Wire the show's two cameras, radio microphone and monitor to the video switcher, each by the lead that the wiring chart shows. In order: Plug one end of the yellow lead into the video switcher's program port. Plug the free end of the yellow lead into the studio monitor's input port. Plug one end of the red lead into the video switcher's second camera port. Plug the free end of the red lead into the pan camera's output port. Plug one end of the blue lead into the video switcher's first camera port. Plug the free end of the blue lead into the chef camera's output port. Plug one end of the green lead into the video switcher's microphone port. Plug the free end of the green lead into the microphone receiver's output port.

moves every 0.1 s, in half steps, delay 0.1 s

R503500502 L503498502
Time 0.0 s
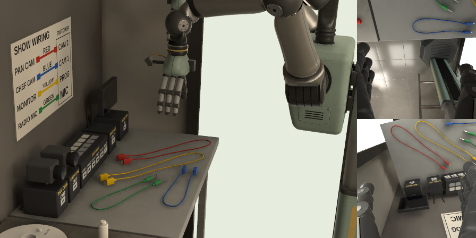C520 R507611778501600500469501405126t500425645i523574647m500574647r477574647e584554779 L503639669501600500531500595126t500576645i523426647m500426647r477426647e569553628

R503494502e495498497 L503492502
R504480500e497484498 L503478502e496480502
R506462502e498468496 L503462502e496466502
R506452502e498460492 L504452500e497456505
R505450503e500458496 L504448500e498454506
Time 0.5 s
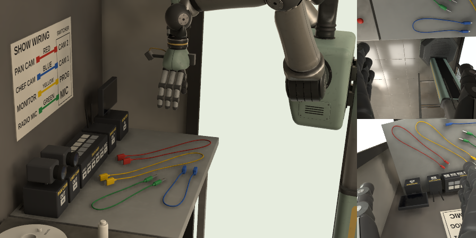C520 R507603778501600501469501405126t500425645i523574647m500574647r477574647e584547778 L503632669501600500531500595126t500576645i523426647m500426647r477426647e570546628

R503456502e497460498 L503454502e495458504
R503466502e491466506 L503466502e490462501
R503484502e490482505 L503484502
Re494500501 L502496501
hold
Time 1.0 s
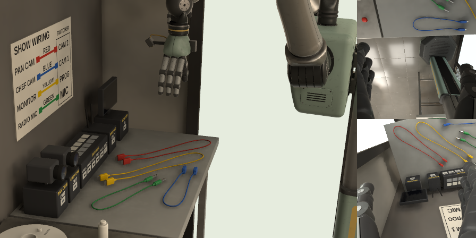C520 R507597778501600500469501405126t500425645i523574647m500574647r477574647e584540779 L503625669501600500532500595126t500576645i523426647m500426647r477426647e569539628

hold
hold
hold
Ri500504498r500504498
Ri500513494r500513494
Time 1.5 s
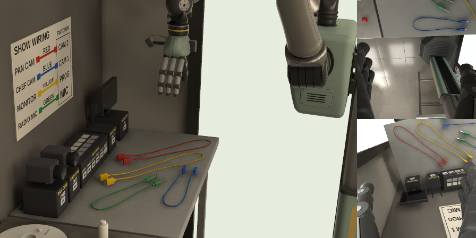C520 R507596778501600501469501405126t500425645i523574646m500574647r477574646e584540779 L503625668501600500531500595126t500576645i523426647m500426647r477426647e569539628

Ri500518490r500518490
Ri500524485r500524485
Ri500516489r500516489
Ri500511491r500511491
hold
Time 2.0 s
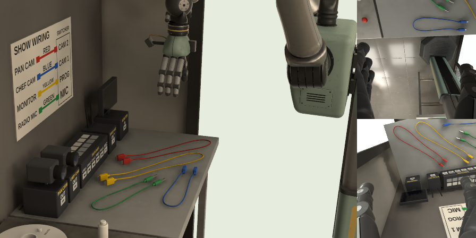C520 R507597778501600501469501405126t500424645i523600632m500574647r477600632e584540779 L503625668501600500531500595126t500576645i523426647m500426647r477426647e569539628

hold
hold
Ri500501500r500500501
Ri500500501r500500501 L503498502
Ri500500501r500500501
hold
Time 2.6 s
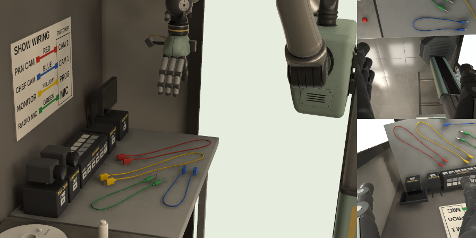C520 R507597778501600501469501405126t500424645i523603629m500574647r477603629e584540779 L503625669501600500531500595126t500576645i523426647m500426647r477426647e569539628

hold
Ri500501499r500501499
hold
R508498503
Rr500502498
hold
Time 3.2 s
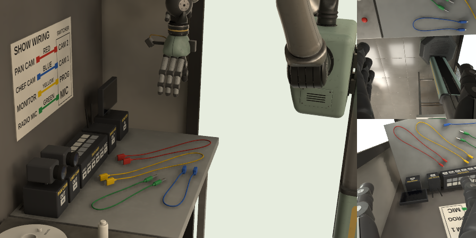C520 R508596778501600501469501405126t500424645i523601630m500574647r477601631e584539779 L503625669501600500531500595126t500576645i523426647m500426647r477426647e569539628

hold
B500501501
B501507506
B503516514
B505525523
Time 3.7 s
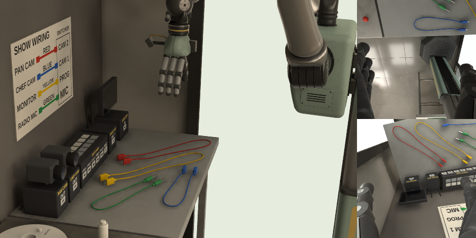C520 R506596774501600500471500404126t500424645i523601630m500574647r477601631e581540775 L503624665500600499530501596126t500576645i523426647m500426647r477426647e569539624

R499500487 B507533530
B508542537
B509547542
B509552547
B510557552
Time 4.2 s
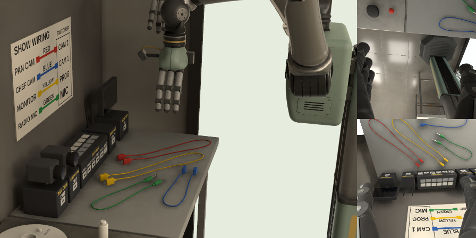C520 R488597733501600501485501401126t500424645i523601630m500574647r477601631e563539746 L501625624501600500515500599126t500576645i523426647m500426647r477426647e573539595

B510560554
B510560555
B509559553
B509558552
B510556550
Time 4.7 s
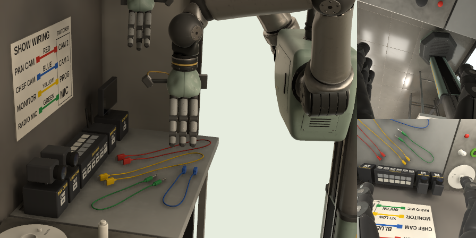C520 R475596672501600501506501400126t500424645i523601630m500574647r477601631e546539701 L510625568501600500495500600126t500576645i523426647m500426647r477426647e587539554

B509549545
B508545541
B507538534
B506529526
B504520519
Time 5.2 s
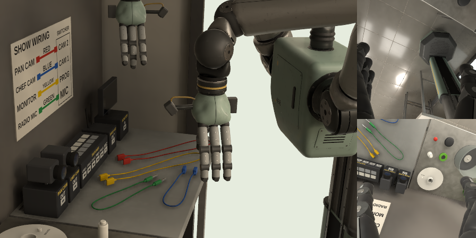C520 R473596629500600501520501402126t500424645i523601630m500574647r477601631e539539669 L523625531501600501481500598126t500576645i523426647m500426647r477426647e600539529

B502511511
hold
hold
hold
hold
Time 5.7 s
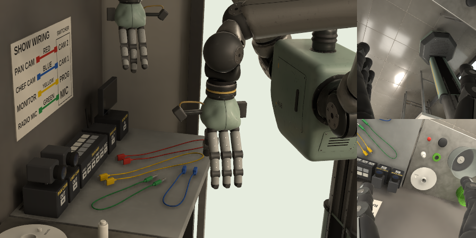C520 R473596625501600501522500402126t500424645i523601630m500574647r477601631e538539665 L525624529501600500479500598126t500576645i523426647m500426647r477426647e602539526

hold
hold
hold
hold
hold
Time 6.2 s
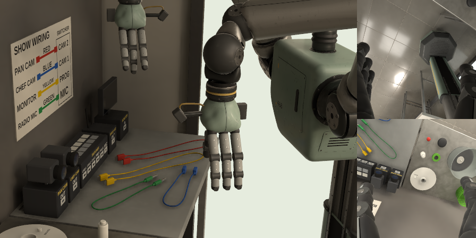C520 R473596624500600501522501402126t500424645i523601630m500574647r477601631e538539664 L525625527501600500479500598126t500576645i523426647m500426647r477426647e602539526

R499522523499498502500t500503500m500497500
R498548541500494504500t500507500m500494500e464492602
R492570561497490508500t500509500m500491500e467492635
R492584573495486511500t500510500m500490500e466508640 L501498506
R493592578493486512500t500510500m500489500e464526631
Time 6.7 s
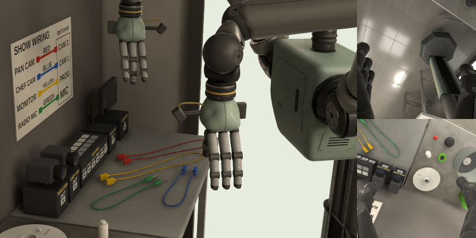C520 R471611636495600500528501404113t500434645i523601630m500564647r477601631e531539691 L525625528501600500479500598126t500576645i523426647m500426647r477426647e602539526

R491596577493486512500t500508500m500489500
R491598577494486510500t500506499m500489499
R491596577495486511500t500506499m500489499e469560606
R490594579495486511500t500506500m500489500e471570602
R489596581494486510500t500507500m500489500e477578599
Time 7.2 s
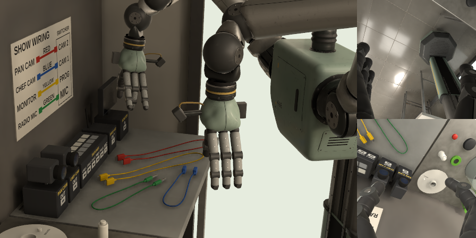C520 R468637656485599493541499409086t500444645i523601630m500547646r477601631e523553722 L525625527501600500479500598126t500576645i523426647m500426647r477426647e602539526

R489596581494486510500t500508500m500489500e486586597
R490596579494486510500t500509500m500488500e492596595 L503498502
R491596577494486510500t500509499m500488500e500606590
R491596577494486510500t500509499m500488500e513600581
R490598579494486510500t500509500m500488500e525600580
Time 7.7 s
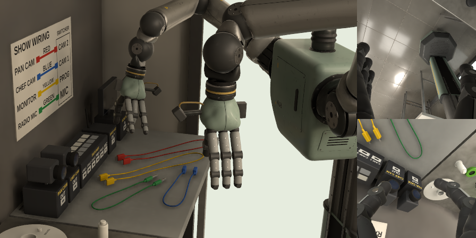C520 R464664678478596484553498415058t500454645i523601630m500531647r477601631e523579748 L525625528501600500479500598126t500576645i523426647m500426647r477426647e602539526

R490596579492486509500t500509500m500488500e537592573
R490594579492488509500t500510500m500495500e543586563
R489596581492488509500t500511500m500495500e543578551
R488592575492486509500t500512500m500497500e541566540
R489590569494486510500t500512500e534556529
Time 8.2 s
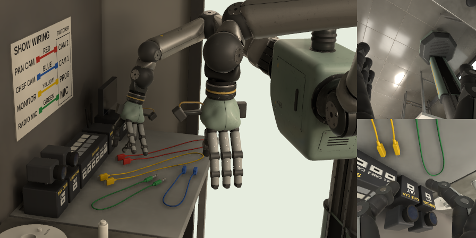C520 R460691699474593473564496423034t500468645i523601630m500520647r477601631e534602764 L525624528501600500479500598126t500576645i523426647m500426647r477426647e602539526

R490582550495490508500t500512500
R487572527496494507500t500503499i500501499m500493498r500501499
R489554507t500510496i500499501m500480492r500499501
R492540497t500502500i500501499m500501500r500501499
R496520495t500502500m500500501
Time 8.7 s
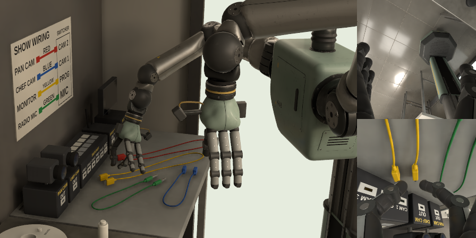C520 R457709706471591469568496427009t500480643i523600631m500507642r477600631e534609765 L524625528501600500479500598126t500576645i523426647m500426647r477426647e602539526

Rt500509498i500499500m500493497r500499500
Rt500501501i500503497m500506502r500503497
hold
Ri500503498r500503498
Ri500503498r500503498
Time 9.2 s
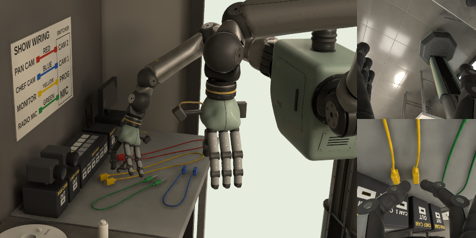C520 R457710706471591469568497427017t500481644i523600632m500516646r477600632e534609765 L525624528501600500479500598126t500576645i523426647m500426647r477426647e602539526

R500498496i500503497r500503497
R500496493i500502498
Ri500502498
Ri500503497r500503497
hold
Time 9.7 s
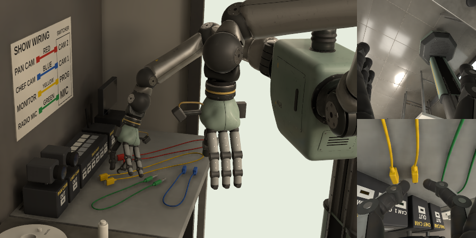C520 R456710705471591469568497427019t500481645i523601631m500518647r477600632e533609764 L525625528501600500479500598126t500576645i523426647m500426647r477426647e602539526

hold
R492504497t500502500i500502498m500497500r500503497
R481512497t500504500m500495500
R477514495
R483512497t500504500m500495500r500503497
R492512497t500504500
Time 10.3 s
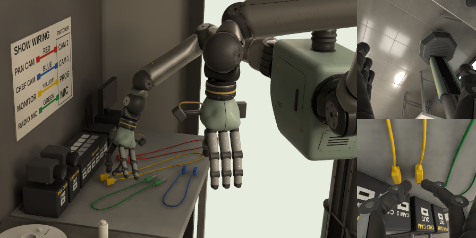C520 R452713704471591469568496427011t500484645i523600632m500513647r477599632e529610761 L524625528501600500479500598126t500576645i523426647m500426647r477426647e602539526

R500512500t500506498i500502498m500490496r500502498
R506508499t500501500i500503497m500499500r500503497
R507502497t500502500m500497499
R510500492t500509496i500501499m500487494r500502498
R512502489t500516492i500497502m500477487r500498501
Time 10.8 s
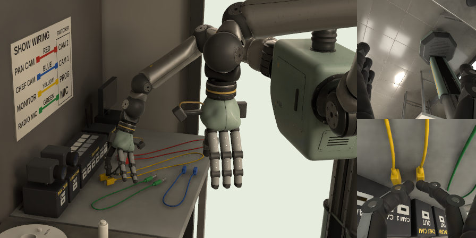C520 R452715703471590469568496427000t500489644i523599632m500505644r477598633e529610761 L525625528501600500479500598126t500576645i523426647m500426647r477426647e602539526

R510502488t500499501i500503498m500506503r500504496
R510500488i500503498r500508493
R513502487
R512508489i500504496m500507503r500507494
R509508489i500504497r500502498
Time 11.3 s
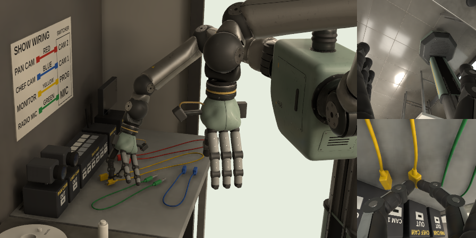C520 R455716700471591469568497427004t500488645i523600632m500510646r477603629e529611761 L525625528501600500479500598126t500576645i523426647m500426647r477426647e602539526

R509504489m500501500
R510500492
R510500492
R508490495
R506482499t500498500m500502500
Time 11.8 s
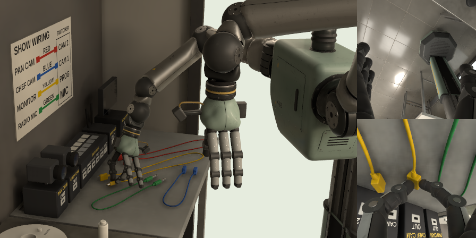C520 R457716698471591469568497427006t500488645i523602629m500511647r477603629e529611761 L525625528501600500479500598126t500576645i523426647m500426647r477426647e602539526

R505480510t500494500m500505500
R512486519t500491500m500509500
R512490519t500489500m500510500
R510492514m500508500
R507494507
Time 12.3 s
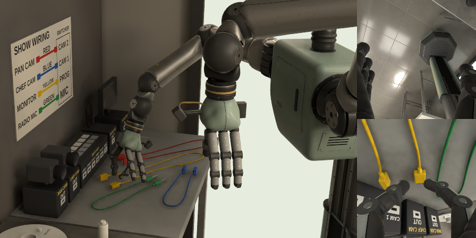C520 R458713702471590469568497427025t500478645i523602629m500521647r477603629e533610764 L525624528501600500479500598126t500576645i523426647m500426647r477426647e602539526

hold
hold
hold
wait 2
R502498501
R503498502
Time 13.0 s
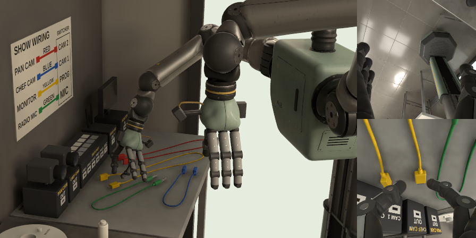C520 R459713702471591469568497427030t500475645i523602629m500523647r477603629e533610764 L525625528501600500479500598126t500576645i523426647m500426647r477426647e602539526

hold
hold
hold
R498506485500496500500
R492514471500494500500
R492520476500496500500
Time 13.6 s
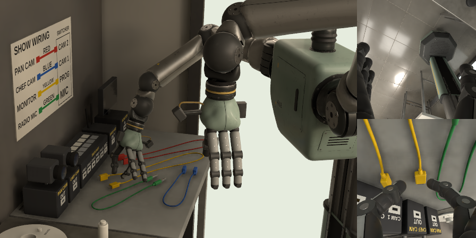C520 R458714701472591468569496428030t500475645i523602629m500523647r477603629e531611762 L525624528501600500479500598126t500576645i523426647m500426647r477426647e602539526

R497522486500498500500
R502524497
R503520499
R503510499
R504506500t500501500m500498500
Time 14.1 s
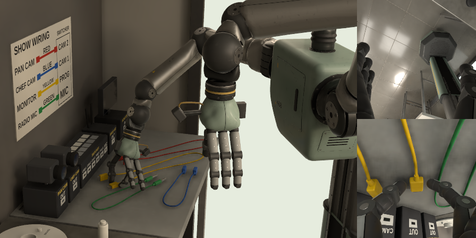C520 R457719698472590468570497429030t500476645i523602629m500523647r477603629e528613760 L525624528501600500479500598126t500576645i523426647m500426647r477426647e602539526

Rt500505500m500495500
Rt500508500
Rt500504500m500495500
Rt500504500m500495500
Rt500504500m500495500
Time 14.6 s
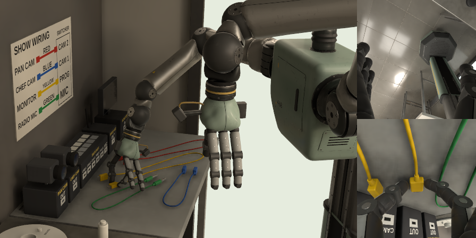C520 R457719698471590468570497429021t500479645i523602629m500518647r477603629e528613760 L525625528501600500479500598126t500576645i523426647m500426647r477426647e602539526

hold
Rt500504499m500493497r500499501
Rt500515494i500495504m500477489r500495504
Rt500525488i500494505m500464478r500494505
Rt500528486i500494505m500462476r500494505
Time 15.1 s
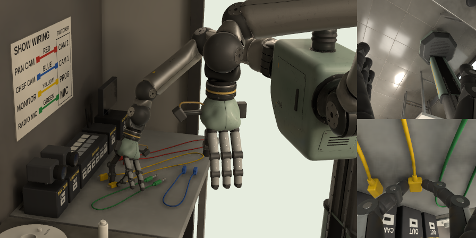C520 R457719698471590468570497429016t500480644i523600631m500514646r477600631e528613760 L525625528501600500479500598126t500576645i523426647m500426647r477426647e602539526

Ri500494505m500462476r500494505
Ri500494505r500494505
Ri500493505r500493505
Ri500493504r500493504
R506504499
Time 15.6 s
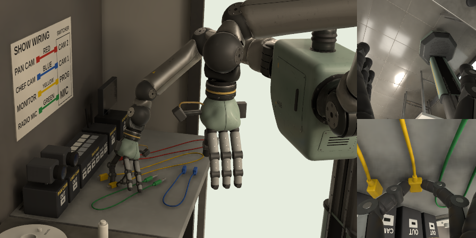C520 R457719698472590468570497429014t500482644i523591639m500513646r477591638e528613760 L525625528501600500479500598126t500576645i523426647m500426647r477426647e602539526

Ri500495503m500461475r500494504
Ri500493504r500493504
hold
R506498499
R504476500
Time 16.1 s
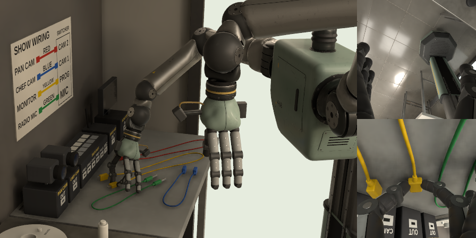C520 R457719698472590468570496429014t500482644i523586641m500513646r477582644e528613760 L525625528501600500479500598126t500576645i523426647m500426647r477426647e602539526

R502450504i500495502r500497501
R504434509499506502500t500524489i500496502m500465479
R505432522499516502500t500518493i500495502m500472486r500496502
R509446553500536500500t500512496i500495502m500481492r500495502
R511464580500554500500r500497501
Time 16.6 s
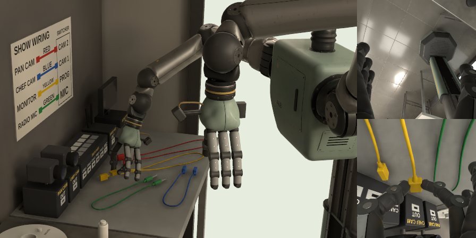C520 R458706702469590470563497423015t500481644i523578645m500514646r477578645e537609767 L525625528501600500479500598126t500576645i523426647m500426647r477426647e602539526

R512484593499564502500t500512496i500499500r500499500
R512498597501568503500t500515494i500501500m500477489r500502499
R510514596501566503500t500518492m500473486
R506526584501558503500t500521491m500470483
R491532567502546501500t500524489m500466480
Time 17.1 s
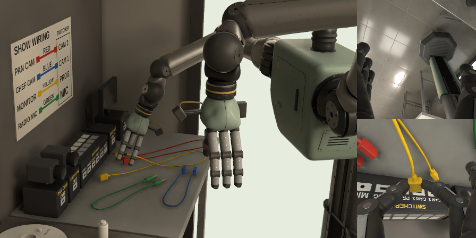C520 R460705728456589493509497400015t500481644i523577646m500514646r477577645e550611773 L525624528501600500479500598126t500576645i523426647m500426647r477426647e602539526

R476532546502528501500t500526488m500463477
R467528526502514501500t500527487i500500499m500461475
R471518512t500524488m500464478e465496485
R485508505t500522489m500466480
Rt500516493i500498501m500474487r500498501
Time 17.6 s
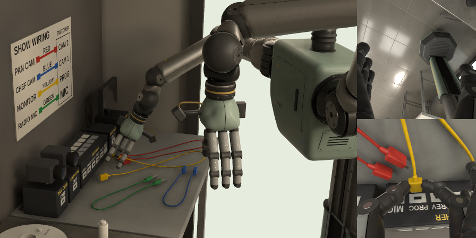C520 R452712738455589502490497401014t500482644i523577645m500514646r477577645e543611770 L524625528501600500479500598126t500576645i523426647m500426647r477426647e602539526

R506498499t500511496m500481492
R504496498i500499501r500499500
Ri500501500r500501500
hold
R501498498
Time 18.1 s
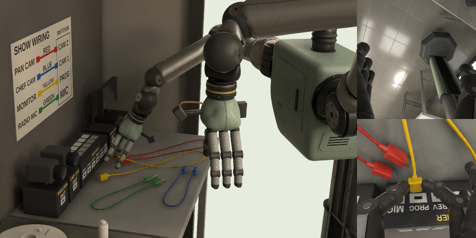C520 R453712738455589502490497401015t500481644i523576646m500514646r477576646e543611770 L525624528501600500479500598126t500576645i523426647m500426647r477426647e602539526

R501498498
R501498498
hold
hold
R501496498
R489492498500502500500
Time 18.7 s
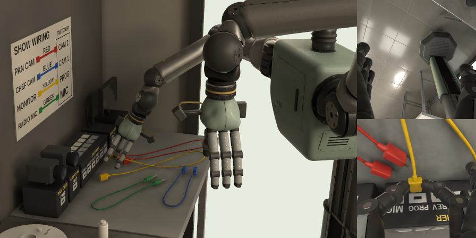C520 R452712738455589502490497401015t500481644i523577646m500514646r477577646e543611770 L525625528501600500479500598126t500576645i523426647m500426647r477426647e602539526

R481490497
R479492499
R483496501501500503500
R485496502
R482496503
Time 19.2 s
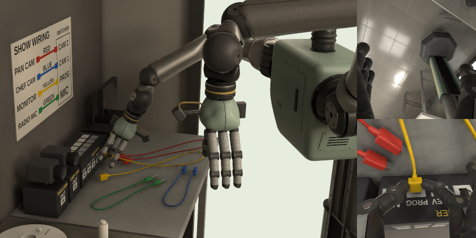C520 R447711738454589503489497401015t500481644i523577646m500514646r477577646e539611768 L525625528501600500479500598126t500576645i523426647m500426647r477426647e602539526

R476498504t500515494i500501499m500477489r500501499
R471498505t500518493m500473486
Rt500521491m500469483
R487498501t500522489i500501500m500466480
Rt500524488m500464478
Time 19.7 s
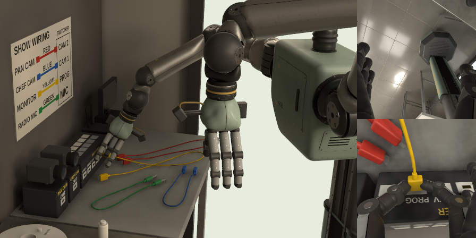C520 R444712739455589502491497400012t500483644i523578645m500513645r477579644e537611766 L525625528501600500479500598126t500576645i523426647m500426647r477426647e602539526

Rt500525487m500463476
R490496501m500462476
R496498500m500462475
R503498499t500520491m500470483
R503498499t500507498m500489496
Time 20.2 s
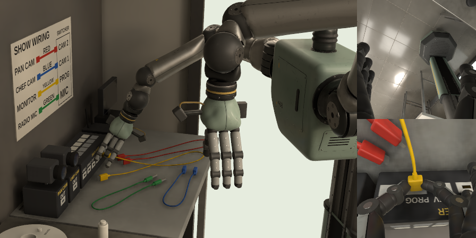C520 R444711738454589502490497401014t500482644i523578645m500514646r477578645e537611767 L525625528501600500479500598126t500576645i523426647m500426647r477426647e602539526

Rt500500499m500499500r500501500
Rt500499500m500499500
R501498498m500499500
Rt500499500m500499499
R503498499m500500499
R514500497499506502500
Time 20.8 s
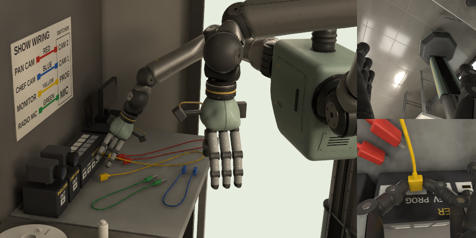C520 R445712738454589502490497401019t500480644i523578645m500516646r477579645e538611767 L525625528501600500479500598126t500576645i523426647m500426647r477426647e602539526

R525502494498510503500
R529502492500510504500
R526500493501508503500
R517498496r500499500
R507498497500502500500i500509495m500502500r500508495
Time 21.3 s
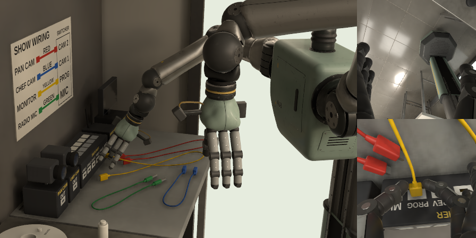C520 R450712737452588505483496402020t500479644i523578645m500516646r477579645e541612769 L525624528501600500479500598126t500576645i523426647m500426647r477426647e602539526

Ri500515491r500514492
Rt500500501i500523485m500500501r500523485
R502498501t500503501m500497501
hold
Rt500505500m500495500
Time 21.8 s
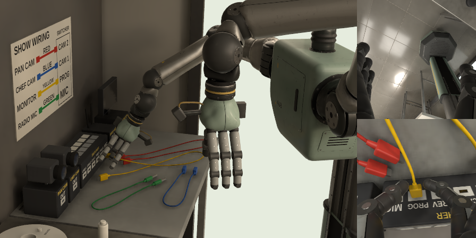C520 R450712737452588505482496402019t500480645i523600631m500516647r477601631e541612769 L525625528501600500479500598126t500576645i523426647m500426647r477426647e602539526

Rt500505500
Rt500503499m500495498
Rt500511495i500498502m500483492r500497502
Rt500502500i500501499m500500501r500500499
Rt500506498i500499501m500493497r500498501
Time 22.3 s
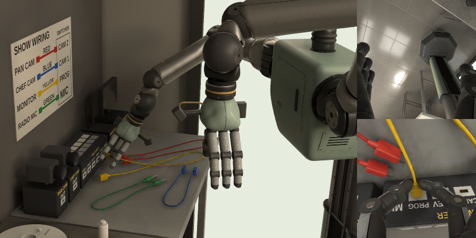C520 R450712737452588505482496402001t500487643i523602630m500506643r477601631e541612769 L525625528501600500479500598126t500576645i523426647m500426647r477426647e602539526

Rt500504499i500497503m500496499r500496503
R497496501t500503499m500496498r500498502
R490496501i500497503m500497499r500498502
R485496502i500497502r500497503
Ri500497502r500496504
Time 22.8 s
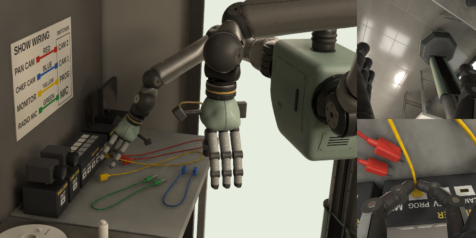C520 R449712737453588505483497402000t500488643i523599633m500506644r477598632e540612768 L525624528501600500479500598126t500576645i523426647m500426647r477426647e602539526

R486496503i500498501r500494504
Ri500501500r500495504
hold
Ri500502498r500496503
R482496503i500499500r500498501
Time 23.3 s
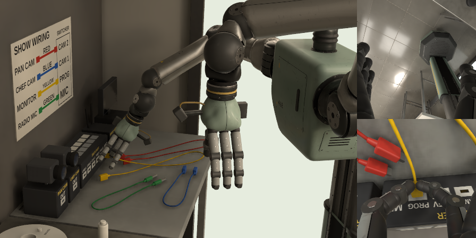C520 R449712737453588505483497402000t500489643i523594637m500506644r477593637e540612768 L525625527501600500479500598126t500576645i523426647m500426647r477426647e602539526

R478496505i500496502
R478494505i500495503r500499500
R478494505i500495503r500498501
Ri500498502
hold
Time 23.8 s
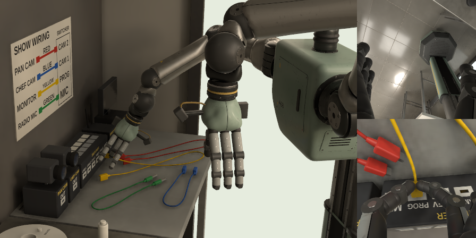C520 R449712737454588505483497402000t500489643i523588639m500507644r477589639e539612768 L525625527500600500479500598126t500576645i523426647m500426647r477426647e602539526

Ri500501499r500501500
R485496505i500501499r500501499
R492498502i500502498m500497500r500501499
R500500500t500500501i500505497m500500501r500504497
R506500499t500497501i500509493m500505502r500510493
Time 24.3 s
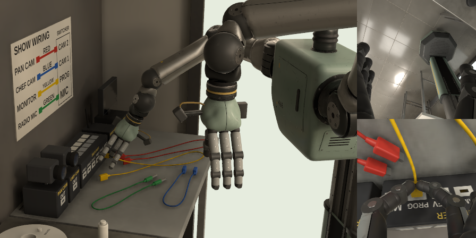C520 R449712737453588505482496402000t500489643i523591638m500507644r477590638e540612768 L525625527501600500479500598126t500576645i523426647m500426647r477426647e602539526

R506500499t500495501i500511492m500508502r500511492
Rt500494501i500509493m500508502r500509493
Rt500495501
Rt500496502m500502501
Rt500498501i500501499
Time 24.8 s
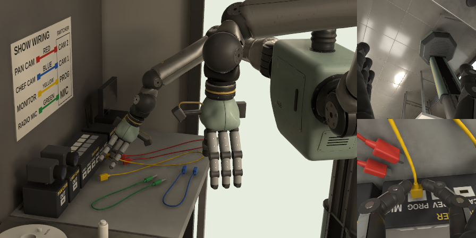C520 R450713737452588505482496402014t500483645i523602630m500515647r477602630e541612769 L525625528501600500479500598126t500576645i523426647m500426647r477426647e602539526

Rt500500501r500501499
Rt500501500
R504498500
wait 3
R503500499
R501502498t500503500m500498500
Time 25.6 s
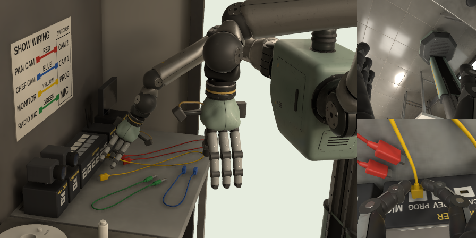C520 R450713737452588505482496402015t500483645i523602629m500515647r477603629e541612769 L525625528501600500479500598126t500576645i523426647m500426647r477426647e602539526

Rt500504498m500495498
R503498499t500513495i500496503m500482492r500496503
Rt500503500i500501500m500498500r500499500
Rt500507497i500498501m500490496r500498502
Rt500514494i500495504m500480490r500496503
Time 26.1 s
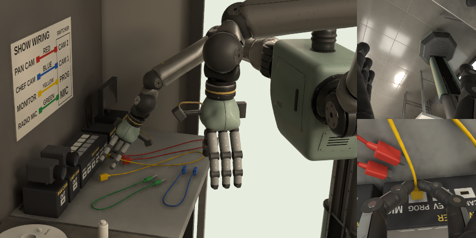C520 R450713737452588505482496402003t500488644i523601630m500509645r477601630e541612769 L525625528501600500479500598126t500576645i523426647m500426647r477426647e602539526

Rt500516493i500494505m500477488r500494505
R501494498t500513494i500494505m500482491r500494505
R498490499t500511496i500493505m500485493r500494505
R492490502t500509496i500493504m500487494r500493504
R485492502t500507497i500493504m500489495r500493504
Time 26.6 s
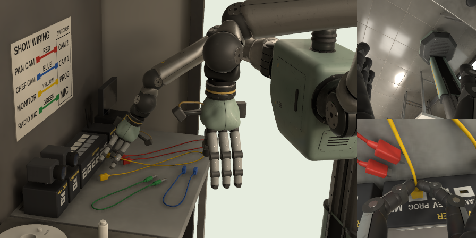C520 R450712737453588505482496402001t500489644i523591638m500508645r477592638e541612769 L525625528501600500479500598126t500576645i523426647m500426647r477426647e602539526

R483494501t500506498i500493504m500491497r500493504
Rt500505498i500494503m500492497r500493504
Ri500495503m500493497r500493504
Rt500504499i500495503m500494498r500493504
R490494501t500503499i500497502m500495498r500496502
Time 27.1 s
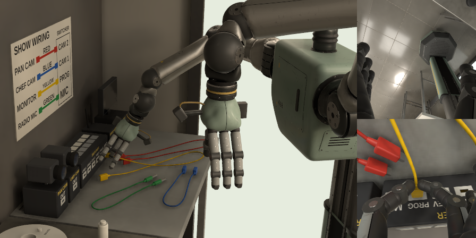C520 R449712737453588505483497402002t500489644i523583642m500509645r477582643e540612768 L525625528501600500479500598126t500576645i523426647m500426647r477426647e602539526

R500496500t500504499i500497502m500494498
R509498496
R511498498
Rt500504498i500501500m500495498r500502499
Rt500503499i500503498m500496499r500504498
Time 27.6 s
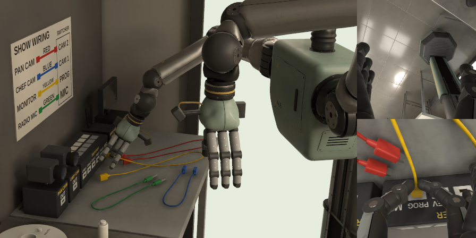C520 R450712737452588505482496402003t500489644i523580644m500509645r477580644e542612769 L524625528501600500479500598126t500576645i523426647m500426647r477426647e602539526

Rt500502499i500506497m500498499r500506497
Rt500501500i500506496m500498500r500507496
R501498498t500498500i500509495m500502500r500509495
R496498500t500492501i500512492m500508501r500512492
Rt500488501i500513491m500513501r500513491
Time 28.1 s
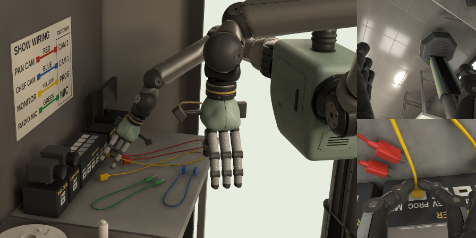C520 R450712737452588505482496402007t500487645i523591638m500511646r477591638e541612769 L525625528501600500479500598126t500576645i523426647m500426647r477426647e602539526

Rt500489500i500512491r500511491
Rr500508494
R506494499
R519480496
R533464493
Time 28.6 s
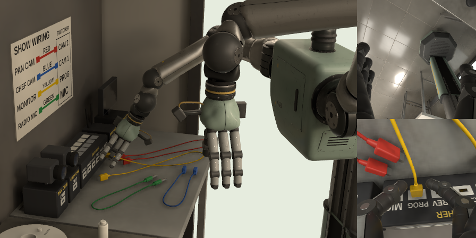C520 R451711737452588505482496402028t500476645i523603629m500522647r477603629e543612770 L524625528501600500479500598126t500576645i523426647m500426647r477426647e602539526

R543452485500492500500
R540450478500480500500t500502500m500498500
R520468468499462497500m500499500
R496486457500446496500t500507498i500498501m500488496r500498501
R482496453500438496500t500501500i500499500m500498500r500499500
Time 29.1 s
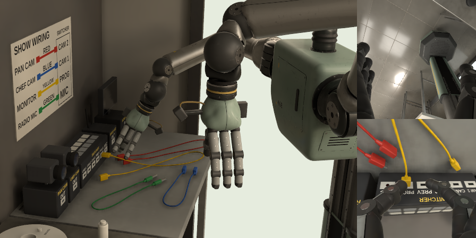C520 R458701730454588493509497401024t500478645i523602630m500519646r477602629e550611773 L525624528501600500479500598126t500576645i523426647m500426647r477426647e602539526

R481500452500436496500t500501500m500498500e464490486
R481502452500434496500t500510497i500498502m500486495r500498502e456488479
R481508455502438497500t500500501i500501499m500501501r500501499e448488474
R482522460502452497500t500503499i500501500m500496499r500501500
R481532467501466498500t500497502i500502499m500508503r500502499
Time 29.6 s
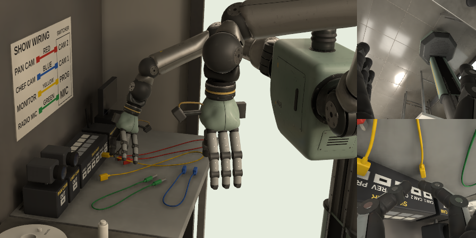C520 R452704717468590471561496421012t500483644i523602630m500513645r477602630e538609767 L525625528501600500479500598126t500576645i523426647m500426647r477426647e602539526

R489538476500480500500
R491532487
R497518493
R501504498500500500500
Rm500501500
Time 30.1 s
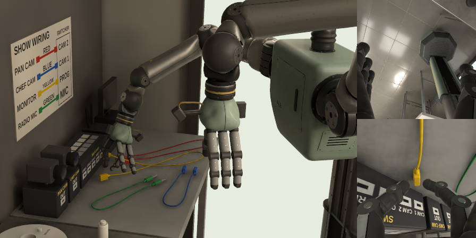C520 R449712713471590468568496427019t500481645i523602630m500517647r477602630e532611763 L525625528501600500479500598126t500576645i523426647m500426647r477426647e602539526

hold
R501498498500502500500t500502500m500498500
R492500495500510500500t500506500m500495500
R484502492502520501500
R482502491502520501500t500506500m500495500
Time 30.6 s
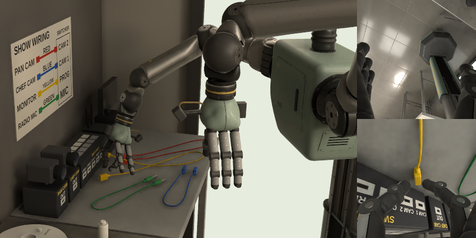C520 R447712713469590471562496422012t500484645i523602630m500514647r477602630e531611762 L525625528501600500479500598126t500576645i523426647m500426647r477426647e602539526

R488504493500516500500t500504498m500495498
R493508496500510500500t500512495i500498501m500482492r500498502
R499512497t500502499i500501499m500498499r500501499
R504508498t500507498i500499500m500491497r500499501
R507502497t500497502i500504497m500505503r500502498
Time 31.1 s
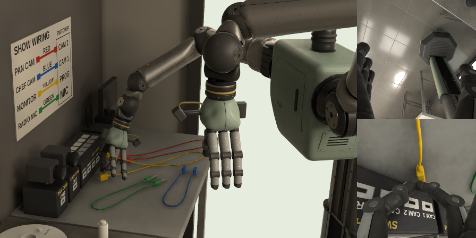C520 R445715711467591474556496417000t500491643i523599633m500506644r477601631e529612761 L525625528501600500479500598126t500576645i523426647m500426647r477426647e602539526

R509500494t500503499i500503498m500496499r500500499
R512500489t500497501i500503498m500505502r500502498
R513502487t500498501i500503497m500506503r500503497
R511502486m500508504
R510506488i500503497m500508504
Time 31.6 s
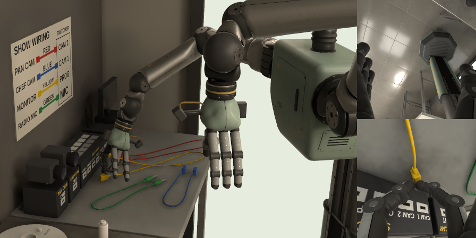C520 R447715709467591473556496417003t500488645i523600632m500509646r477600631e529612761 L525625528501600500479500598126t500576645i523426647m500426647r477426647e602539526

R509508489
R509504489m500501500
R511500490m500498499
R511500490m500497499
R510500492
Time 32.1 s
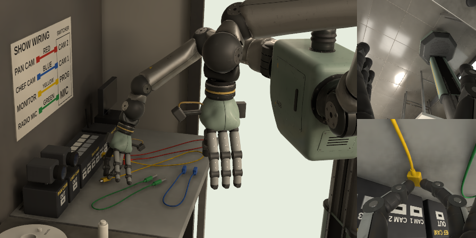C520 R449716706467590474556496417006t500488645i523601631m500512647r477600631e529613761 L525625528501600500479500598126t500576645i523426647m500426647r477426647e602539526

R508492495
R504484500500498500500t500498500m500501500
R507480511500490500500t500495500m500505500
R512486522500482500500t500491500m500508500
R512492522500482500500t500489500m500510500
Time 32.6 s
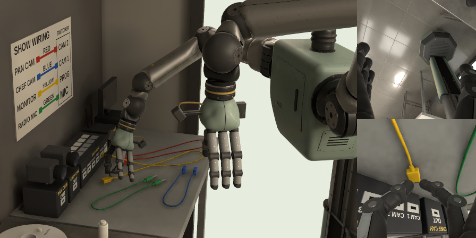C520 R451713708469591471562497422013t500484645i523601631m500514647r477600631e532612763 L524625528501600500479500598126t500576645i523426647m500426647r477426647e602539526

R511494516500486500500t500491500m500509500
R507494507
R503496499500498500500
hold
hold
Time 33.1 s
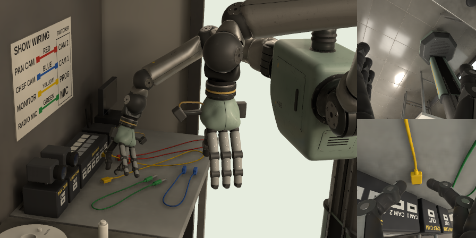C520 R452713710471591469567496426030t500476645i523601631m500523647r477600631e533612764 L525625528501600500479500598126t500576645i523426647m500426647r477426647e602539526

R494506491
R485516483500498500500
R486522484e469504478
R494522491e477502483
R499520497
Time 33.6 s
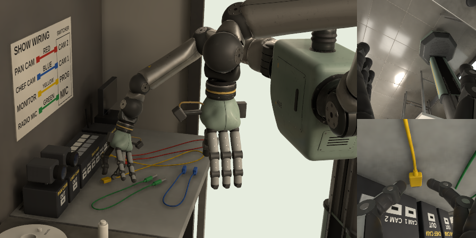C520 R449717707471591469568496426030t500476645i523601631m500523647r477600631e528612760 L524625528501600500479500598126t500576645i523426647m500426647r477426647e602539526

R504520498
R503510499
hold
Rt500503500i500502498m500495499r500502498
Rt500504500m500494499
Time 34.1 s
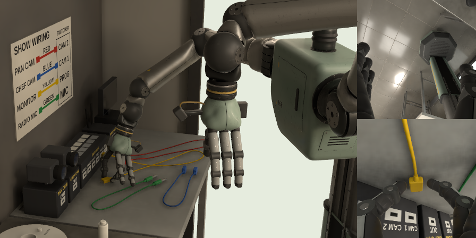C520 R449719707470590469567497426029t500476645i523601631m500523647r477600631e527613760 L525625528501600500479500598126t500576645i523426647m500426647r477426647e602539526

Rm500494500
Rt500504500m500495500
Rt500504500m500496500
Rm500496500
Rt500504500m500499500
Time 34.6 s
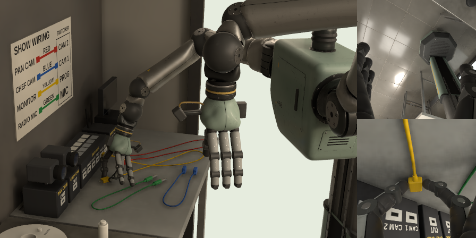C520 R449719707470590469567497426019t500479645i523600631m500516647r477600632e527613760 L525625528501600500479500598126t500576645i523426647m500426647r477426647e602539526

Rt500505499i500502498m500491497
Rt500516494i500499500m500476488r500499500
Rt500525488i500496503m500463477r500497503
Rt500528486i500495504m500462475r500495504
Ri500495503r500495504
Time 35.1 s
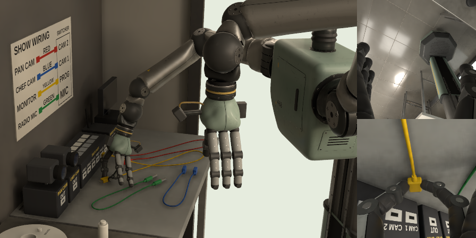C520 R449719707470590469568497426014t500481644i523593637m500513645r477596635e527613760 L525625528501600500479500598126t500576645i523426647m500426647r477426647e602539526

Ri500497502r500495504
Ri500498501r500495503
Rm500462476
Ri500501499r500497502
Rr500495503
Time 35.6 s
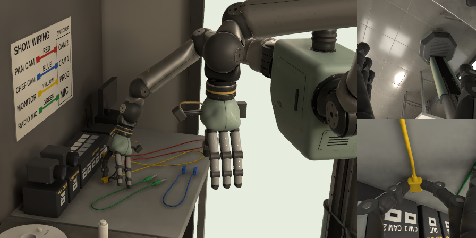C520 R449719707471590469568497426014t500481644i523587641m500513645r477589640e527613760 L525625528501600500479500598126t500576645i523426647m500426647r477426647e602539526

R504490500
R504466500
R503442507
R508432514500504500500t500522491i500503498m500468482r500497502
R515438540500510500500t500516494i500502499m500476488r500496502
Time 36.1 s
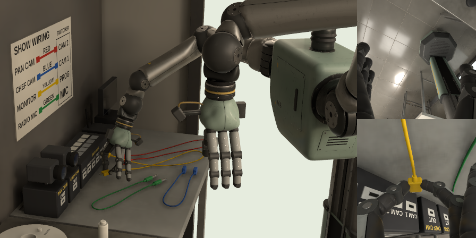C520 R450710709471591469567496425014t500481644i523584643m500513645r477584643e531610763 L524625528501600500479500598126t500576645i523426647m500426647r477426647e602539526

R521452575499518502500t500512496i500503498m500482492
R529470604499526502500r500499500
R532480617499530502500i500503498r500499500
R533488620500530500500i500504497r500499500
R532494622500530500500r500498501
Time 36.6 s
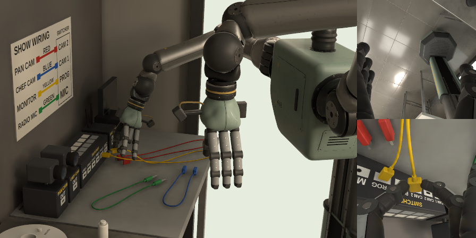C520 R457701736463590477547497412015t500480644i523584643m500513646r477580644e551611773 L525624528501600500479500598126t500576645i523426647m500426647r477426647e602539526

R531498619500530500500
R533498620499530502500r500498501
R532498617501530503500e553514510
R531500619502530501500
R530502621502530501500
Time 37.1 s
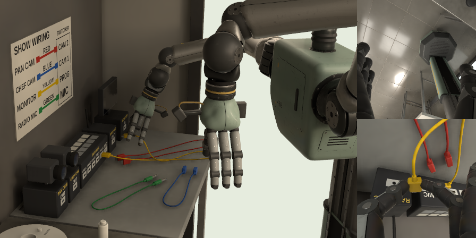C520 R464701770457589488521497402015t500480644i523583643m500513646r477578645e567614778 L525625528501600500479500598126t500576645i523426647m500426647r477426647e602539526

R533508620502530501500
R532516615502530501500
R528522610501530503500
R516526591501524503500t500514495m500480491
R497530572502518501500t500513495m500481492r500499500
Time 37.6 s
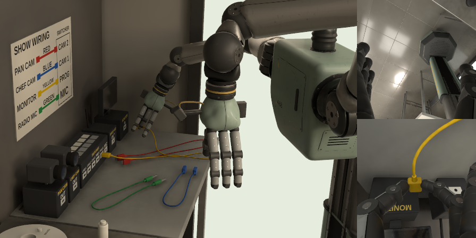C520 R471707801454589499494496400015t500480644i523583643m500513646r477578645e571614778 L525624528501600500479500598126t500576645i523426647m500426647r477426647e602539526

R478526545503510499500t500514495m500480491
R469520523
R476512508t500517493m500476488r500501500
R490504501t500513495i500505497m500482492r500499500
Rr500499500
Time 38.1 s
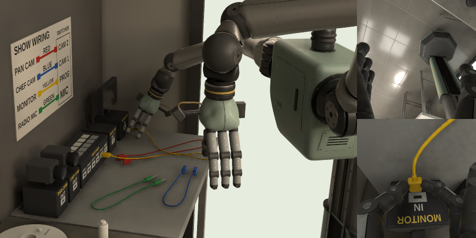C520 R465712808455589502490497401015t500481644i523584643m500513646r477577645e560613776 L524625528501600500479500598126t500576645i523426647m500426647r477426647e602539526

Rr500499500
R503496499r500501500
hold
R499496494
R498492492500502500500
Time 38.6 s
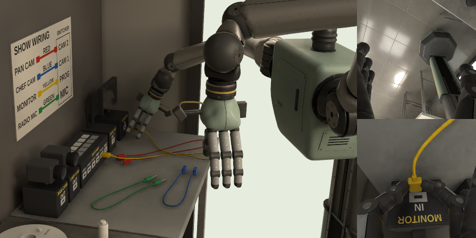C520 R465712808455589502490498401015t500481644i523587641m500514646r477577645e560613776 L525625528501600500479500598126t500576645i523426647m500426647r477426647e602539526

R498490492
hold
hold
hold
hold
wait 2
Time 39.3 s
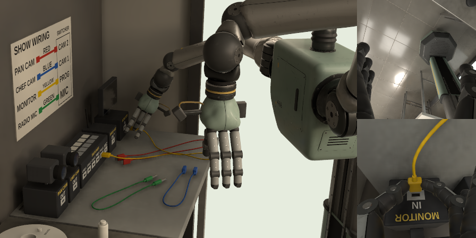C520 R464711807455589503489497401015t500481644i523587641m500514646r477577645e560613776 L525625528501600500479500598126t500576645i523426647m500426647r477426647e602539526

R501496498
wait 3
R493496500
R485494502502500501500
R482494503
R482496503
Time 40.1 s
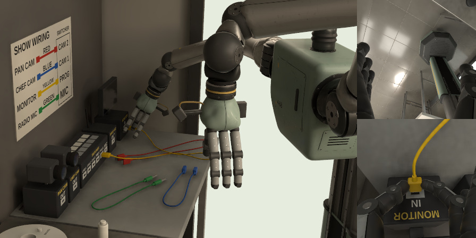C520 R462711807455589503489498401015t500481644i523587641m500514646r477577645e557613775 L525625528501600500479500598126t500576645i523426647m500426647r477426647e602539526

R476498504t500514495m500479491
R471498505t500517493m500475488
R477498502t500519492m500471485
Rt500521490m500468481
Rt500523489m500466479
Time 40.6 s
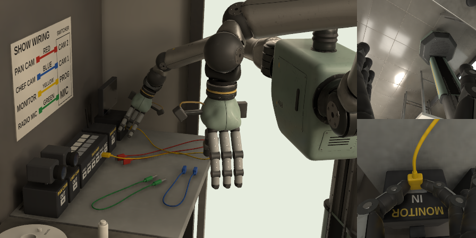C520 R457711808455589503489498401012t500483643i523587641m500512645r477577645e551613773 L525625528501600500479500598126t500576645i523426647m500426647r477426647e602539526

Rt500525488m500463476
hold
R501498498
R502498497t500519491m500470483
Rt500507498m500489496
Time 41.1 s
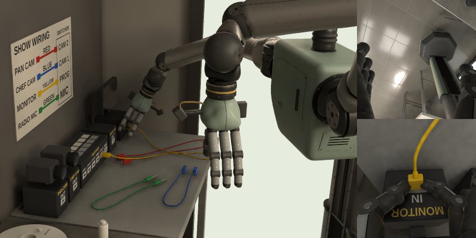C520 R457711808455589503489498401013t500482644i523587641m500513646r477577645e552613774 L525625528501600500479500598126t500576645i523426647m500426647r477426647e602539526

R502498497t500499500i500501500m500499500
Rm500499500
Rm500499499
Rt500500499m500499499
R506498499499500502500i500499501m500500499
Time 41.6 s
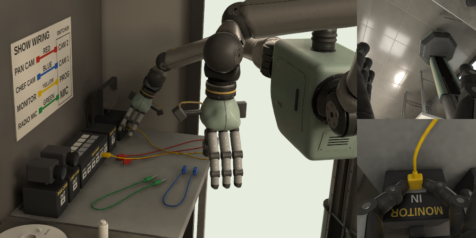C520 R457711808454589503489498401018t500480644i523588641m500516646r477577645e552613774 L525625528501600500479500598126t500576645i523426647m500426647r477426647e602539526

R517502496498504503500i500500501
R530504493498508503500i500499501
R535504494500510504500
R530502493500508504500m500498499
R519500496
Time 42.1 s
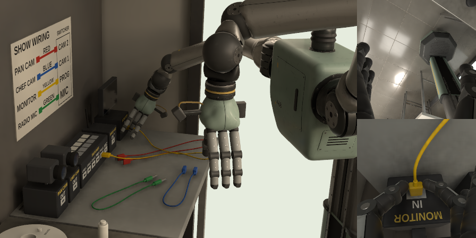C520 R463713807452588505483497401019t500480643i523587641m500516646r477577645e561613776 L525624528501600500479500598126t500576645i523426647m500426647r477426647e602539526

Rt500499501i500507495m500502501r500510495
Ri500510493m500504501r500514492
Ri500508494r500517489
Rt500499501i500512490m500499500r500518487
R503494499t500503501m500496501
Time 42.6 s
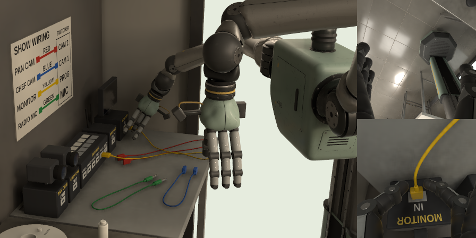C520 R464713807452587505483496402022t500479644i523594637m500518646r477592637e561613777 L524625528501600500479500598126t500576645i523426647m500426647r477426647e602539526

Rt500505501
R503496499t500504500m500496500
Rt500505500m500496500
Rt500505500
Rt500503499m500494498
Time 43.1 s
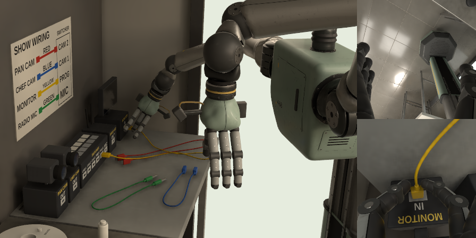C520 R464713807452587505483496402012t500483645i523600632m500513647r477602629e561613777 L525625528501600500479500598126t500576645i523426647m500426647r477426647e602539526

R503496499t500511496i500500499m500482492r500496504
Rt500502500i500503497m500499500r500501500
R503494499t500505498i500502498m500492497r500498502
R500494500t500508497i500499501m500488495r500495504
R493494500t500507497i500495504m500489495r500492506
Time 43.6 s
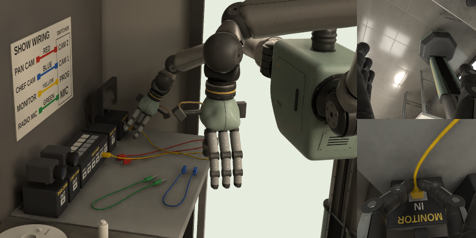C520 R464712807452587505483496402003t500488644i523598633m500508646r477601631e561613777 L525625528501600500479500598126t500576645i523426647m500426647r477426647e602539526

R487494501t500505499i500494504m500492497r500492506
R486494500t500503499i500495504m500494498
R487494501t500502500m500496499
Rt500501500i500498501m500497499r500504497
Ri500502498m500498499r500507495
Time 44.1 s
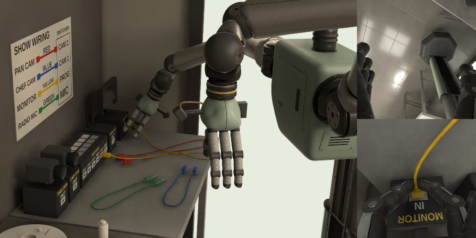C520 R464712807453588505483496402003t500488644i523592638m500508646r477588641e559613776 L525624528501600500479500598126t500576645i523426647m500426647r477426647e602539526

R490494501t500499500i500504497m500498500r500508494
R501494498i500503497m500499500r500509494
R509496496i500503498r500507494
R511498498i500502498r500506495
Ri500503498r500502498
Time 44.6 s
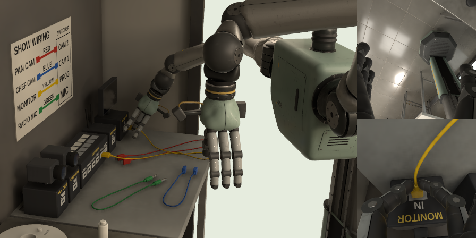C520 R464712807452587505483496402005t500487644i523595635m500509646r477596635e561613777 L524625528501600500479500598126t500576645i523426647m500426647r477426647e602539526

Ri500502498
Ri500502498
hold
Ri500506495m500502500r500505496
R503498499t500500501i500505496
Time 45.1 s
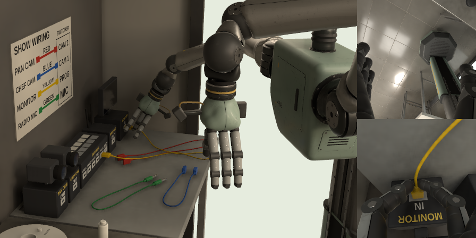C520 R464712807452587505483496402005t500487644i523598632m500510646r477598633e562613777 L525625528501600500479500598126t500576645i523426647m500426647r477426647e602539526

R503498502i500504497
Rr500502498
hold
hold
R499496497t500496500m500503500
R497496498t500493500m500507500
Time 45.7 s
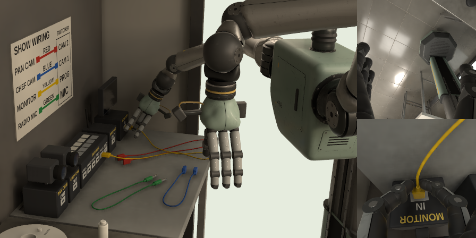C520 R464712808452587505483496402008t500487645i523602629m500512646r477602629e562613777 L525625528501600500479500598126t500576645i523426647m500426647r477426647e602539526

Rt500490500m500510500
R500498500t500491500
hold
R506494499
R522478495
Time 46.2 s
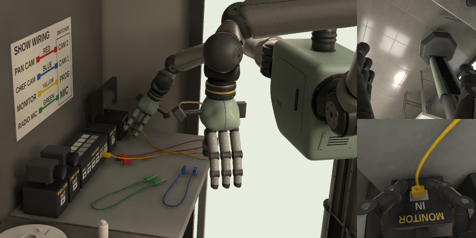C520 R464712808452587505483496402028t500476645i523602629m500522646r477602629e561613777 L525625528501600500479500598126t500576645i523426647m500426647r477426647e602539526

R538460489
R543448473500492500500
R536452454499482497500t500503500m500498500
R512468425499464497500t500502500m500499500
R487486397500448496500t500509497i500498502m500488496r500498502
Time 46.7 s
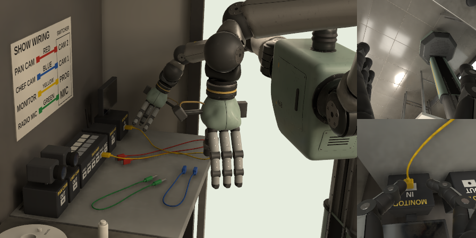C520 R472702797452588498497496400026t500477645i523602629m500521646r477603629e575612779 L525624528501600500479500598126t500576645i523426647m500426647r477426647e602539526

R473498381500440496500t500502500i500501500m500499500r500501500
R470500379500438496500t500503499m500497499r500500501
R476502385500440496500t500511496i500498502m500486495r500496503
R477506391500442496500t500500501i500500499m500501501r500499500
R478520411502456497500t500504499i500500499m500496499r500499500
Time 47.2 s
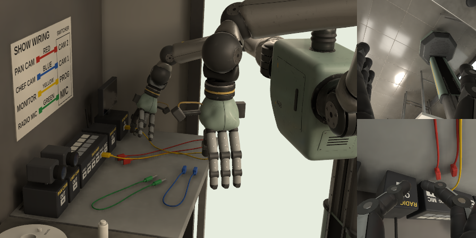C520 R464703765464590475551496414006t500486643i523601631m500510643r477600631e562612777 L524625528501600500479500598126t500576645i523426647m500426647r477426647e602539526

R481532436501472498500t500495502i500502498m500508503r500503498
R483538459500484500500i500502498r500502499
R488534481500494500500m500505502
R495520492
R501504498500500500500
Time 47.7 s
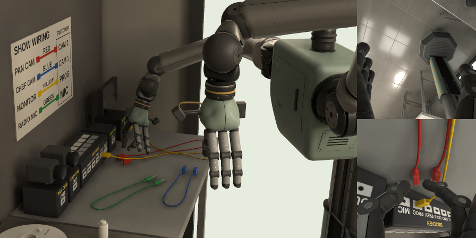C520 R460712755469591471563496423018t500481645i523598633m500517646r477603629e552613774 L524625528501600500479500598126t500576645i523426647m500426647r477426647e602539526

Ri500503498
hold
Ri500504496
hold
R501498498
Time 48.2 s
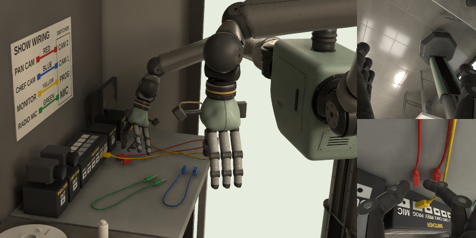C520 R460712755469590470563496422019t500481645i523601630m500517646r477602629e552613774 L525625528501600500479500598126t500576645i523426647m500426647r477426647e602539526

R501498498
hold
hold
R500500486t500501500m500499500
R497502472t500504500m500496500
R495502471
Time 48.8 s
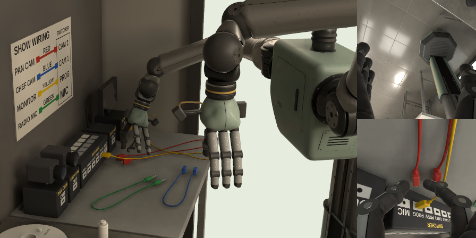C520 R460712753469590470563496423018t500481645i523602629m500517646r477602629e551613773 L525624528501600500479500598126t500576645i523426647m500426647r477426647e602539526

R498502477t500504500m500495500
R501506487t500504500m500496500
R502512497t500506498i500498502m500490496r500499501
R502510501t500501500i500501500m500499500r500500499
R501504503t500501500i500501500m500497499
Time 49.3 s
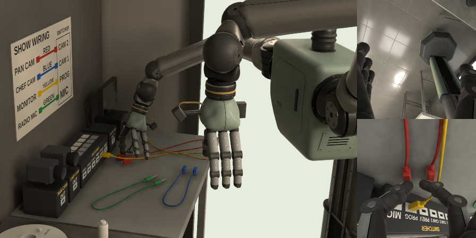C520 R459714750469590471563496422003t500488644i523602630m500508645r477602630e549614773 L525624528501600500479500598126t500576645i523426647m500426647r477426647e602539526

R498504506t500510496i500496503m500486493r500498501
R494504513t500517491i500494505m500473484r500497503
R492504516t500516492i500494505m500475485r500495504
R492506516t500512495i500494505m500480490r500495504
R492508516t500509496i500494505m500483491r500495504
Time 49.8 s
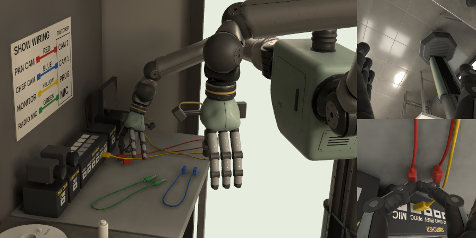C520 R457715752469590470563496422000t500493642i523597634m500504643r477595636e547614772 L525625528501600500479500598126t500576645i523426647m500426647r477426647e602539526

R494508513t500494503i500506495m500505503r500508493
R495506511t500496503m500506503r500507495
R496504510
R496502507m500504501r500505496
R496496507i500503497
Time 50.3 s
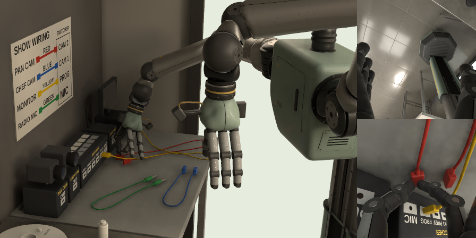C520 R454717756469590470563496423003t500488645i523600631m500509646r477599632e544615770 L524625528501600500479500598126t500576645i523426647m500426647r477426647e602539526

R498488503
R502480501t500498500m500502500
R514480504t500495500i500503497m500505500
R525486506t500491500m500508500
R523490505t500489500m500510500
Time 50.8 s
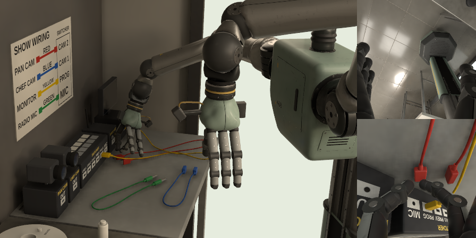C520 R455714758469591471563496422010t500486645i523600632m500513646r477603629e547614772 L524625528501600500479500598126t500576645i523426647m500426647r477426647e602539526

R517492503m500508500
R509496501
hold
hold
hold
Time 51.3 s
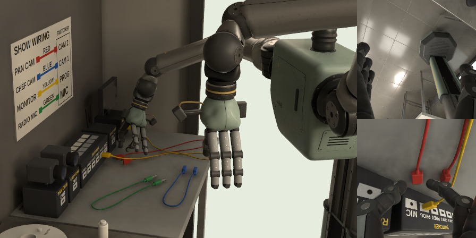C520 R458713758469590470563496422029t500476645i523600632m500522646r477603629e549614772 L525625528501600500479500598126t500576645i523426647m500426647r477426647e602539526

hold
hold
R506496499
hold
hold
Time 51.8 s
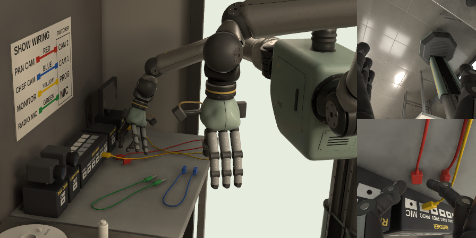C520 R458713759469590470563496422029t500476645i523600632m500523646r477603629e549614773 L525624528501600500479500598126t500576645i523426647m500426647r477426647e602539526

hold
R493506489t500501500m500499500
R486514481500502500500
R487520483
R495522492500502500500
R500520496
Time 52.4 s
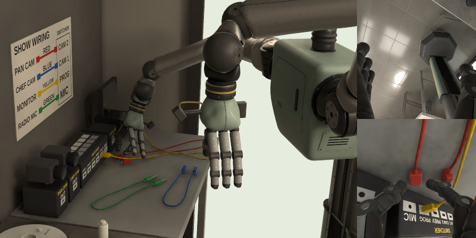C520 R456717756469590471562496422028t500476645i523600632m500522646r477603629e545615771 L524625528501600500479500598126t500576645i523426647m500426647r477426647e602539526

R504518498
R503510499
hold
Rt500503500i500503498m500497500
Rt500505500m500496500
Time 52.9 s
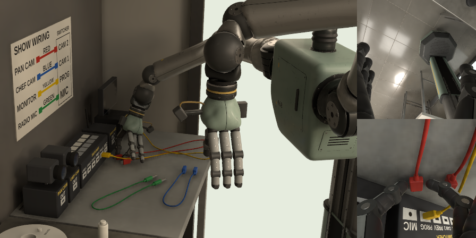C520 R455719756468590471562496422027t500477645i523600631m500522646r477603629e545616770 L525625528501600500479500598126t500576645i523426647m500426647r477426647e602539526

Rm500496500
Rm500496500
Rt500505500m500496500
Rm500496500
Rt500510496i500498502m500486494r500498501
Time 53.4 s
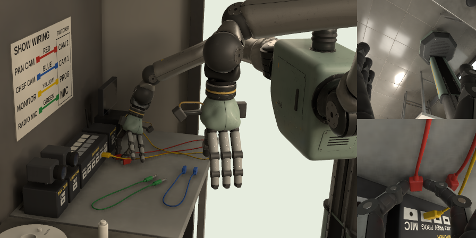C520 R455719756468590471562497421019t500481645i523602629m500517647r477603629e545616771 L525625528501600500479500598126t500576645i523426647m500426647r477426647e602539526

Rt500520491i500494505m500471485r500496504
Rt500528485m500461475r500494505
Ri500494505m500462476r500494505
Ri500494505m500461476r500494505
Rt500526487i500493505r500494505
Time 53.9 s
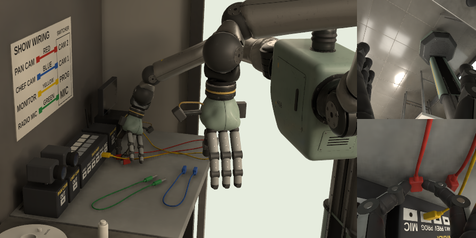C520 R455720756468590471562496422014t500483644i523596635m500515646r477596635e545616770 L525625528501600500479500598126t500576645i523426647m500426647r477426647e602539526

Ri500493505r500493505
R507490497
R507468497i500494504
R503446495500502500500t500523489m500464479r500497502
R502436489500504500500t500518493m500471486r500495503
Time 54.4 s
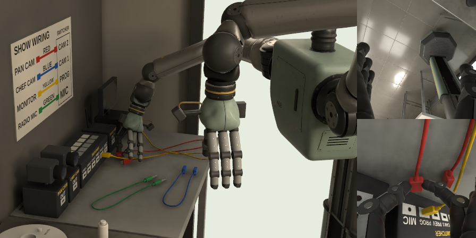C520 R455714755469590471561496421014t500483644i523586642m500515646r477588640e547614772 L524625528501600500479500598126t500576645i523426647m500426647r477426647e602539526

R502440466500512500500t500512496i500497501m500480491r500495503
R502452433500526500500t500511496i500499500m500481492r500497501
R502466404500538500500i500499500r500499501
R501476387499544502500t500514495i500497501m500479491r500499500
R498488380499546502500t500517493m500475488
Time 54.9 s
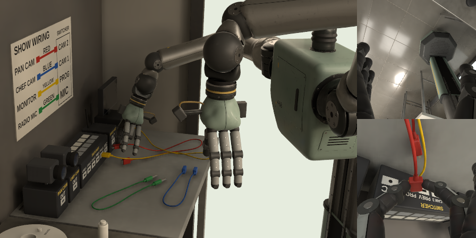C520 R455702736462590480538496408015t500482644i523583643m500515646r477584643e551612773 L525624528501600500479500598126t500576645i523426647m500426647r477426647e602539526

R495500376497550501500t500519491i500496502m500471485r500501499e437502472
R493512384497548501500t500522490i500496501m500468482r500498501e421504460
R490520399499542502500t500524488i500497501m500464479r500497501e417510452
R486526418500534500500t500527486m500461475r500497501e419514449
R474528448500524500500r500498501e432514450
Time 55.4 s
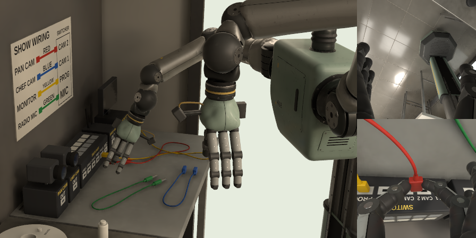C520 R452706708456590497498495400014t500483644i523577645m500515646r477580644e531614763 L524625528501600500479500598126t500576645i523426647m500426647r477426647e602539526

R467526474500514500500t500524488m500464479r500497501e450512459
R468522494500506500500t500518492i500498501m500472485r500495502
R477512502t500512495i500496502m500480491
R492504502t500511496i500498501m500481492
Ri500501500r500499500
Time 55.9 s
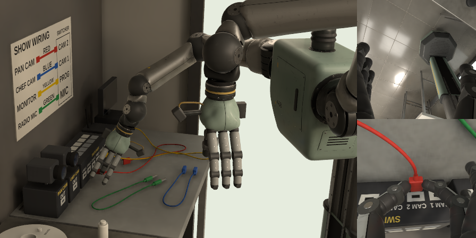C520 R445712705456590499492495400015t500482644i523575646m500515646r477576646e524617756 L525625528501600500479500598126t500576645i523426647m500426647r477426647e602539526

Rr500501500
hold
R496496502502502501500
R488494504
R483494504
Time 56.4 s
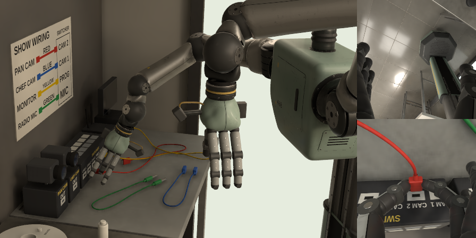C520 R444711705456590500491496400015t500482644i523577646m500515646r477577646e523617756 L525625528501600500479500598126t500576645i523426647m500426647r477426647e602539526

R483496504
R483496504
R483498504
R481498504t500514495m500480491r500501499
R475500506499502502500t500517493i500501499m500475488
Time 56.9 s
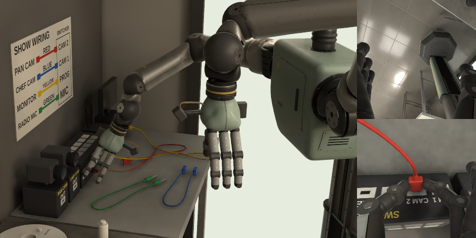C520 R440711706456590500492496400015t500482644i523577646m500515646r477577646e521617754 L525624528500600500479500598126t500576645i523426647m500426647r477426647e602539526

R473500505t500520491m500472485
Rt500517492m500474486
Rt500515493m500474486
Ri500501500m500473485r500502499
Rt500516492m500472484
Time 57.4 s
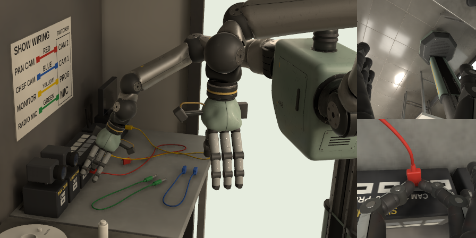C520 R437710706456590500491496401004t500488642i523578645m500510644r477577645e520617753 L525625527500600500479500598126t500576645i523426647m500426647r477426647e602539526

R492506505
Rt500514493i500499500m500474485r500501500
R501506503m500475486
R514504500t500513494
R527504495
R538502493m500476487
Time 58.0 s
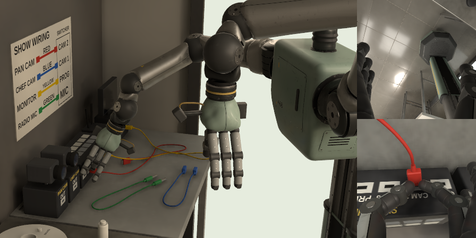C520 R438710706455589501490496401004t500488642i523578645m500510644r477577646e521617754 L524625528501600500479500598126t500576645i523426647m500426647r477426647e602539526

R538502493t500513494m500478487
Rt500512495m500479489
Rt500493503i500507497m500511505r500507497
Rt500495504i500520489m500511506r500519489
Rt500495503i500519489r500518489
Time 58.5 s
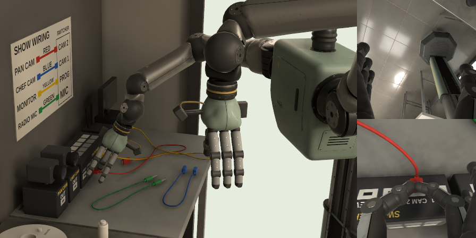C520 R443710705455589500491496401000t500489643i523581643m500506643r477581644e523617755 L525624528500600500479500598126t500576645i523426647m500426647r477426647e602539526

Ri500516489r500514490
R500500500t500498501i500507494r500510492
R499500502r500507494
Rt500498501i500503497
hold
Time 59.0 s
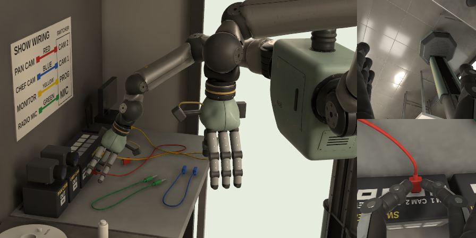C520 R442711705456590500490496401011t500485645i523600631m500513647r477601630e523617755 L525625528501600500479500598126t500576645i523426647m500426647r477426647e602539526

R503500499i500502498
Rt500499500
hold
hold
hold
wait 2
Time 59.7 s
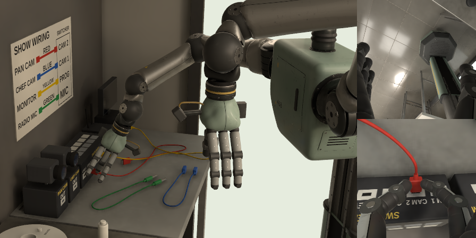C520 R442711705456590500491496401012t500484645i523603629m500513647r477602629e523617755 L525625528501600500479500598126t500576645i523426647m500426647r477426647e602539526

Rt500501500
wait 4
Rt500501499
hold
hold
hold
Rm500500499
hold
R508500498501504503500t500498500m500502499
R520504494502512508500m500502500
R520510494502514508500t500497501
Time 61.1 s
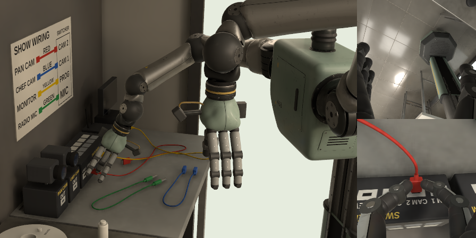C520 R443711705454589502488496401012t500484644i523603629m500514646r477602629e523618756 L525625528501600500479500598126t500576645i523426647m500426647r477426647e602539526

R511518498502510504500m500501501
R500516500t500499500
R500508500
hold
hold
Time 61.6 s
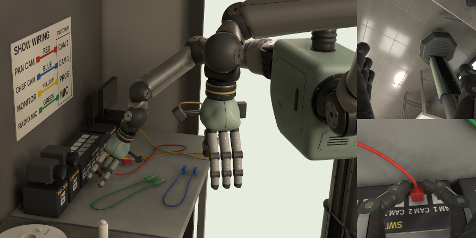C520 R444715704452588506482497402016t500483645i523603629m500516647r477602629e522619755 L524625528501600500479500598126t500576645i523426647m500426647r477426647e602539526

Rt500501500m500498500
Rt500505500m500495500
Rt500507498i500498502m500489496r500498502
R500498500t500501500i500500501m500499500r500501500
Rt500501500m500500501
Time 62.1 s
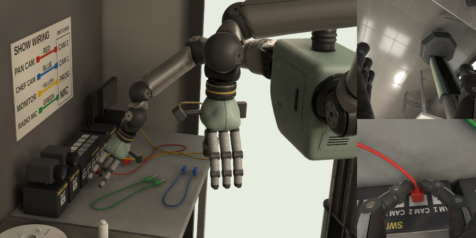C520 R445715705452588506482497402005t500487644i523602629m500509645r477602630e522619755 L525625528501600500479500598126t500576645i523426647m500426647r477426647e602539526

Rt500507497i500498502m500489495r500498502
Rt500516493i500495504m500475487r500495504
R503494499t500499501i500501499m500502501r500501499
R501490498t500496502m500510504
R500488500m500509504e495490497
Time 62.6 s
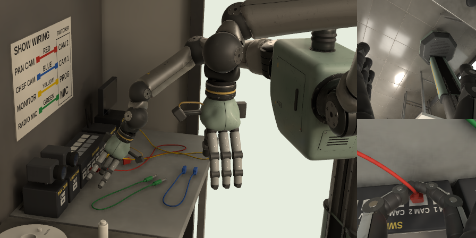C520 R444714705452588506482497402000t500490643i523600632m500504644r477600631e523619755 L525625528501600500479500598126t500576645i523426647m500426647r477426647e602539526

R500488500t500498501i500502498
R494490501t500499501
R492494502
R489496502
R485496502499500502500
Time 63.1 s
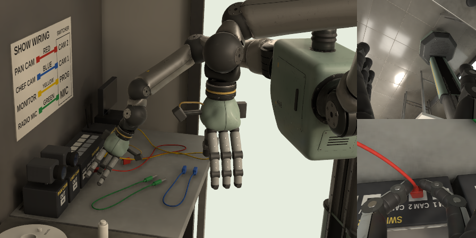C520 R444713705452588505483497402007t500487645i523602629m500511647r477603629e522618754 L525625528501600500479500598126t500576645i523426647m500426647r477426647e602539526

R485496502
Rt500501500
hold
hold
hold
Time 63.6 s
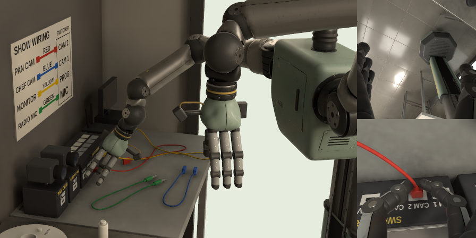C520 R443713705453588505483496402007t500487645i523603629m500511647r477603629e522618754 L525625528501600500479500598126t500576645i523426647m500426647r477426647e602539526

R500496500
R508498498
R507500500m500500499
hold
hold
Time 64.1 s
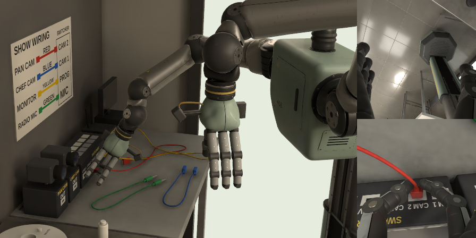C520 R443713705452588505482496402006t500487645i523603629m500511646r477603629e522618755 L524625528501600500479500598126t500576645i523426647m500426647r477426647e602539526

R506498499
Rt500498500m500502501
R499498502t500494500m500506501
R496498502t500491500m500509501
R497498501t500490500m500510500
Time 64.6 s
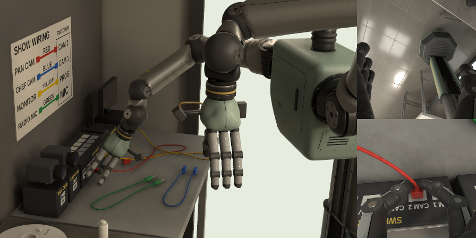C520 R443713705452588505482496402012t500484645i523603629m500514647r477603629e522618755 L525625528501600500479500598126t500576645i523426647m500426647r477426647e602539526

hold
hold
R506496499
R519480496
R536462495
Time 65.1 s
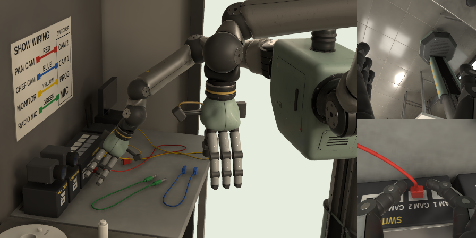C520 R444712705452588505483496402029t500476645i523603629m500523647r477603629e523617755 L525625528501600500479500598126t500576645i523426647m500426647r477426647e602539526

R549452505500494500500
R555452521500484500500t500502500m500498500
R554468557499468497500
R544486592499452494500t500508498i500498502m500489497r500498502
R542494614500440496500t500502500i500500501m500499500r500499500
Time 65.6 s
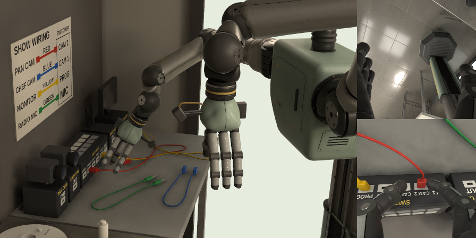C520 R456702713453588497500496400026t500477645i523603629m500521647r477603629e542613769 L525625527501600500479500598126t500576645i523426647m500426647r477426647e602539526

R541498618500436496500t500502499m500498499
R539504614500440496500t500511497i500497502m500485495r500498501
R535510605502444497500t500500501i500500499m500500501r500503497
R525522580502454497500t500505499i500501499m500495499r500504497
R514534553501466498500t500496501m500508503
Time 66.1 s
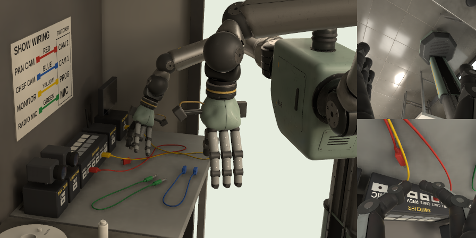C520 R466704743465590474552496415010t500484644i523598633m500512645r477598633e560611776 L525624528501600500479500598126t500576645i523426647m500426647r477426647e602539526

R502540527501480498500
R495536504502492501500t500496501i500504496r500502498
R498520496
R502504497i500504496
Ri500502498
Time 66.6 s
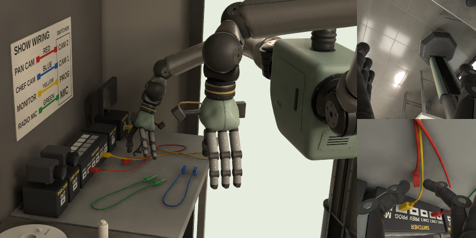C520 R466712748469590470563496423019t500481645i523599632m500518646r477602630e557612775 L524625528501600500479500598126t500576645i523426647m500426647r477426647e602539526

hold
hold
hold
Ri500502498
R502496497
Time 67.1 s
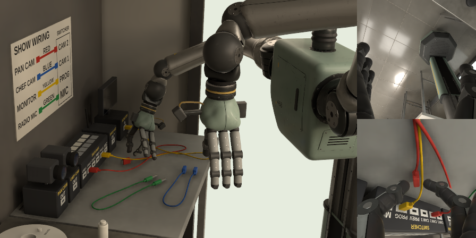C520 R466712747469590471563496422020t500481645i523598633m500518646r477602629e557612775 L525625528501600500479500598126t500576645i523426647m500426647r477426647e602539526

Ri500505496
hold
hold
hold
R500500486500498500500t500503500m500497500
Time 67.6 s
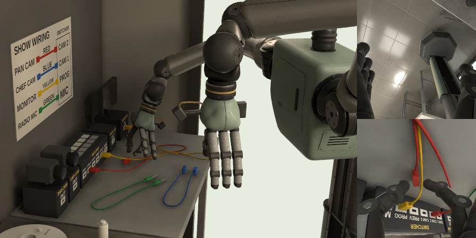C520 R466712747469590471563497422020t500481645i523601631m500518646r477602629e557612775 L525625528501600500479500598126t500576645i523426647m500426647r477426647e602539526

R495502473500496500500t500505500m500495500
R494502472500496500500
R495502478t500505500m500495500
R499506487500498500500t500502499m500496498
R502512494t500511495i500499501m500483492r500496503
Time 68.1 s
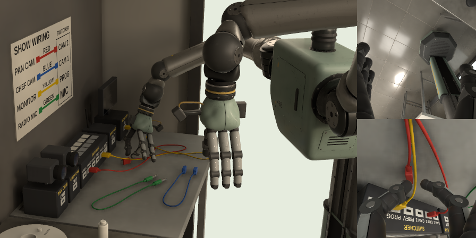C520 R465713742470590470565496424009t500486645i523601630m500512646r477602629e554613774 L524625528501600500479500598126t500576645i523426647m500426647r477426647e602539526

R502510501t500502500i500501499m500499500r500501500
R502504504t500507498i500499500m500490497r500499501
R497502508t500513494i500497502m500481490r500495504
R494504513t500518490i500494505m500472482
R491504518t500496503i500502498m500506503r500502498
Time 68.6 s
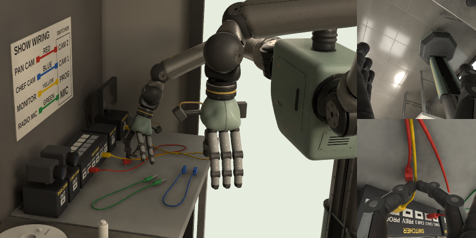C520 R464715743470590469565496424000t500493642i523596635m500505644r477599632e552614774 L525625528501600500479500598126t500576645i523426647m500426647r477426647e602539526

R491506518
R492508516
R494510510t500496502r500503498
R494506510t500497501
R495502508t500498501
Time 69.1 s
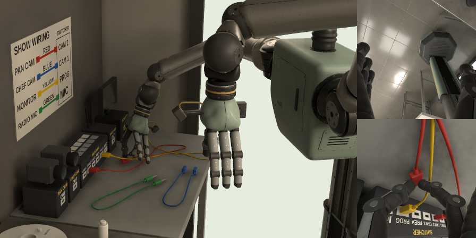C520 R461716747470590469565496424004t500488645i523595635m500510647r477603629e550615773 L524625528501600500479500598126t500576645i523426647m500426647r477426647e602539526

R497500508t500499500
R497498508
R498490506t500501500
R502482501t500499500m500501500
R513480501t500495500m500505500
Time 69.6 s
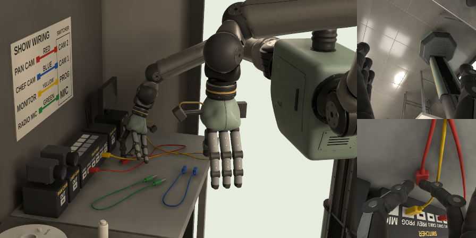C520 R459715749470590469565496424006t500487645i523595635m500511647r477603629e549614773 L525625528501600500479500598126t500576645i523426647m500426647r477426647e602539526

R523486505t500492500m500508500
R525490506t500489500m500511500
R518492505
hold
R504498498
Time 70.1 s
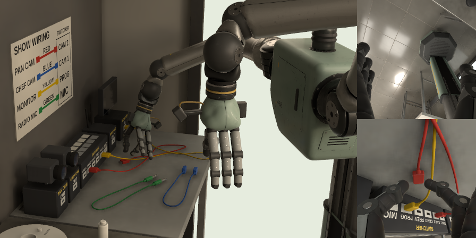C520 R464713751470590470565496424027t500477645i523595635m500522647r477603629e554613774 L525624528501600500479500598126t500576645i523426647m500426647r477426647e602539526

hold
hold
hold
hold
R503496499
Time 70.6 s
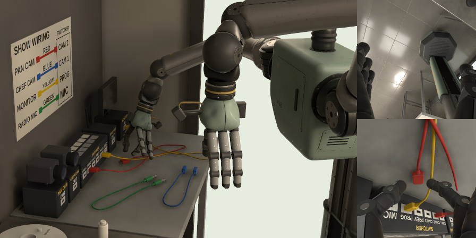C520 R464713750470590470565496424030t500476645i523595635m500523647r477603629e554613774 L525625528501600500479500598126t500576645i523426647m500426647r477426647e602539526

R504496500
hold
hold
hold
R488502490t500501500i500509492m500499500
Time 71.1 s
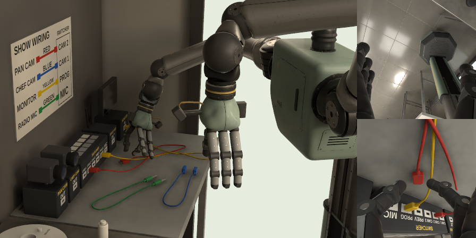C520 R464713751470590470565496424030t500476645i523595635m500523647r477603629e554613775 L525625528501600500479500598126t500576645i523426647m500426647r477426647e602539526

R476508482500498500500
R485516483
R500522488i500504496
R509524494
R508522495
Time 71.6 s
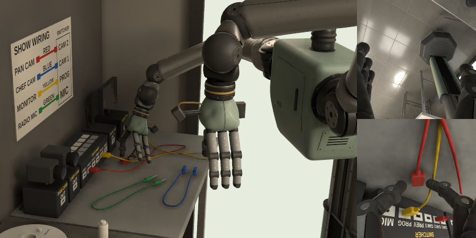C520 R461718747470590469566496425028t500476645i523600631m500522647r477603629e550615773 L524625528501600500479500598126t500576645i523426647m500426647r477426647e602539526

R507514497i500504497
hold
Rt500504500i500502498m500496500
Rt500505500m500495500
Rm500495500
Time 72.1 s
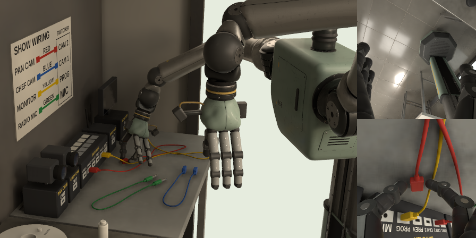C520 R461719747469590470566497425024t500477645i523602629m500519647r477603629e549615773 L525625528501600500479500598126t500576645i523426647m500426647r477426647e602539526

Rt500505500m500495500
Rt500505500m500496500
Rt500505500
Rt500506498m500491497
Rt500516493i500495504m500475488r500497503
Rt500525488i500494505m500463478r500494505
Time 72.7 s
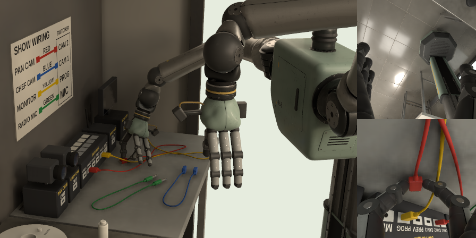C520 R461719747469590470566497425017t500480645i523602629m500515647r477603629e549615773 L525625528501600500479500598126t500576645i523426647m500426647r477426647e602539526

Rt500525488i500494505m500465479r500492506
Rt500525488i500494505m500464478r500494505
Ri500494505r500494505
Ri500493505r500493505
R504490498t500525488i500493504m500463477r500494504
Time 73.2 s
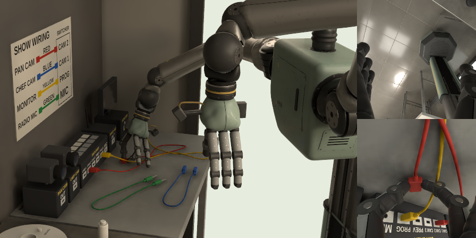C520 R461719747469590470566497425014t500482644i523593637m500514646r477594637e549615773 L525625528501600500479500598126t500576645i523426647m500426647r477426647e602539526

R504466498
R502442494t500523489i500494503m500466480r500496502
R501430484500504500500t500517493i500493504m500474487r500494503
R496438457500510500500t500511496i500493504m500482492r500494504
R486454420500518500500i500493503r500494503
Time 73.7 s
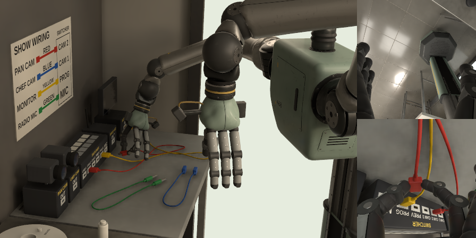C520 R461708745469590470564496423015t500482644i523583643m500514646r477585642e553613774 L525624528501600500479500598126t500576645i523426647m500426647r477426647e602539526

R480468393500524500500t500512496i500496502m500481492r500496502
R479478380500528500500i500497501r500500499
R479486373500528500500t500514495m500479491r500499500
R477490372500528500500t500517493m500475488r500498501
R478494370500530500500t500519492m500472486r500497501e413510450
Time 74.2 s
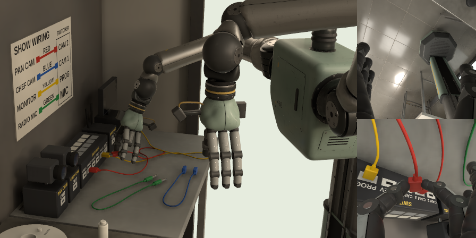C520 R455701715463590478544496410015t500481645i523577645m500514646r477581644e540615768 L524625528501600500479500598126t500576645i523426647m500426647r477426647e602539526

R479496373499530502500t500521491m500469483e407506437
R477496375499530502500t500523489m500466480
R479498373500530500500t500525488m500464478
R477502375500528500500
R477508375502528501500m500465479
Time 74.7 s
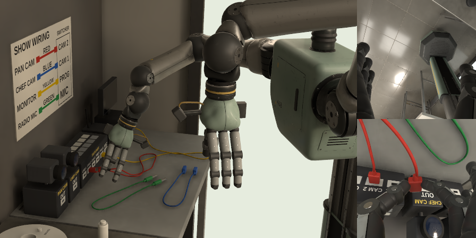C520 R448701680458590489518496402014t500482644i523577645m500514646r477578645e515618746 L525625528501600500479500598126t500576645i523426647m500426647r477426647e602539526

R478514377502530501500t500522490m500468482r500499501
R479520383499528502500t500518493m500472486e433514366
R474526406499522502500t500517493m500474487e455518384
R465526435499516502500t500518493m500472486e472520406
R465528469500510500500t500521491m500469483
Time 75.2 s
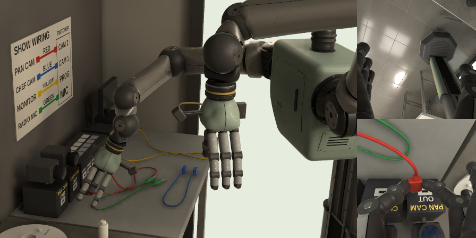C520 R441707650456590499494496400015t500482644i523577645m500514646r477577646e500623716 L525625527501600500479500598126t500576645i523426647m500426647r477426647e602539526

R465522492t500523489m500466480
R473514505t500524488m500465479
R488504504499500502500t500521490m500468482
Rt500515494i500499501m500477489r500499500
R503498502t500510496m500483493
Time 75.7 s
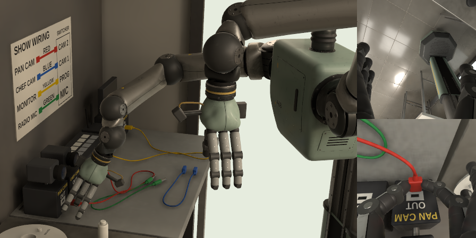C520 R434711648456590501491496401014t500482644i523577645m500514646r477577646e499625711 L525625528501600500479500598126t500576645i523426647m500426647r477426647e602539526

Rt500511496i500499500
Rm500482492r500501500
Rt500512496i500501499m500481492
R501500503
hold
Rr500500499
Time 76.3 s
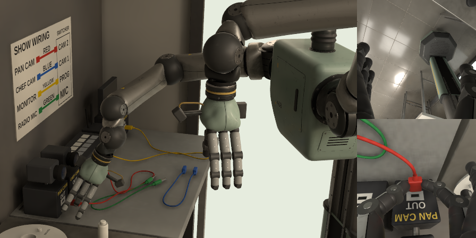C520 R434712648456590501491496401016t500481645i523577645m500514646r477577646e499625711 L525625527501600500479500598126t500576645i523426647m500426647r477426647e602539526

Rm500482492
hold
hold
R493496503500504500500
R483496504500508500500
R483496504
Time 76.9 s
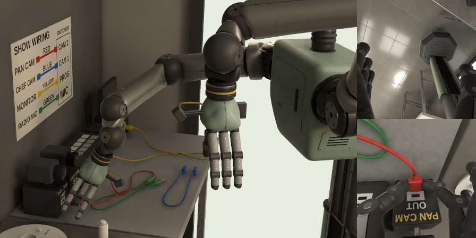C520 R433711648456590502488496401016t500481645i523577645m500514646r477577645e498625710 L525625527501600500479500598126t500576645i523426647m500426647r477426647e602539526

R486496503
R486496503
R487498506
Rt500513495i500501500m500480491
R492500505499502502500t500516494m500477489
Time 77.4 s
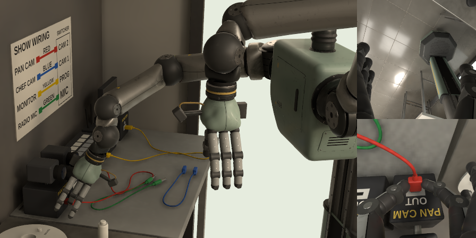C520 R429711649456590502487497401015t500481645i523577645m500514646r477577645e498625708 L525625527501600500479500598126t500576645i523426647m500426647r477426647e602539526

R495500504t500519492m500473486
R495500504t500521490m500469483
Rt500525488m500465479
R501498503t500526487m500463477
R503498502t500520491m500470484
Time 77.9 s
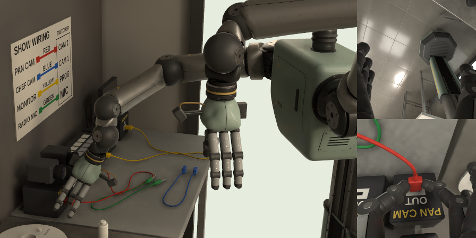C520 R429711649456590502487496401014t500482644i523578645m500514646r477577645e498625708 L525625527501600500479500598126t500576645i523426647m500426647r477426647e602539526

Rt500507498m500489496
Rt500499500m500500501
Rm500501500
Rt500499500
Rt500499500m500500499
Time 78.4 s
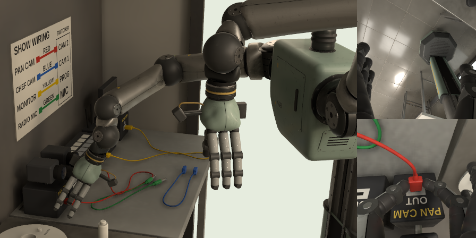C520 R429711649456590502486496401019t500480644i523578645m500517647r477577645e498625709 L525625527501600500479500598126t500576645i523426647m500426647r477426647e602539526

Rt500498500i500503499m500501499r500503499
hold
R504498500m500502500
R514504500501502503500m500501500
R522508499501506506500i500510494m500502500r500511494
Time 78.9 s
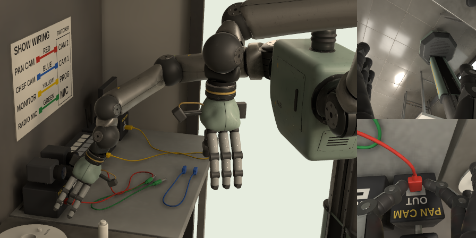C520 R430711649455589503486496401022t500478645i523581644m500518646r477580644e498625709 L525625527501600500479500598126t500576645i523426647m500426647r477426647e602539526

R523508501500506507500t500501500i500513492r500516491
R520506498500504507500i500513491r500516490
Ri500513491r500512492
Ri500510493r500508494
R502498501500502500500i500507495r500505495
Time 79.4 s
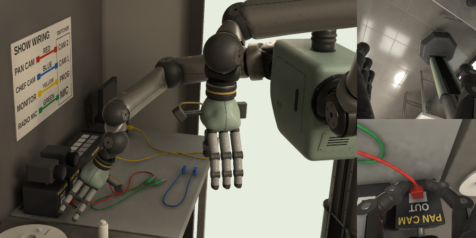C520 R433713648452587505483496402023t500479644i523600632m500519646r477600632e499627710 L525625527501600500479500598126t500576645i523426647m500426647r477426647e602539526

hold
R503498502500500500500r500502498
Ri500501499m500499500r500503497
Rt500504500m500496500
R502498504
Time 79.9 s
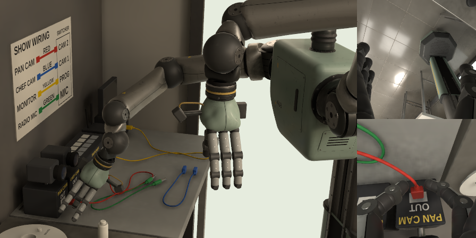C520 R434713648452587505482496402021t500480644i523601631m500518646r477599632e499627710 L525625527501600500479500598126t500576645i523426647m500426647r477426647e602539526

Rm500496500
Rt500504500m500496500
Rt500504500m500496500
Rm500496500
Rt500502499m500496498
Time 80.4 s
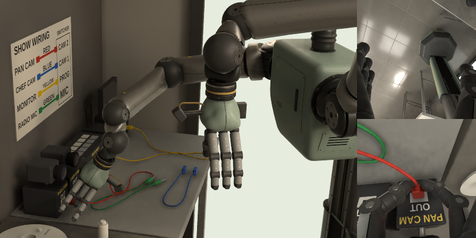C520 R434713649452587505482496402010t500485644i523601631m500512646r477599633e499627710 L525625527501600500479500598126t500576645i523426647m500426647r477426647e602539526

Rt500511496i500499500m500483493r500501499
Rt500501501i500502498m500500501r500504497
Rt500506498i500501499m500491497r500503498
Rt500515493i500499500m500478488r500500499
Rt500518492i500496503m500475486r500495504
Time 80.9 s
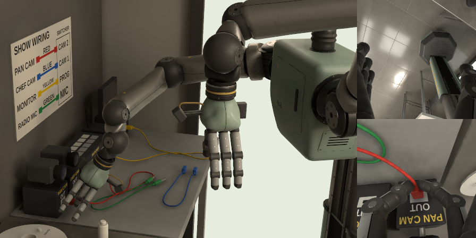C520 R434713649452587505482496402001t500488644i523598633m500507645r477599632e499627710 L525625527501600500479500598126t500576645i523426647m500426647r477426647e602539526

R500496500t500513494i500494505m500481490r500494505
R497494501t500510496i500496503m500485493r500494505
R492494502t500507497i500497502m500489495r500493505
R488494504t500506498m500491497
R482496505t500504498i500498501m500493497r500495503
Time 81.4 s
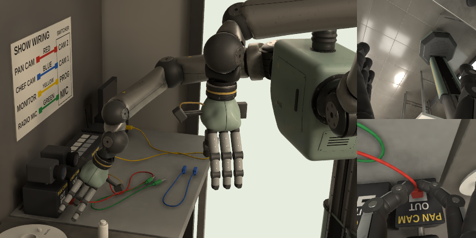C520 R433712648452588505483496402001t500489644i523590639m500508645r477590639e499627709 L525625527501600500479500598126t500576645i523426647m500426647r477426647e602539526

R479496508t500504499i500498501m500494498r500496503
Rt500503499i500498501m500495498
Rm500496499r500499500
Rt500502500r500504497
Rr500505496
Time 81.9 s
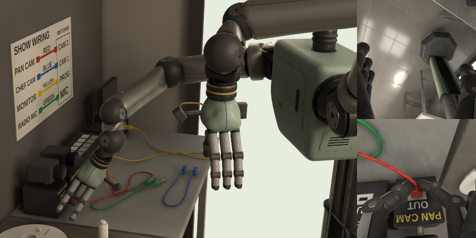C520 R432712648452588505483496402002t500488644i523587641m500508645r477586642e499627709 L525625527501600500479500598126t500576645i523426647m500426647r477426647e602539526

R491496506m500496499r500507495
R500498504i500501499m500497499r500507495
R508500503t500501500i500502498m500498500r500508494
R509500501t500501500i500505497m500498500r500508494
Ri500506496m500499500r500508494
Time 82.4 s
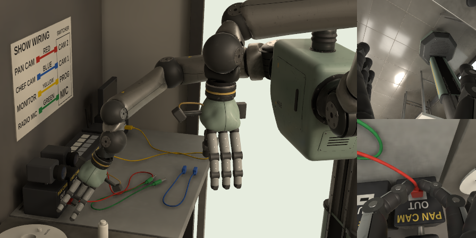C520 R432713648452587505482496402004t500488645i523589639m500509646r477590639e499627709 L524625527501600500479500598126t500576645i523426647m500426647r477426647e602539526

R506498502i500506496r500508494
Ri500505496r500507494
Rt500501500i500505496r500506495
hold
R499498502t500499500i500503498m500500499
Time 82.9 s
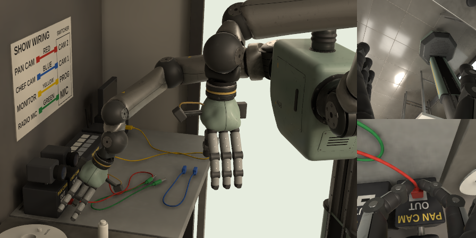C520 R433713648452587505482496402004t500488645i523597634m500509646r477597634e499627710 L525625527501600500479500598126t500576645i523426647m500426647r477426647e602539526

R496498502t500495500i500503497m500505500r500504497
R496498502t500490500i500504497m500511500r500504497
Rt500489500i500504497m500512501r500504496
Rr500503497
Rm500505500r500504497
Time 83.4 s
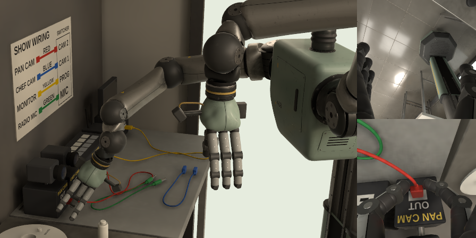C520 R432713649452587505482496402025t500478645i523603629m500520647r477599633e499627709 L525625527501600500479500598126t500576645i523426647m500426647r477426647e602539526

R512488500e498490496
R528472497
R542458498500502500500r500501499
R552450504500506500500
R559456526501516498500t500499500e497464512
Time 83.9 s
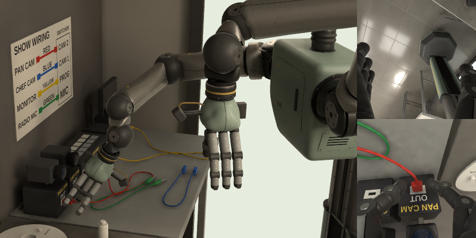C520 R440705648452587506481496402029t500476645i523602630m500522647r477603629e499623712 L525625527501600500479500598126t500576645i523426647m500426647r477426647e602539526

R562472556499530497500e497440512
R563482580499542497500e499430516
R566488594499550497500e503430518 Le493500500
R568490598499552494500e505430518
R567490599499550494500e510426518
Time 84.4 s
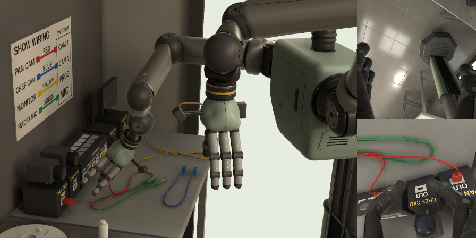C520 R457700669459588522446495416030t500475645i523602630m500523647r477602629e499606718 L525625527501600500479500598126t500576645i523426647m500426647r477426647e602539526

R567488599499552497500e514420516
R567490599499552497500e517428518
R566490598498550496500e523444531
R567490599498552496500e527458540
R567490597498550496500e531478555
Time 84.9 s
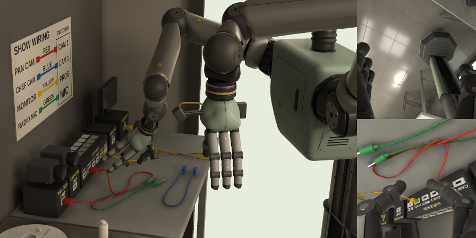C520 R475697695474590536414495449030t500475645i523602630m500523647r477602629e505588727 L525625527501600500479500598126t500576645i523426647m500426647r477426647e602539526

R564490597499550497500
R559492590499544497500
R551492573498538499500
R539492555498528499500
R528496539501520498500
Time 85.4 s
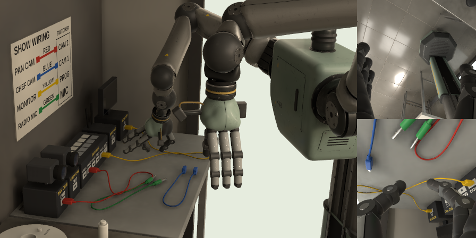C520 R489695717490591541401496485030t500475645i523602630m500523647r477602629e516589744 L525624528501600500479500598126t500576645i523426647m500426647r477426647e602539526

R517496522501512498500
hold
hold
R503500499
hold
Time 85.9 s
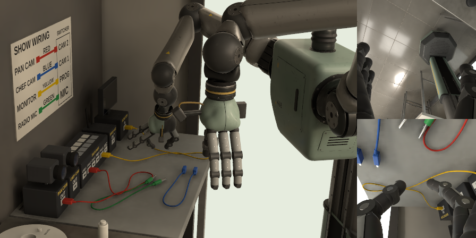C520 R491695720493591541401497490030t500475645i523602630m500523647r477602629e517589747 L525625528501600500479500598126t500576645i523426647m500426647r477426647e602539526

hold
B500501499
B502508490
B506520473
B511533455
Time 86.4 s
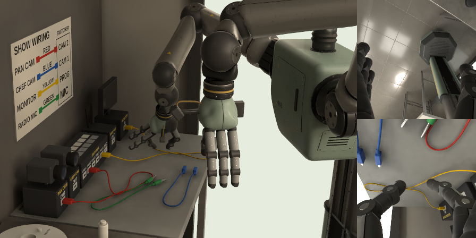C520 R495695722495591541400497494030t500475645i523602630m500523647r477602629e521589746 L521624528500600499483501598126t500576645i523426647m500426647r477426647e598539522

B514541444
B514543441
B512539448
B509530459
B506517476
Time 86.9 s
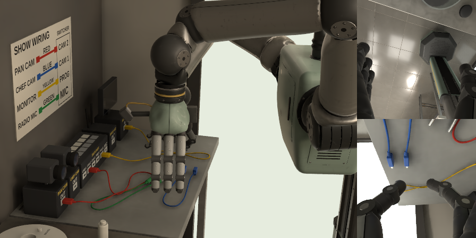C520 R509695719503590543401497513030t500475645i523602630m500523647r477602629e541589740 L497625523501600500502500600126t500576645i523426647m500426647r477426647e572539506

hold
hold
hold
hold
hold
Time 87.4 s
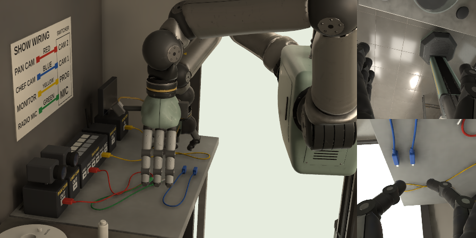C520 R511695721503591542401497515030t500475645i523602630m500523647r477602629e542589740 L496624527500600500504500600126t500576645i523426647m500426647r477426647e570539505

hold
hold
hold
hold
hold
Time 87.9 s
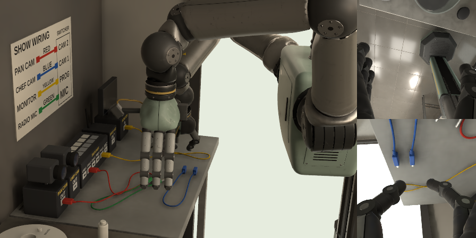C520 R510695720503591542401497514030t500475645i523602630m500523647r477602629e541589740 L495625526501600500503500600126t500576645i523426647m500426647r477426647e570539505

R502522501t500504500m500497500
R503546502t500503499m500496499
R505556508t500512496i500499501m500482494r500496503
R504556512t500502500i500501499m500498500r500500499
R504548512501502503500t500505499i500500499m500494499r500500501
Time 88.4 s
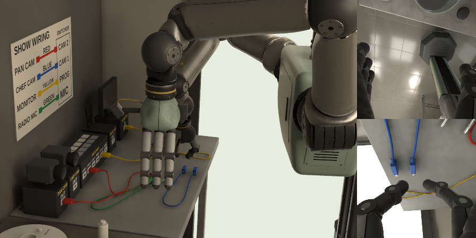C520 R510707722504591542401497515012t500482643i523601631m500512644r477600631e539596739 L495625525501600500503500600126t500576645i523426647m500426647r477426647e570539505

R505534510t500513496i500498502m500484494r500497503
R506516506t500499501i500503498m500504502r500501499
Rr500502499
Ri500504497
hold
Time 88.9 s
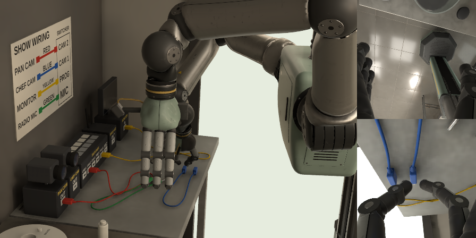C520 R511711724503591542401496515016t500482644i523602630m500516646r477602629e539599739 L495625526501600500503500600126t500576645i523426647m500426647r477426647e570539505

hold
hold
R511502505t500503500m500496500
R519506507t500504500m500495500e509500508
R521506508t500504500m500495500e507500504
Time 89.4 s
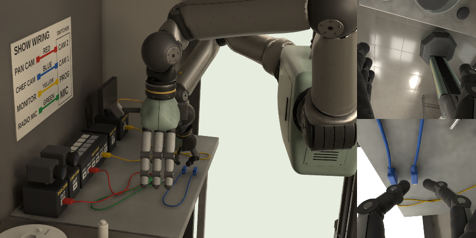C520 R513712724503591542401496516015t500483645i523603629m500515647r477603629e540599740 L495625526501600500503500600126t500576645i523426647m500426647r477426647e570539505

R516504508t500504500m500495500
R511508505t500502499m500496498
R503512502t500511496i500496503m500483492r500497503
R500510500t500502500i500500501m500499500r500499500
R496504500t500505499i500499501m500493498r500499501
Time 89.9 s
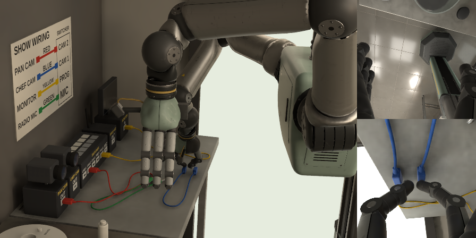C520 R515715726503591542401496515000t500489643i523600631m500504643r477602630e540600741 L495625526501600500503500600126t500576645i523426647m500426647r477426647e570539505

R493500500t500511495i500496503m500484492r500497502
R489500502t500516492i500494505m500479488r500495504e499508502
R486502503t500498501i500502498m500508503r500503497e499514502
R486504503e497512498
R486504503e495512497
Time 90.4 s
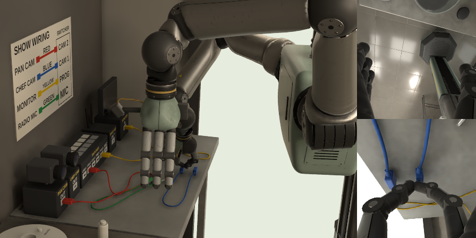C520 R512715726503590542401496515000t500488644i523600631m500502642r477600631e540602741 L496625525501600500503500600126t500576645i523426647m500426647r477426647e570539505

R483506504m500510505e493504496
R486508503m500511506e493500496
R488508504m500514507
R488510504t500501500m500517508
R490508505m500519508
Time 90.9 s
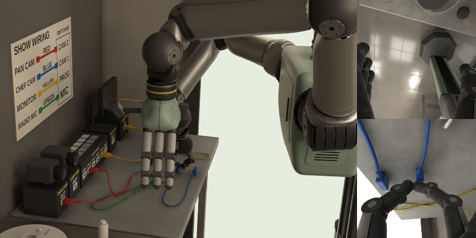C520 R508716727504590543401497515000t500486645i523602629m500500641r477603629e539603740 L496625525501600500503500600126t500576645i523426647m500426647r477426647e570539505

R491500504m500522509
R497490501t500499500m500525508
R504486490t500495500m500522504
R507484478t500492500m500505498
R507486478t500490500m500500497
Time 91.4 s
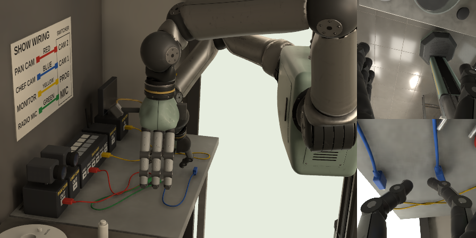C520 R507714725503591542401496515025t500483645i523602629m500526650r477603629e538601740 L495625526501600500503500600126t500576645i523426647m500426647r477426647e570539505

R506490483m500497497
hold
hold
R503500499
R503500499
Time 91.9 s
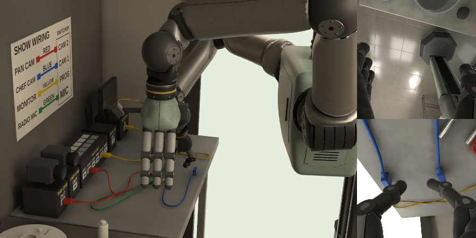C520 R508712723503591542401496515030t500476645i523602629m500523647r477603629e537601739 L495625526501600500503500600126t500576645i523426647m500426647r477426647e570539505

hold
hold
R492486502500486500500
R479474503500470500500
R468478506500456500500
R464490508500450500500e517490511
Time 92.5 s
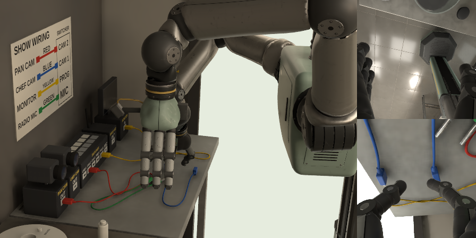C520 R504709723497591542400496500030t500476645i523602629m500523647r477603629e540599741 L495625526501600500503500600126t500576645i523426647m500426647r477426647e570539505

R472506506500462500500
R483516504500476500500e506514506
R494514501e502516504
hold
R501500498499500502500
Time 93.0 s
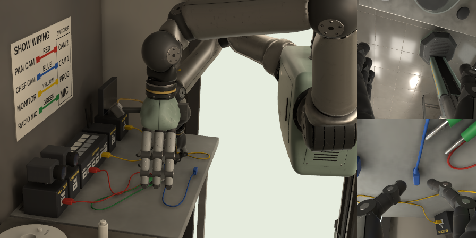C520 R498711724487591540403497475030t500476645i523602629m500523647r477603629e542601742 L495625526501600500503500600126t500576645i523426647m500426647r477426647e570539505

R503498499
hold
R502498501t500502500m500498500
R495500504t500506500m500495500
R490502508t500509500m500492500
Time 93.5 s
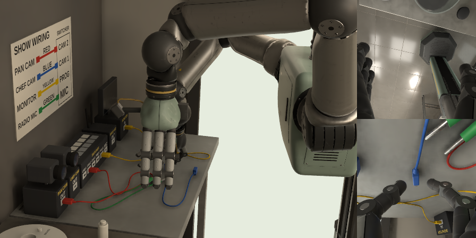C520 R498711725486591540403496475028t500476645i523602629m500522647r477603629e543601743 L496625526501600500503500600126t500576645i523426647m500426647r477426647e570539505

R488504511500498500500t500511500m500489500
R489504514t500505500m500495500e502514504
R491502511t500505500m500495500e506518506
R495502508t500504499i500500501m500494498r500499501e501516503
R497508505t500511495i500497503m500484493r500495504
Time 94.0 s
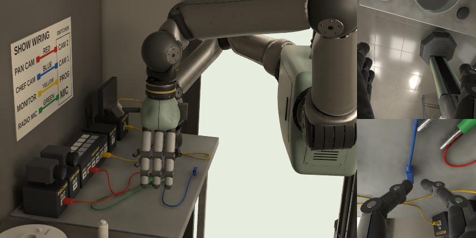C520 R495713728486591540403497475009t500486645i523602629m500513647r477603629e544604744 L495625526501600500503500600126t500576645i523426647m500426647r477426647e570539505

R502512501t500501500i500501500m500499500r500501500
R503508499r500501499
R507504500i500501499
R513504501t500496502
R521506504i500501499
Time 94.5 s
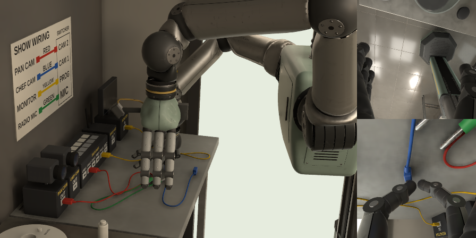C520 R495714728486591540403496474001t500491643i523601630m500510646r477602629e544605744 L496625525501600500503500600126t500576645i523426647m500426647r477426647e570539505

R526506504t500494503i500503497
R527508505t500493503i500503497
R524512503t500492504
R517510503
R515504502t500499500e512512507
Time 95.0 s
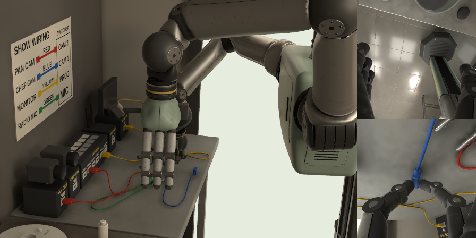C520 R500716729486591540403496475007t500486646i523601631m500510646r477602629e547606746 L496625526501600500503500600126t500576645i523426647m500426647r477426647e570539505

R515502502t500502499e515516510
R515500502
R513500501
R509490501
R504480498t500499500m500502501
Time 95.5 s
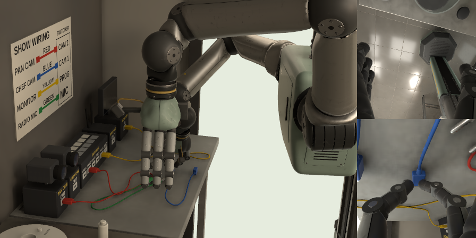C520 R503716730486591540403496474006t500487645i523601631m500511646r477602629e551608748 L496625526501600500503500600126t500576645i523426647m500426647r477426647e570539505

R499480487t500495499m500506500
R498486477t500492500m500509500
R498490477t500489500m500511500
R499492483m500508500
hold
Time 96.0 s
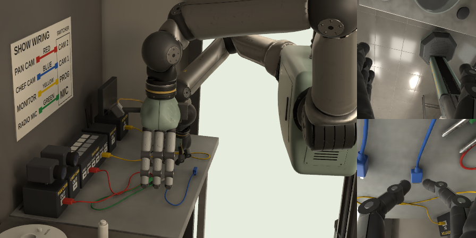C520 R503713726486591540403496475023t500479645i523601631m500520647r477602629e548606747 L495625526501600500503500600126t500576645i523426647m500426647r477426647e570539505

R502498497
hold
hold
R500506512500504500500
R495516523500508500500
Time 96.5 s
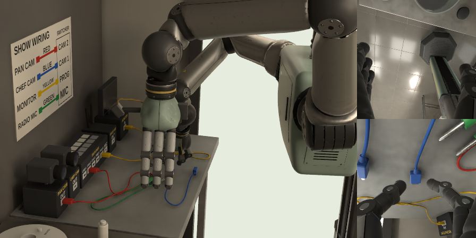C520 R503713726486591540403496475030t500475645i523601631m500523647r477602629e548607747 L495625526501600500503500600126t500576645i523426647m500426647r477426647e570539505

R497522519500508500500
R500524512
R501522503502502501500
R503520499
R503512499
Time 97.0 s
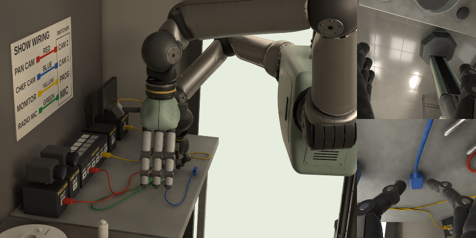C520 R502719729488590541402496480030t500475645i523601631m500523647r477602629e547609746 L495625526501600500503500600126t500576645i523426647m500426647r477426647e570539505

Rt500502500i500502498m500498500
Rt500504500m500495500
hold
Rt500504500m500495500
Rm500495500
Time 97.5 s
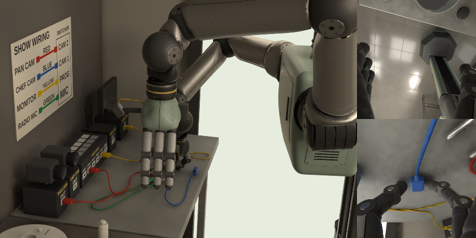C520 R502719729489590541402497480024t500478644i523600632m500519647r477602629e546610746 L496625525501600500503500600126t500576645i523426647m500426647r477426647e570539505

Rt500504500m500495500
hold
Rm500499500
Rt500505499m500491497r500499501
Rt500516494i500499500m500476488r500496504
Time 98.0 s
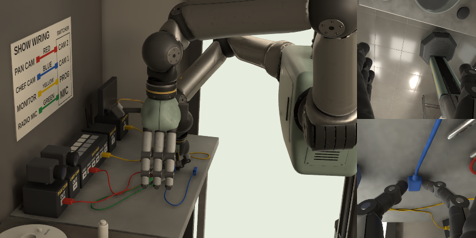C520 R502719729489590542402498480020t500478645i523600632m500515647r477602629e546610745 L496625525501600500503500600126t500576645i523426647m500426647r477426647e570539505

Rt500526488i500497503m500463477r500494505
Rt500529486i500495504m500463476r500494505
Ri500495504r500494505
Ri500495504r500494505
Ri500495503r500493505
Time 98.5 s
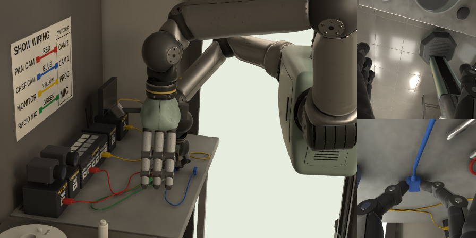C520 R502719729489590541402497480014t500480644i523594637m500512645r477596635e546610746 L496625525501600500503500600126t500576645i523426647m500426647r477426647e570539505

hold
Ri500497502
Ri500494503r500496502
Rr500495503
R499500497
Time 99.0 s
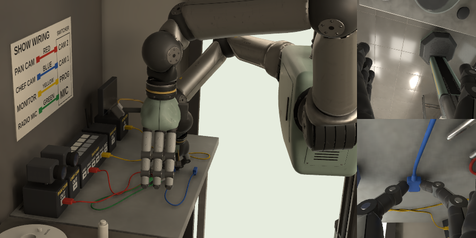C520 R502719729489590541402497480014t500480644i523585642m500512645r477587641e546610746 L496625525501600500503500600126t500576645i523426647m500426647r477426647e570539505

R501480498i500495502r500495503
R501454498i500494503
R497436493499496502500t500522490i500494503m500470483e515470507
R490432486500488500500t500516494i500493503m500478490r500497501e510466504
R465442469501470498500t500512496i500496502m500484493r500498501
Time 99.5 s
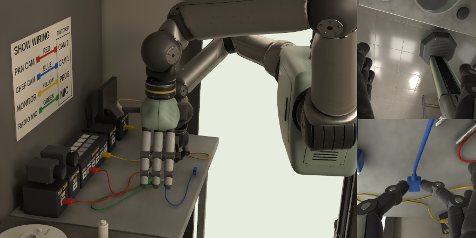C520 R500708728486591540403496475015t500480644i523578645m500512646r477581644e550604747 L495625526501600500503500600126t500576645i523426647m500426647r477426647e570539505

R438460452501454498500i500498501m500483493
R422474439501442498500i500501500r500499500
R416482435502436501500t500516494m500478489
R414490434502434501500t500519493i500501499m500474487e471488479
R414496434500432500500t500521491i500501499m500471483r500498500
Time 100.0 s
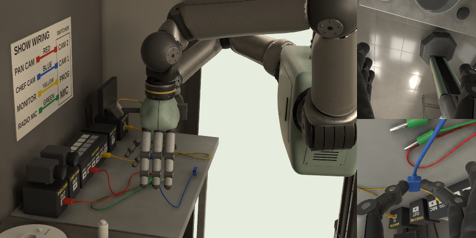C520 R479701712468590529430498429015t500480644i523577646m500513646r477579645e542601742 L495625526501600500503500600126t500576645i523426647m500426647r477426647e570539505

R412504433500430500500t500523489m500467480
R416514435501434503500t500526488m500463477
R420522440501440503500t500527487m500462475
R428528450499448502500e464510470
R437528469499462502500t500526487
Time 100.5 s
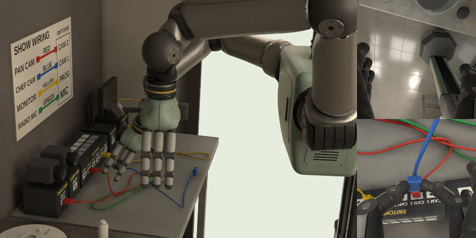C520 R456706694458590507480499402014t500481644i523578645m500513646r477577645e533603735 L495625526501600500503500600126t500576645i523426647m500426647r477426647e570539505

R445526486499476502500
R456524498499488502500
R466520505
R481510504t500524489m500465478
R496502502500500500500t500518492i500498501m500472485r500498501
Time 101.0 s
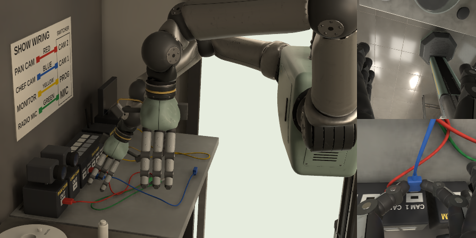C520 R444712693457590502492498400014t500481644i523578645m500513646r477577645e528606730 L495625526501600500503500600126t500576645i523426647m500426647r477426647e570539505

Rt500512496i500496502m500481491r500497502
Rt500511496i500498501m500482492r500498501
R503498499r500501500
R497498501i500502499
R483494501498502499500
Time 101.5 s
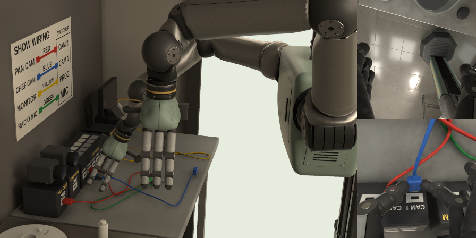C520 R444712693457590502492498400015t500480644i523575646m500513646r477576646e527606730 L495625526501600500503500600126t500576645i523426647m500426647r477426647e570539505

R473492502498504499500
R476494504
R482498505
R486498503
R487498501
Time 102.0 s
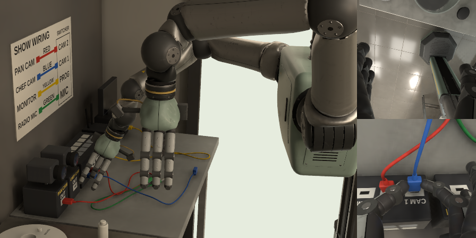C520 R438711694458591502490498401015t500480644i523577645m500513646r477577646e524607727 L495625525501600500503500600126t500576645i523426647m500426647r477426647e570539505

R492496502t500513496i500501500m500481492r500501500
Rt500515494m500477489
Rt500518493m500473486
R496500502t500521491m500469483
R499500502t500525488m500464477
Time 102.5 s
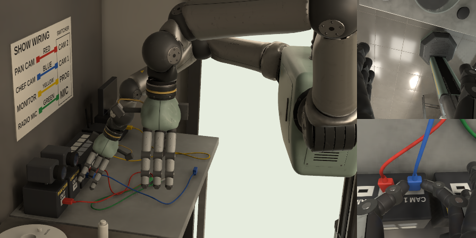C520 R437711694458591502490498401015t500480644i523578645m500513646r477578645e524607726 L496625525501600500503500600126t500576645i523426647m500426647r477426647e570539505

R502498501t500527487m500462475
R503496499t500518493m500473486
R504496498t500504499m500493498
Rt500499500m500501500
Rt500499500
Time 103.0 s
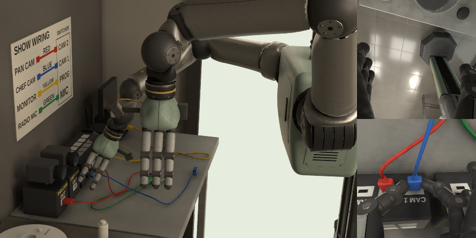C520 R437711694457590502490498401017t500479644i523578645m500514647r477578645e524607727 L495625526501600500503500600126t500576645i523426647m500426647r477426647e570539505

Rt500499500
Rm500500499
R506500502499502502500
R516506501500506504500
R524510499499510509500t500500499e510504511
R525510497501510510500
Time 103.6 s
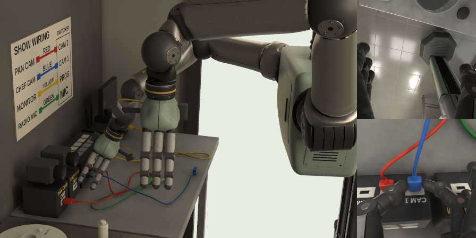C520 R439712694455589503487497401020t500478644i523578645m500516646r477578646e526607729 L495625525501600500503500600126t500576645i523426647m500426647r477426647e570539505

R520506498500508507500
R510504499i500502499r500502499
R503500499t500500501i500513493m500504501r500513493
Ri500516491r500514492
Rt500501501i500515491r500514492
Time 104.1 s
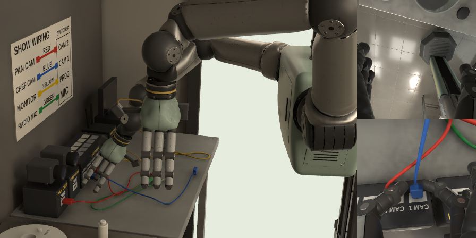C520 R442713694452587505482496402021t500478644i523585642m500517646r477584642e527608730 L495625526501600500503500600126t500576645i523426647m500426647r477426647e570539505

Rt500500501i500515489m500498501r500515488
R504500500t500504500m500495500
Rt500504500
R503500502t500505500m500494499r500504497
Rt500504500m500496500
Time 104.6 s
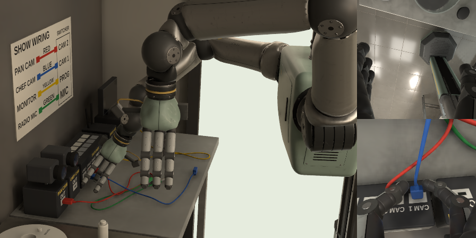C520 R442713694452587505483496402016t500481645i523602630m500514647r477601630e527608730 L495625526501600500503500600126t500576645i523426647m500426647r477426647e570539505

Rt500504500
Rt500504500
R503498499t500504499m500493498r500499501
Rt500499500m500499500
R500492500t500501500m500501500
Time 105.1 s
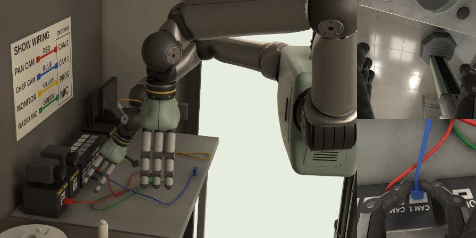C520 R442713694452587505483496402005t500486644i523602629m500509646r477603629e527608730 L495625525501600500503500600126t500576645i523426647m500426647r477426647e570539505

R497490501
R493490500
R486494503m500497499
R481494504t500504498i500498501m500490496r500499501
R480494506t500508497i500495504m500483493r500495504
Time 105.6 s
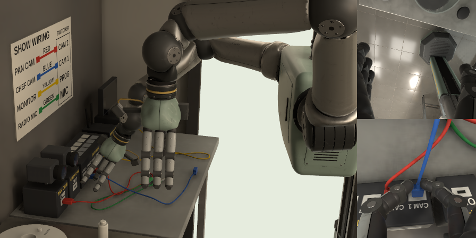C520 R442713693453588505483496402009t500486644i523602629m500513647r477602630e526608729 L496625525501600500503500600126t500576645i523426647m500426647r477426647e570539505

Rt500511495i500492506m500479490r500492506
Ri500494505m500479490
Ri500496503m500483492r500494505
Rt500507497i500498501m500485493r500493504
Ri500498501r500493504
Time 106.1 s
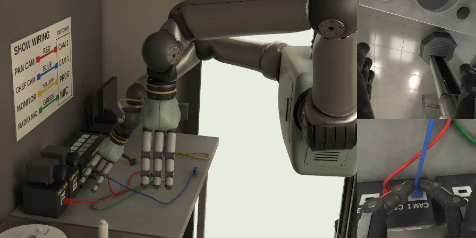C520 R440713694453588505483496402002t500489643i523591639m500508645r477594636e526608729 L496625525501600500503500600126t500576645i523426647m500426647r477426647e570539505

R493494503i500498501m500486494r500493504
R502496501i500496503r500493504
R508498498t500506498i500495503r500493504
R508498498i500497502m500487494r500493504
Rt500503499i500500499m500491497r500494503
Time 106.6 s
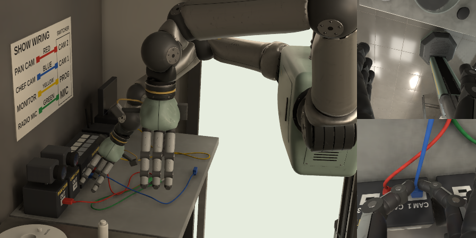C520 R441713694452587505483496402002t500488644i523586642m500508645r477582643e527608730 L495625526501600500503500600126t500576645i523426647m500426647r477426647e570539505

Ri500500499m500492497
Ri500499500r500498500
R504498500t500503499m500494497r500501499
R502498501t500498500i500506497m500500499r500510495
R499500502t500491500i500513491m500510500r500519490
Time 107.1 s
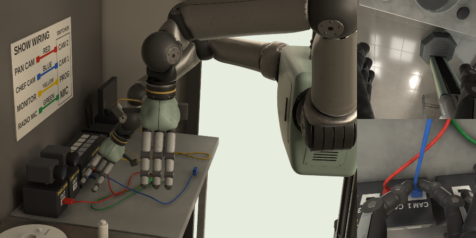C520 R441712694452587505482496402003t500488644i523585642m500508646r477578645e527608730 L495625525501600500503500600126t500576645i523426647m500426647r477426647e570539505

Rt500488501i500516488m500514501r500518489
Rt500488501i500511492m500514501r500513491
Rt500493501i500508494m500508501r500505496
R508490498t500497500m500503500r500505496
R525474494i500501499r500504496
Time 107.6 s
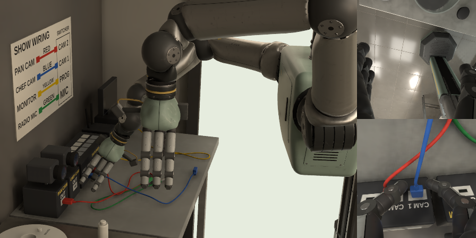C520 R441713694452587505483496402029t500476645i523602629m500523647r477598633e527608730 L495625526501600500503500600126t500576645i523426647m500426647r477426647e570539505

R540460492500502500500r500504497
R555454495500506500500e524472522
R566458501500516500500t500503500m500497500e520476520
R577470513499534497500t500501500e516486515
R589484523499550497500t500510497i500500499m500485495r500498502e510488506
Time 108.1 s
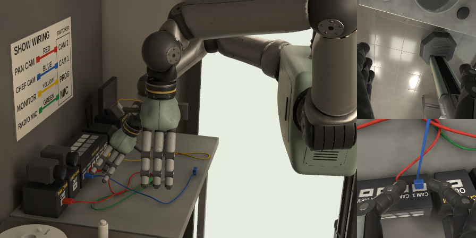C520 R454702694452587510473496404028t500476645i523601631m500522647r477602630e534602736 L496624526501600500503500600126t500576645i523426647m500426647r477426647e570539505

R596492528499558497500t500501500i500502498m500498500r500501500
R603496532499564497500t500502500m500497500
R605496536499568497500t500510497i500501499m500486495r500498501
R604500535498566496500t500500501i500503497m500502501r500501499e487486487
R604500535498566496500i500504496e484466480
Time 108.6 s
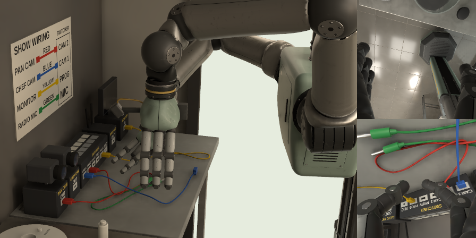C520 R481701702466589531426495433008t500484643i523599633m500509643r477600632e535600737 L495625526501600500503500600126t500576645i523426647m500426647r477426647e570539505

R604500535498566496500i500504496e489464484
R605502536498568496500i500503498e496466488
R604506535498566496500e504478498
R596508535499562497500i500504496e515498514
R587516534498554499500e522514521
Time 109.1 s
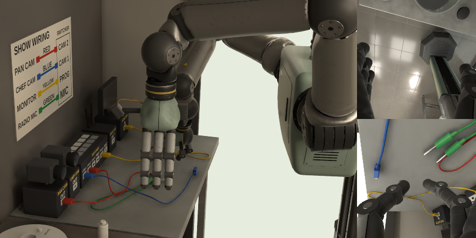C520 R509702712491590542401496487019t500480645i523600631m500517646r477601631e537594737 L495625525501600500503500600126t500576645i523426647m500426647r477426647e570539505

R567530533498540499500
R544540528498526499500
R523538519501512498500
R509530513500504500500
R502514504
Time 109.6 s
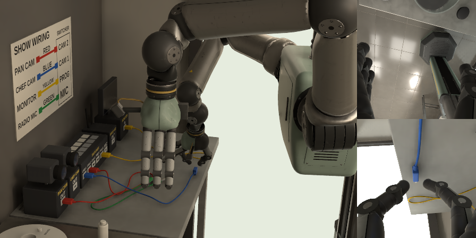C520 R522710719503590542401496514019t500480645i523602629m500517646r477601630e541600741 L495625526501600500503500600126t500576645i523426647m500426647r477426647e570539505

R503502502500500500500
hold
R503498499
hold
hold
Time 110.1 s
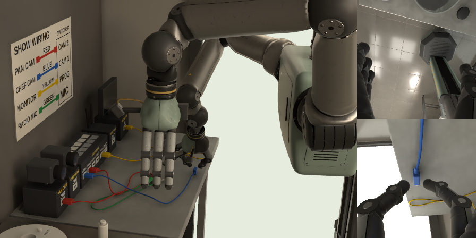C520 R522711720503591542401496515019t500480645i523602629m500517646r477601630e541600741 L495625526501600500503500600126t500576645i523426647m500426647r477426647e570539505

R501498498
hold
R501498498
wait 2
R509502508t500501500m500499500
R515506517t500504500m500496500
R517506518500502500500t500505500m500495500
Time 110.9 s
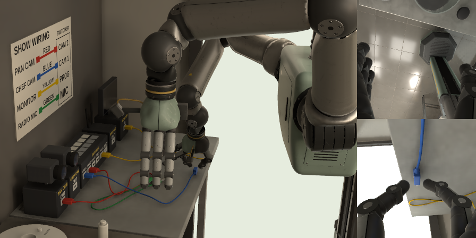C520 R523712721503591542401496514018t500481645i523602629m500516646r477601630e543601743 L495625525501600500503500600126t500576645i523426647m500426647r477426647e570539505

R514506516t500505500m500495500
R506508509t500505500m500496500
R503512502t500506497i500498502m500490496r500500499
R498510499t500501500i500500501m500499500r500501499
R496504500t500504499m500495498
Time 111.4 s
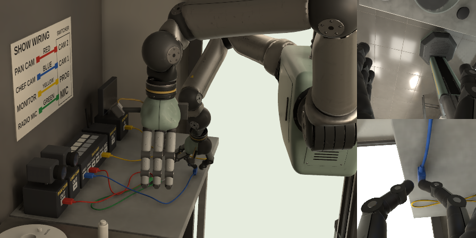C520 R524715724503591542401496515001t500488644i523602629m500507644r477599632e544602744 L495625526501600500503500600126t500576645i523426647m500426647r477426647e570539505

R493500500t500510496i500495504m500486494r500500499
R489502502t500518491i500494505m500477487r500497503
R488502504t500498501i500503497m500506503r500504496
R486502503i500503497r500504496
R486504503r500505495
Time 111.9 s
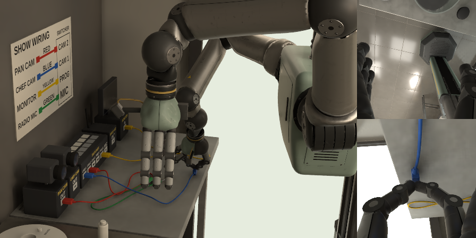C520 R521715724503591542401496515000t500489644i523597634m500504643r477600631e543602743 L496625525501600500503500600126t500576645i523426647m500426647r477426647e570539505

R488508504t500499501m500508504
R491508504i500504497m500505503e490500494
R489504502m500502501e492496495
R492502502m500499500e493500496
R493502500i500504496m500499499e495500497
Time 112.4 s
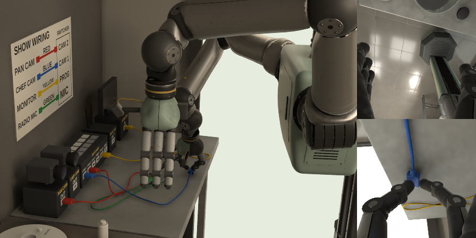C520 R517716725503591542401497515006t500488645i523599633m500512647r477602629e541602742 L496625525501600500503500600126t500576645i523426647m500426647r477426647e570538505

R497494501i500504496e500496500
R498484499t500498501m500501500e501490498
R503480488t500495500m500505500
R508482477t500491500m500508500
R506488475t500489500m500511500
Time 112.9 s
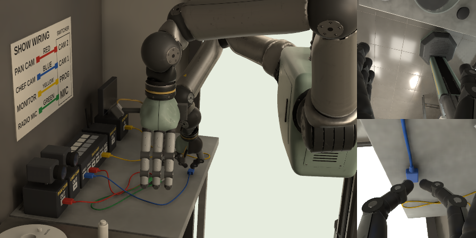C520 R517713723503591542401496515012t500484645i523599633m500514647r477602629e541600741 L495624526501600500503500600126t500576645i523426647m500426647r477426647e570539505

R505494482t500491500
R504496490
hold
hold
hold
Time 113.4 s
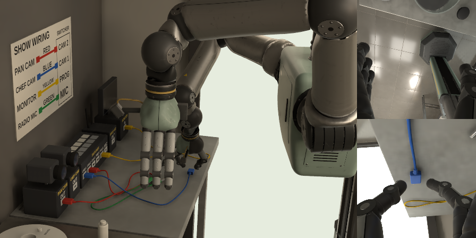C520 R517712720503591542401496515029t500476645i523599633m500523647r477602629e539600740 L495625526501600500503500600126t500576645i523426647m500426647r477426647e570539505

R505508515
R507518526500502500500
R507522523
R504524512
R502524504
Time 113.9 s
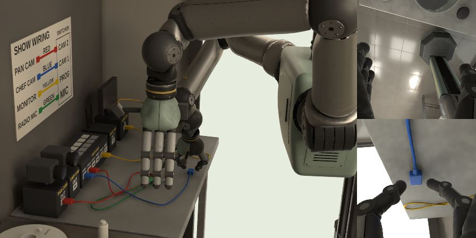C520 R518717725504591542401497516030t500476645i523599633m500523647r477602629e541603742 L496624526501600500503500600126t500576645i523426647m500426647r477426647e570539505

R501520498
R499510497
R501506498t500502500m500498500
Rt500504500m500495500
Rm500495500
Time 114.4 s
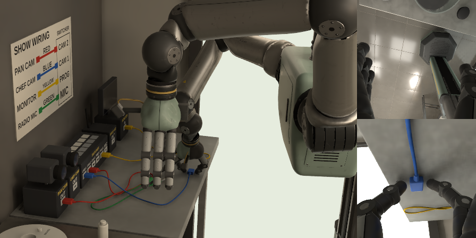C520 R519719725504590542401497516027t500477645i523599633m500521647r477602629e540604741 L496625525501600500503500600126t500576645i523426647m500426647r477426647e570539505

Rt500504501m500495500
Rm500494500
Rt500505500
Rt500506500
Rt500504500m500499500
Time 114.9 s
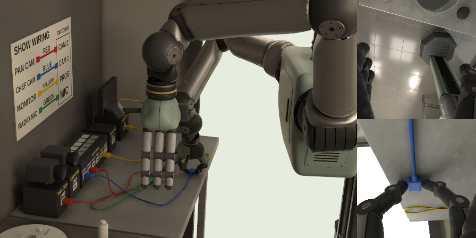C520 R519719724505590542401498516019t500478645i523599633m500515647r477602629e540604741 L496625525501600500503500600126t500576645i523426647m500426647r477426647e570539505

Rt500511496i500502498m500483493r500499501
Rt500521491i500499500m500469483r500497503
Rt500527487i500496503m500463477r500494505
Rt500525488i500495504m500466479r500494505
Rt500525488i500496503m500465478r500494505
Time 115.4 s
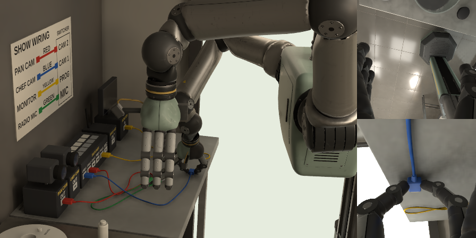C520 R519719724505590542401498516014t500481644i523592638m500513646r477598633e540604741 L495625525501600500503500600126t500576645i523426647m500426647r477426647e570539505

Rt500525488m500464477r500494505
Rt500526488i500498501m500462476r500493505
Rt500527487m500461475r500493504
Ri500498501r500493504
R500502500i500496502r500493504
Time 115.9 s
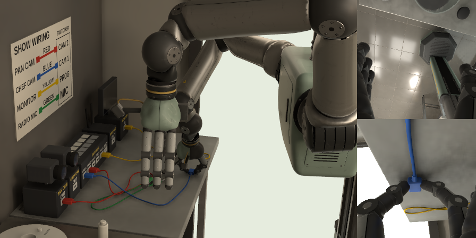C520 R519719724504590542401497516014t500481644i523589640m500513646r477588640e540604741 L496625525501600500503500600126t500576645i523426647m500426647r477426647e570539505

R500480500t500526487i500495503r500493504
R498456499i500495503m500462475r500493504
R498438496499498502500t500521491i500495503m500468482r500493503e516466508
R491434487500492500500t500515494i500495502m500476488r500493503e506462499
R467444470502476501500t500512496i500497501m500481491e481466481
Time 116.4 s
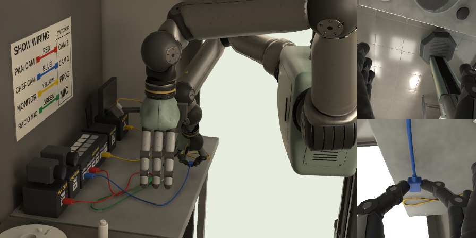C520 R517708724502591542401496513015t500481644i523582644m500513646r477578645e544598743 L495624526501600500503500600126t500576645i523426647m500426647r477426647e570539505

R440458453503458499500t500513495m500479490r500498501
R421470438503448499500t500513496i500497501m500480491
R409480431501440498500r500501500
R407490427500436500500
R408494428502438501500t500516494m500477489r500501499e457492456
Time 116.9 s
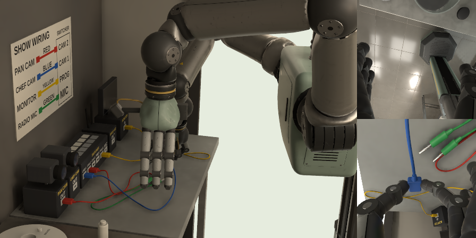C520 R495701707482590539407497464015t500480645i523578645m500513646r477577646e532593732 L495625525501600500503500600126t500576645i523426647m500426647r477426647e570539505

R409496431502438501500t500518492m500473486e464492460
R406498429502434501500t500520492m500471484
R407500430499436502500t500522490m500468481e482520484
R405502430499436502500t500524489m500465479r500501500e487536494
R405508433501436503500t500525488m500464477e487542494
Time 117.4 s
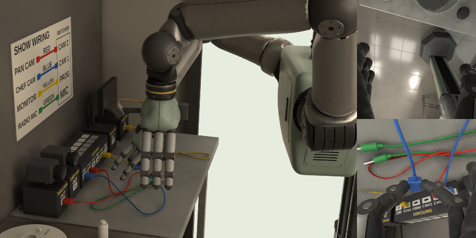C520 R468701686463590523443498418015t500481644i523577645m500513646r477577645e524596725 L495625525501600500503500600126t500576645i523426647m500426647r477426647e570539505

R412514437501440503500m500464478e482530484
R419522444499446502500t500524489e481522478
R426528453499454502500e480524476
R437530472499468502500e478522472
R446526487499480502500e481520474
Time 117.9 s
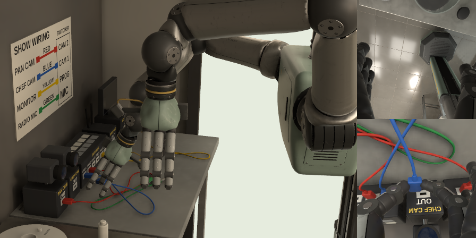C520 R446708672456590505485498401014t500481644i523577645m500513646r477578645e518602718 L495625525501600500503500600126t500576645i523426647m500426647r477426647e570539505

R458524499499490502500
R468518506
R481508507t500522490m500467481r500499500
Rt500517493i500498501m500474487r500498501
Rt500511496m500482492r500497501
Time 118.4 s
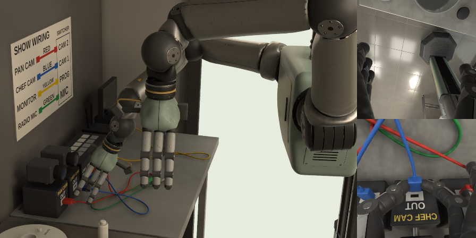C520 R438712672455589503490498401015t500481644i523577646m500513646r477577645e516605715 L495625525501600500503500600126t500576645i523426647m500426647r477426647e570539505

Ri500499500r500499500
Ri500501500
Rt500512496i500502499r500502500
hold
R503500502
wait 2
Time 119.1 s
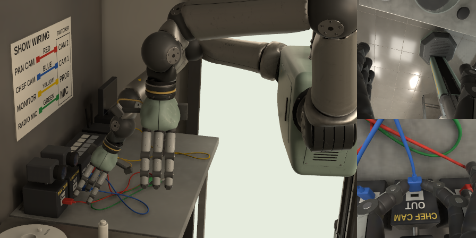C520 R438712672455589503490498401015t500480645i523577645m500513646r477578646e516605715 L495625525501600500503500600126t500576645i523426647m500426647r477426647e570539505

hold
R493494503500504500500
R485492502502508501500r500501499
R483494501
R485498502
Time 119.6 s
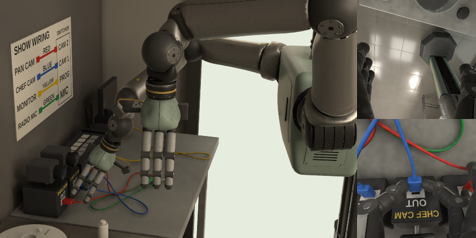C520 R436711673455589505486499401015t500480645i523577645m500513646r477578645e515606713 L495625525501600500503500600126t500576645i523426647m500426647r477426647e570539505

R485498505500502500500t500515495m500478490
R485498505t500517493m500474487
Rt500520492m500471485r500499500
Rt500522490m500468482
R493498503t500524489m500465479
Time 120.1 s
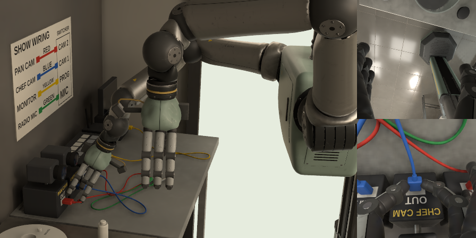C520 R433711673455589505486499401015t500481644i523577645m500513646r477577645e514606711 L496625525500600500503500600126t500576645i523426647m500426647r477426647e570539505

Rm500464478
Rt500524489
R499498502
R504498500i500501500r500501500
Rt500518492i500507497m500473485r500507497
Rt500507498i500514492m500491496r500514492
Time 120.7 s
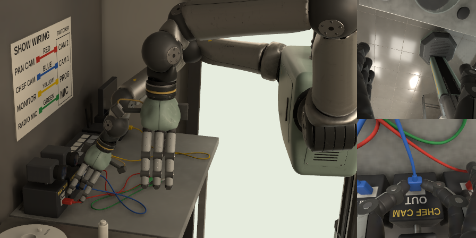C520 R434711673455589505486499401014t500481644i523578645m500513646r477578645e514606712 L495625525501600500503500600126t500576645i523426647m500426647r477426647e570539505

Rt500498500i500518490m500505500r500516490
Rt500497501i500522485m500506500r500514491
Ri500519486m500506500r500510493
R504498498t500498501i500516486r500507495
R514502497498502503500t500499500i500513488m500501500r500506496
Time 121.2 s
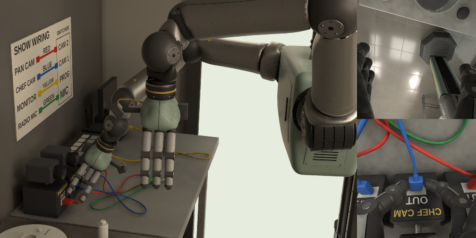C520 R434711673455589505486499401023t500479645i523599632m500520646r477597633e514606712 L495625526501600500503500600126t500576645i523426647m500426647r477426647e570539505

R523508498497504505500i500510490
R524508499497504505500m500499500r500503498
R519506500498504506500i500504496
R512504500i500497503
Ri500494507
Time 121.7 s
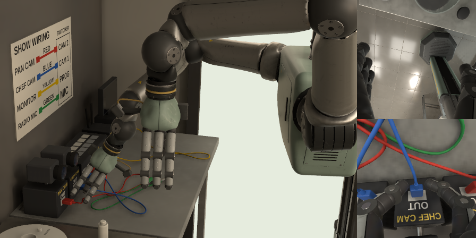C520 R438713673451587505483496402024t500478645i523610621m500520646r477602629e516608715 L496625525501600500503500600126t500576645i523426647m500426647r477426647e570539505

R502498501i500494506
hold
Rt500502500m500499500
R503496502t500505500i500499501m500495500
R503494502
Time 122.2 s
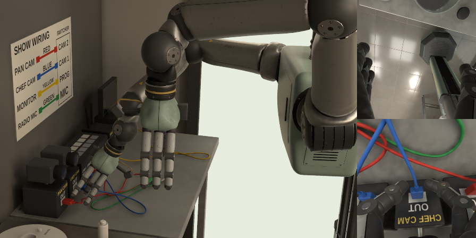C520 R438713673451587505483496402022t500480645i523603629m500519646r477602630e517608716 L495625525501600500503500600126t500576645i523426647m500426647r477426647e570539505

Rt500505500m500495500
Rt500505500m500495500
Rt500501500m500499500
Rt500507498i500498502m500489496r500499500
Rt500501500i500500499m500499500r500501499
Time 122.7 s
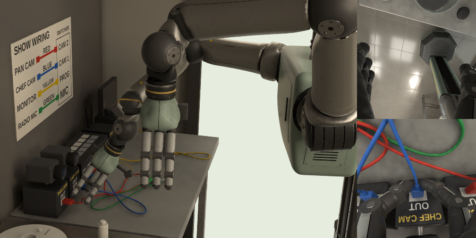C520 R438713673451587505483496402009t500485645i523602630m500512646r477601630e517607716 L495625525501600500503500600126t500576645i523426647m500426647r477426647e570539505

Rt500504499i500499500m500494498r500501499
Rt500511495i500497502m500485493r500499500
Rt500514494i500495504m500480490r500495504
R500496500t500510496i500495504m500487494r500493505
R499496502t500508497i500496503m500488495r500495504
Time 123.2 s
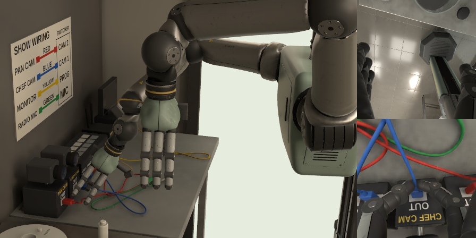C520 R438713673451587505483496402001t500489644i523593637m500508645r477593637e517607716 L495625525501600500503500600126t500576645i523426647m500426647r477426647e570539505

R493496503i500497502m500489495r500497502
R488496504r500499501e491496487
R483494504i500499500m500488495
R481494504t500509497r500498501
R482496505
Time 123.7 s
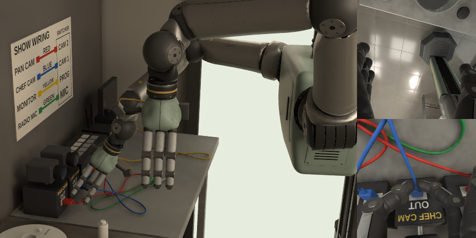C520 R437712673452588505483497402002t500489644i523585642m500508645r477589640e516607714 L496625525500600500503500600126t500576645i523426647m500426647r477426647e570539505

hold
Rt500507497m500489495r500497502
Rt500506497m500490496r500496502
R491494504t500505498m500492497r500497502
R499496502m500493498
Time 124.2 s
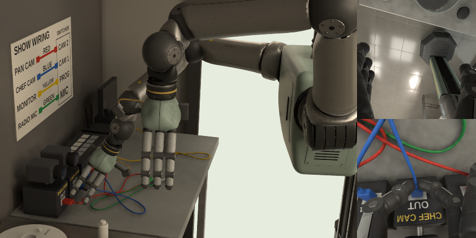C520 R437712673452588505483497402002t500489644i523584643m500508645r477584643e516607714 L496625525501600500503500600126t500576645i523426647m500426647r477426647e570539505

R509498501m500492497r500498501
R509500501r500500499
hold
Rt500504499m500493498r500499500
Rm500494498r500496502
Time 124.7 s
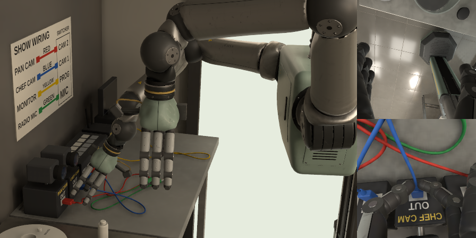C520 R437713673451587505483496402002t500489644i523584643m500509645r477584642e516607715 L495625525501600500503500600126t500576645i523426647m500426647r477426647e570539505

Rt500503499i500505497r500496502
R502498501t500500499i500511493m500499499r500503498
R499498502t500493500i500515489m500507500r500514492
R499498502t500488501i500511492m500513501r500519487
Rt500488501m500513501r500515489
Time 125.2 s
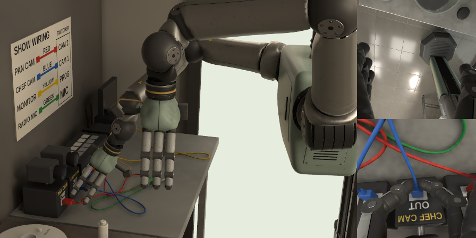C520 R437713673451587505483496402013t500484645i523595636m500514646r477592637e516607715 L495625525501600500503500600126t500576645i523426647m500426647r477426647e570539505

Rr500510492
R504494498t500496500i500505495m500504500
R519478496i500506494m500501500
R538462496500502500500i500506494
R554454501498504499500i500505495
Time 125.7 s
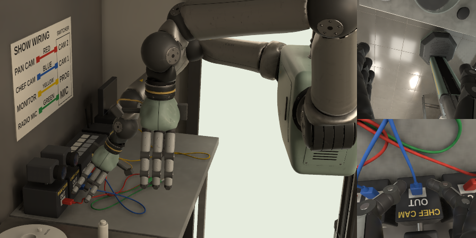C520 R441708672451587506482496402029t500476645i523598633m500523647r477602629e518604717 L495625525501600500503500600126t500576645i523426647m500426647r477426647e570539505

R566454511499506497500t500502500m500498500e526468533
R578468537498514496500i500504496e536472544
R588482563496522495500t500508498i500503497m500489497r500498502
R596494577494526491500t500501500i500504496m500499500r500501500
R596498580494526491500t500502500i500504496m500498500
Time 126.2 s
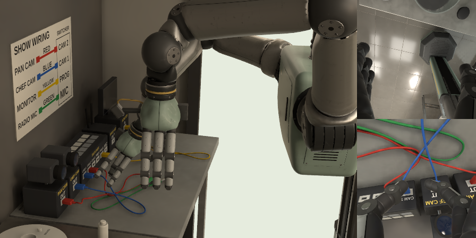C520 R462701684456589509467494406019t500480644i523598633m500516645r477602630e530599732 L495625525501600500503500600126t500576645i523426647m500426647r477426647e570539505

R596506577493526493500t500511497i500502498m500486495r500498502
R592514575494526494500t500500501i500505496m500500501r500500499e581526563
R582524566494522494500t500502500m500499501r500501499
R564534552496518495500t500505499i500504497m500495499r500501499
R537538531t500500501i500503497m500501501r500502498
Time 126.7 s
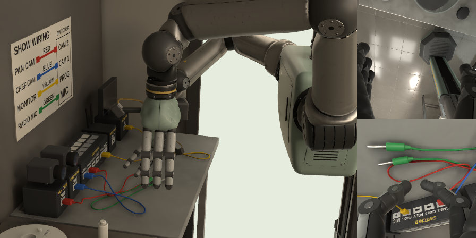C520 R485706703463592513448491415011t500484644i523601631m500513646r477600631e550605748 L496624526501600500503500600126t500576645i523426647m500426647r477426647e570539505

R518536513499504497500t500504499i500501499m500494498
R505522503t500498501i500502498m500504502r500503497
Ri500501499
hold
hold
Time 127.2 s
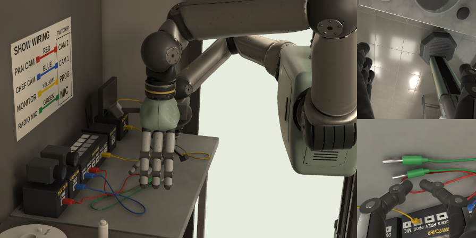C520 R487712705464592513446491416011t500485645i523602629m500513646r477600632e551607748 L495625526501600500503500600126t500576645i523426647m500426647r477426647e570539505

hold
Rm500501500
R501498498
hold
hold
hold
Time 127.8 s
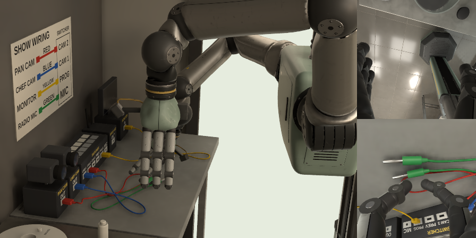C520 R487711705464592513446491416013t500484645i523602629m500514647r477600632e551607748 L495625526501600500503500600126t500576645i523426647m500426647r477426647e570539505

R503514495502504501500
R504530493502508501500
R506534494e488526493
R504524498499500502500e503524502
R509514494499486502500
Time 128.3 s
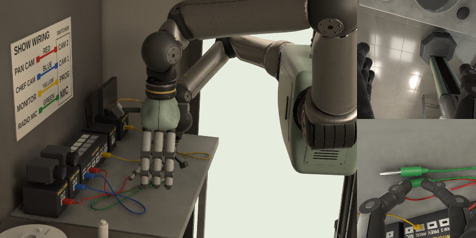C520 R487718704464592515443491418013t500484645i523602629m500514647r477600632e549611747 L495625525501600500503500600126t500576645i523426647m500426647r477426647e570538505

R515504488500468500500
R517498487500458500500
R520498487500454500500
R523500486500454500500
R522500488500454500500
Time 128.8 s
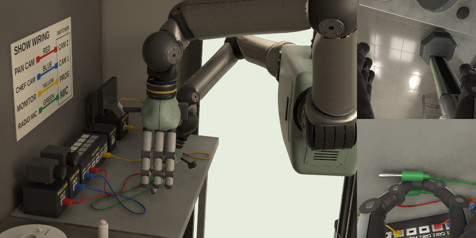C520 R491719700461592501477492403013t500484645i523602629m500514647r477600632e559613752 L496625526501600500503500600126t500576645i523426647m500426647r477426647e570539505

R523500491498454499500
R520498494497456501500
R519496496499458502500
R517494496500466500500
R508480495500486500500
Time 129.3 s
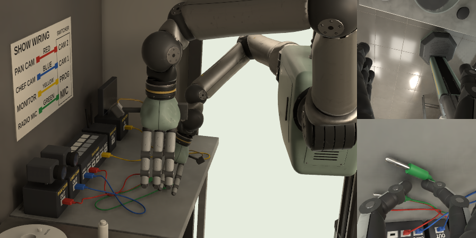C520 R497718698464592486516491402013t500484645i523602629m500514647r477600632e569613755 L496625526501600500503500600126t500576645i523426647m500426647r477426647e570539505

R500468496500510500500
R502462494501534498500
R505460492501552498500
R506458490501562498500
R506460490502564497500
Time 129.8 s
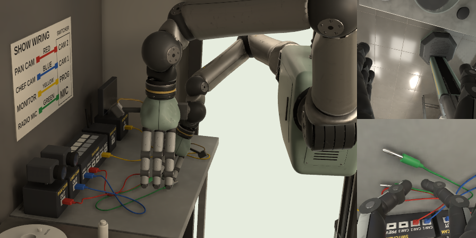C520 R497709697462593499482491402013t500484645i523602629m500514647r477600632e565611754 L495625526501600500503500600126t500576645i523426647m500426647r477426647e570539505

R506462490502560497500
R505464492501556498500e424470466
R505474496501542498500
R504482498501530498500
R504490498
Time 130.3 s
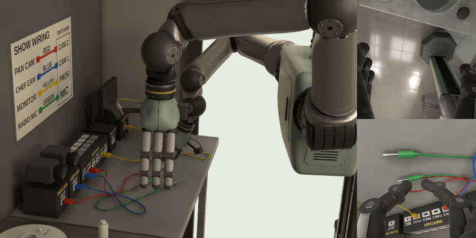C520 R498701696467593515442492419013t500484645i523602629m500514647r477600632e550605747 L495625525501600500503500600126t500576645i523426647m500426647r477426647e570539505

R503496499500504500500
hold
hold
R501498498
hold
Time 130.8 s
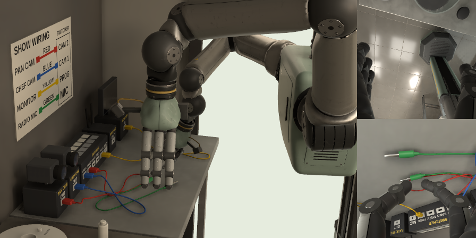C520 R498701696468593515440492420013t500484645i523602629m500514647r477600632e549605747 L495625526501600500503500600126t500576645i523426647m500426647r477426647e570539505

Rt500497501m500503501
Rt500483505m500517504
Rt500462506m500538505
Rt500452501m500551500
Rt500456497m500544496
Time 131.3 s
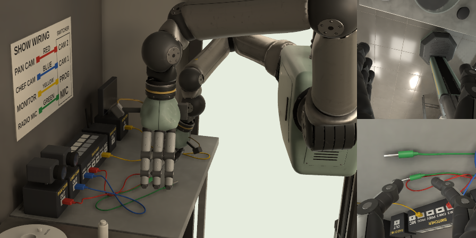C520 R498700696468593515440492420075t500455651i523602629m500548652r477600632e549605747 L495625526501600500503500600126t500576645i523426647m500426647r477426647e570539505

Rt500471495
Rt500482495
Rt500490496
Rt500495498
R500498500500506500500t500501499m500497500r500503497
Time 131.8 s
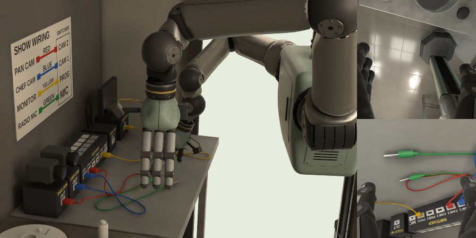C520 R498700696468593515440492420126t500425645i523602629m500574647r477600632e549605747 L495625526501600500503500600126t500576645i523426647m500426647r477426647e570539505

R494500501500516500500t500506500m500493500
R488500500500528500500t500510500m500490500
R482500498500540500500t500511499m500490499e446476461
R479498499500546500500t500509499m500490499e442468454 Le496500502
R477496502501548498500t500507499m500490499e444466453
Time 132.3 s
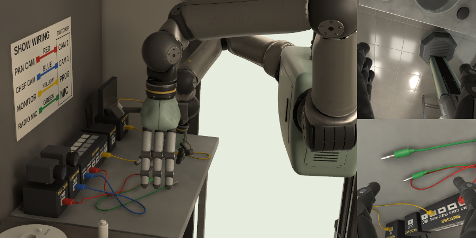C520 R494701696473593524420492440105t500437645i523602629m500560647r477599632e538601740 L495625526501600500503500600126t500576645i523426647m500426647r477426647e570539505

R477498502499548497500t500506500m500490500e451470455
R477498502498546499500t500506500m500489500e458484457
R479498503500548500500t500507500m500489499e461478457
R479500503500548500500t500508500m500488494e465482459
R477500502500548500500t500509500m500489490e469498464
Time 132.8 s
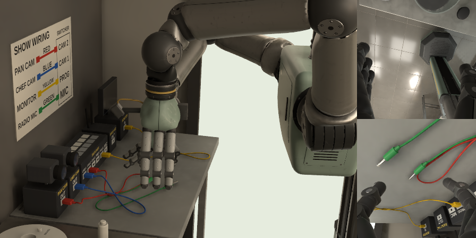C520 R488701697488594532402493482080t500446645i523602629m500543645r477599632e527594728 L495625526501600500503500600126t500576645i523426647m500426647r477426647e570539505

R477504502498548499500t500509499m500489486e473508468
R479508503498546499500t500509496m500490489
R478512505499546502500t500509493m500490494
R478520505499546502500t500509490m500490498
R481526507500544500500t500509488m500494500
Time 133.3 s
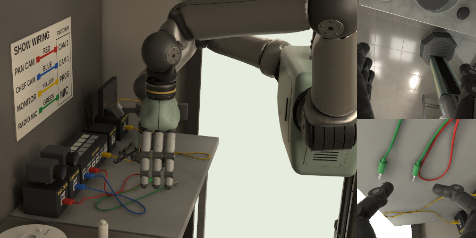C520 R481704698503594533404493527049t500460639i523602629m500526631r477599632e521598721 L495625525501600500503500600126t500576645i523426647m500426647r477426647e570539505

R487532509500536500500t500509490m500495500
R495538511499524502500t500509494m500496500
R501536513499512502500t500508497
R506530513t500507500
R506518506t500506500
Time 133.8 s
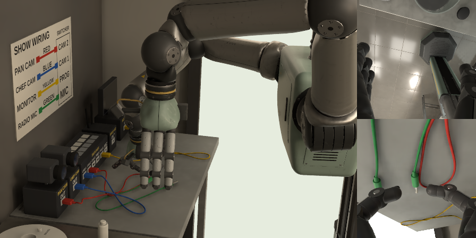C520 R480714701510594531411494546030t500472629i523602629m500520631r477599632e519606719 L495625525501600500503500600126t500576645i523426647m500426647r477426647e570539505

Rt500503500m500498499
Rt500505498i500497503m500492496r500502498
R503498499t500502500i500501500m500501500r500504497
Rt500501500i500499500m500499500
R505506503500498500500t500501501i500501499m500500502e495498492
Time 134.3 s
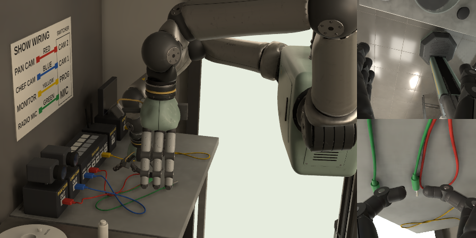C520 R480715701509594532411494546023t500477629i523602630m500518630r477601631e519606719 L495625525501600500503500600126t500576645i523426647m500426647r477426647e570539505

R509522508500496500500t500505500
R511530509500494500500t500503499m500497499
R510530506500494500500t500508497i500499500m500489495r500497503
R508518498499494502500t500502500i500502498m500501500r500500499
R516508494500494500500t500503499i500501499m500497499r500499501
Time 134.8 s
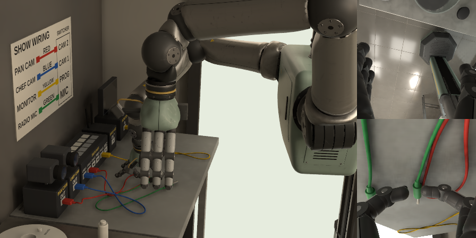C520 R482721702508594532409494542011t500482628i523598633m500511628r477601631e519609719 L495625525501600500503500600126t500576645i523426647m500426647r477426647e570539505

R516506494t500499501m500506503r500502498
R510512495i500504496
R506512499t500499501
Rm500504503
hold
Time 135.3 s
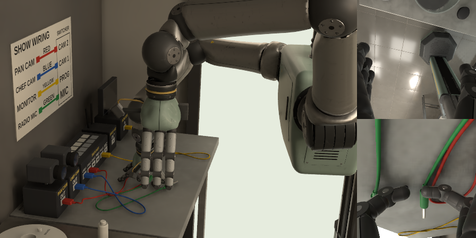C520 R484723701508594532409494540015t500482629i523599633m500514628r477603629e519610719 L496625525501600500503500600126t500576645i523426647m500426647r477426647e570538505

Rt500502500m500502503
Rt500506500m500498503
hold
Rt500505500m500498503
Rt500504500m500498503
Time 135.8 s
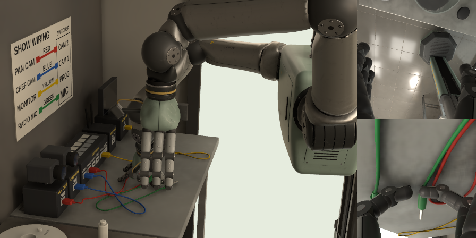C520 R484723701508594532409494540006t500487629i523599633m500511629r477603629e519610719 L495625525501600500503500600126t500576645i523426647m500426647r477426647e570539505

Rt500504500m500497502
Rt500504500m500497502
Rt500504500m500497502
R503502502t500504500m500497501
Rt500501499i500503497m500498500r500499501
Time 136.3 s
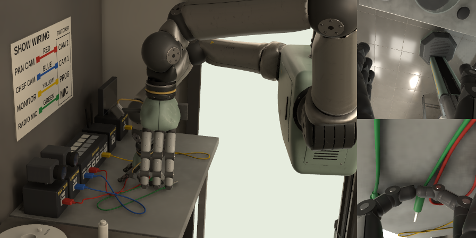C520 R484723701507594532409494540000t500491629i523599632m500506630r477603629e519610719 L495625525501600500503500600126t500576645i523426647m500426647r477426647e570539505

Rt500507495i500501499m500490494r500495504
Rt500512491i500498501m500481487r500494505
Rt500516488i500495504m500477481r500494505
Ri500493505m500477482r500494505
Ri500493506r500494505
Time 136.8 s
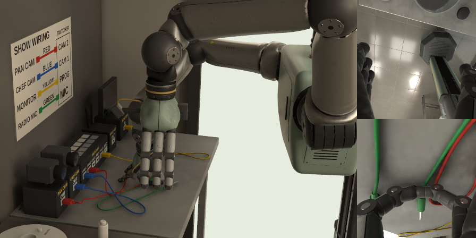C520 R484723701507594532409493540000t500493628i523597634m500505629r477596635e519610719 L495625525501600500503500600126t500576645i523426647m500426647r477426647e570539505

Ri500493505r500493505
Ri500493505r500493504
R503498502t500514490i500496503m500478483
R505486503t500506494i500497502m500487490r500503498
R505478508t500495500i500502498m500503499r500510493
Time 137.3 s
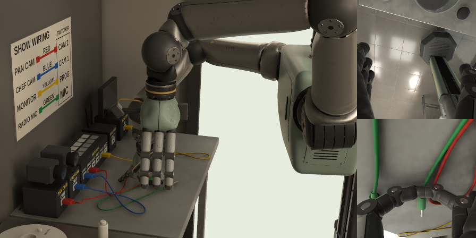C520 R484722701507594532409493540000t500493628i523595636m500505629r477588640e519609720 L495625525501600500503500600126t500576645i523426647m500426647r477426647e570539505

R502480520t500488502i500508494m500512501r500514490
R502488530m500512502
R505502527t500492501r500506495
R506512516
R514512504
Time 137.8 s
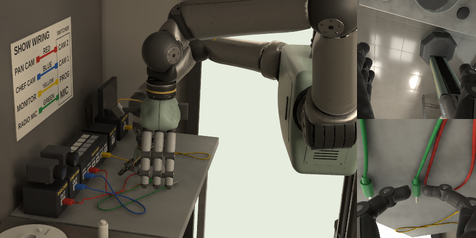C520 R485721707508594532409494540016t500482629i523602630m500516630r477601631e522608723 L495625526501600500503500600126t500576645i523426647m500426647r477426647e570539505

R519506493r500502498
R519502488
R515496488t500498500m500502500
R501490484m500503500e490490489
R489486479
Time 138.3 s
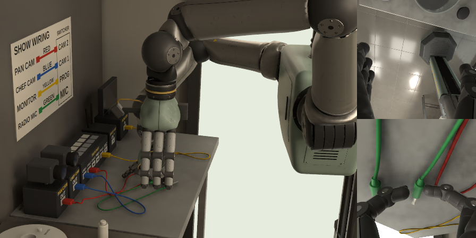C520 R487721704508594532409494540020t500481628i523602629m500518630r477600631e522608723 L496625526501600500503500600126t500576645i523426647m500426647r477426647e570539505

R485486474
R486488477
R494494487
hold
hold
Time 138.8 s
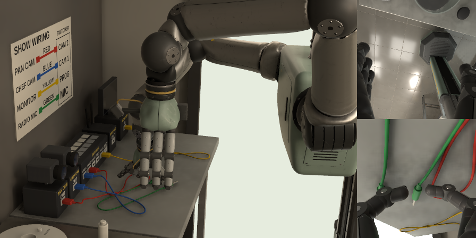C520 R485719699508594532409494540022t500480628i523602629m500519630r477600631e519607720 L495625525501600500503500600126t500576645i523426647m500426647r477426647e570539505

R502498501
hold
R501500503500504500500
R502502508500516500500e501516503
R503506514499526502500e511546516
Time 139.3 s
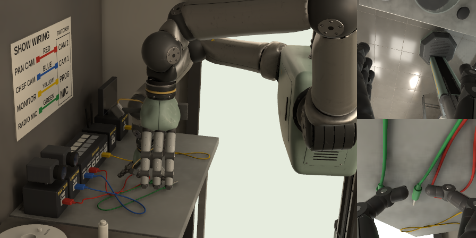C520 R485720700510594532411494545022t500480628i523602629m500519630r477600631e519609720 L495625525501600500503500600126t500576645i523426647m500426647r477426647e570539505

R504510517500524500500e518560521
R504512517500518500500e513550513
R502514508500510500500e503530499
R503514499
R504508498
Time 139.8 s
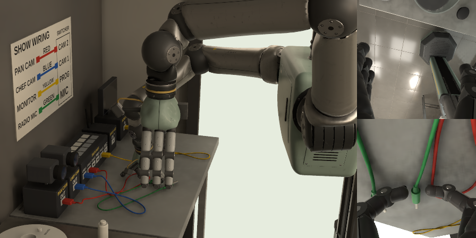C520 R485723703514595530418494557022t500480628i523602629m500519630r477600631e522619723 L495624526501600500503500600126t500576645i523426647m500426647r477426647e570539505

hold
Rt500499501
Rt500503501m500498501r500502498
Rt500505501m500495501
Rm500495500
R503502499m500495500
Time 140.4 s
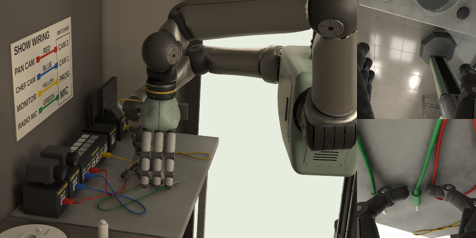C520 R485723703514594530418494557018t500483629i523602629m500519631r477600632e522619723 L495625525501600500503500600126t500576645i523426647m500426647r477426647e570539505

Rt500503500m500494500
hold
Rt500503500m500499500
Rt500503500m500501500
Rt500504500
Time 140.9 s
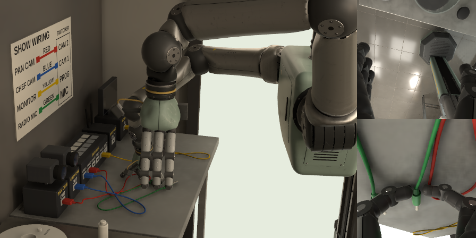C520 R485723703513594530418494557011t500486629i523602629m500515631r477600632e522619723 L495625525501600500503500600126t500576645i523426647m500426647r477426647e570539505

hold
Rt500504500
Rt500504500
hold
Rt500503500
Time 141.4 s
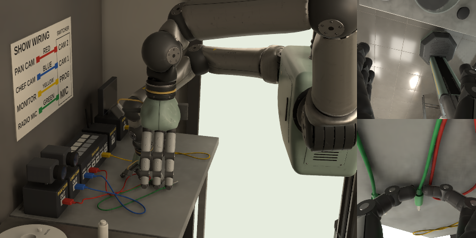C520 R485723703514594530418494557007t500491629i523602629m500516630r477600632e522619723 L495625525501600500503500600126t500576645i523426647m500426647r477426647e570539505

Rt500503500
Rt500503500
Rt500504500
Rt500501500
Rt500503497i500499501m500492497r500502498
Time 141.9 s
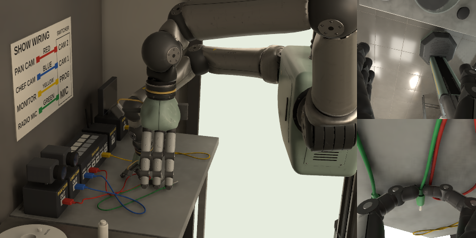C520 R485723703514594530418494557003t500495629i523602629m500516630r477600632e522619723 L495625525501600500503500600126t500576645i523426647m500426647r477426647e570539505

Rt500503497i500495504r500499500
Rt500502498m500494498
Rt500502498i500495504m500494498
Ri500496503r500502498
Rt500503497i500496503m500493497r500503498
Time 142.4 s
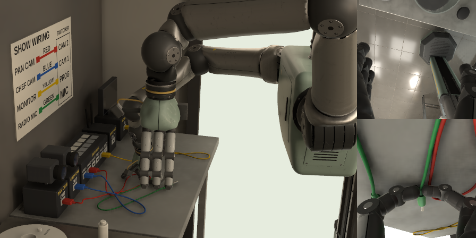C520 R485724703513594530418494557002t500495629i523599632m500515630r477595636e522619723 L495625525501600500503500600126t500576645i523426647m500426647r477426647e570539505

Rt500504497i500495504m500492496r500503498
Rm500491496
Rt500505497r500501499
R503494499t500505496i500494504m500490495
R502480501t500506496i500494505m500489495
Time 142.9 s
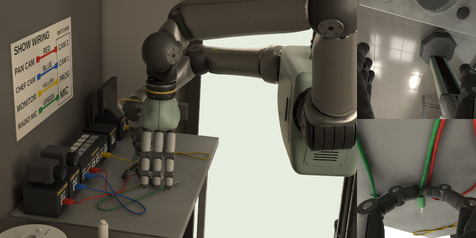C520 R485723703513594530418493557002t500495628i523598633m500514630r477596635e522619723 L495625525501600500503500600126t500576645i523426647m500426647r477426647e570539505

R502482501i500494504m500489494r500498502
Rt500507495i500496503m500488494r500497502
Ri500496502m500487493r500496503
Ri500494504m500489494r500495503
Ri500493504r500493504
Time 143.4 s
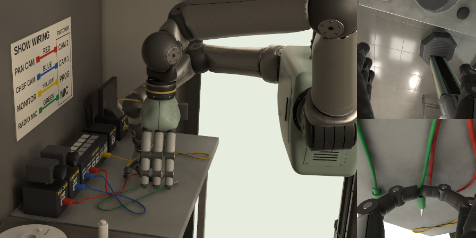C520 R485721703514594530418494557001t500495628i523590639m500514630r477593637e522618724 L495625525501600500503500600126t500576645i523426647m500426647r477426647e570539505

Ri500493504r500493504
R503498499i500493504m500488494r500493504
R502496501500496500500t500509494i500493504m500485492r500493504
R500496504500490500500t500510493i500493504m500483490r500493503
R497494505499484502500t500511492m500482489r500495502
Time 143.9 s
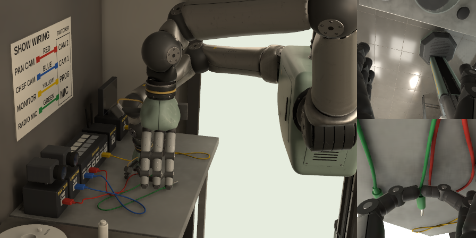C520 R484721703513594530417493555000t500495628i523584642m500513630r477583643e523618724 L495625525501600500503500600126t500576645i523426647m500426647r477426647e570539505

R495490508499476502500i500497501r500498501
R493486512501470503500t500512491m500481488r500501500e512500515
R489484514500466504500t500510493i500498500m500484490r500499500e518504521
R488482519498462506500t500507496i500497501m500489494r500497501e523502527
R487478520498458506500t500508495i500498501m500487493r500498501e531498534
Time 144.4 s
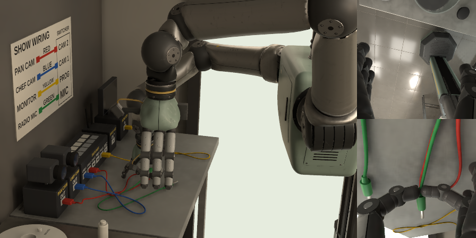C520 R481718706502595532406491532000t500496628i523579644m500513630r477579644e527617730 L495625525501600500503500600126t500576645i523426647m500426647r477426647e570539505

R486476522498456506500t500510494m500484491e536498537
R485476524498458506500t500511492m500481489e537498535
R487474525498458506500t500513490m500479486e541502536
R488474526497456505500t500514489m500476484e548504537
R489472529497456505500t500513490m500478486r500499500e550500536
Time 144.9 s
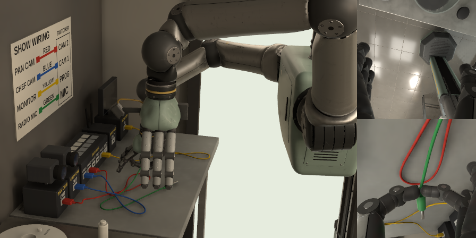C520 R477711712484595527401486492000t500496628i523578645m500513630r477578645e539617740 L495625526501600500503500600126t500576645i523426647m500426647r477426647e570539505

R488472530497456505500t500514489m500476484e553500536
R488470530497456505500t500515488m500475482e554498534
R490470531495456504500e551498528
R489468533495456504500e551496528
R489466536495456504500t500515488r500501500e547494523
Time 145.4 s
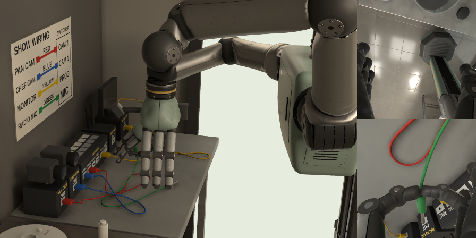C520 R473704721472595514414481453000t500496628i523578645m500513630r477577645e554615750 L495624526501600500503500600126t500576645i523426647m500426647r477426647e570539505

R492464535496456502500e540496518
R491462537496456502500t500514489i500499500m500477484e538496515
R494466536494458501500t500515488m500475482e527498510
R494464539494460501500e519492507
R497464538496462502500i500501500e511498505
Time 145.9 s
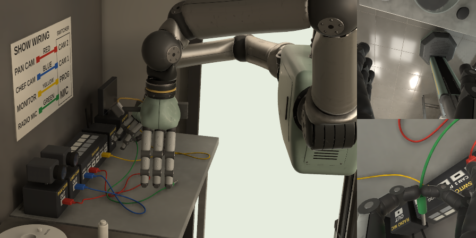C520 R470695731468595498439477424000t500497628i523577645m500513630r477578645e564614753 L495625526501600500503500600126t500576645i523426647m500426647r477426647e570539505

R497462538496464502500
R500470533496470500500t500514489m500476484r500499500
R498468529497474501500t500515488m500475482
R501472524498476499500
R502476523498480499500
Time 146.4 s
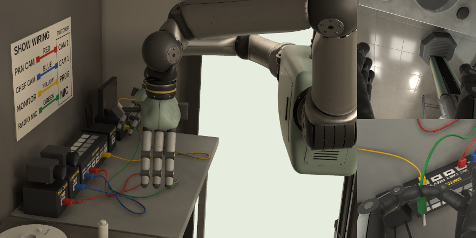C520 R469686740469594485465474410000t500497628i523578645m500513630r477577645e564612754 L495625526501600500503500600126t500576645i523426647m500426647r477426647e570539505

R501482517498484499500t500514490i500499500m500477485
R503484514500488500500t500510492i500497501m500482489r500499501
R503488507500492500500t500507495m500488493r500498501
R502492504500496500500i500499501r500499501
R502496501500498500500i500501500
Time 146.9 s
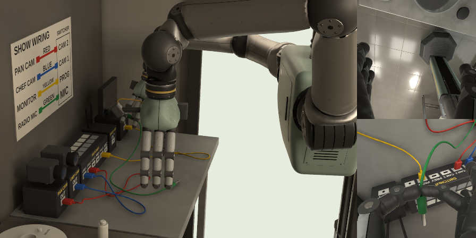C520 R469682744472594480476473407000t500496629i523576646m500513630r477576646e562611753 L495625526501600500503500600126t500576645i523426647m500426647r477426647e570539505

Rr500501499
hold
hold
hold
hold
R505498496
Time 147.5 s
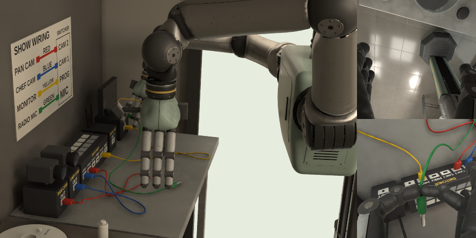C520 R469682745472594480476473407000t500496629i523576646m500513630r477577645e562611753 L495625526501600500503500600126t500576645i523426647m500426647r477426647e570539505

hold
R502496497
hold
hold
R503522499
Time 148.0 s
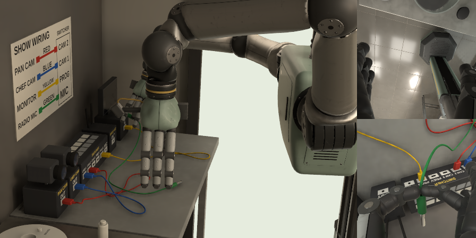C520 R469682744472594480476473407000t500496629i523576646m500513630r477577645e562611753 L495625526501600500503500600126t500576645i523426647m500426647r477426647e570539505

R503548499
R501574498
R501592498499500502500
R500596500t500508494i500501499m500486492r500501500
R494588501t500510493m500484490
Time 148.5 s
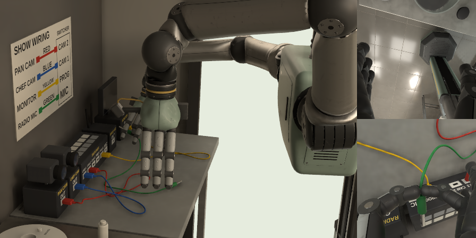C520 R469703744472594479476472407000t500496629i523577646m500513630r477577645e561618752 L495625526501600500503500600126t500576645i523426647m500426647r477426647e570539505

R483566501t500511492m500481488
R472546503t500513490m500479486
R469528504t500514489m500477484
R473516505t500511492i500499501m500481488r500498501
R485504502t500508494i500497502m500486492r500497501
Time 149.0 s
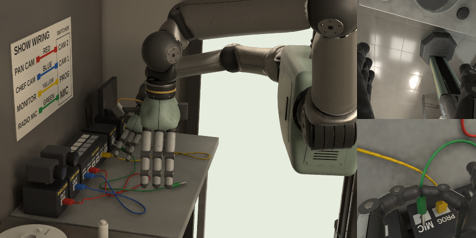C520 R462716746472594479476472407000t500496629i523577645m500513630r477577645e552624747 L495625526501600500503500600126t500576645i523426647m500426647r477426647e570539505

Rt500507495i500498501m500487493r500498501
Ri500499500r500500501
Ri500501499r500501500
hold
R506498499 B500499502
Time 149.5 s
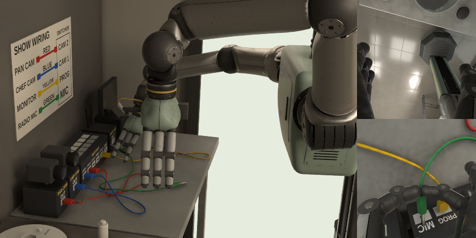C520 R461716746472594479476472407000t500496629i523576645m500513630r477576646e551624747 L496624526501600500503500600126t500576645i523426647m500426647r477426647e570539505

R509498501500502500500 B499497505
R514498504500504500500 B498494508
R520498506500504500500 B498492510
R523498508500504500500 B498490513
R525498509500506500500 B497488515
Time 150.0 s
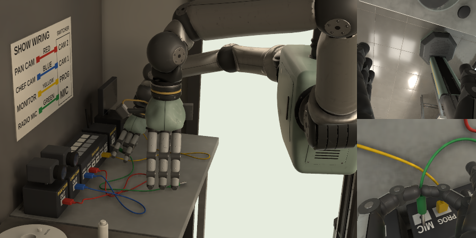C520 R461716746472594479477472407000t500496629i523577645m500513630r477577646e552623751 L499625525501600500500500600126t500576645i523426647m500426647r477426647e575539507

R525498509500508500500 B497487517
R527498510500508500500 B497487519
R529498506499508502500 B497486520
R532498509500508500500 B496485520
R533498511500506500500 B496485520
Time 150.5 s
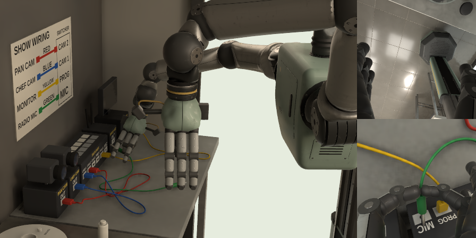C520 R461716746472594479476472407000t500496629i523577645m500513630r477577646e552622758 L507625525501600500493500600126t500576645i523426647m500426647r477426647e584539512

R531498510500506500500 B496485520
R528498508500508500500 B497486518
R525496506500508500500 B497488517
R521498504 B498490515
R517496503500504500500 B498491512
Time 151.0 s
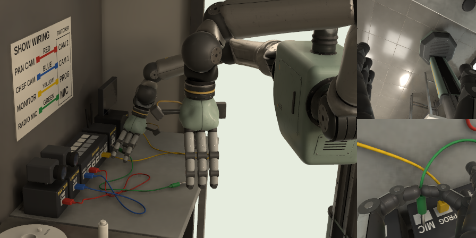C520 R461716746472594479477472407000t500496629i523577645m500513630r477577646e550620765 L515624526501600500486500599126t500576645i523426647m500426647r477426647e592539518

R513496501 B498493509
R512498503 B499496506
hold
hold
hold
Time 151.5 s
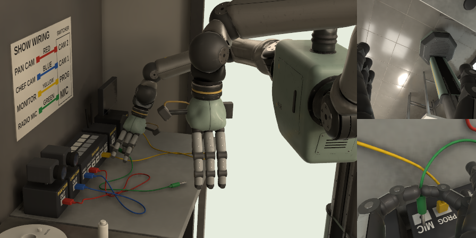C520 R461716746472594479477472407000t500496629i523577645m500513631r477577646e550619767 L518624527501600500484500599126t500576645i523426647m500426647r477426647e595539520

hold
hold
hold
hold
R502500504499492490500
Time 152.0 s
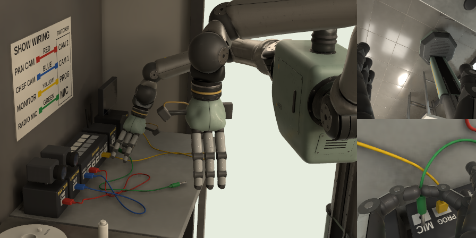C520 R461716746473594479477472407000t500496629i523577645m500513631r477577646e550619767 L518624526501600500484500599126t500576645i523426647m500426647r477426647e595539520

R503502507496486481500
R500504504496482476500t500508494i500501500m500486492r500501499
R500504504496482476500t500510493m500483490
R496500502497488479500t500511491m500481488
R494494501498496485500t500513490m500479486
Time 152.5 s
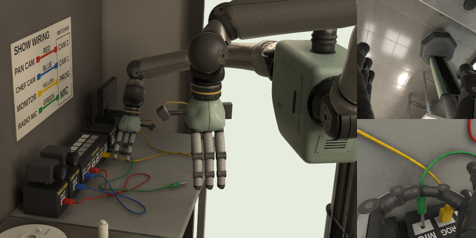C520 R460718747495596472485472405000t500496629i523578645m500513630r477577645e534623757 L517625526501600500484500599126t500576645i523426647m500426647r477426647e595539520

R498492499499500490500t500514488m500477483
Rt500512491i500499501m500481488r500499501
R503498499t500508494i500497501m500486492r500497501
Rt500507495i500498501m500487493r500498501
Rr500499500
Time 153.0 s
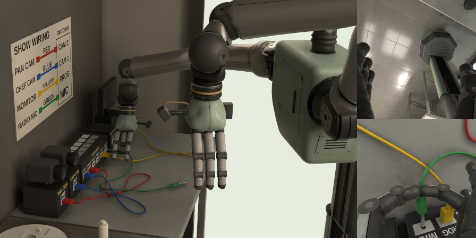C520 R460717748499596472484472405000t500496629i523576646m500513631r477575646e529623753 L518624526501600500484500599126t500576645i523426647m500426647r477426647e595539520

Ri500501499r500502500
hold
R501498498
R496498500500498500500
R491498499
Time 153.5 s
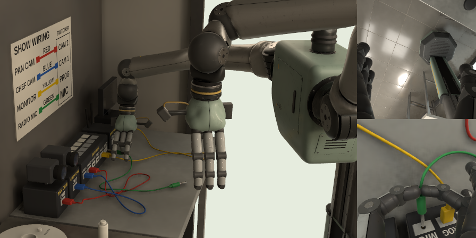C520 R459717748499596472484472405000t500496629i523576645m500513631r477578646e527623752 L518624526501600500484500599126t500576645i523426647m500426647r477426647e595539520

R490496501501498498500i500501500r500501499e471494475
R493494500502502501500e491490492
R496488500502506508500
R500488500502510515500
R502488501503510518500
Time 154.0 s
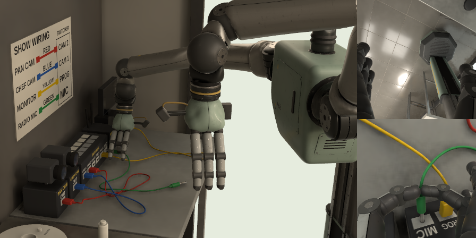C520 R456716748494596473482473405000t500496629i523577645m500513631r477578645e530622754 L517625526501600500484500599126t500576645i523426647m500426647r477426647e595539520

R502490501503506514500t500509494m500486492r500499500
Rt500510492m500483489
Rm500484490
R500496496499500502500t500508494i500499500m500486492
Rt500510492m500484490
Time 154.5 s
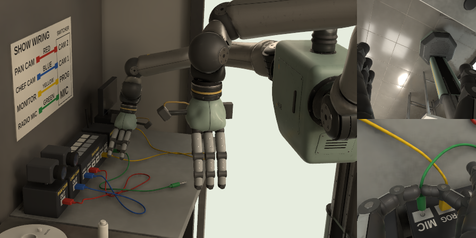C520 R456715748488596475481473406000t500496629i523577645m500513631r477577645e535621758 L517625526501600500484500599126t500576645i523426647m500426647r477426647e595539520

Rt500511491i500501500m500482488
R499496502501502503500t500508494i500500501m500487492r500499501
R492496502503504507500
R486494500502504511500t500509493i500499500m500485491r500500501
R483494501501506510500t500511492i500500499m500483489
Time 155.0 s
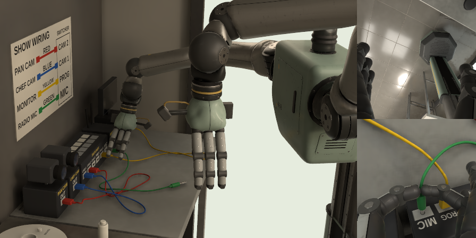C520 R454715748483596476481473406000t500496629i523577646m500513631r477577646e537621759 L518624526501600500484500599126t500576645i523426647m500426647r477426647e595539520

R483496504502506508500t500512490i500501499m500480487r500501499
R479496503t500514489m500478485
R475494503501502506500t500515488m500476483
R473494505t500516486m500474480
R479494503
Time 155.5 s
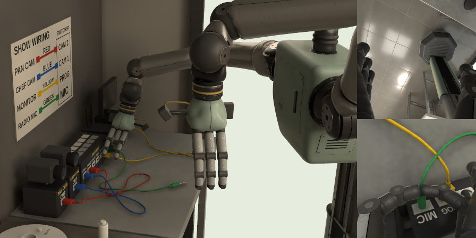C520 R451715749480595477479473406000t500496629i523578645m500514631r477578645e536622758 L518624526501600500484500599126t500576645i523426647m500426647r477426647e594539520

R485492502500502504500
hold
hold
hold
R498494499
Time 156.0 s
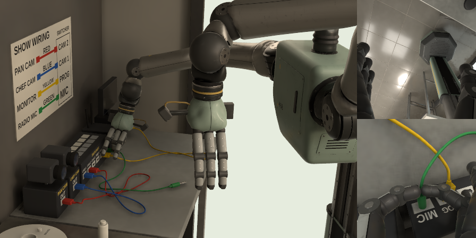C520 R451715749479595477479473406000t500496629i523578645m500514631r477578645e536622758 L518624526501600500484500599126t500576645i523426647m500426647r477426647e594539520

R509496496
R511498498
hold
Rt500515488m500475483r500499501
Rt500513490i500499501m500479486
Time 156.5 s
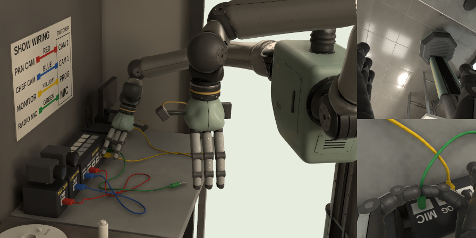C520 R451716749478595477479472406000t500496629i523578645m500513631r477578645e538622760 L517625527501600500484500599126t500576645i523426647m500426647r477426647e595539520

Rm500478485
R506498499t500507493i500506497m500484489r500506497
R503498499t500494498i500514492m500495496r500514492
Rt500485501i500523485m500504499r500523485
Rt500484502m500506500
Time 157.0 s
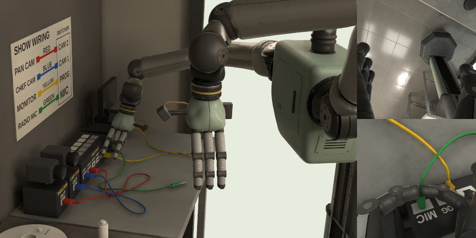C520 R451715749478595477479472406004t500492628i523590639m500513630r477590639e538622760 L518625526501600500484500599126t500576645i523426647m500426647r477426647e595539520

R503498502t500487501i500513490m500507501r500513490
R506496499t500494500m500503501
R520480494t500498499i500503498
R537462490500498500500
R547448485502490501500
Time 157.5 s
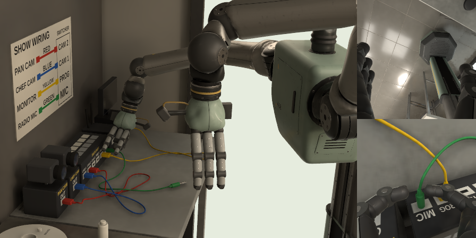C520 R455712748478595477479473406021t500480629i523603628m500518631r477602629e543619763 L517625526501600500484500599126t500576645i523426647m500426647r477426647e595539520

R551446475502478501500t500499500m500501500
R542460467502458501500t500496500m500504500
R527474460502442501500t500495500m500505500
R518484457503436502500
R516486456503434502500
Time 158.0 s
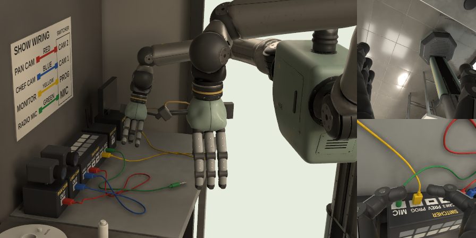C520 R465702740486595472520475405028t500477629i523603629m500522631r477602629e546616765 L518625526501600500484500599126t500576645i523426647m500426647r477426647e595539520

R519488455503432502500
R521490456502434504500
R521494456501434503500
R521496456501432503500e466490479
R519498455500434504500e462478481
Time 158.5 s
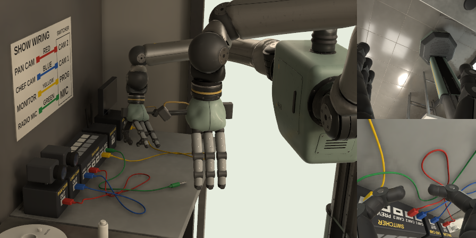C520 R470701728502595470574478436030t500475629i523603629m500523631r477602629e539615761 L518624526501600500484500599126t500576645i523426647m500426647r477426647e595539520

R518496457500436504500e465474480
R519496455500434504500e462470478
R519496455500432504500e460464473
R519494455498434503500e460460470
R521494456498434503500e463466469
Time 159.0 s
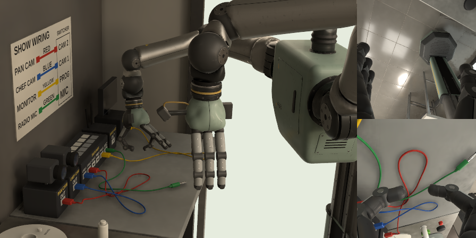C520 R475700716516596475598481492030t500475629i523603629m500523631r477602629e530606755 L518625526501600500484500599126t500576645i523426647m500426647r477426647e595539520

R519494458497434505500
R519494455496432502500
R519492455496432502500e462474462
R520492453496434502500e465466461
R520492453496434502500
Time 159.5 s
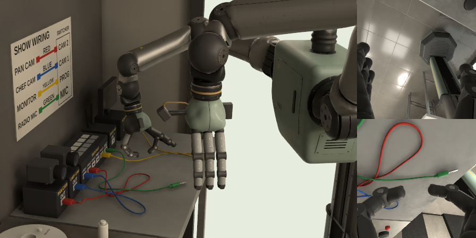C520 R480699705526595486584485552030t500475629i523603629m500523631r477602629e522599747 L517625526501600500484500599126t500576645i523426647m500426647r477426647e595539520

R521492456497434501500
R521492456496434500500
R519492455496434500500
R521492456496434500500
R521492456496434500500
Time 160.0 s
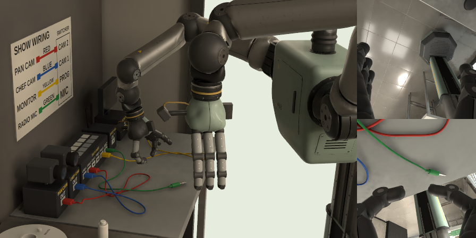C520 R485697693530595500536488593030t500475629i523603629m500523631r477602629e514595736 L518625526501600500484500599126t500576645i523426647m500426647r477426647e595539520

R521492456497436498500
R522492455495436497500e473478445
R522492455495434497500e475474442
R521492456497434498500e478462434
R520492461498438496500e481464436
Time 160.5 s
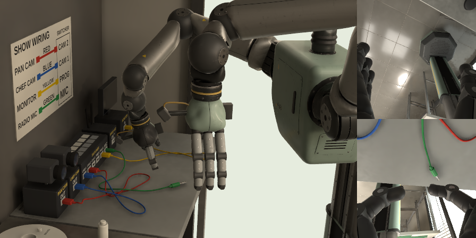C520 R490695681528595516474492596030t500475629i523603629m500523631r477602629e507588721 L518625526501600500484500599126t500576645i523426647m500426647r477426647e595539520

R518492464498446496500
R515496472499458497500
R512498481498472499500
R505498492498486499500
R503498499500496500500
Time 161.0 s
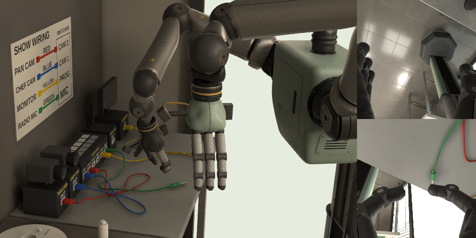C520 R493694674523594524442494581030t500475629i523603629m500523631r477602629e505584712 L518625526501600500484500599126t500576645i523426647m500426647r477426647e595539520

hold
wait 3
R502500504
hold
hold
hold
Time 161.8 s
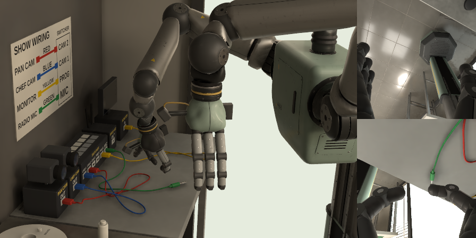C520 R493695675523594524442493581030t500475629i523603629m500523631r477602629e505584712 L518625526501600500484500599126t500576645i523426647m500426647r477426647e595539520

B498496500
B494484498
B489470496
R503500514 B485462495
B486464495
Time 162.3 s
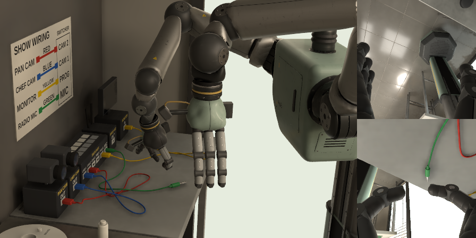C520 R495695686523594524443493582030t500475629i523603629m500523631r477602629e508584725 L519625537501600501485500599126t500576645i523426647m500426647r477426647e597539532

B490474496
hold
hold
hold
hold
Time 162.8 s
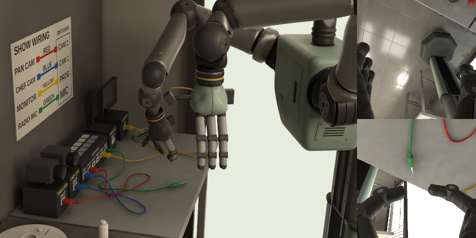C520 R497695693524594524444493582030t500475629i523603629m500523631r477602629e510585731 L519625544501600500486500599126t500576645i523426647m500426647r477426647e597539538

hold
hold
hold
hold
hold
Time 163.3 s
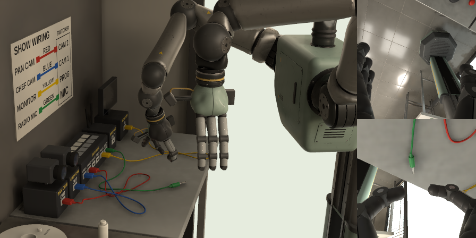C520 R498695696523594523444494582030t500475629i523603629m500523631r477602629e510584732 L520624547501600500486501599126t500576645i523426647m500426647r477426647e597539538

hold
R504526498t500502500m500497500
R506556502t500504499m500495498r500499501
R508572505t500502500m500498500r500501500
R512574507t500502500m500497499r500500501
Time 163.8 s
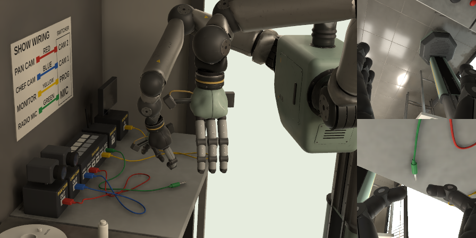C520 R498705694524594524444494582025t500478628i523603629m500520630r477602629e508591730 L520625545501600500486500599126t500576645i523426647m500426647r477426647e597539538

R514562509t500505499i500497503m500492497r500496504
R512542507t500499500i500499500m500499500r500499501
R510520504t500499500i500500499m500502501
Rt500498501i500502498m500505502r500502498
R502498501
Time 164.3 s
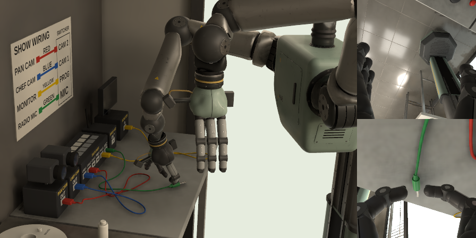C520 R501715696524594523444494582023t500478629i523602629m500519630r477601630e506598730 L520625546501600500486500599126t500576645i523426647m500426647r477426647e597539538

hold
Rr500503498
hold
Rr500502498
hold
hold
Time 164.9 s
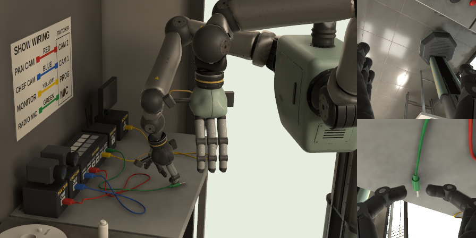C520 R500715696523594523444494582025t500478629i523603629m500520631r477603629e506598730 L520625546501600500486500599126t500576645i523426647m500426647r477426647e597539538

R507512507
R511526512500502500500
R510530511e499536509
R506526506e499536509
R503524502
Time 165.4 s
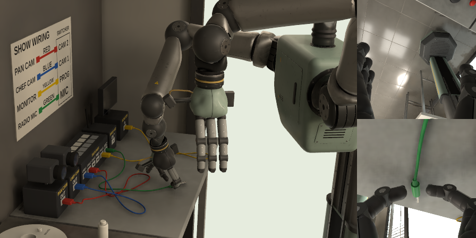C520 R502721697524594523444494583025t500478629i523603629m500520631r477603629e506604732 L520625546501600500486500599126t500576645i523426647m500426647r477426647e597539538

R502520501
R503510499
hold
R502502501
Rt500501501m500498500
Rt500504501m500495500
hold
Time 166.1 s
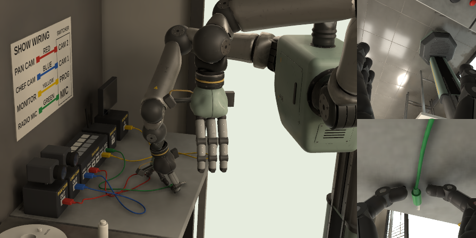C520 R502723697524594523444494583023t500479628i523603629m500520631r477603629e506605732 L520625546501600500486500599126t500576645i523426647m500426647r477426647e597539538

Rm500495500
R501502503t500503500m500495500
Rm500495500
Rt500503500m500495500
Rt500503501m500495500
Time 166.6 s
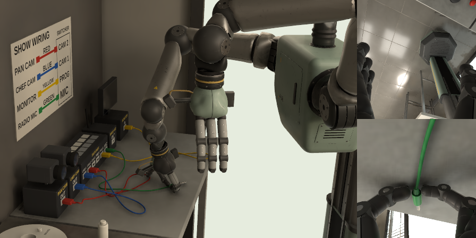C520 R502724697524594523444494583011t500483628i523603629m500512631r477603629e506606731 L520625546501600500486500599126t500576645i523426647m500426647r477426647e597539538

Rt500503501m500495500
Rt500503501m500495500
Rt500502499i500499501m500494497r500499501
Rt500509495i500494505m500484489r500495505
Rt500515490m500476481r500494505
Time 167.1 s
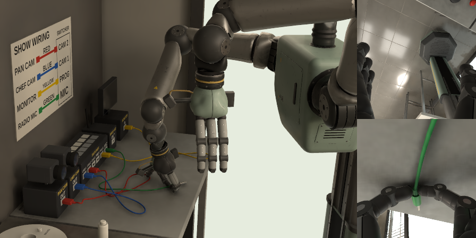C520 R502723697524594523444494583004t500486629i523603629m500507631r477602629e506606731 L520625545501600500486500599126t500576645i523426647m500426647r477426647e597539538

Rt500516490i500494505m500476481r500494505
Rt500516490i500494505r500494505
Ri500494505r500494505
Ri500494505r500493505
Rt500516490m500476482
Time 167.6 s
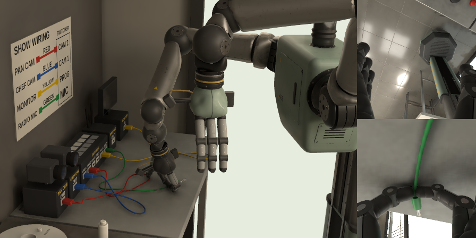C520 R502724697523594524445493583000t500488628i523601630m500505629r477594637e506606731 L520625546501600500486500599126t500576645i523426647m500426647r477426647e597539538

hold
Ri500494505r500496502
Rr500495503
R504496500
R504478500m500475481r500495503
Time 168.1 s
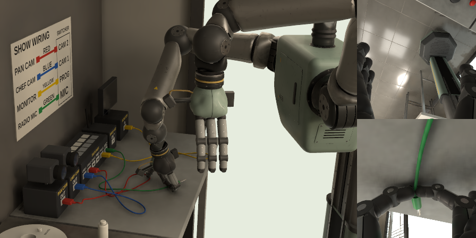C520 R502724697523594524444492583000t500488628i523601631m500506630r477586641e506605731 L520625546501600500486500599126t500576645i523426647m500426647r477426647e597539538

R503456499i500494505
R502442501t500513492i500494505m500479485
R502438504500502500500t500510495i500493505m500484490r500497501
R500440507500512500500t500508496i500493505m500487492r500498501
R496446514500524500500
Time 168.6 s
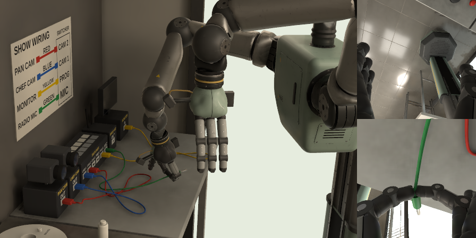C520 R502711698523594523446493584000t500488629i523591639m500506631r477581644e509597736 L520625546501600500486500599126t500576645i523426647m500426647r477426647e597539538

R492460528502542501500i500497502r500498500
R488474537502558504500i500499500r500499500
R485482543502564504500
R485486543502566504500t500510494i500499500m500484489r500499500
R488488542503566502500t500512493i500496502m500482487e528502546
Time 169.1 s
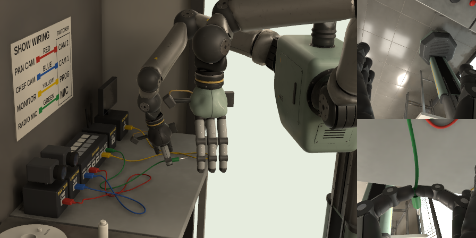C520 R498702706529595512490491599000t500488629i523587641m500506631r477579645e516596751 L520625546501600500486500599126t500576645i523426647m500426647r477426647e597539538

R488490542505566503500t500514492i500495503m500480485
R486494541505566503500t500515490i500495503m500477482
R488498542505566503500t500516489i500496502m500475480
R488498542504564500500t500517489i500498501m500474479
R488498542504564500500
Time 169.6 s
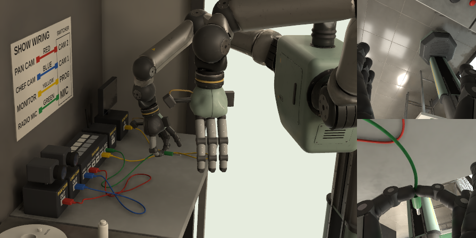C520 R494701717529596497551487585000t500489629i523581644m500506631r477578645e525598763 L520625546501600500486500599126t500576645i523426647m500426647r477426647e597539538

R487498539506564502500i500499500
R487498539506564502500
R487498539504564500500
R489500540504564498500i500498501e530506528
R489498540504566498500
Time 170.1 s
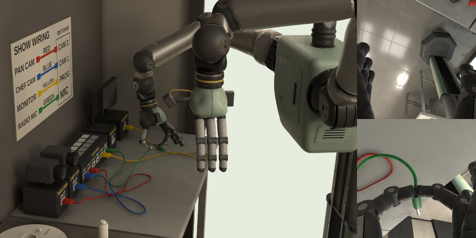C520 R490701728523596484591484539000t500489629i523579644m500506631r477578645e534602773 L520625546501600500486500599126t500576645i523426647m500426647r477426647e597539538

R487498539504566498500
R488498537504564498500
R487498539505566496500
R489498540503566495500
R487498539502566497500
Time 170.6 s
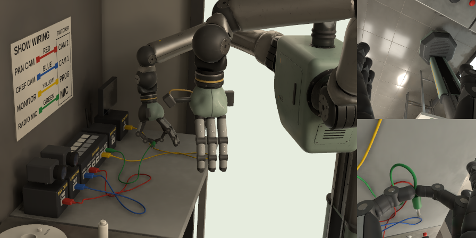C520 R486701739514596476596481478000t500489629i523578645m500506631r477578645e542605779 L520624546501600500486500599126t500576645i523426647m500426647r477426647e597539538

R488498537502564497500
R489498536500564496500e525504516
R488500537500564496500e522502514
R487500539500566496500
R490506539500566496500
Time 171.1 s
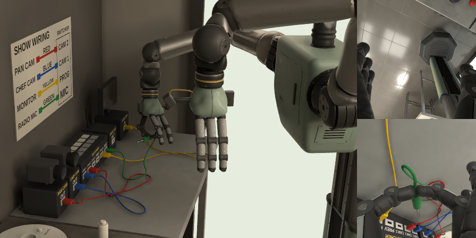C520 R481701749502596472564478426000t500489629i523578645m500506631r477578645e550607784 L520624546501600500486500599126t500576645i523426647m500426647r477426647e597539538

R489512536498564496500
R488518537497564498500
R488526537498566496500
R488530535498562496500
R483532534498558499500
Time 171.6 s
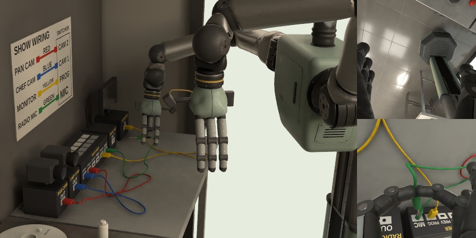C520 R477706760489596473508474404000t500489629i523578645m500506631r477578645e555610786 L520624546501600500486500599126t500576645i523426647m500426647r477426647e597539538

R472532530498544499500
R464530523498528499500
R464524513499514502500
R470518507t500513491i500499500m500478483r500499501
R482508503t500511493m500481487
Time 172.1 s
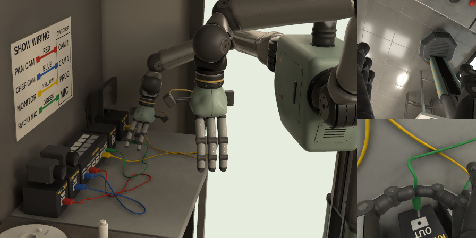C520 R468715766482595476479472406000t500489629i523578645m500506631r477578645e549613783 L520625546501600500486500599126t500576645i523426647m500426647r477426647e597539538

Rt500508495i500498501m500486491r500498501
R503496499i500499500
Ri500501500r500499500
Rr500501499
hold
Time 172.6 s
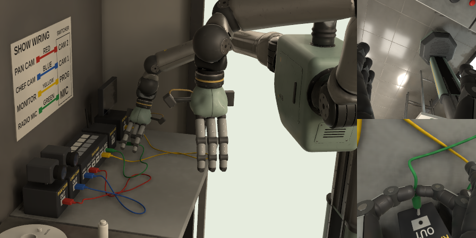C520 R467716767481595476479472406000t500489629i523577646m500506631r477576646e548613783 L520624546501600500486500599126t500576645i523426647m500426647r477426647e597539538

hold
R502496497
hold
hold
hold
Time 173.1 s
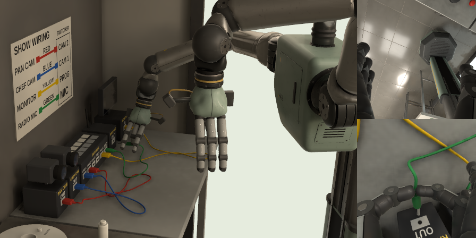C520 R467716767481595476479472406000t500489629i523578646m500506631r477577645e548613783 L520625546501600500486500599126t500576645i523426647m500426647r477426647e597539538

hold
R496496500502500504500
R492496502502500508500
R494496501
R500496500501500503500
hold
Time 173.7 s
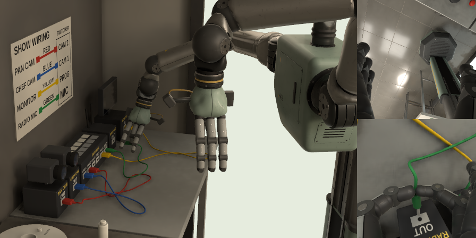C520 R465715767478595477480472406000t500489629i523578646m500506631r477577645e549613783 L520625546501600500486500599126t500576645i523426647m500426647r477426647e597539538

hold
R494496498e487496494
R487494501e483494489
R485494502e481498488
R489498502e479500492
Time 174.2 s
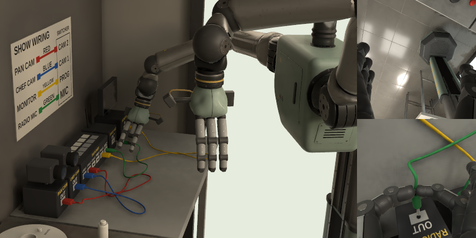C520 R463715767477595477480472406000t500489629i523578646m500506631r477577645e547612782 L520625546501600500486500599126t500576645i523426647m500426647r477426647e597539538

R489498502
R489496502
R494496498
hold
hold
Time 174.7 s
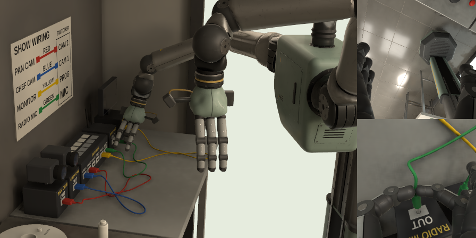C520 R460715768478595477480472406000t500489629i523578646m500506631r477577645e544612780 L520625546501600500486500599126t500576645i523426647m500426647r477426647e597539538

hold
R493498500
R483498504
R476496504t500509494m500484490r500501500
R475496503t500511493m500482487
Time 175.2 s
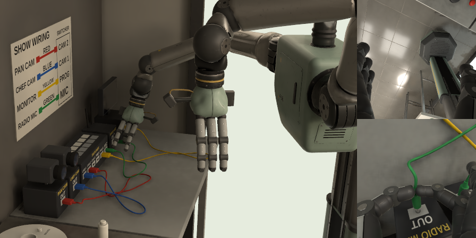C520 R458715769478595477480472406000t500489629i523578646m500506631r477577645e541613778 L520624546501600500486500599126t500576645i523426647m500426647r477426647e597539538

R475496503t500513492m500480485
R471494505t500514491m500477483
R477496502501500503500t500516489m500475480
R487496501t500517488m500473478
hold
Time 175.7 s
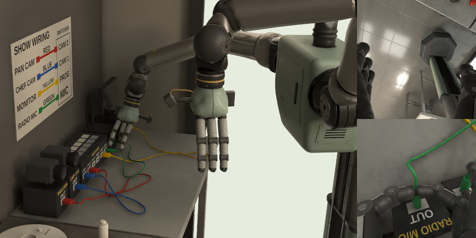C520 R454715769478595477480473406000t500489629i523578646m500506631r477578645e538613776 L520625546501600500486500599126t500576645i523426647m500426647r477426647e597539538

hold
R498496499
R508496498
R509498496
Rt500516489m500475480r500499500
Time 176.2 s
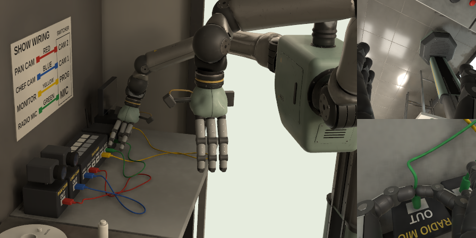C520 R454715769477595477480473406000t500489629i523578646m500506631r477578645e540613778 L520625546501600500486500599126t500576645i523426647m500426647r477426647e597539538

Rt500514491m500477483r500499501
Rt500515490m500477482
Rt500515489m500476481
R503498499t500510493i500506497m500484487r500506497
R500498500t500500497i500514492m500499495r500517490
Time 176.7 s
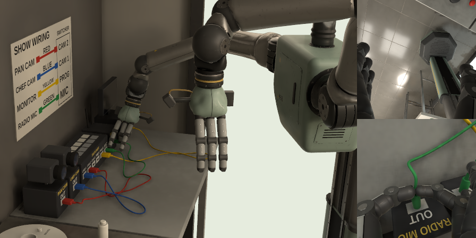C520 R455715769477595477480472406000t500489629i523578646m500506631r477577646e540613778 L520625546501600500486500599126t500576645i523426647m500426647r477426647e597539538

Rt500492500i500522486m500511499r500518490
Rt500491501m500513500r500513491
Rt500491501i500512491m500513501r500512491
R506494499t500496501i500506495m500506501
R519480496t500499500m500501500
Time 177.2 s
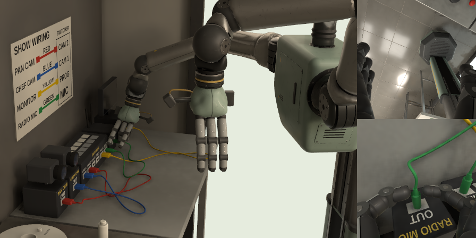C520 R455715769477595477480473406020t500481629i523601631m500519630r477599632e540613778 L520625546501600500486500599126t500576645i523426647m500426647r477426647e597539538

R534464491
R547452489
R557444489
R568440486
R577438483
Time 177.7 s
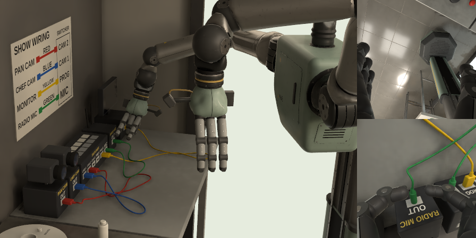C520 R466704767477595478480473406021t500480629i523603629m500518630r477603629e556610786 L520624546501600500486500599126t500576645i523426647m500426647r477426647e597539538

R576440481
R569448484
R553460486
R537472490
R518486495
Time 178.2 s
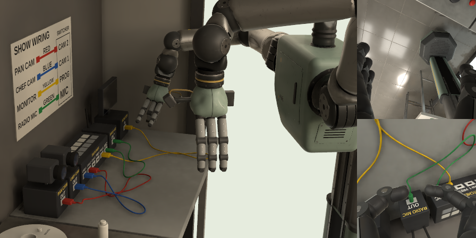C520 R483691763476595478480473406020t500480629i523603629m500518630r477603629e573611791 L520624546501600500486500599126t500576645i523426647m500426647r477426647e597539538

hold
hold
hold
hold
hold
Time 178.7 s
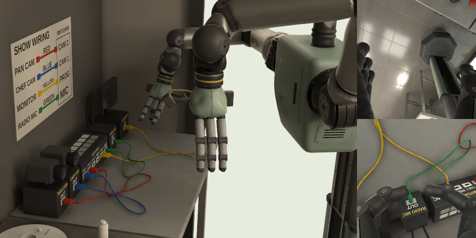C520 R484690763477595477480473406020t500480629i523603629m500518630r477603629e573611791 L520625546501600500486500599126t500576645i523426647m500426647r477426647e597539538

R506496499
hold
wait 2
Rt500498502m500502502
Rt500487511m500513511
Rt500467518m500534517
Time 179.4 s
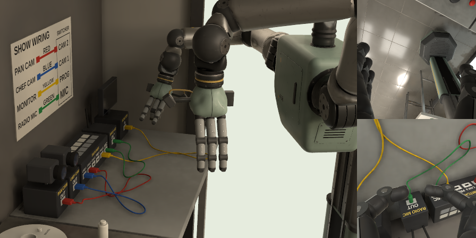C520 R484690763477595477480473406022t500479630i523603629m500519632r477603629e573611791 L520625546501600500486500599126t500576645i523426647m500426647r477426647e597539538

Rt500453514m500543514
Rt500456506m500538506
Rt500473500m500526499
Rt500485497
hold
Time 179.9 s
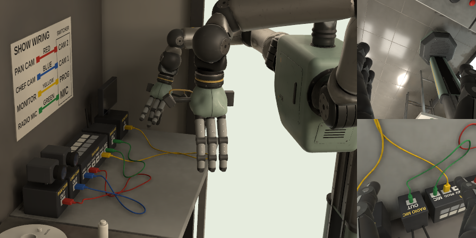C520 R484690763477595477480473406124t500428646i523603629m500570647r477603629e573611791 L520625546501600500486500599126t500576645i523426647m500426647r477426647e597539538

Rt500497499
R502500501502508501500
R500504507508522503500
R500510512514534504500
R499512513520544506500
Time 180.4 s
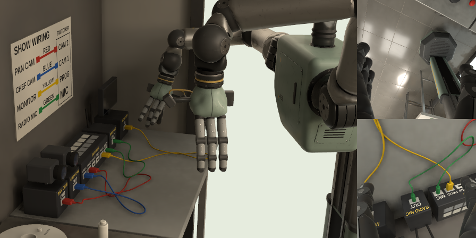C520 R484691765474595484470476407126t500424645i523603629m500574647r477603629e574611792 L520625546501600500486500599126t500576645i523426647m500426647r477426647e597539538

R499510513518542505500
R498508511515532502500
R498504506509520501500
hold
hold
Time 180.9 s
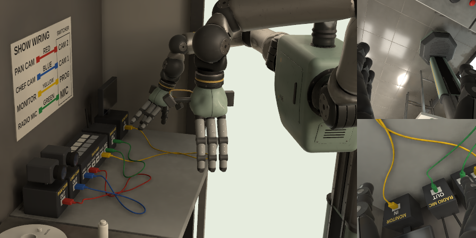C520 R483693768470595504445486418126t500424645i523603629m500574647r477603629e572611791 L520625546501600500486500599126t500576645i523426647m500426647r477426647e597539538

hold
R501500506502498501500t500502500m500498500
R499502513503494502500t500505500m500495500
R495502523503492502500t500508500m500492500
R494504529505492503500t500510500m500490500
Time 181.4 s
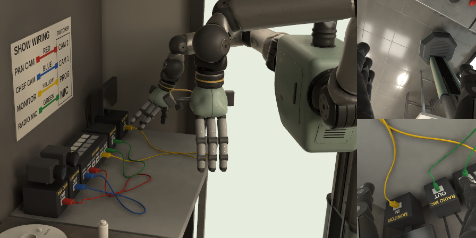C520 R482694770469595505447487416124t500428645i523603629m500570647r477603629e573611791 L520625546501600500486500599126t500576645i523426647m500426647r477426647e597539538

R494506536507490504500t500511500m500489500
R492506542506486506500t500509500m500489500
R491506549507484507500t500507500m500489500
R489508552509484508500t500506500m500489500
R489508552509484508500t500506500m500489500
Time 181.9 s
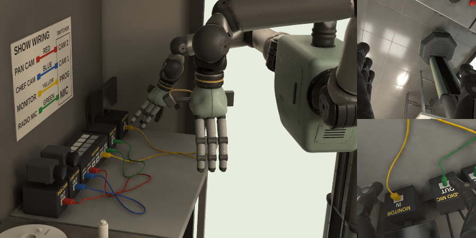C520 R479696782464593506459490409095t500441646i523603629m500553647r477603629e576611792 L520625546501600500486500599126t500576645i523426647m500426647r477426647e597539538

R489508552507484507500t500507499m500489500
R489508552507484507500t500508499m500488500e509510501 Le498500499
R490506550508484510500t500508499m500488500
R488504545506486509500t500509500m500488500
R492508542506486506500t500509500m500488500
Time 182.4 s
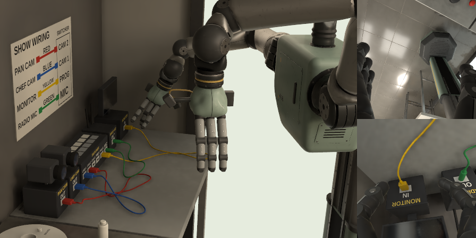C520 R475699796456590507473494404068t500450645i523603629m500536647r477603629e579613792 L520625546501600500486500599126t500576645i523426647m500426647r477426647e597539538

R490508534506488506500t500509500m500488500
R488512526504492505500t500509500m500488500
R485516519502494504500t500510500m500489500
R485516512t500511500m500494500
R487516509t500512500m500496500
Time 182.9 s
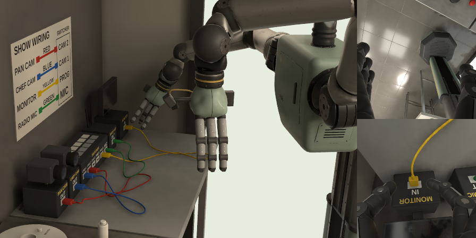C520 R471703805452588505482496402039t500463645i523603629m500520647r477603629e575612792 L520625546501600500486500599126t500576645i523426647m500426647r477426647e597539538

R488514504502500501500t500512500
R492510502t500512500
R496506500t500503499m500495498
R498502499t500510496i500498502m500482492r500498502
R501500498t500502500i500500499m500501500r500500499
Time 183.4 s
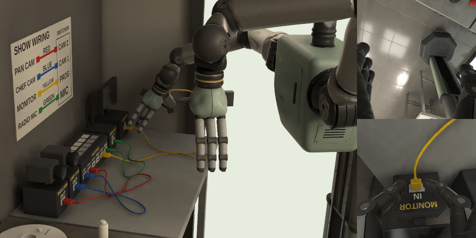C520 R468707806452588506482497402021t500476645i523603629m500515646r477603629e571612791 L520625546501600500486500599126t500576645i523426647m500426647r477426647e597539538

Rt500503501m500505502
Rt500501502i500501499r500501499
R501498498t500501500i500504496m500501500r500504496
R494508501t500500499i500504496m500499499r500504496
R489520502t500499500m500502500
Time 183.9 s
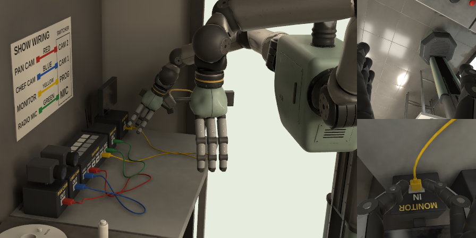C520 R467707806452587506482497402017t500480645i523600632m500515646r477600632e570612791 L520625546501600500486500599126t500576645i523426647m500426647r477426647e597539538

R488522504i500503498m500505501r500504496
R491518504r500504496
R494510501i500503497
hold
hold
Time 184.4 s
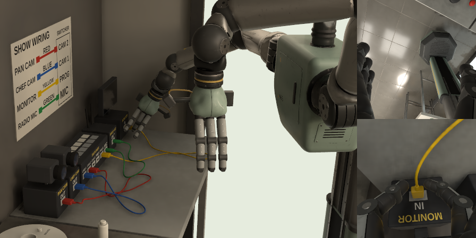C520 R464713807452588506482497402022t500479645i523602629m500519647r477600632e565613789 L520625546501600500486500599126t500576645i523426647m500426647r477426647e597539538

hold
R502496497
hold
R499496497t500503500m500497500r500503497
R497496498t500505500m500495500
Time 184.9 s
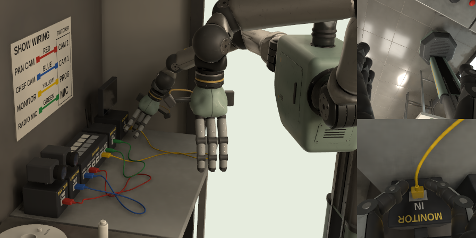C520 R464712807452588506482497402023t500479645i523603629m500519647r477600632e565613789 L520625546501600500486500599126t500576645i523426647m500426647r477426647e597539538

R495498497m500495500
Rt500505500m500495500
Rt500505500m500496500
R503496499t500506498i500498502m500490496r500502498
Rt500513494i500494505m500479489r500499500
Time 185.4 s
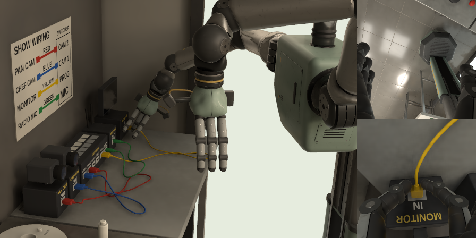C520 R463712807452588506482497402010t500485645i523603629m500513647r477599632e564613789 L520625546501600500486500599126t500576645i523426647m500426647r477426647e597539538

Rm500481490r500496504
Rt500507497i500494505m500490496r500494505
R500494500i500494505r500495504
R496494500i500494505r500495503
R490492501t500508497i500493505m500489495
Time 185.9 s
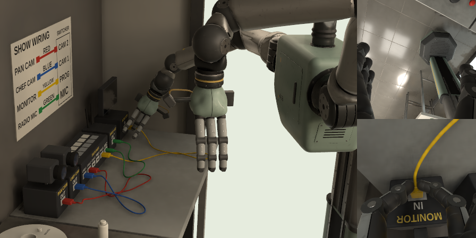C520 R463712807452588506482497402002t500488643i523595636m500508644r477592638e564613789 L520625546501600500486500599126t500576645i523426647m500426647r477426647e597539538

R487492501t500509497i500493504m500486494r500498501
R487492501t500511496i500495503m500484493
Rt500512495i500494503m500482491
Rt500513494i500493504m500480490
hold
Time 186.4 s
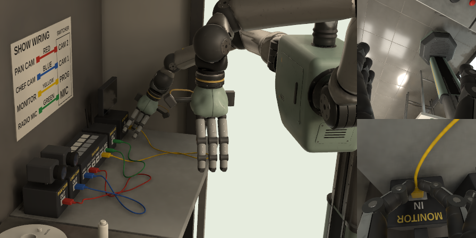C520 R463712807453588506482497402001t500489643i523586641m500508645r477584643e563613789 L520624546501600500486500599126t500576645i523426647m500426647r477426647e597539538

R494494498t500510495i500495502m500482492
R504496498t500509496i500497501m500484493
R509496496i500498501m500485493
Rt500509497i500498501m500486494
R507498497t500505498m500492497
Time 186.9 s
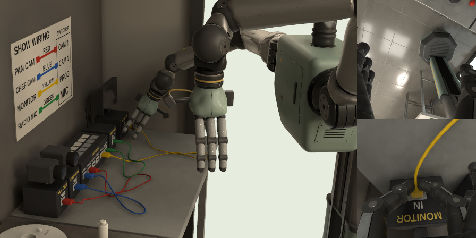C520 R464712807452588506482497402001t500489644i523579645m500508645r477584643e564613789 L520625546501600500486500599126t500576645i523426647m500426647r477426647e597539538

Rt500502499i500499500m500496499
Rt500502499i500504498m500497499r500507496
R504498498t500501499i500506497m500498499
R500498500t500496500i500513493m500504500r500507495
R497496501t500490501i500519488m500511501r500510492
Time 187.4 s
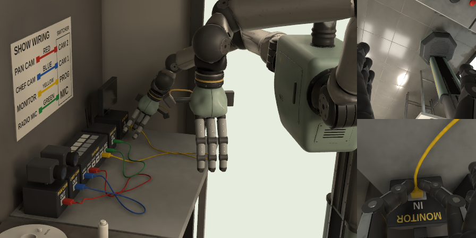C520 R464712807452587506482497402004t500488644i523582643m500509646r477588641e564613789 L520625546501600500486500599126t500576645i523426647m500426647r477426647e597539538

R498496499t500488501i500518487m500513501r500515488
Rr500515488
Ri500506495
R512488496
R529470492t500499500r500502498
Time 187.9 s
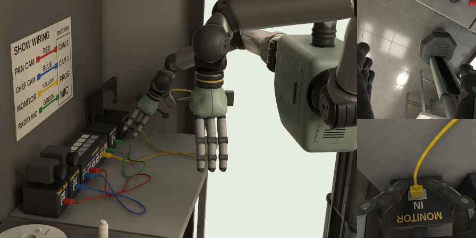C520 R463712807452588506482497402028t500476645i523602629m500522646r477601630e565613789 L520625546501600500486500599126t500576645i523426647m500426647r477426647e597539538

R538456484r500501499
R543450470
R526456443t500502499m500498499
R502472411t500506498i500498502m500491497r500499500
R481486388t500502500i500499500m500497500r500501499
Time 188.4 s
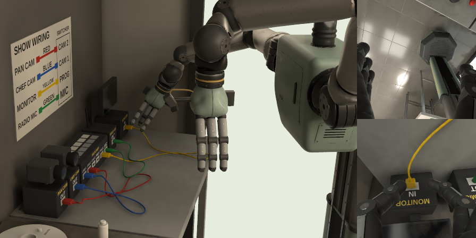C520 R471702798452587506482497402027t500476645i523603629m500521646r477601631e576612792 L520624546501600500486500599126t500576645i523426647m500426647r477426647e597539538

R473494381t500506499i500498502m500491498r500500499
R473494379t500498501i500501499m500504502r500504496
R478496382i500504497
R478496385t500497501i500503497r500504496e430490480
R477496383e420486473
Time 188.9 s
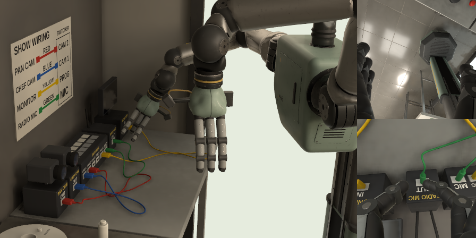C520 R464701766452587506482497402023t500478645i523602630m500519646r477598633e562611789 L520625546501600500486500599126t500576645i523426647m500426647r477426647e597539538

R473496381e414486464
R474498384r500506494e410488459
R475498382e412488449
R476498381e405488440
R476498385r500504496
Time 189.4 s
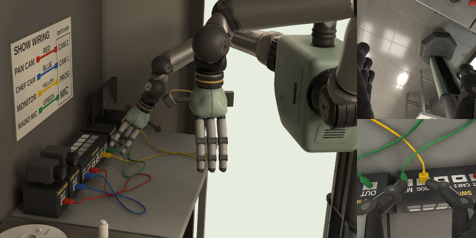C520 R457701733452587506482497402025t500478645i523603629m500521647r477599632e538607776 L520625546501600500486500599126t500576645i523426647m500426647r477426647e597539538

R476496385
R477498393
R480506412
R482516439
R483530468r500504496
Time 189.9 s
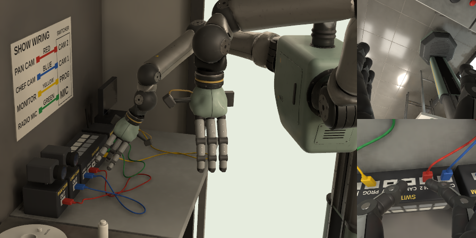C520 R450702706452588506482497402026t500478645i523603629m500521647r477598633e520608759 L520625546501600500486500599126t500576645i523426647m500426647r477426647e597539538

R483536489
R487536501e487512483
R492526502e490508489
Rr500504496
hold
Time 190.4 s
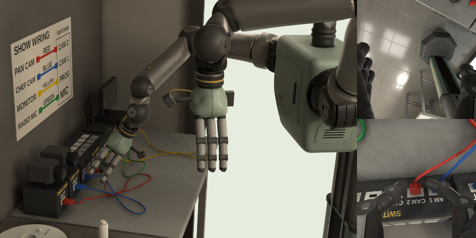C520 R446711703452588506482497402026t500478645i523603629m500521647r477598633e517611755 L520625546501600500486500599126t500576645i523426647m500426647r477426647e597539538

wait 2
Rr500506494
hold
R501500503r500504496
Rr500504496
hold
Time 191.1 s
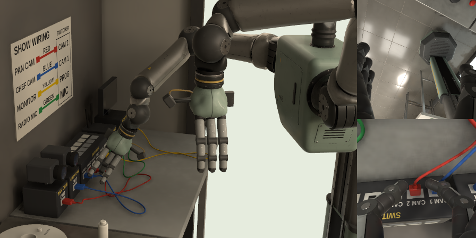C520 R446711703452588506482497402026t500478645i523603629m500521647r477599633e517611755 L520625546501600500486500599126t500576645i523426647m500426647r477426647e597539538

Rr500504496
hold
R499498502t500502500m500498500
R492504505t500505500m500495500
R486510508m500495500
R490508505t500505500m500495500
Rt500507498i500498502m500489496r500504497
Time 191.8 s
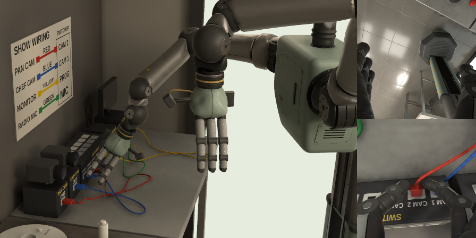C520 R444712704452588506482497402018t500481645i523603629m500517647r477598633e517612754 L520625546501600500486500599126t500576645i523426647m500426647r477426647e597539538

Rt500501500i500500501m500498500r500504496
Rt500504499i500499501m500494498 L504498500
Rt500511495i500497503m500484493r500499500
Rt500521490i500494505m500470483r500494505
Rt500523488i500493505m500469480
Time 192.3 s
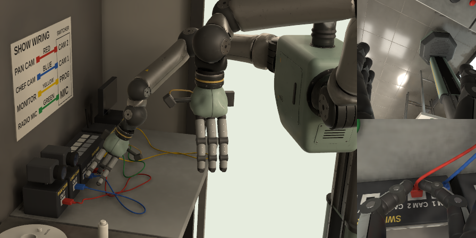C520 R443712704452588506482497402002t500488643i523600632m500507644r477600631e517612754 L520625546501600500486500599126t500576645i523426647m500426647r477426647e597539538

Rt500521489i500493506m500472482r500494505
R501498503t500520490i500493505m500473484r500493505
R500498504t500518491i500493504m500475485r500493504
R494496506t500517492i500493504m500476487r500493504
R488496504t500516492i500493504m500477487r500493504
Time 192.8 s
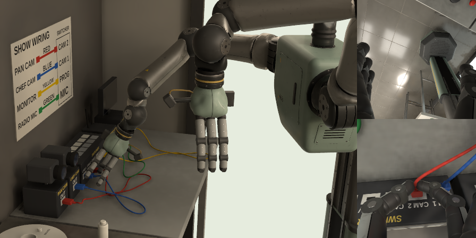C520 R443712705452588505482497402000t500489643i523589640m500507644r477590639e517612755 L520625546501600500486500599126t500576645i523426647m500426647r477426647e597539538

Rt500516493i500493504m500478488r500493504
R489496502t500515493i500493504r500493504
Rr500494503
Rm500479489r500495503
Rt500514494m500480490
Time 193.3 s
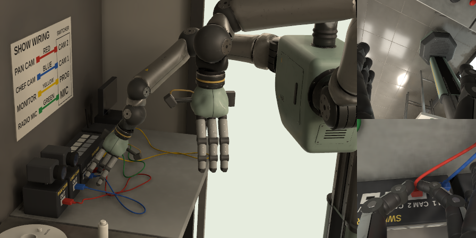C520 R443712705453588505483497402001t500489643i523580645m500507644r477580644e517612754 L520625546501600500486500599126t500576645i523426647m500426647r477426647e597539538

R501496503501500503500i500499500
R509496501
R507498500i500499500
Rt500513494i500499500m500482491
Rt500511495m500484492
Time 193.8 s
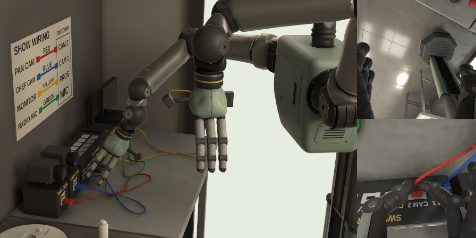C520 R444712704452587506483497402001t500489644i523578645m500507644r477578645e517612755 L520625546501600500486500599126t500576645i523426647m500426647r477426647e597539538

Rt500510496m500485493
R504498500m500486494
R502498501t500504498i500507497m500493497r500506497
R499498502t500495500i500517491m500505500r500514492
R499498502t500488501i500519489m500514502r500521486
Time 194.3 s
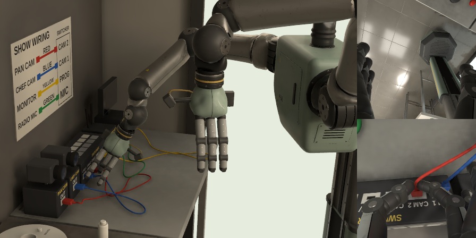C520 R444712705452587506483497402002t500488644i523581644m500508645r477581644e517612755 L520625546501600500486500599126t500576645i523426647m500426647r477426647e597539538

Rt500487501i500515490m500516502r500517488
Rt500490501i500510492r500512490
R506496499t500495500i500507494m500505500r500507495
R519478496m500501500
R535460489
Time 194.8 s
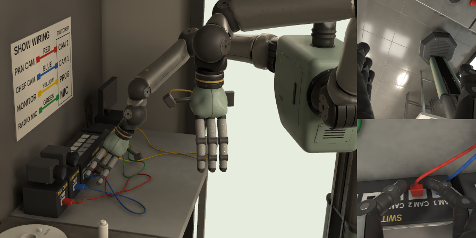C520 R444712705452587506483497402030t500476645i523601630m500523646r477602629e518611756 L520625546501600500486500599126t500576645i523426647m500426647r477426647e597539538

R542450475
R534454453t500501500m500499500e483474478
R508468420t500503500m500495499r500499501
R482484389t500509497i500497502m500486495r500496503
R470496375t500501500i500500499m500499500r500499500
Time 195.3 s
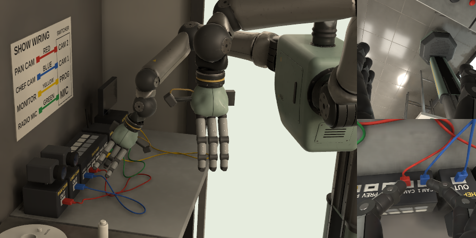C520 R450701691451587505483496402026t500477645i523603629m500520646r477603629e512607746 L520624546501600500486500599126t500576645i523426647m500426647r477426647e597539538

R469498374i500501499r500501499e448506377
R471496378e462504377
R473494386e470508382
R476498400e482514394
R477506417e490514406
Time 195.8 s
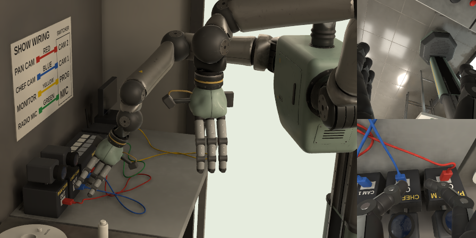C520 R441701657452588506483497402025t500478645i523603629m500520646r477603629e502609714 L520625545501600500486500599126t500576645i523426647m500426647r477426647e597539538

R479524447e498524432
R480536476e501528458 Le492500502
R484540495
R488534504
R493518507
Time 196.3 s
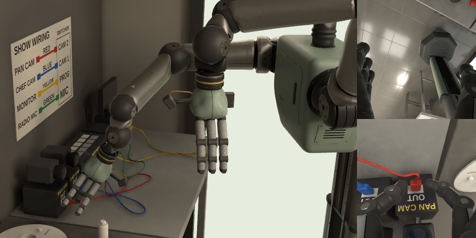C520 R436709647452588506483497402025t500478645i523603629m500520646r477603629e502615703 L520625545501600500486500599126t500576645i523426647m500426647r477426647e597539538

hold
hold
hold
R491504504t500501500m500499500
R482510505t500504500m500496500
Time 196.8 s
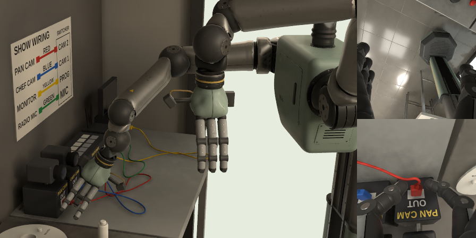C520 R435711647452587506483497402025t500478645i523603629m500520646r477603629e502616702 L520625545501600500486500599126t500576645i523426647m500426647r477426647e597539538

R488510504t500508500
Rt500504500m500496500
Rt500504500m500496500
R503496502t500504500m500496500
Rm500496500
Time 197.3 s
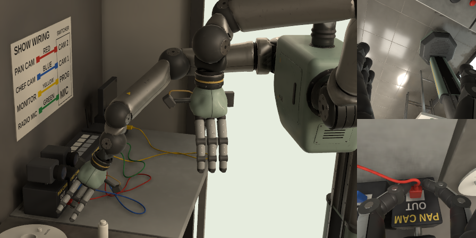C520 R432713647452587506483497402014t500483645i523603629m500515646r477603629e503617701 L520625545501600500486500599126t500576645i523426647m500426647r477426647e597539538

Rt500503499i500499501m500495498r500499501
Rt500512495i500495504m500482492r500495504
Rt500520490i500494505m500470483r500494505
Rt500520490i500494505m500473484r500494505
Rt500513494i500494505m500482491r500494505
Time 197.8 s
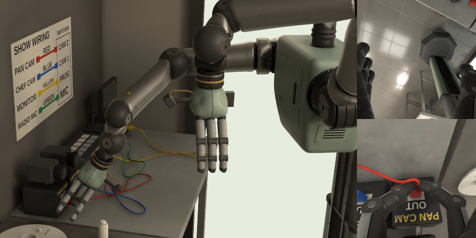C520 R432713647452587506483497402001t500488643i523598633m500507644r477598633e503617701 L520625545501600500486500599126t500576645i523426647m500426647r477426647e597539538

R501498506i500494505r500494505
R501496510t500512495i500493505m500483492r500493505
R494496510i500493504r500493504
R489496507i500494504r500495503
R489496507t500513494i500493504m500481490r500494503
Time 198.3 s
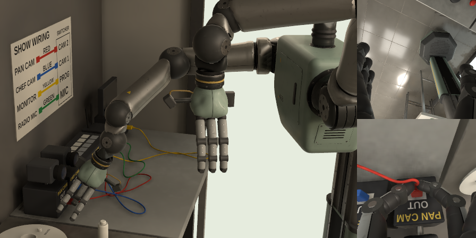C520 R432712648452588505483497402001t500489643i523589640m500507644r477588640e503617702 L520625545501600500486500599126t500576645i523426647m500426647r477426647e597539538

Rt500514494i500493504m500480490r500493504
Ri500496502m500481490
Rt500513494i500497501m500481491r500494503
R492496505i500497501m500482491
R501496503t500512495i500497501m500483492
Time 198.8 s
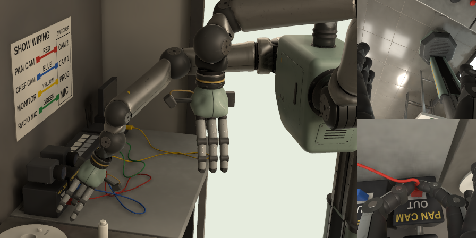C520 R432712648452588505483497401001t500489643i523582644m500508644r477580644e503617702 L520625545501600500486500599126t500576645i523426647m500426647r477426647e597539538

R507498500i500497501r500498501
R507498500
Rt500511495m500484492
Rm500485493
Rt500510496m500486494
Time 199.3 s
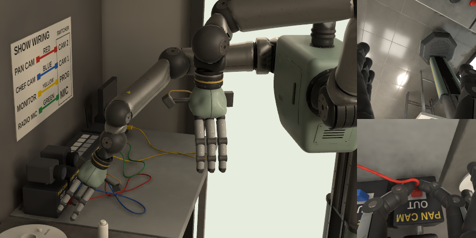C520 R432712648452587506483497402001t500489644i523578645m500508644r477578645e502617702 L520625546501600500486500599126t500576645i523426647m500426647r477426647e597539538

Rt500509496m500487494
R501498503t500504498i500506497m500493497r500506497
R498498503t500495500i500517491m500506500r500517490
Rt500488501i500520488m500514502r500518489
Rt500487501i500516490m500515502
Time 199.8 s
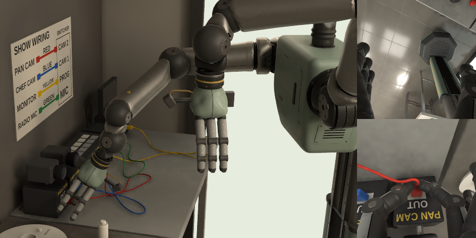C520 R432712648452587506483497402005t500486644i523589640m500510644r477588640e502617702 L520625545501600500486500599126t500576645i523426647m500426647r477426647e597539538

Ri500510492r500512491
R503496502t500495500i500506495
R512480500m500502500
R521462501t500499500i500503497m500502500
R535452508t500495500m500505500
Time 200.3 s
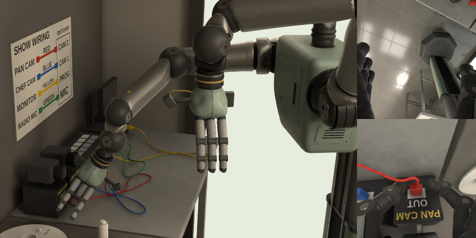C520 R433709648452587505483497402030t500475645i523602630m500523646r477602630e502615704 L520625545501600500486500599126t500576645i523426647m500426647r477426647e597539538

R550452518t500492500i500501499m500508500
R562456525t500491500i500502498m500509500e499466542
R571456530i500503497
R574458533
R571460530e507450533
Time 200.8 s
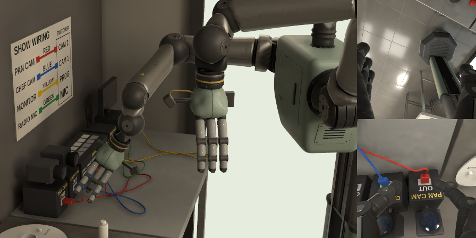C520 R448697653451587505483496401048t500467645i523601631m500532647r477602629e503606717 L520625546501600500486500599126t500576645i523426647m500426647r477426647e597539538

R557466526e506442516
R542476519e506454506
R524488511e503476499
Re500490496
hold
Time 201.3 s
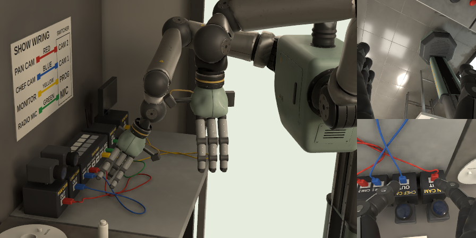C520 R460691658451587505483497402050t500466645i523601631m500533647r477602629e504596720 L520625545501600500486500599126t500576645i523426647m500426647r477426647e597539538

hold
hold
hold
hold
R502498504
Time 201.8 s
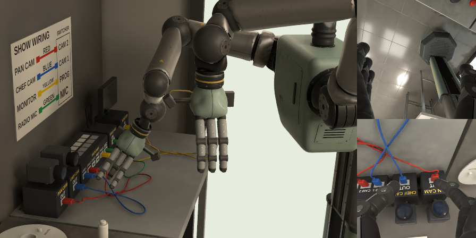C520 R459691658452587506483497402050t500466645i523601631m500533647r477602629e504596720 L520625546501600500486500599126t500576645i523426647m500426647r477426647e597539538

R502498504
hold
hold
hold
hold
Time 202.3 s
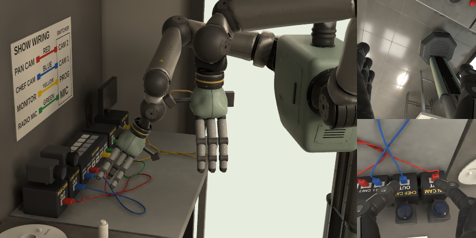C520 R459691658452587506483497402050t500466645i523601631m500533647r477602629e504596720 L520625546501600500486500599126t500576645i523426647m500426647r477426647e597539538

hold
hold
hold
hold
hold
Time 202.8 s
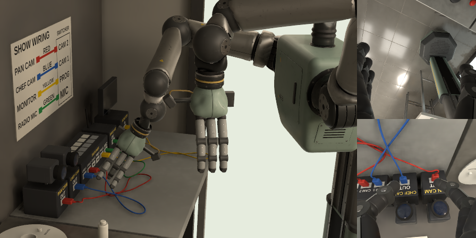C520 R460691658452587506483497402050t500466645i523601631m500533647r477602629e504596720 L520625546501600500486500599126t500576645i523426647m500426647r477426647e597539538

done
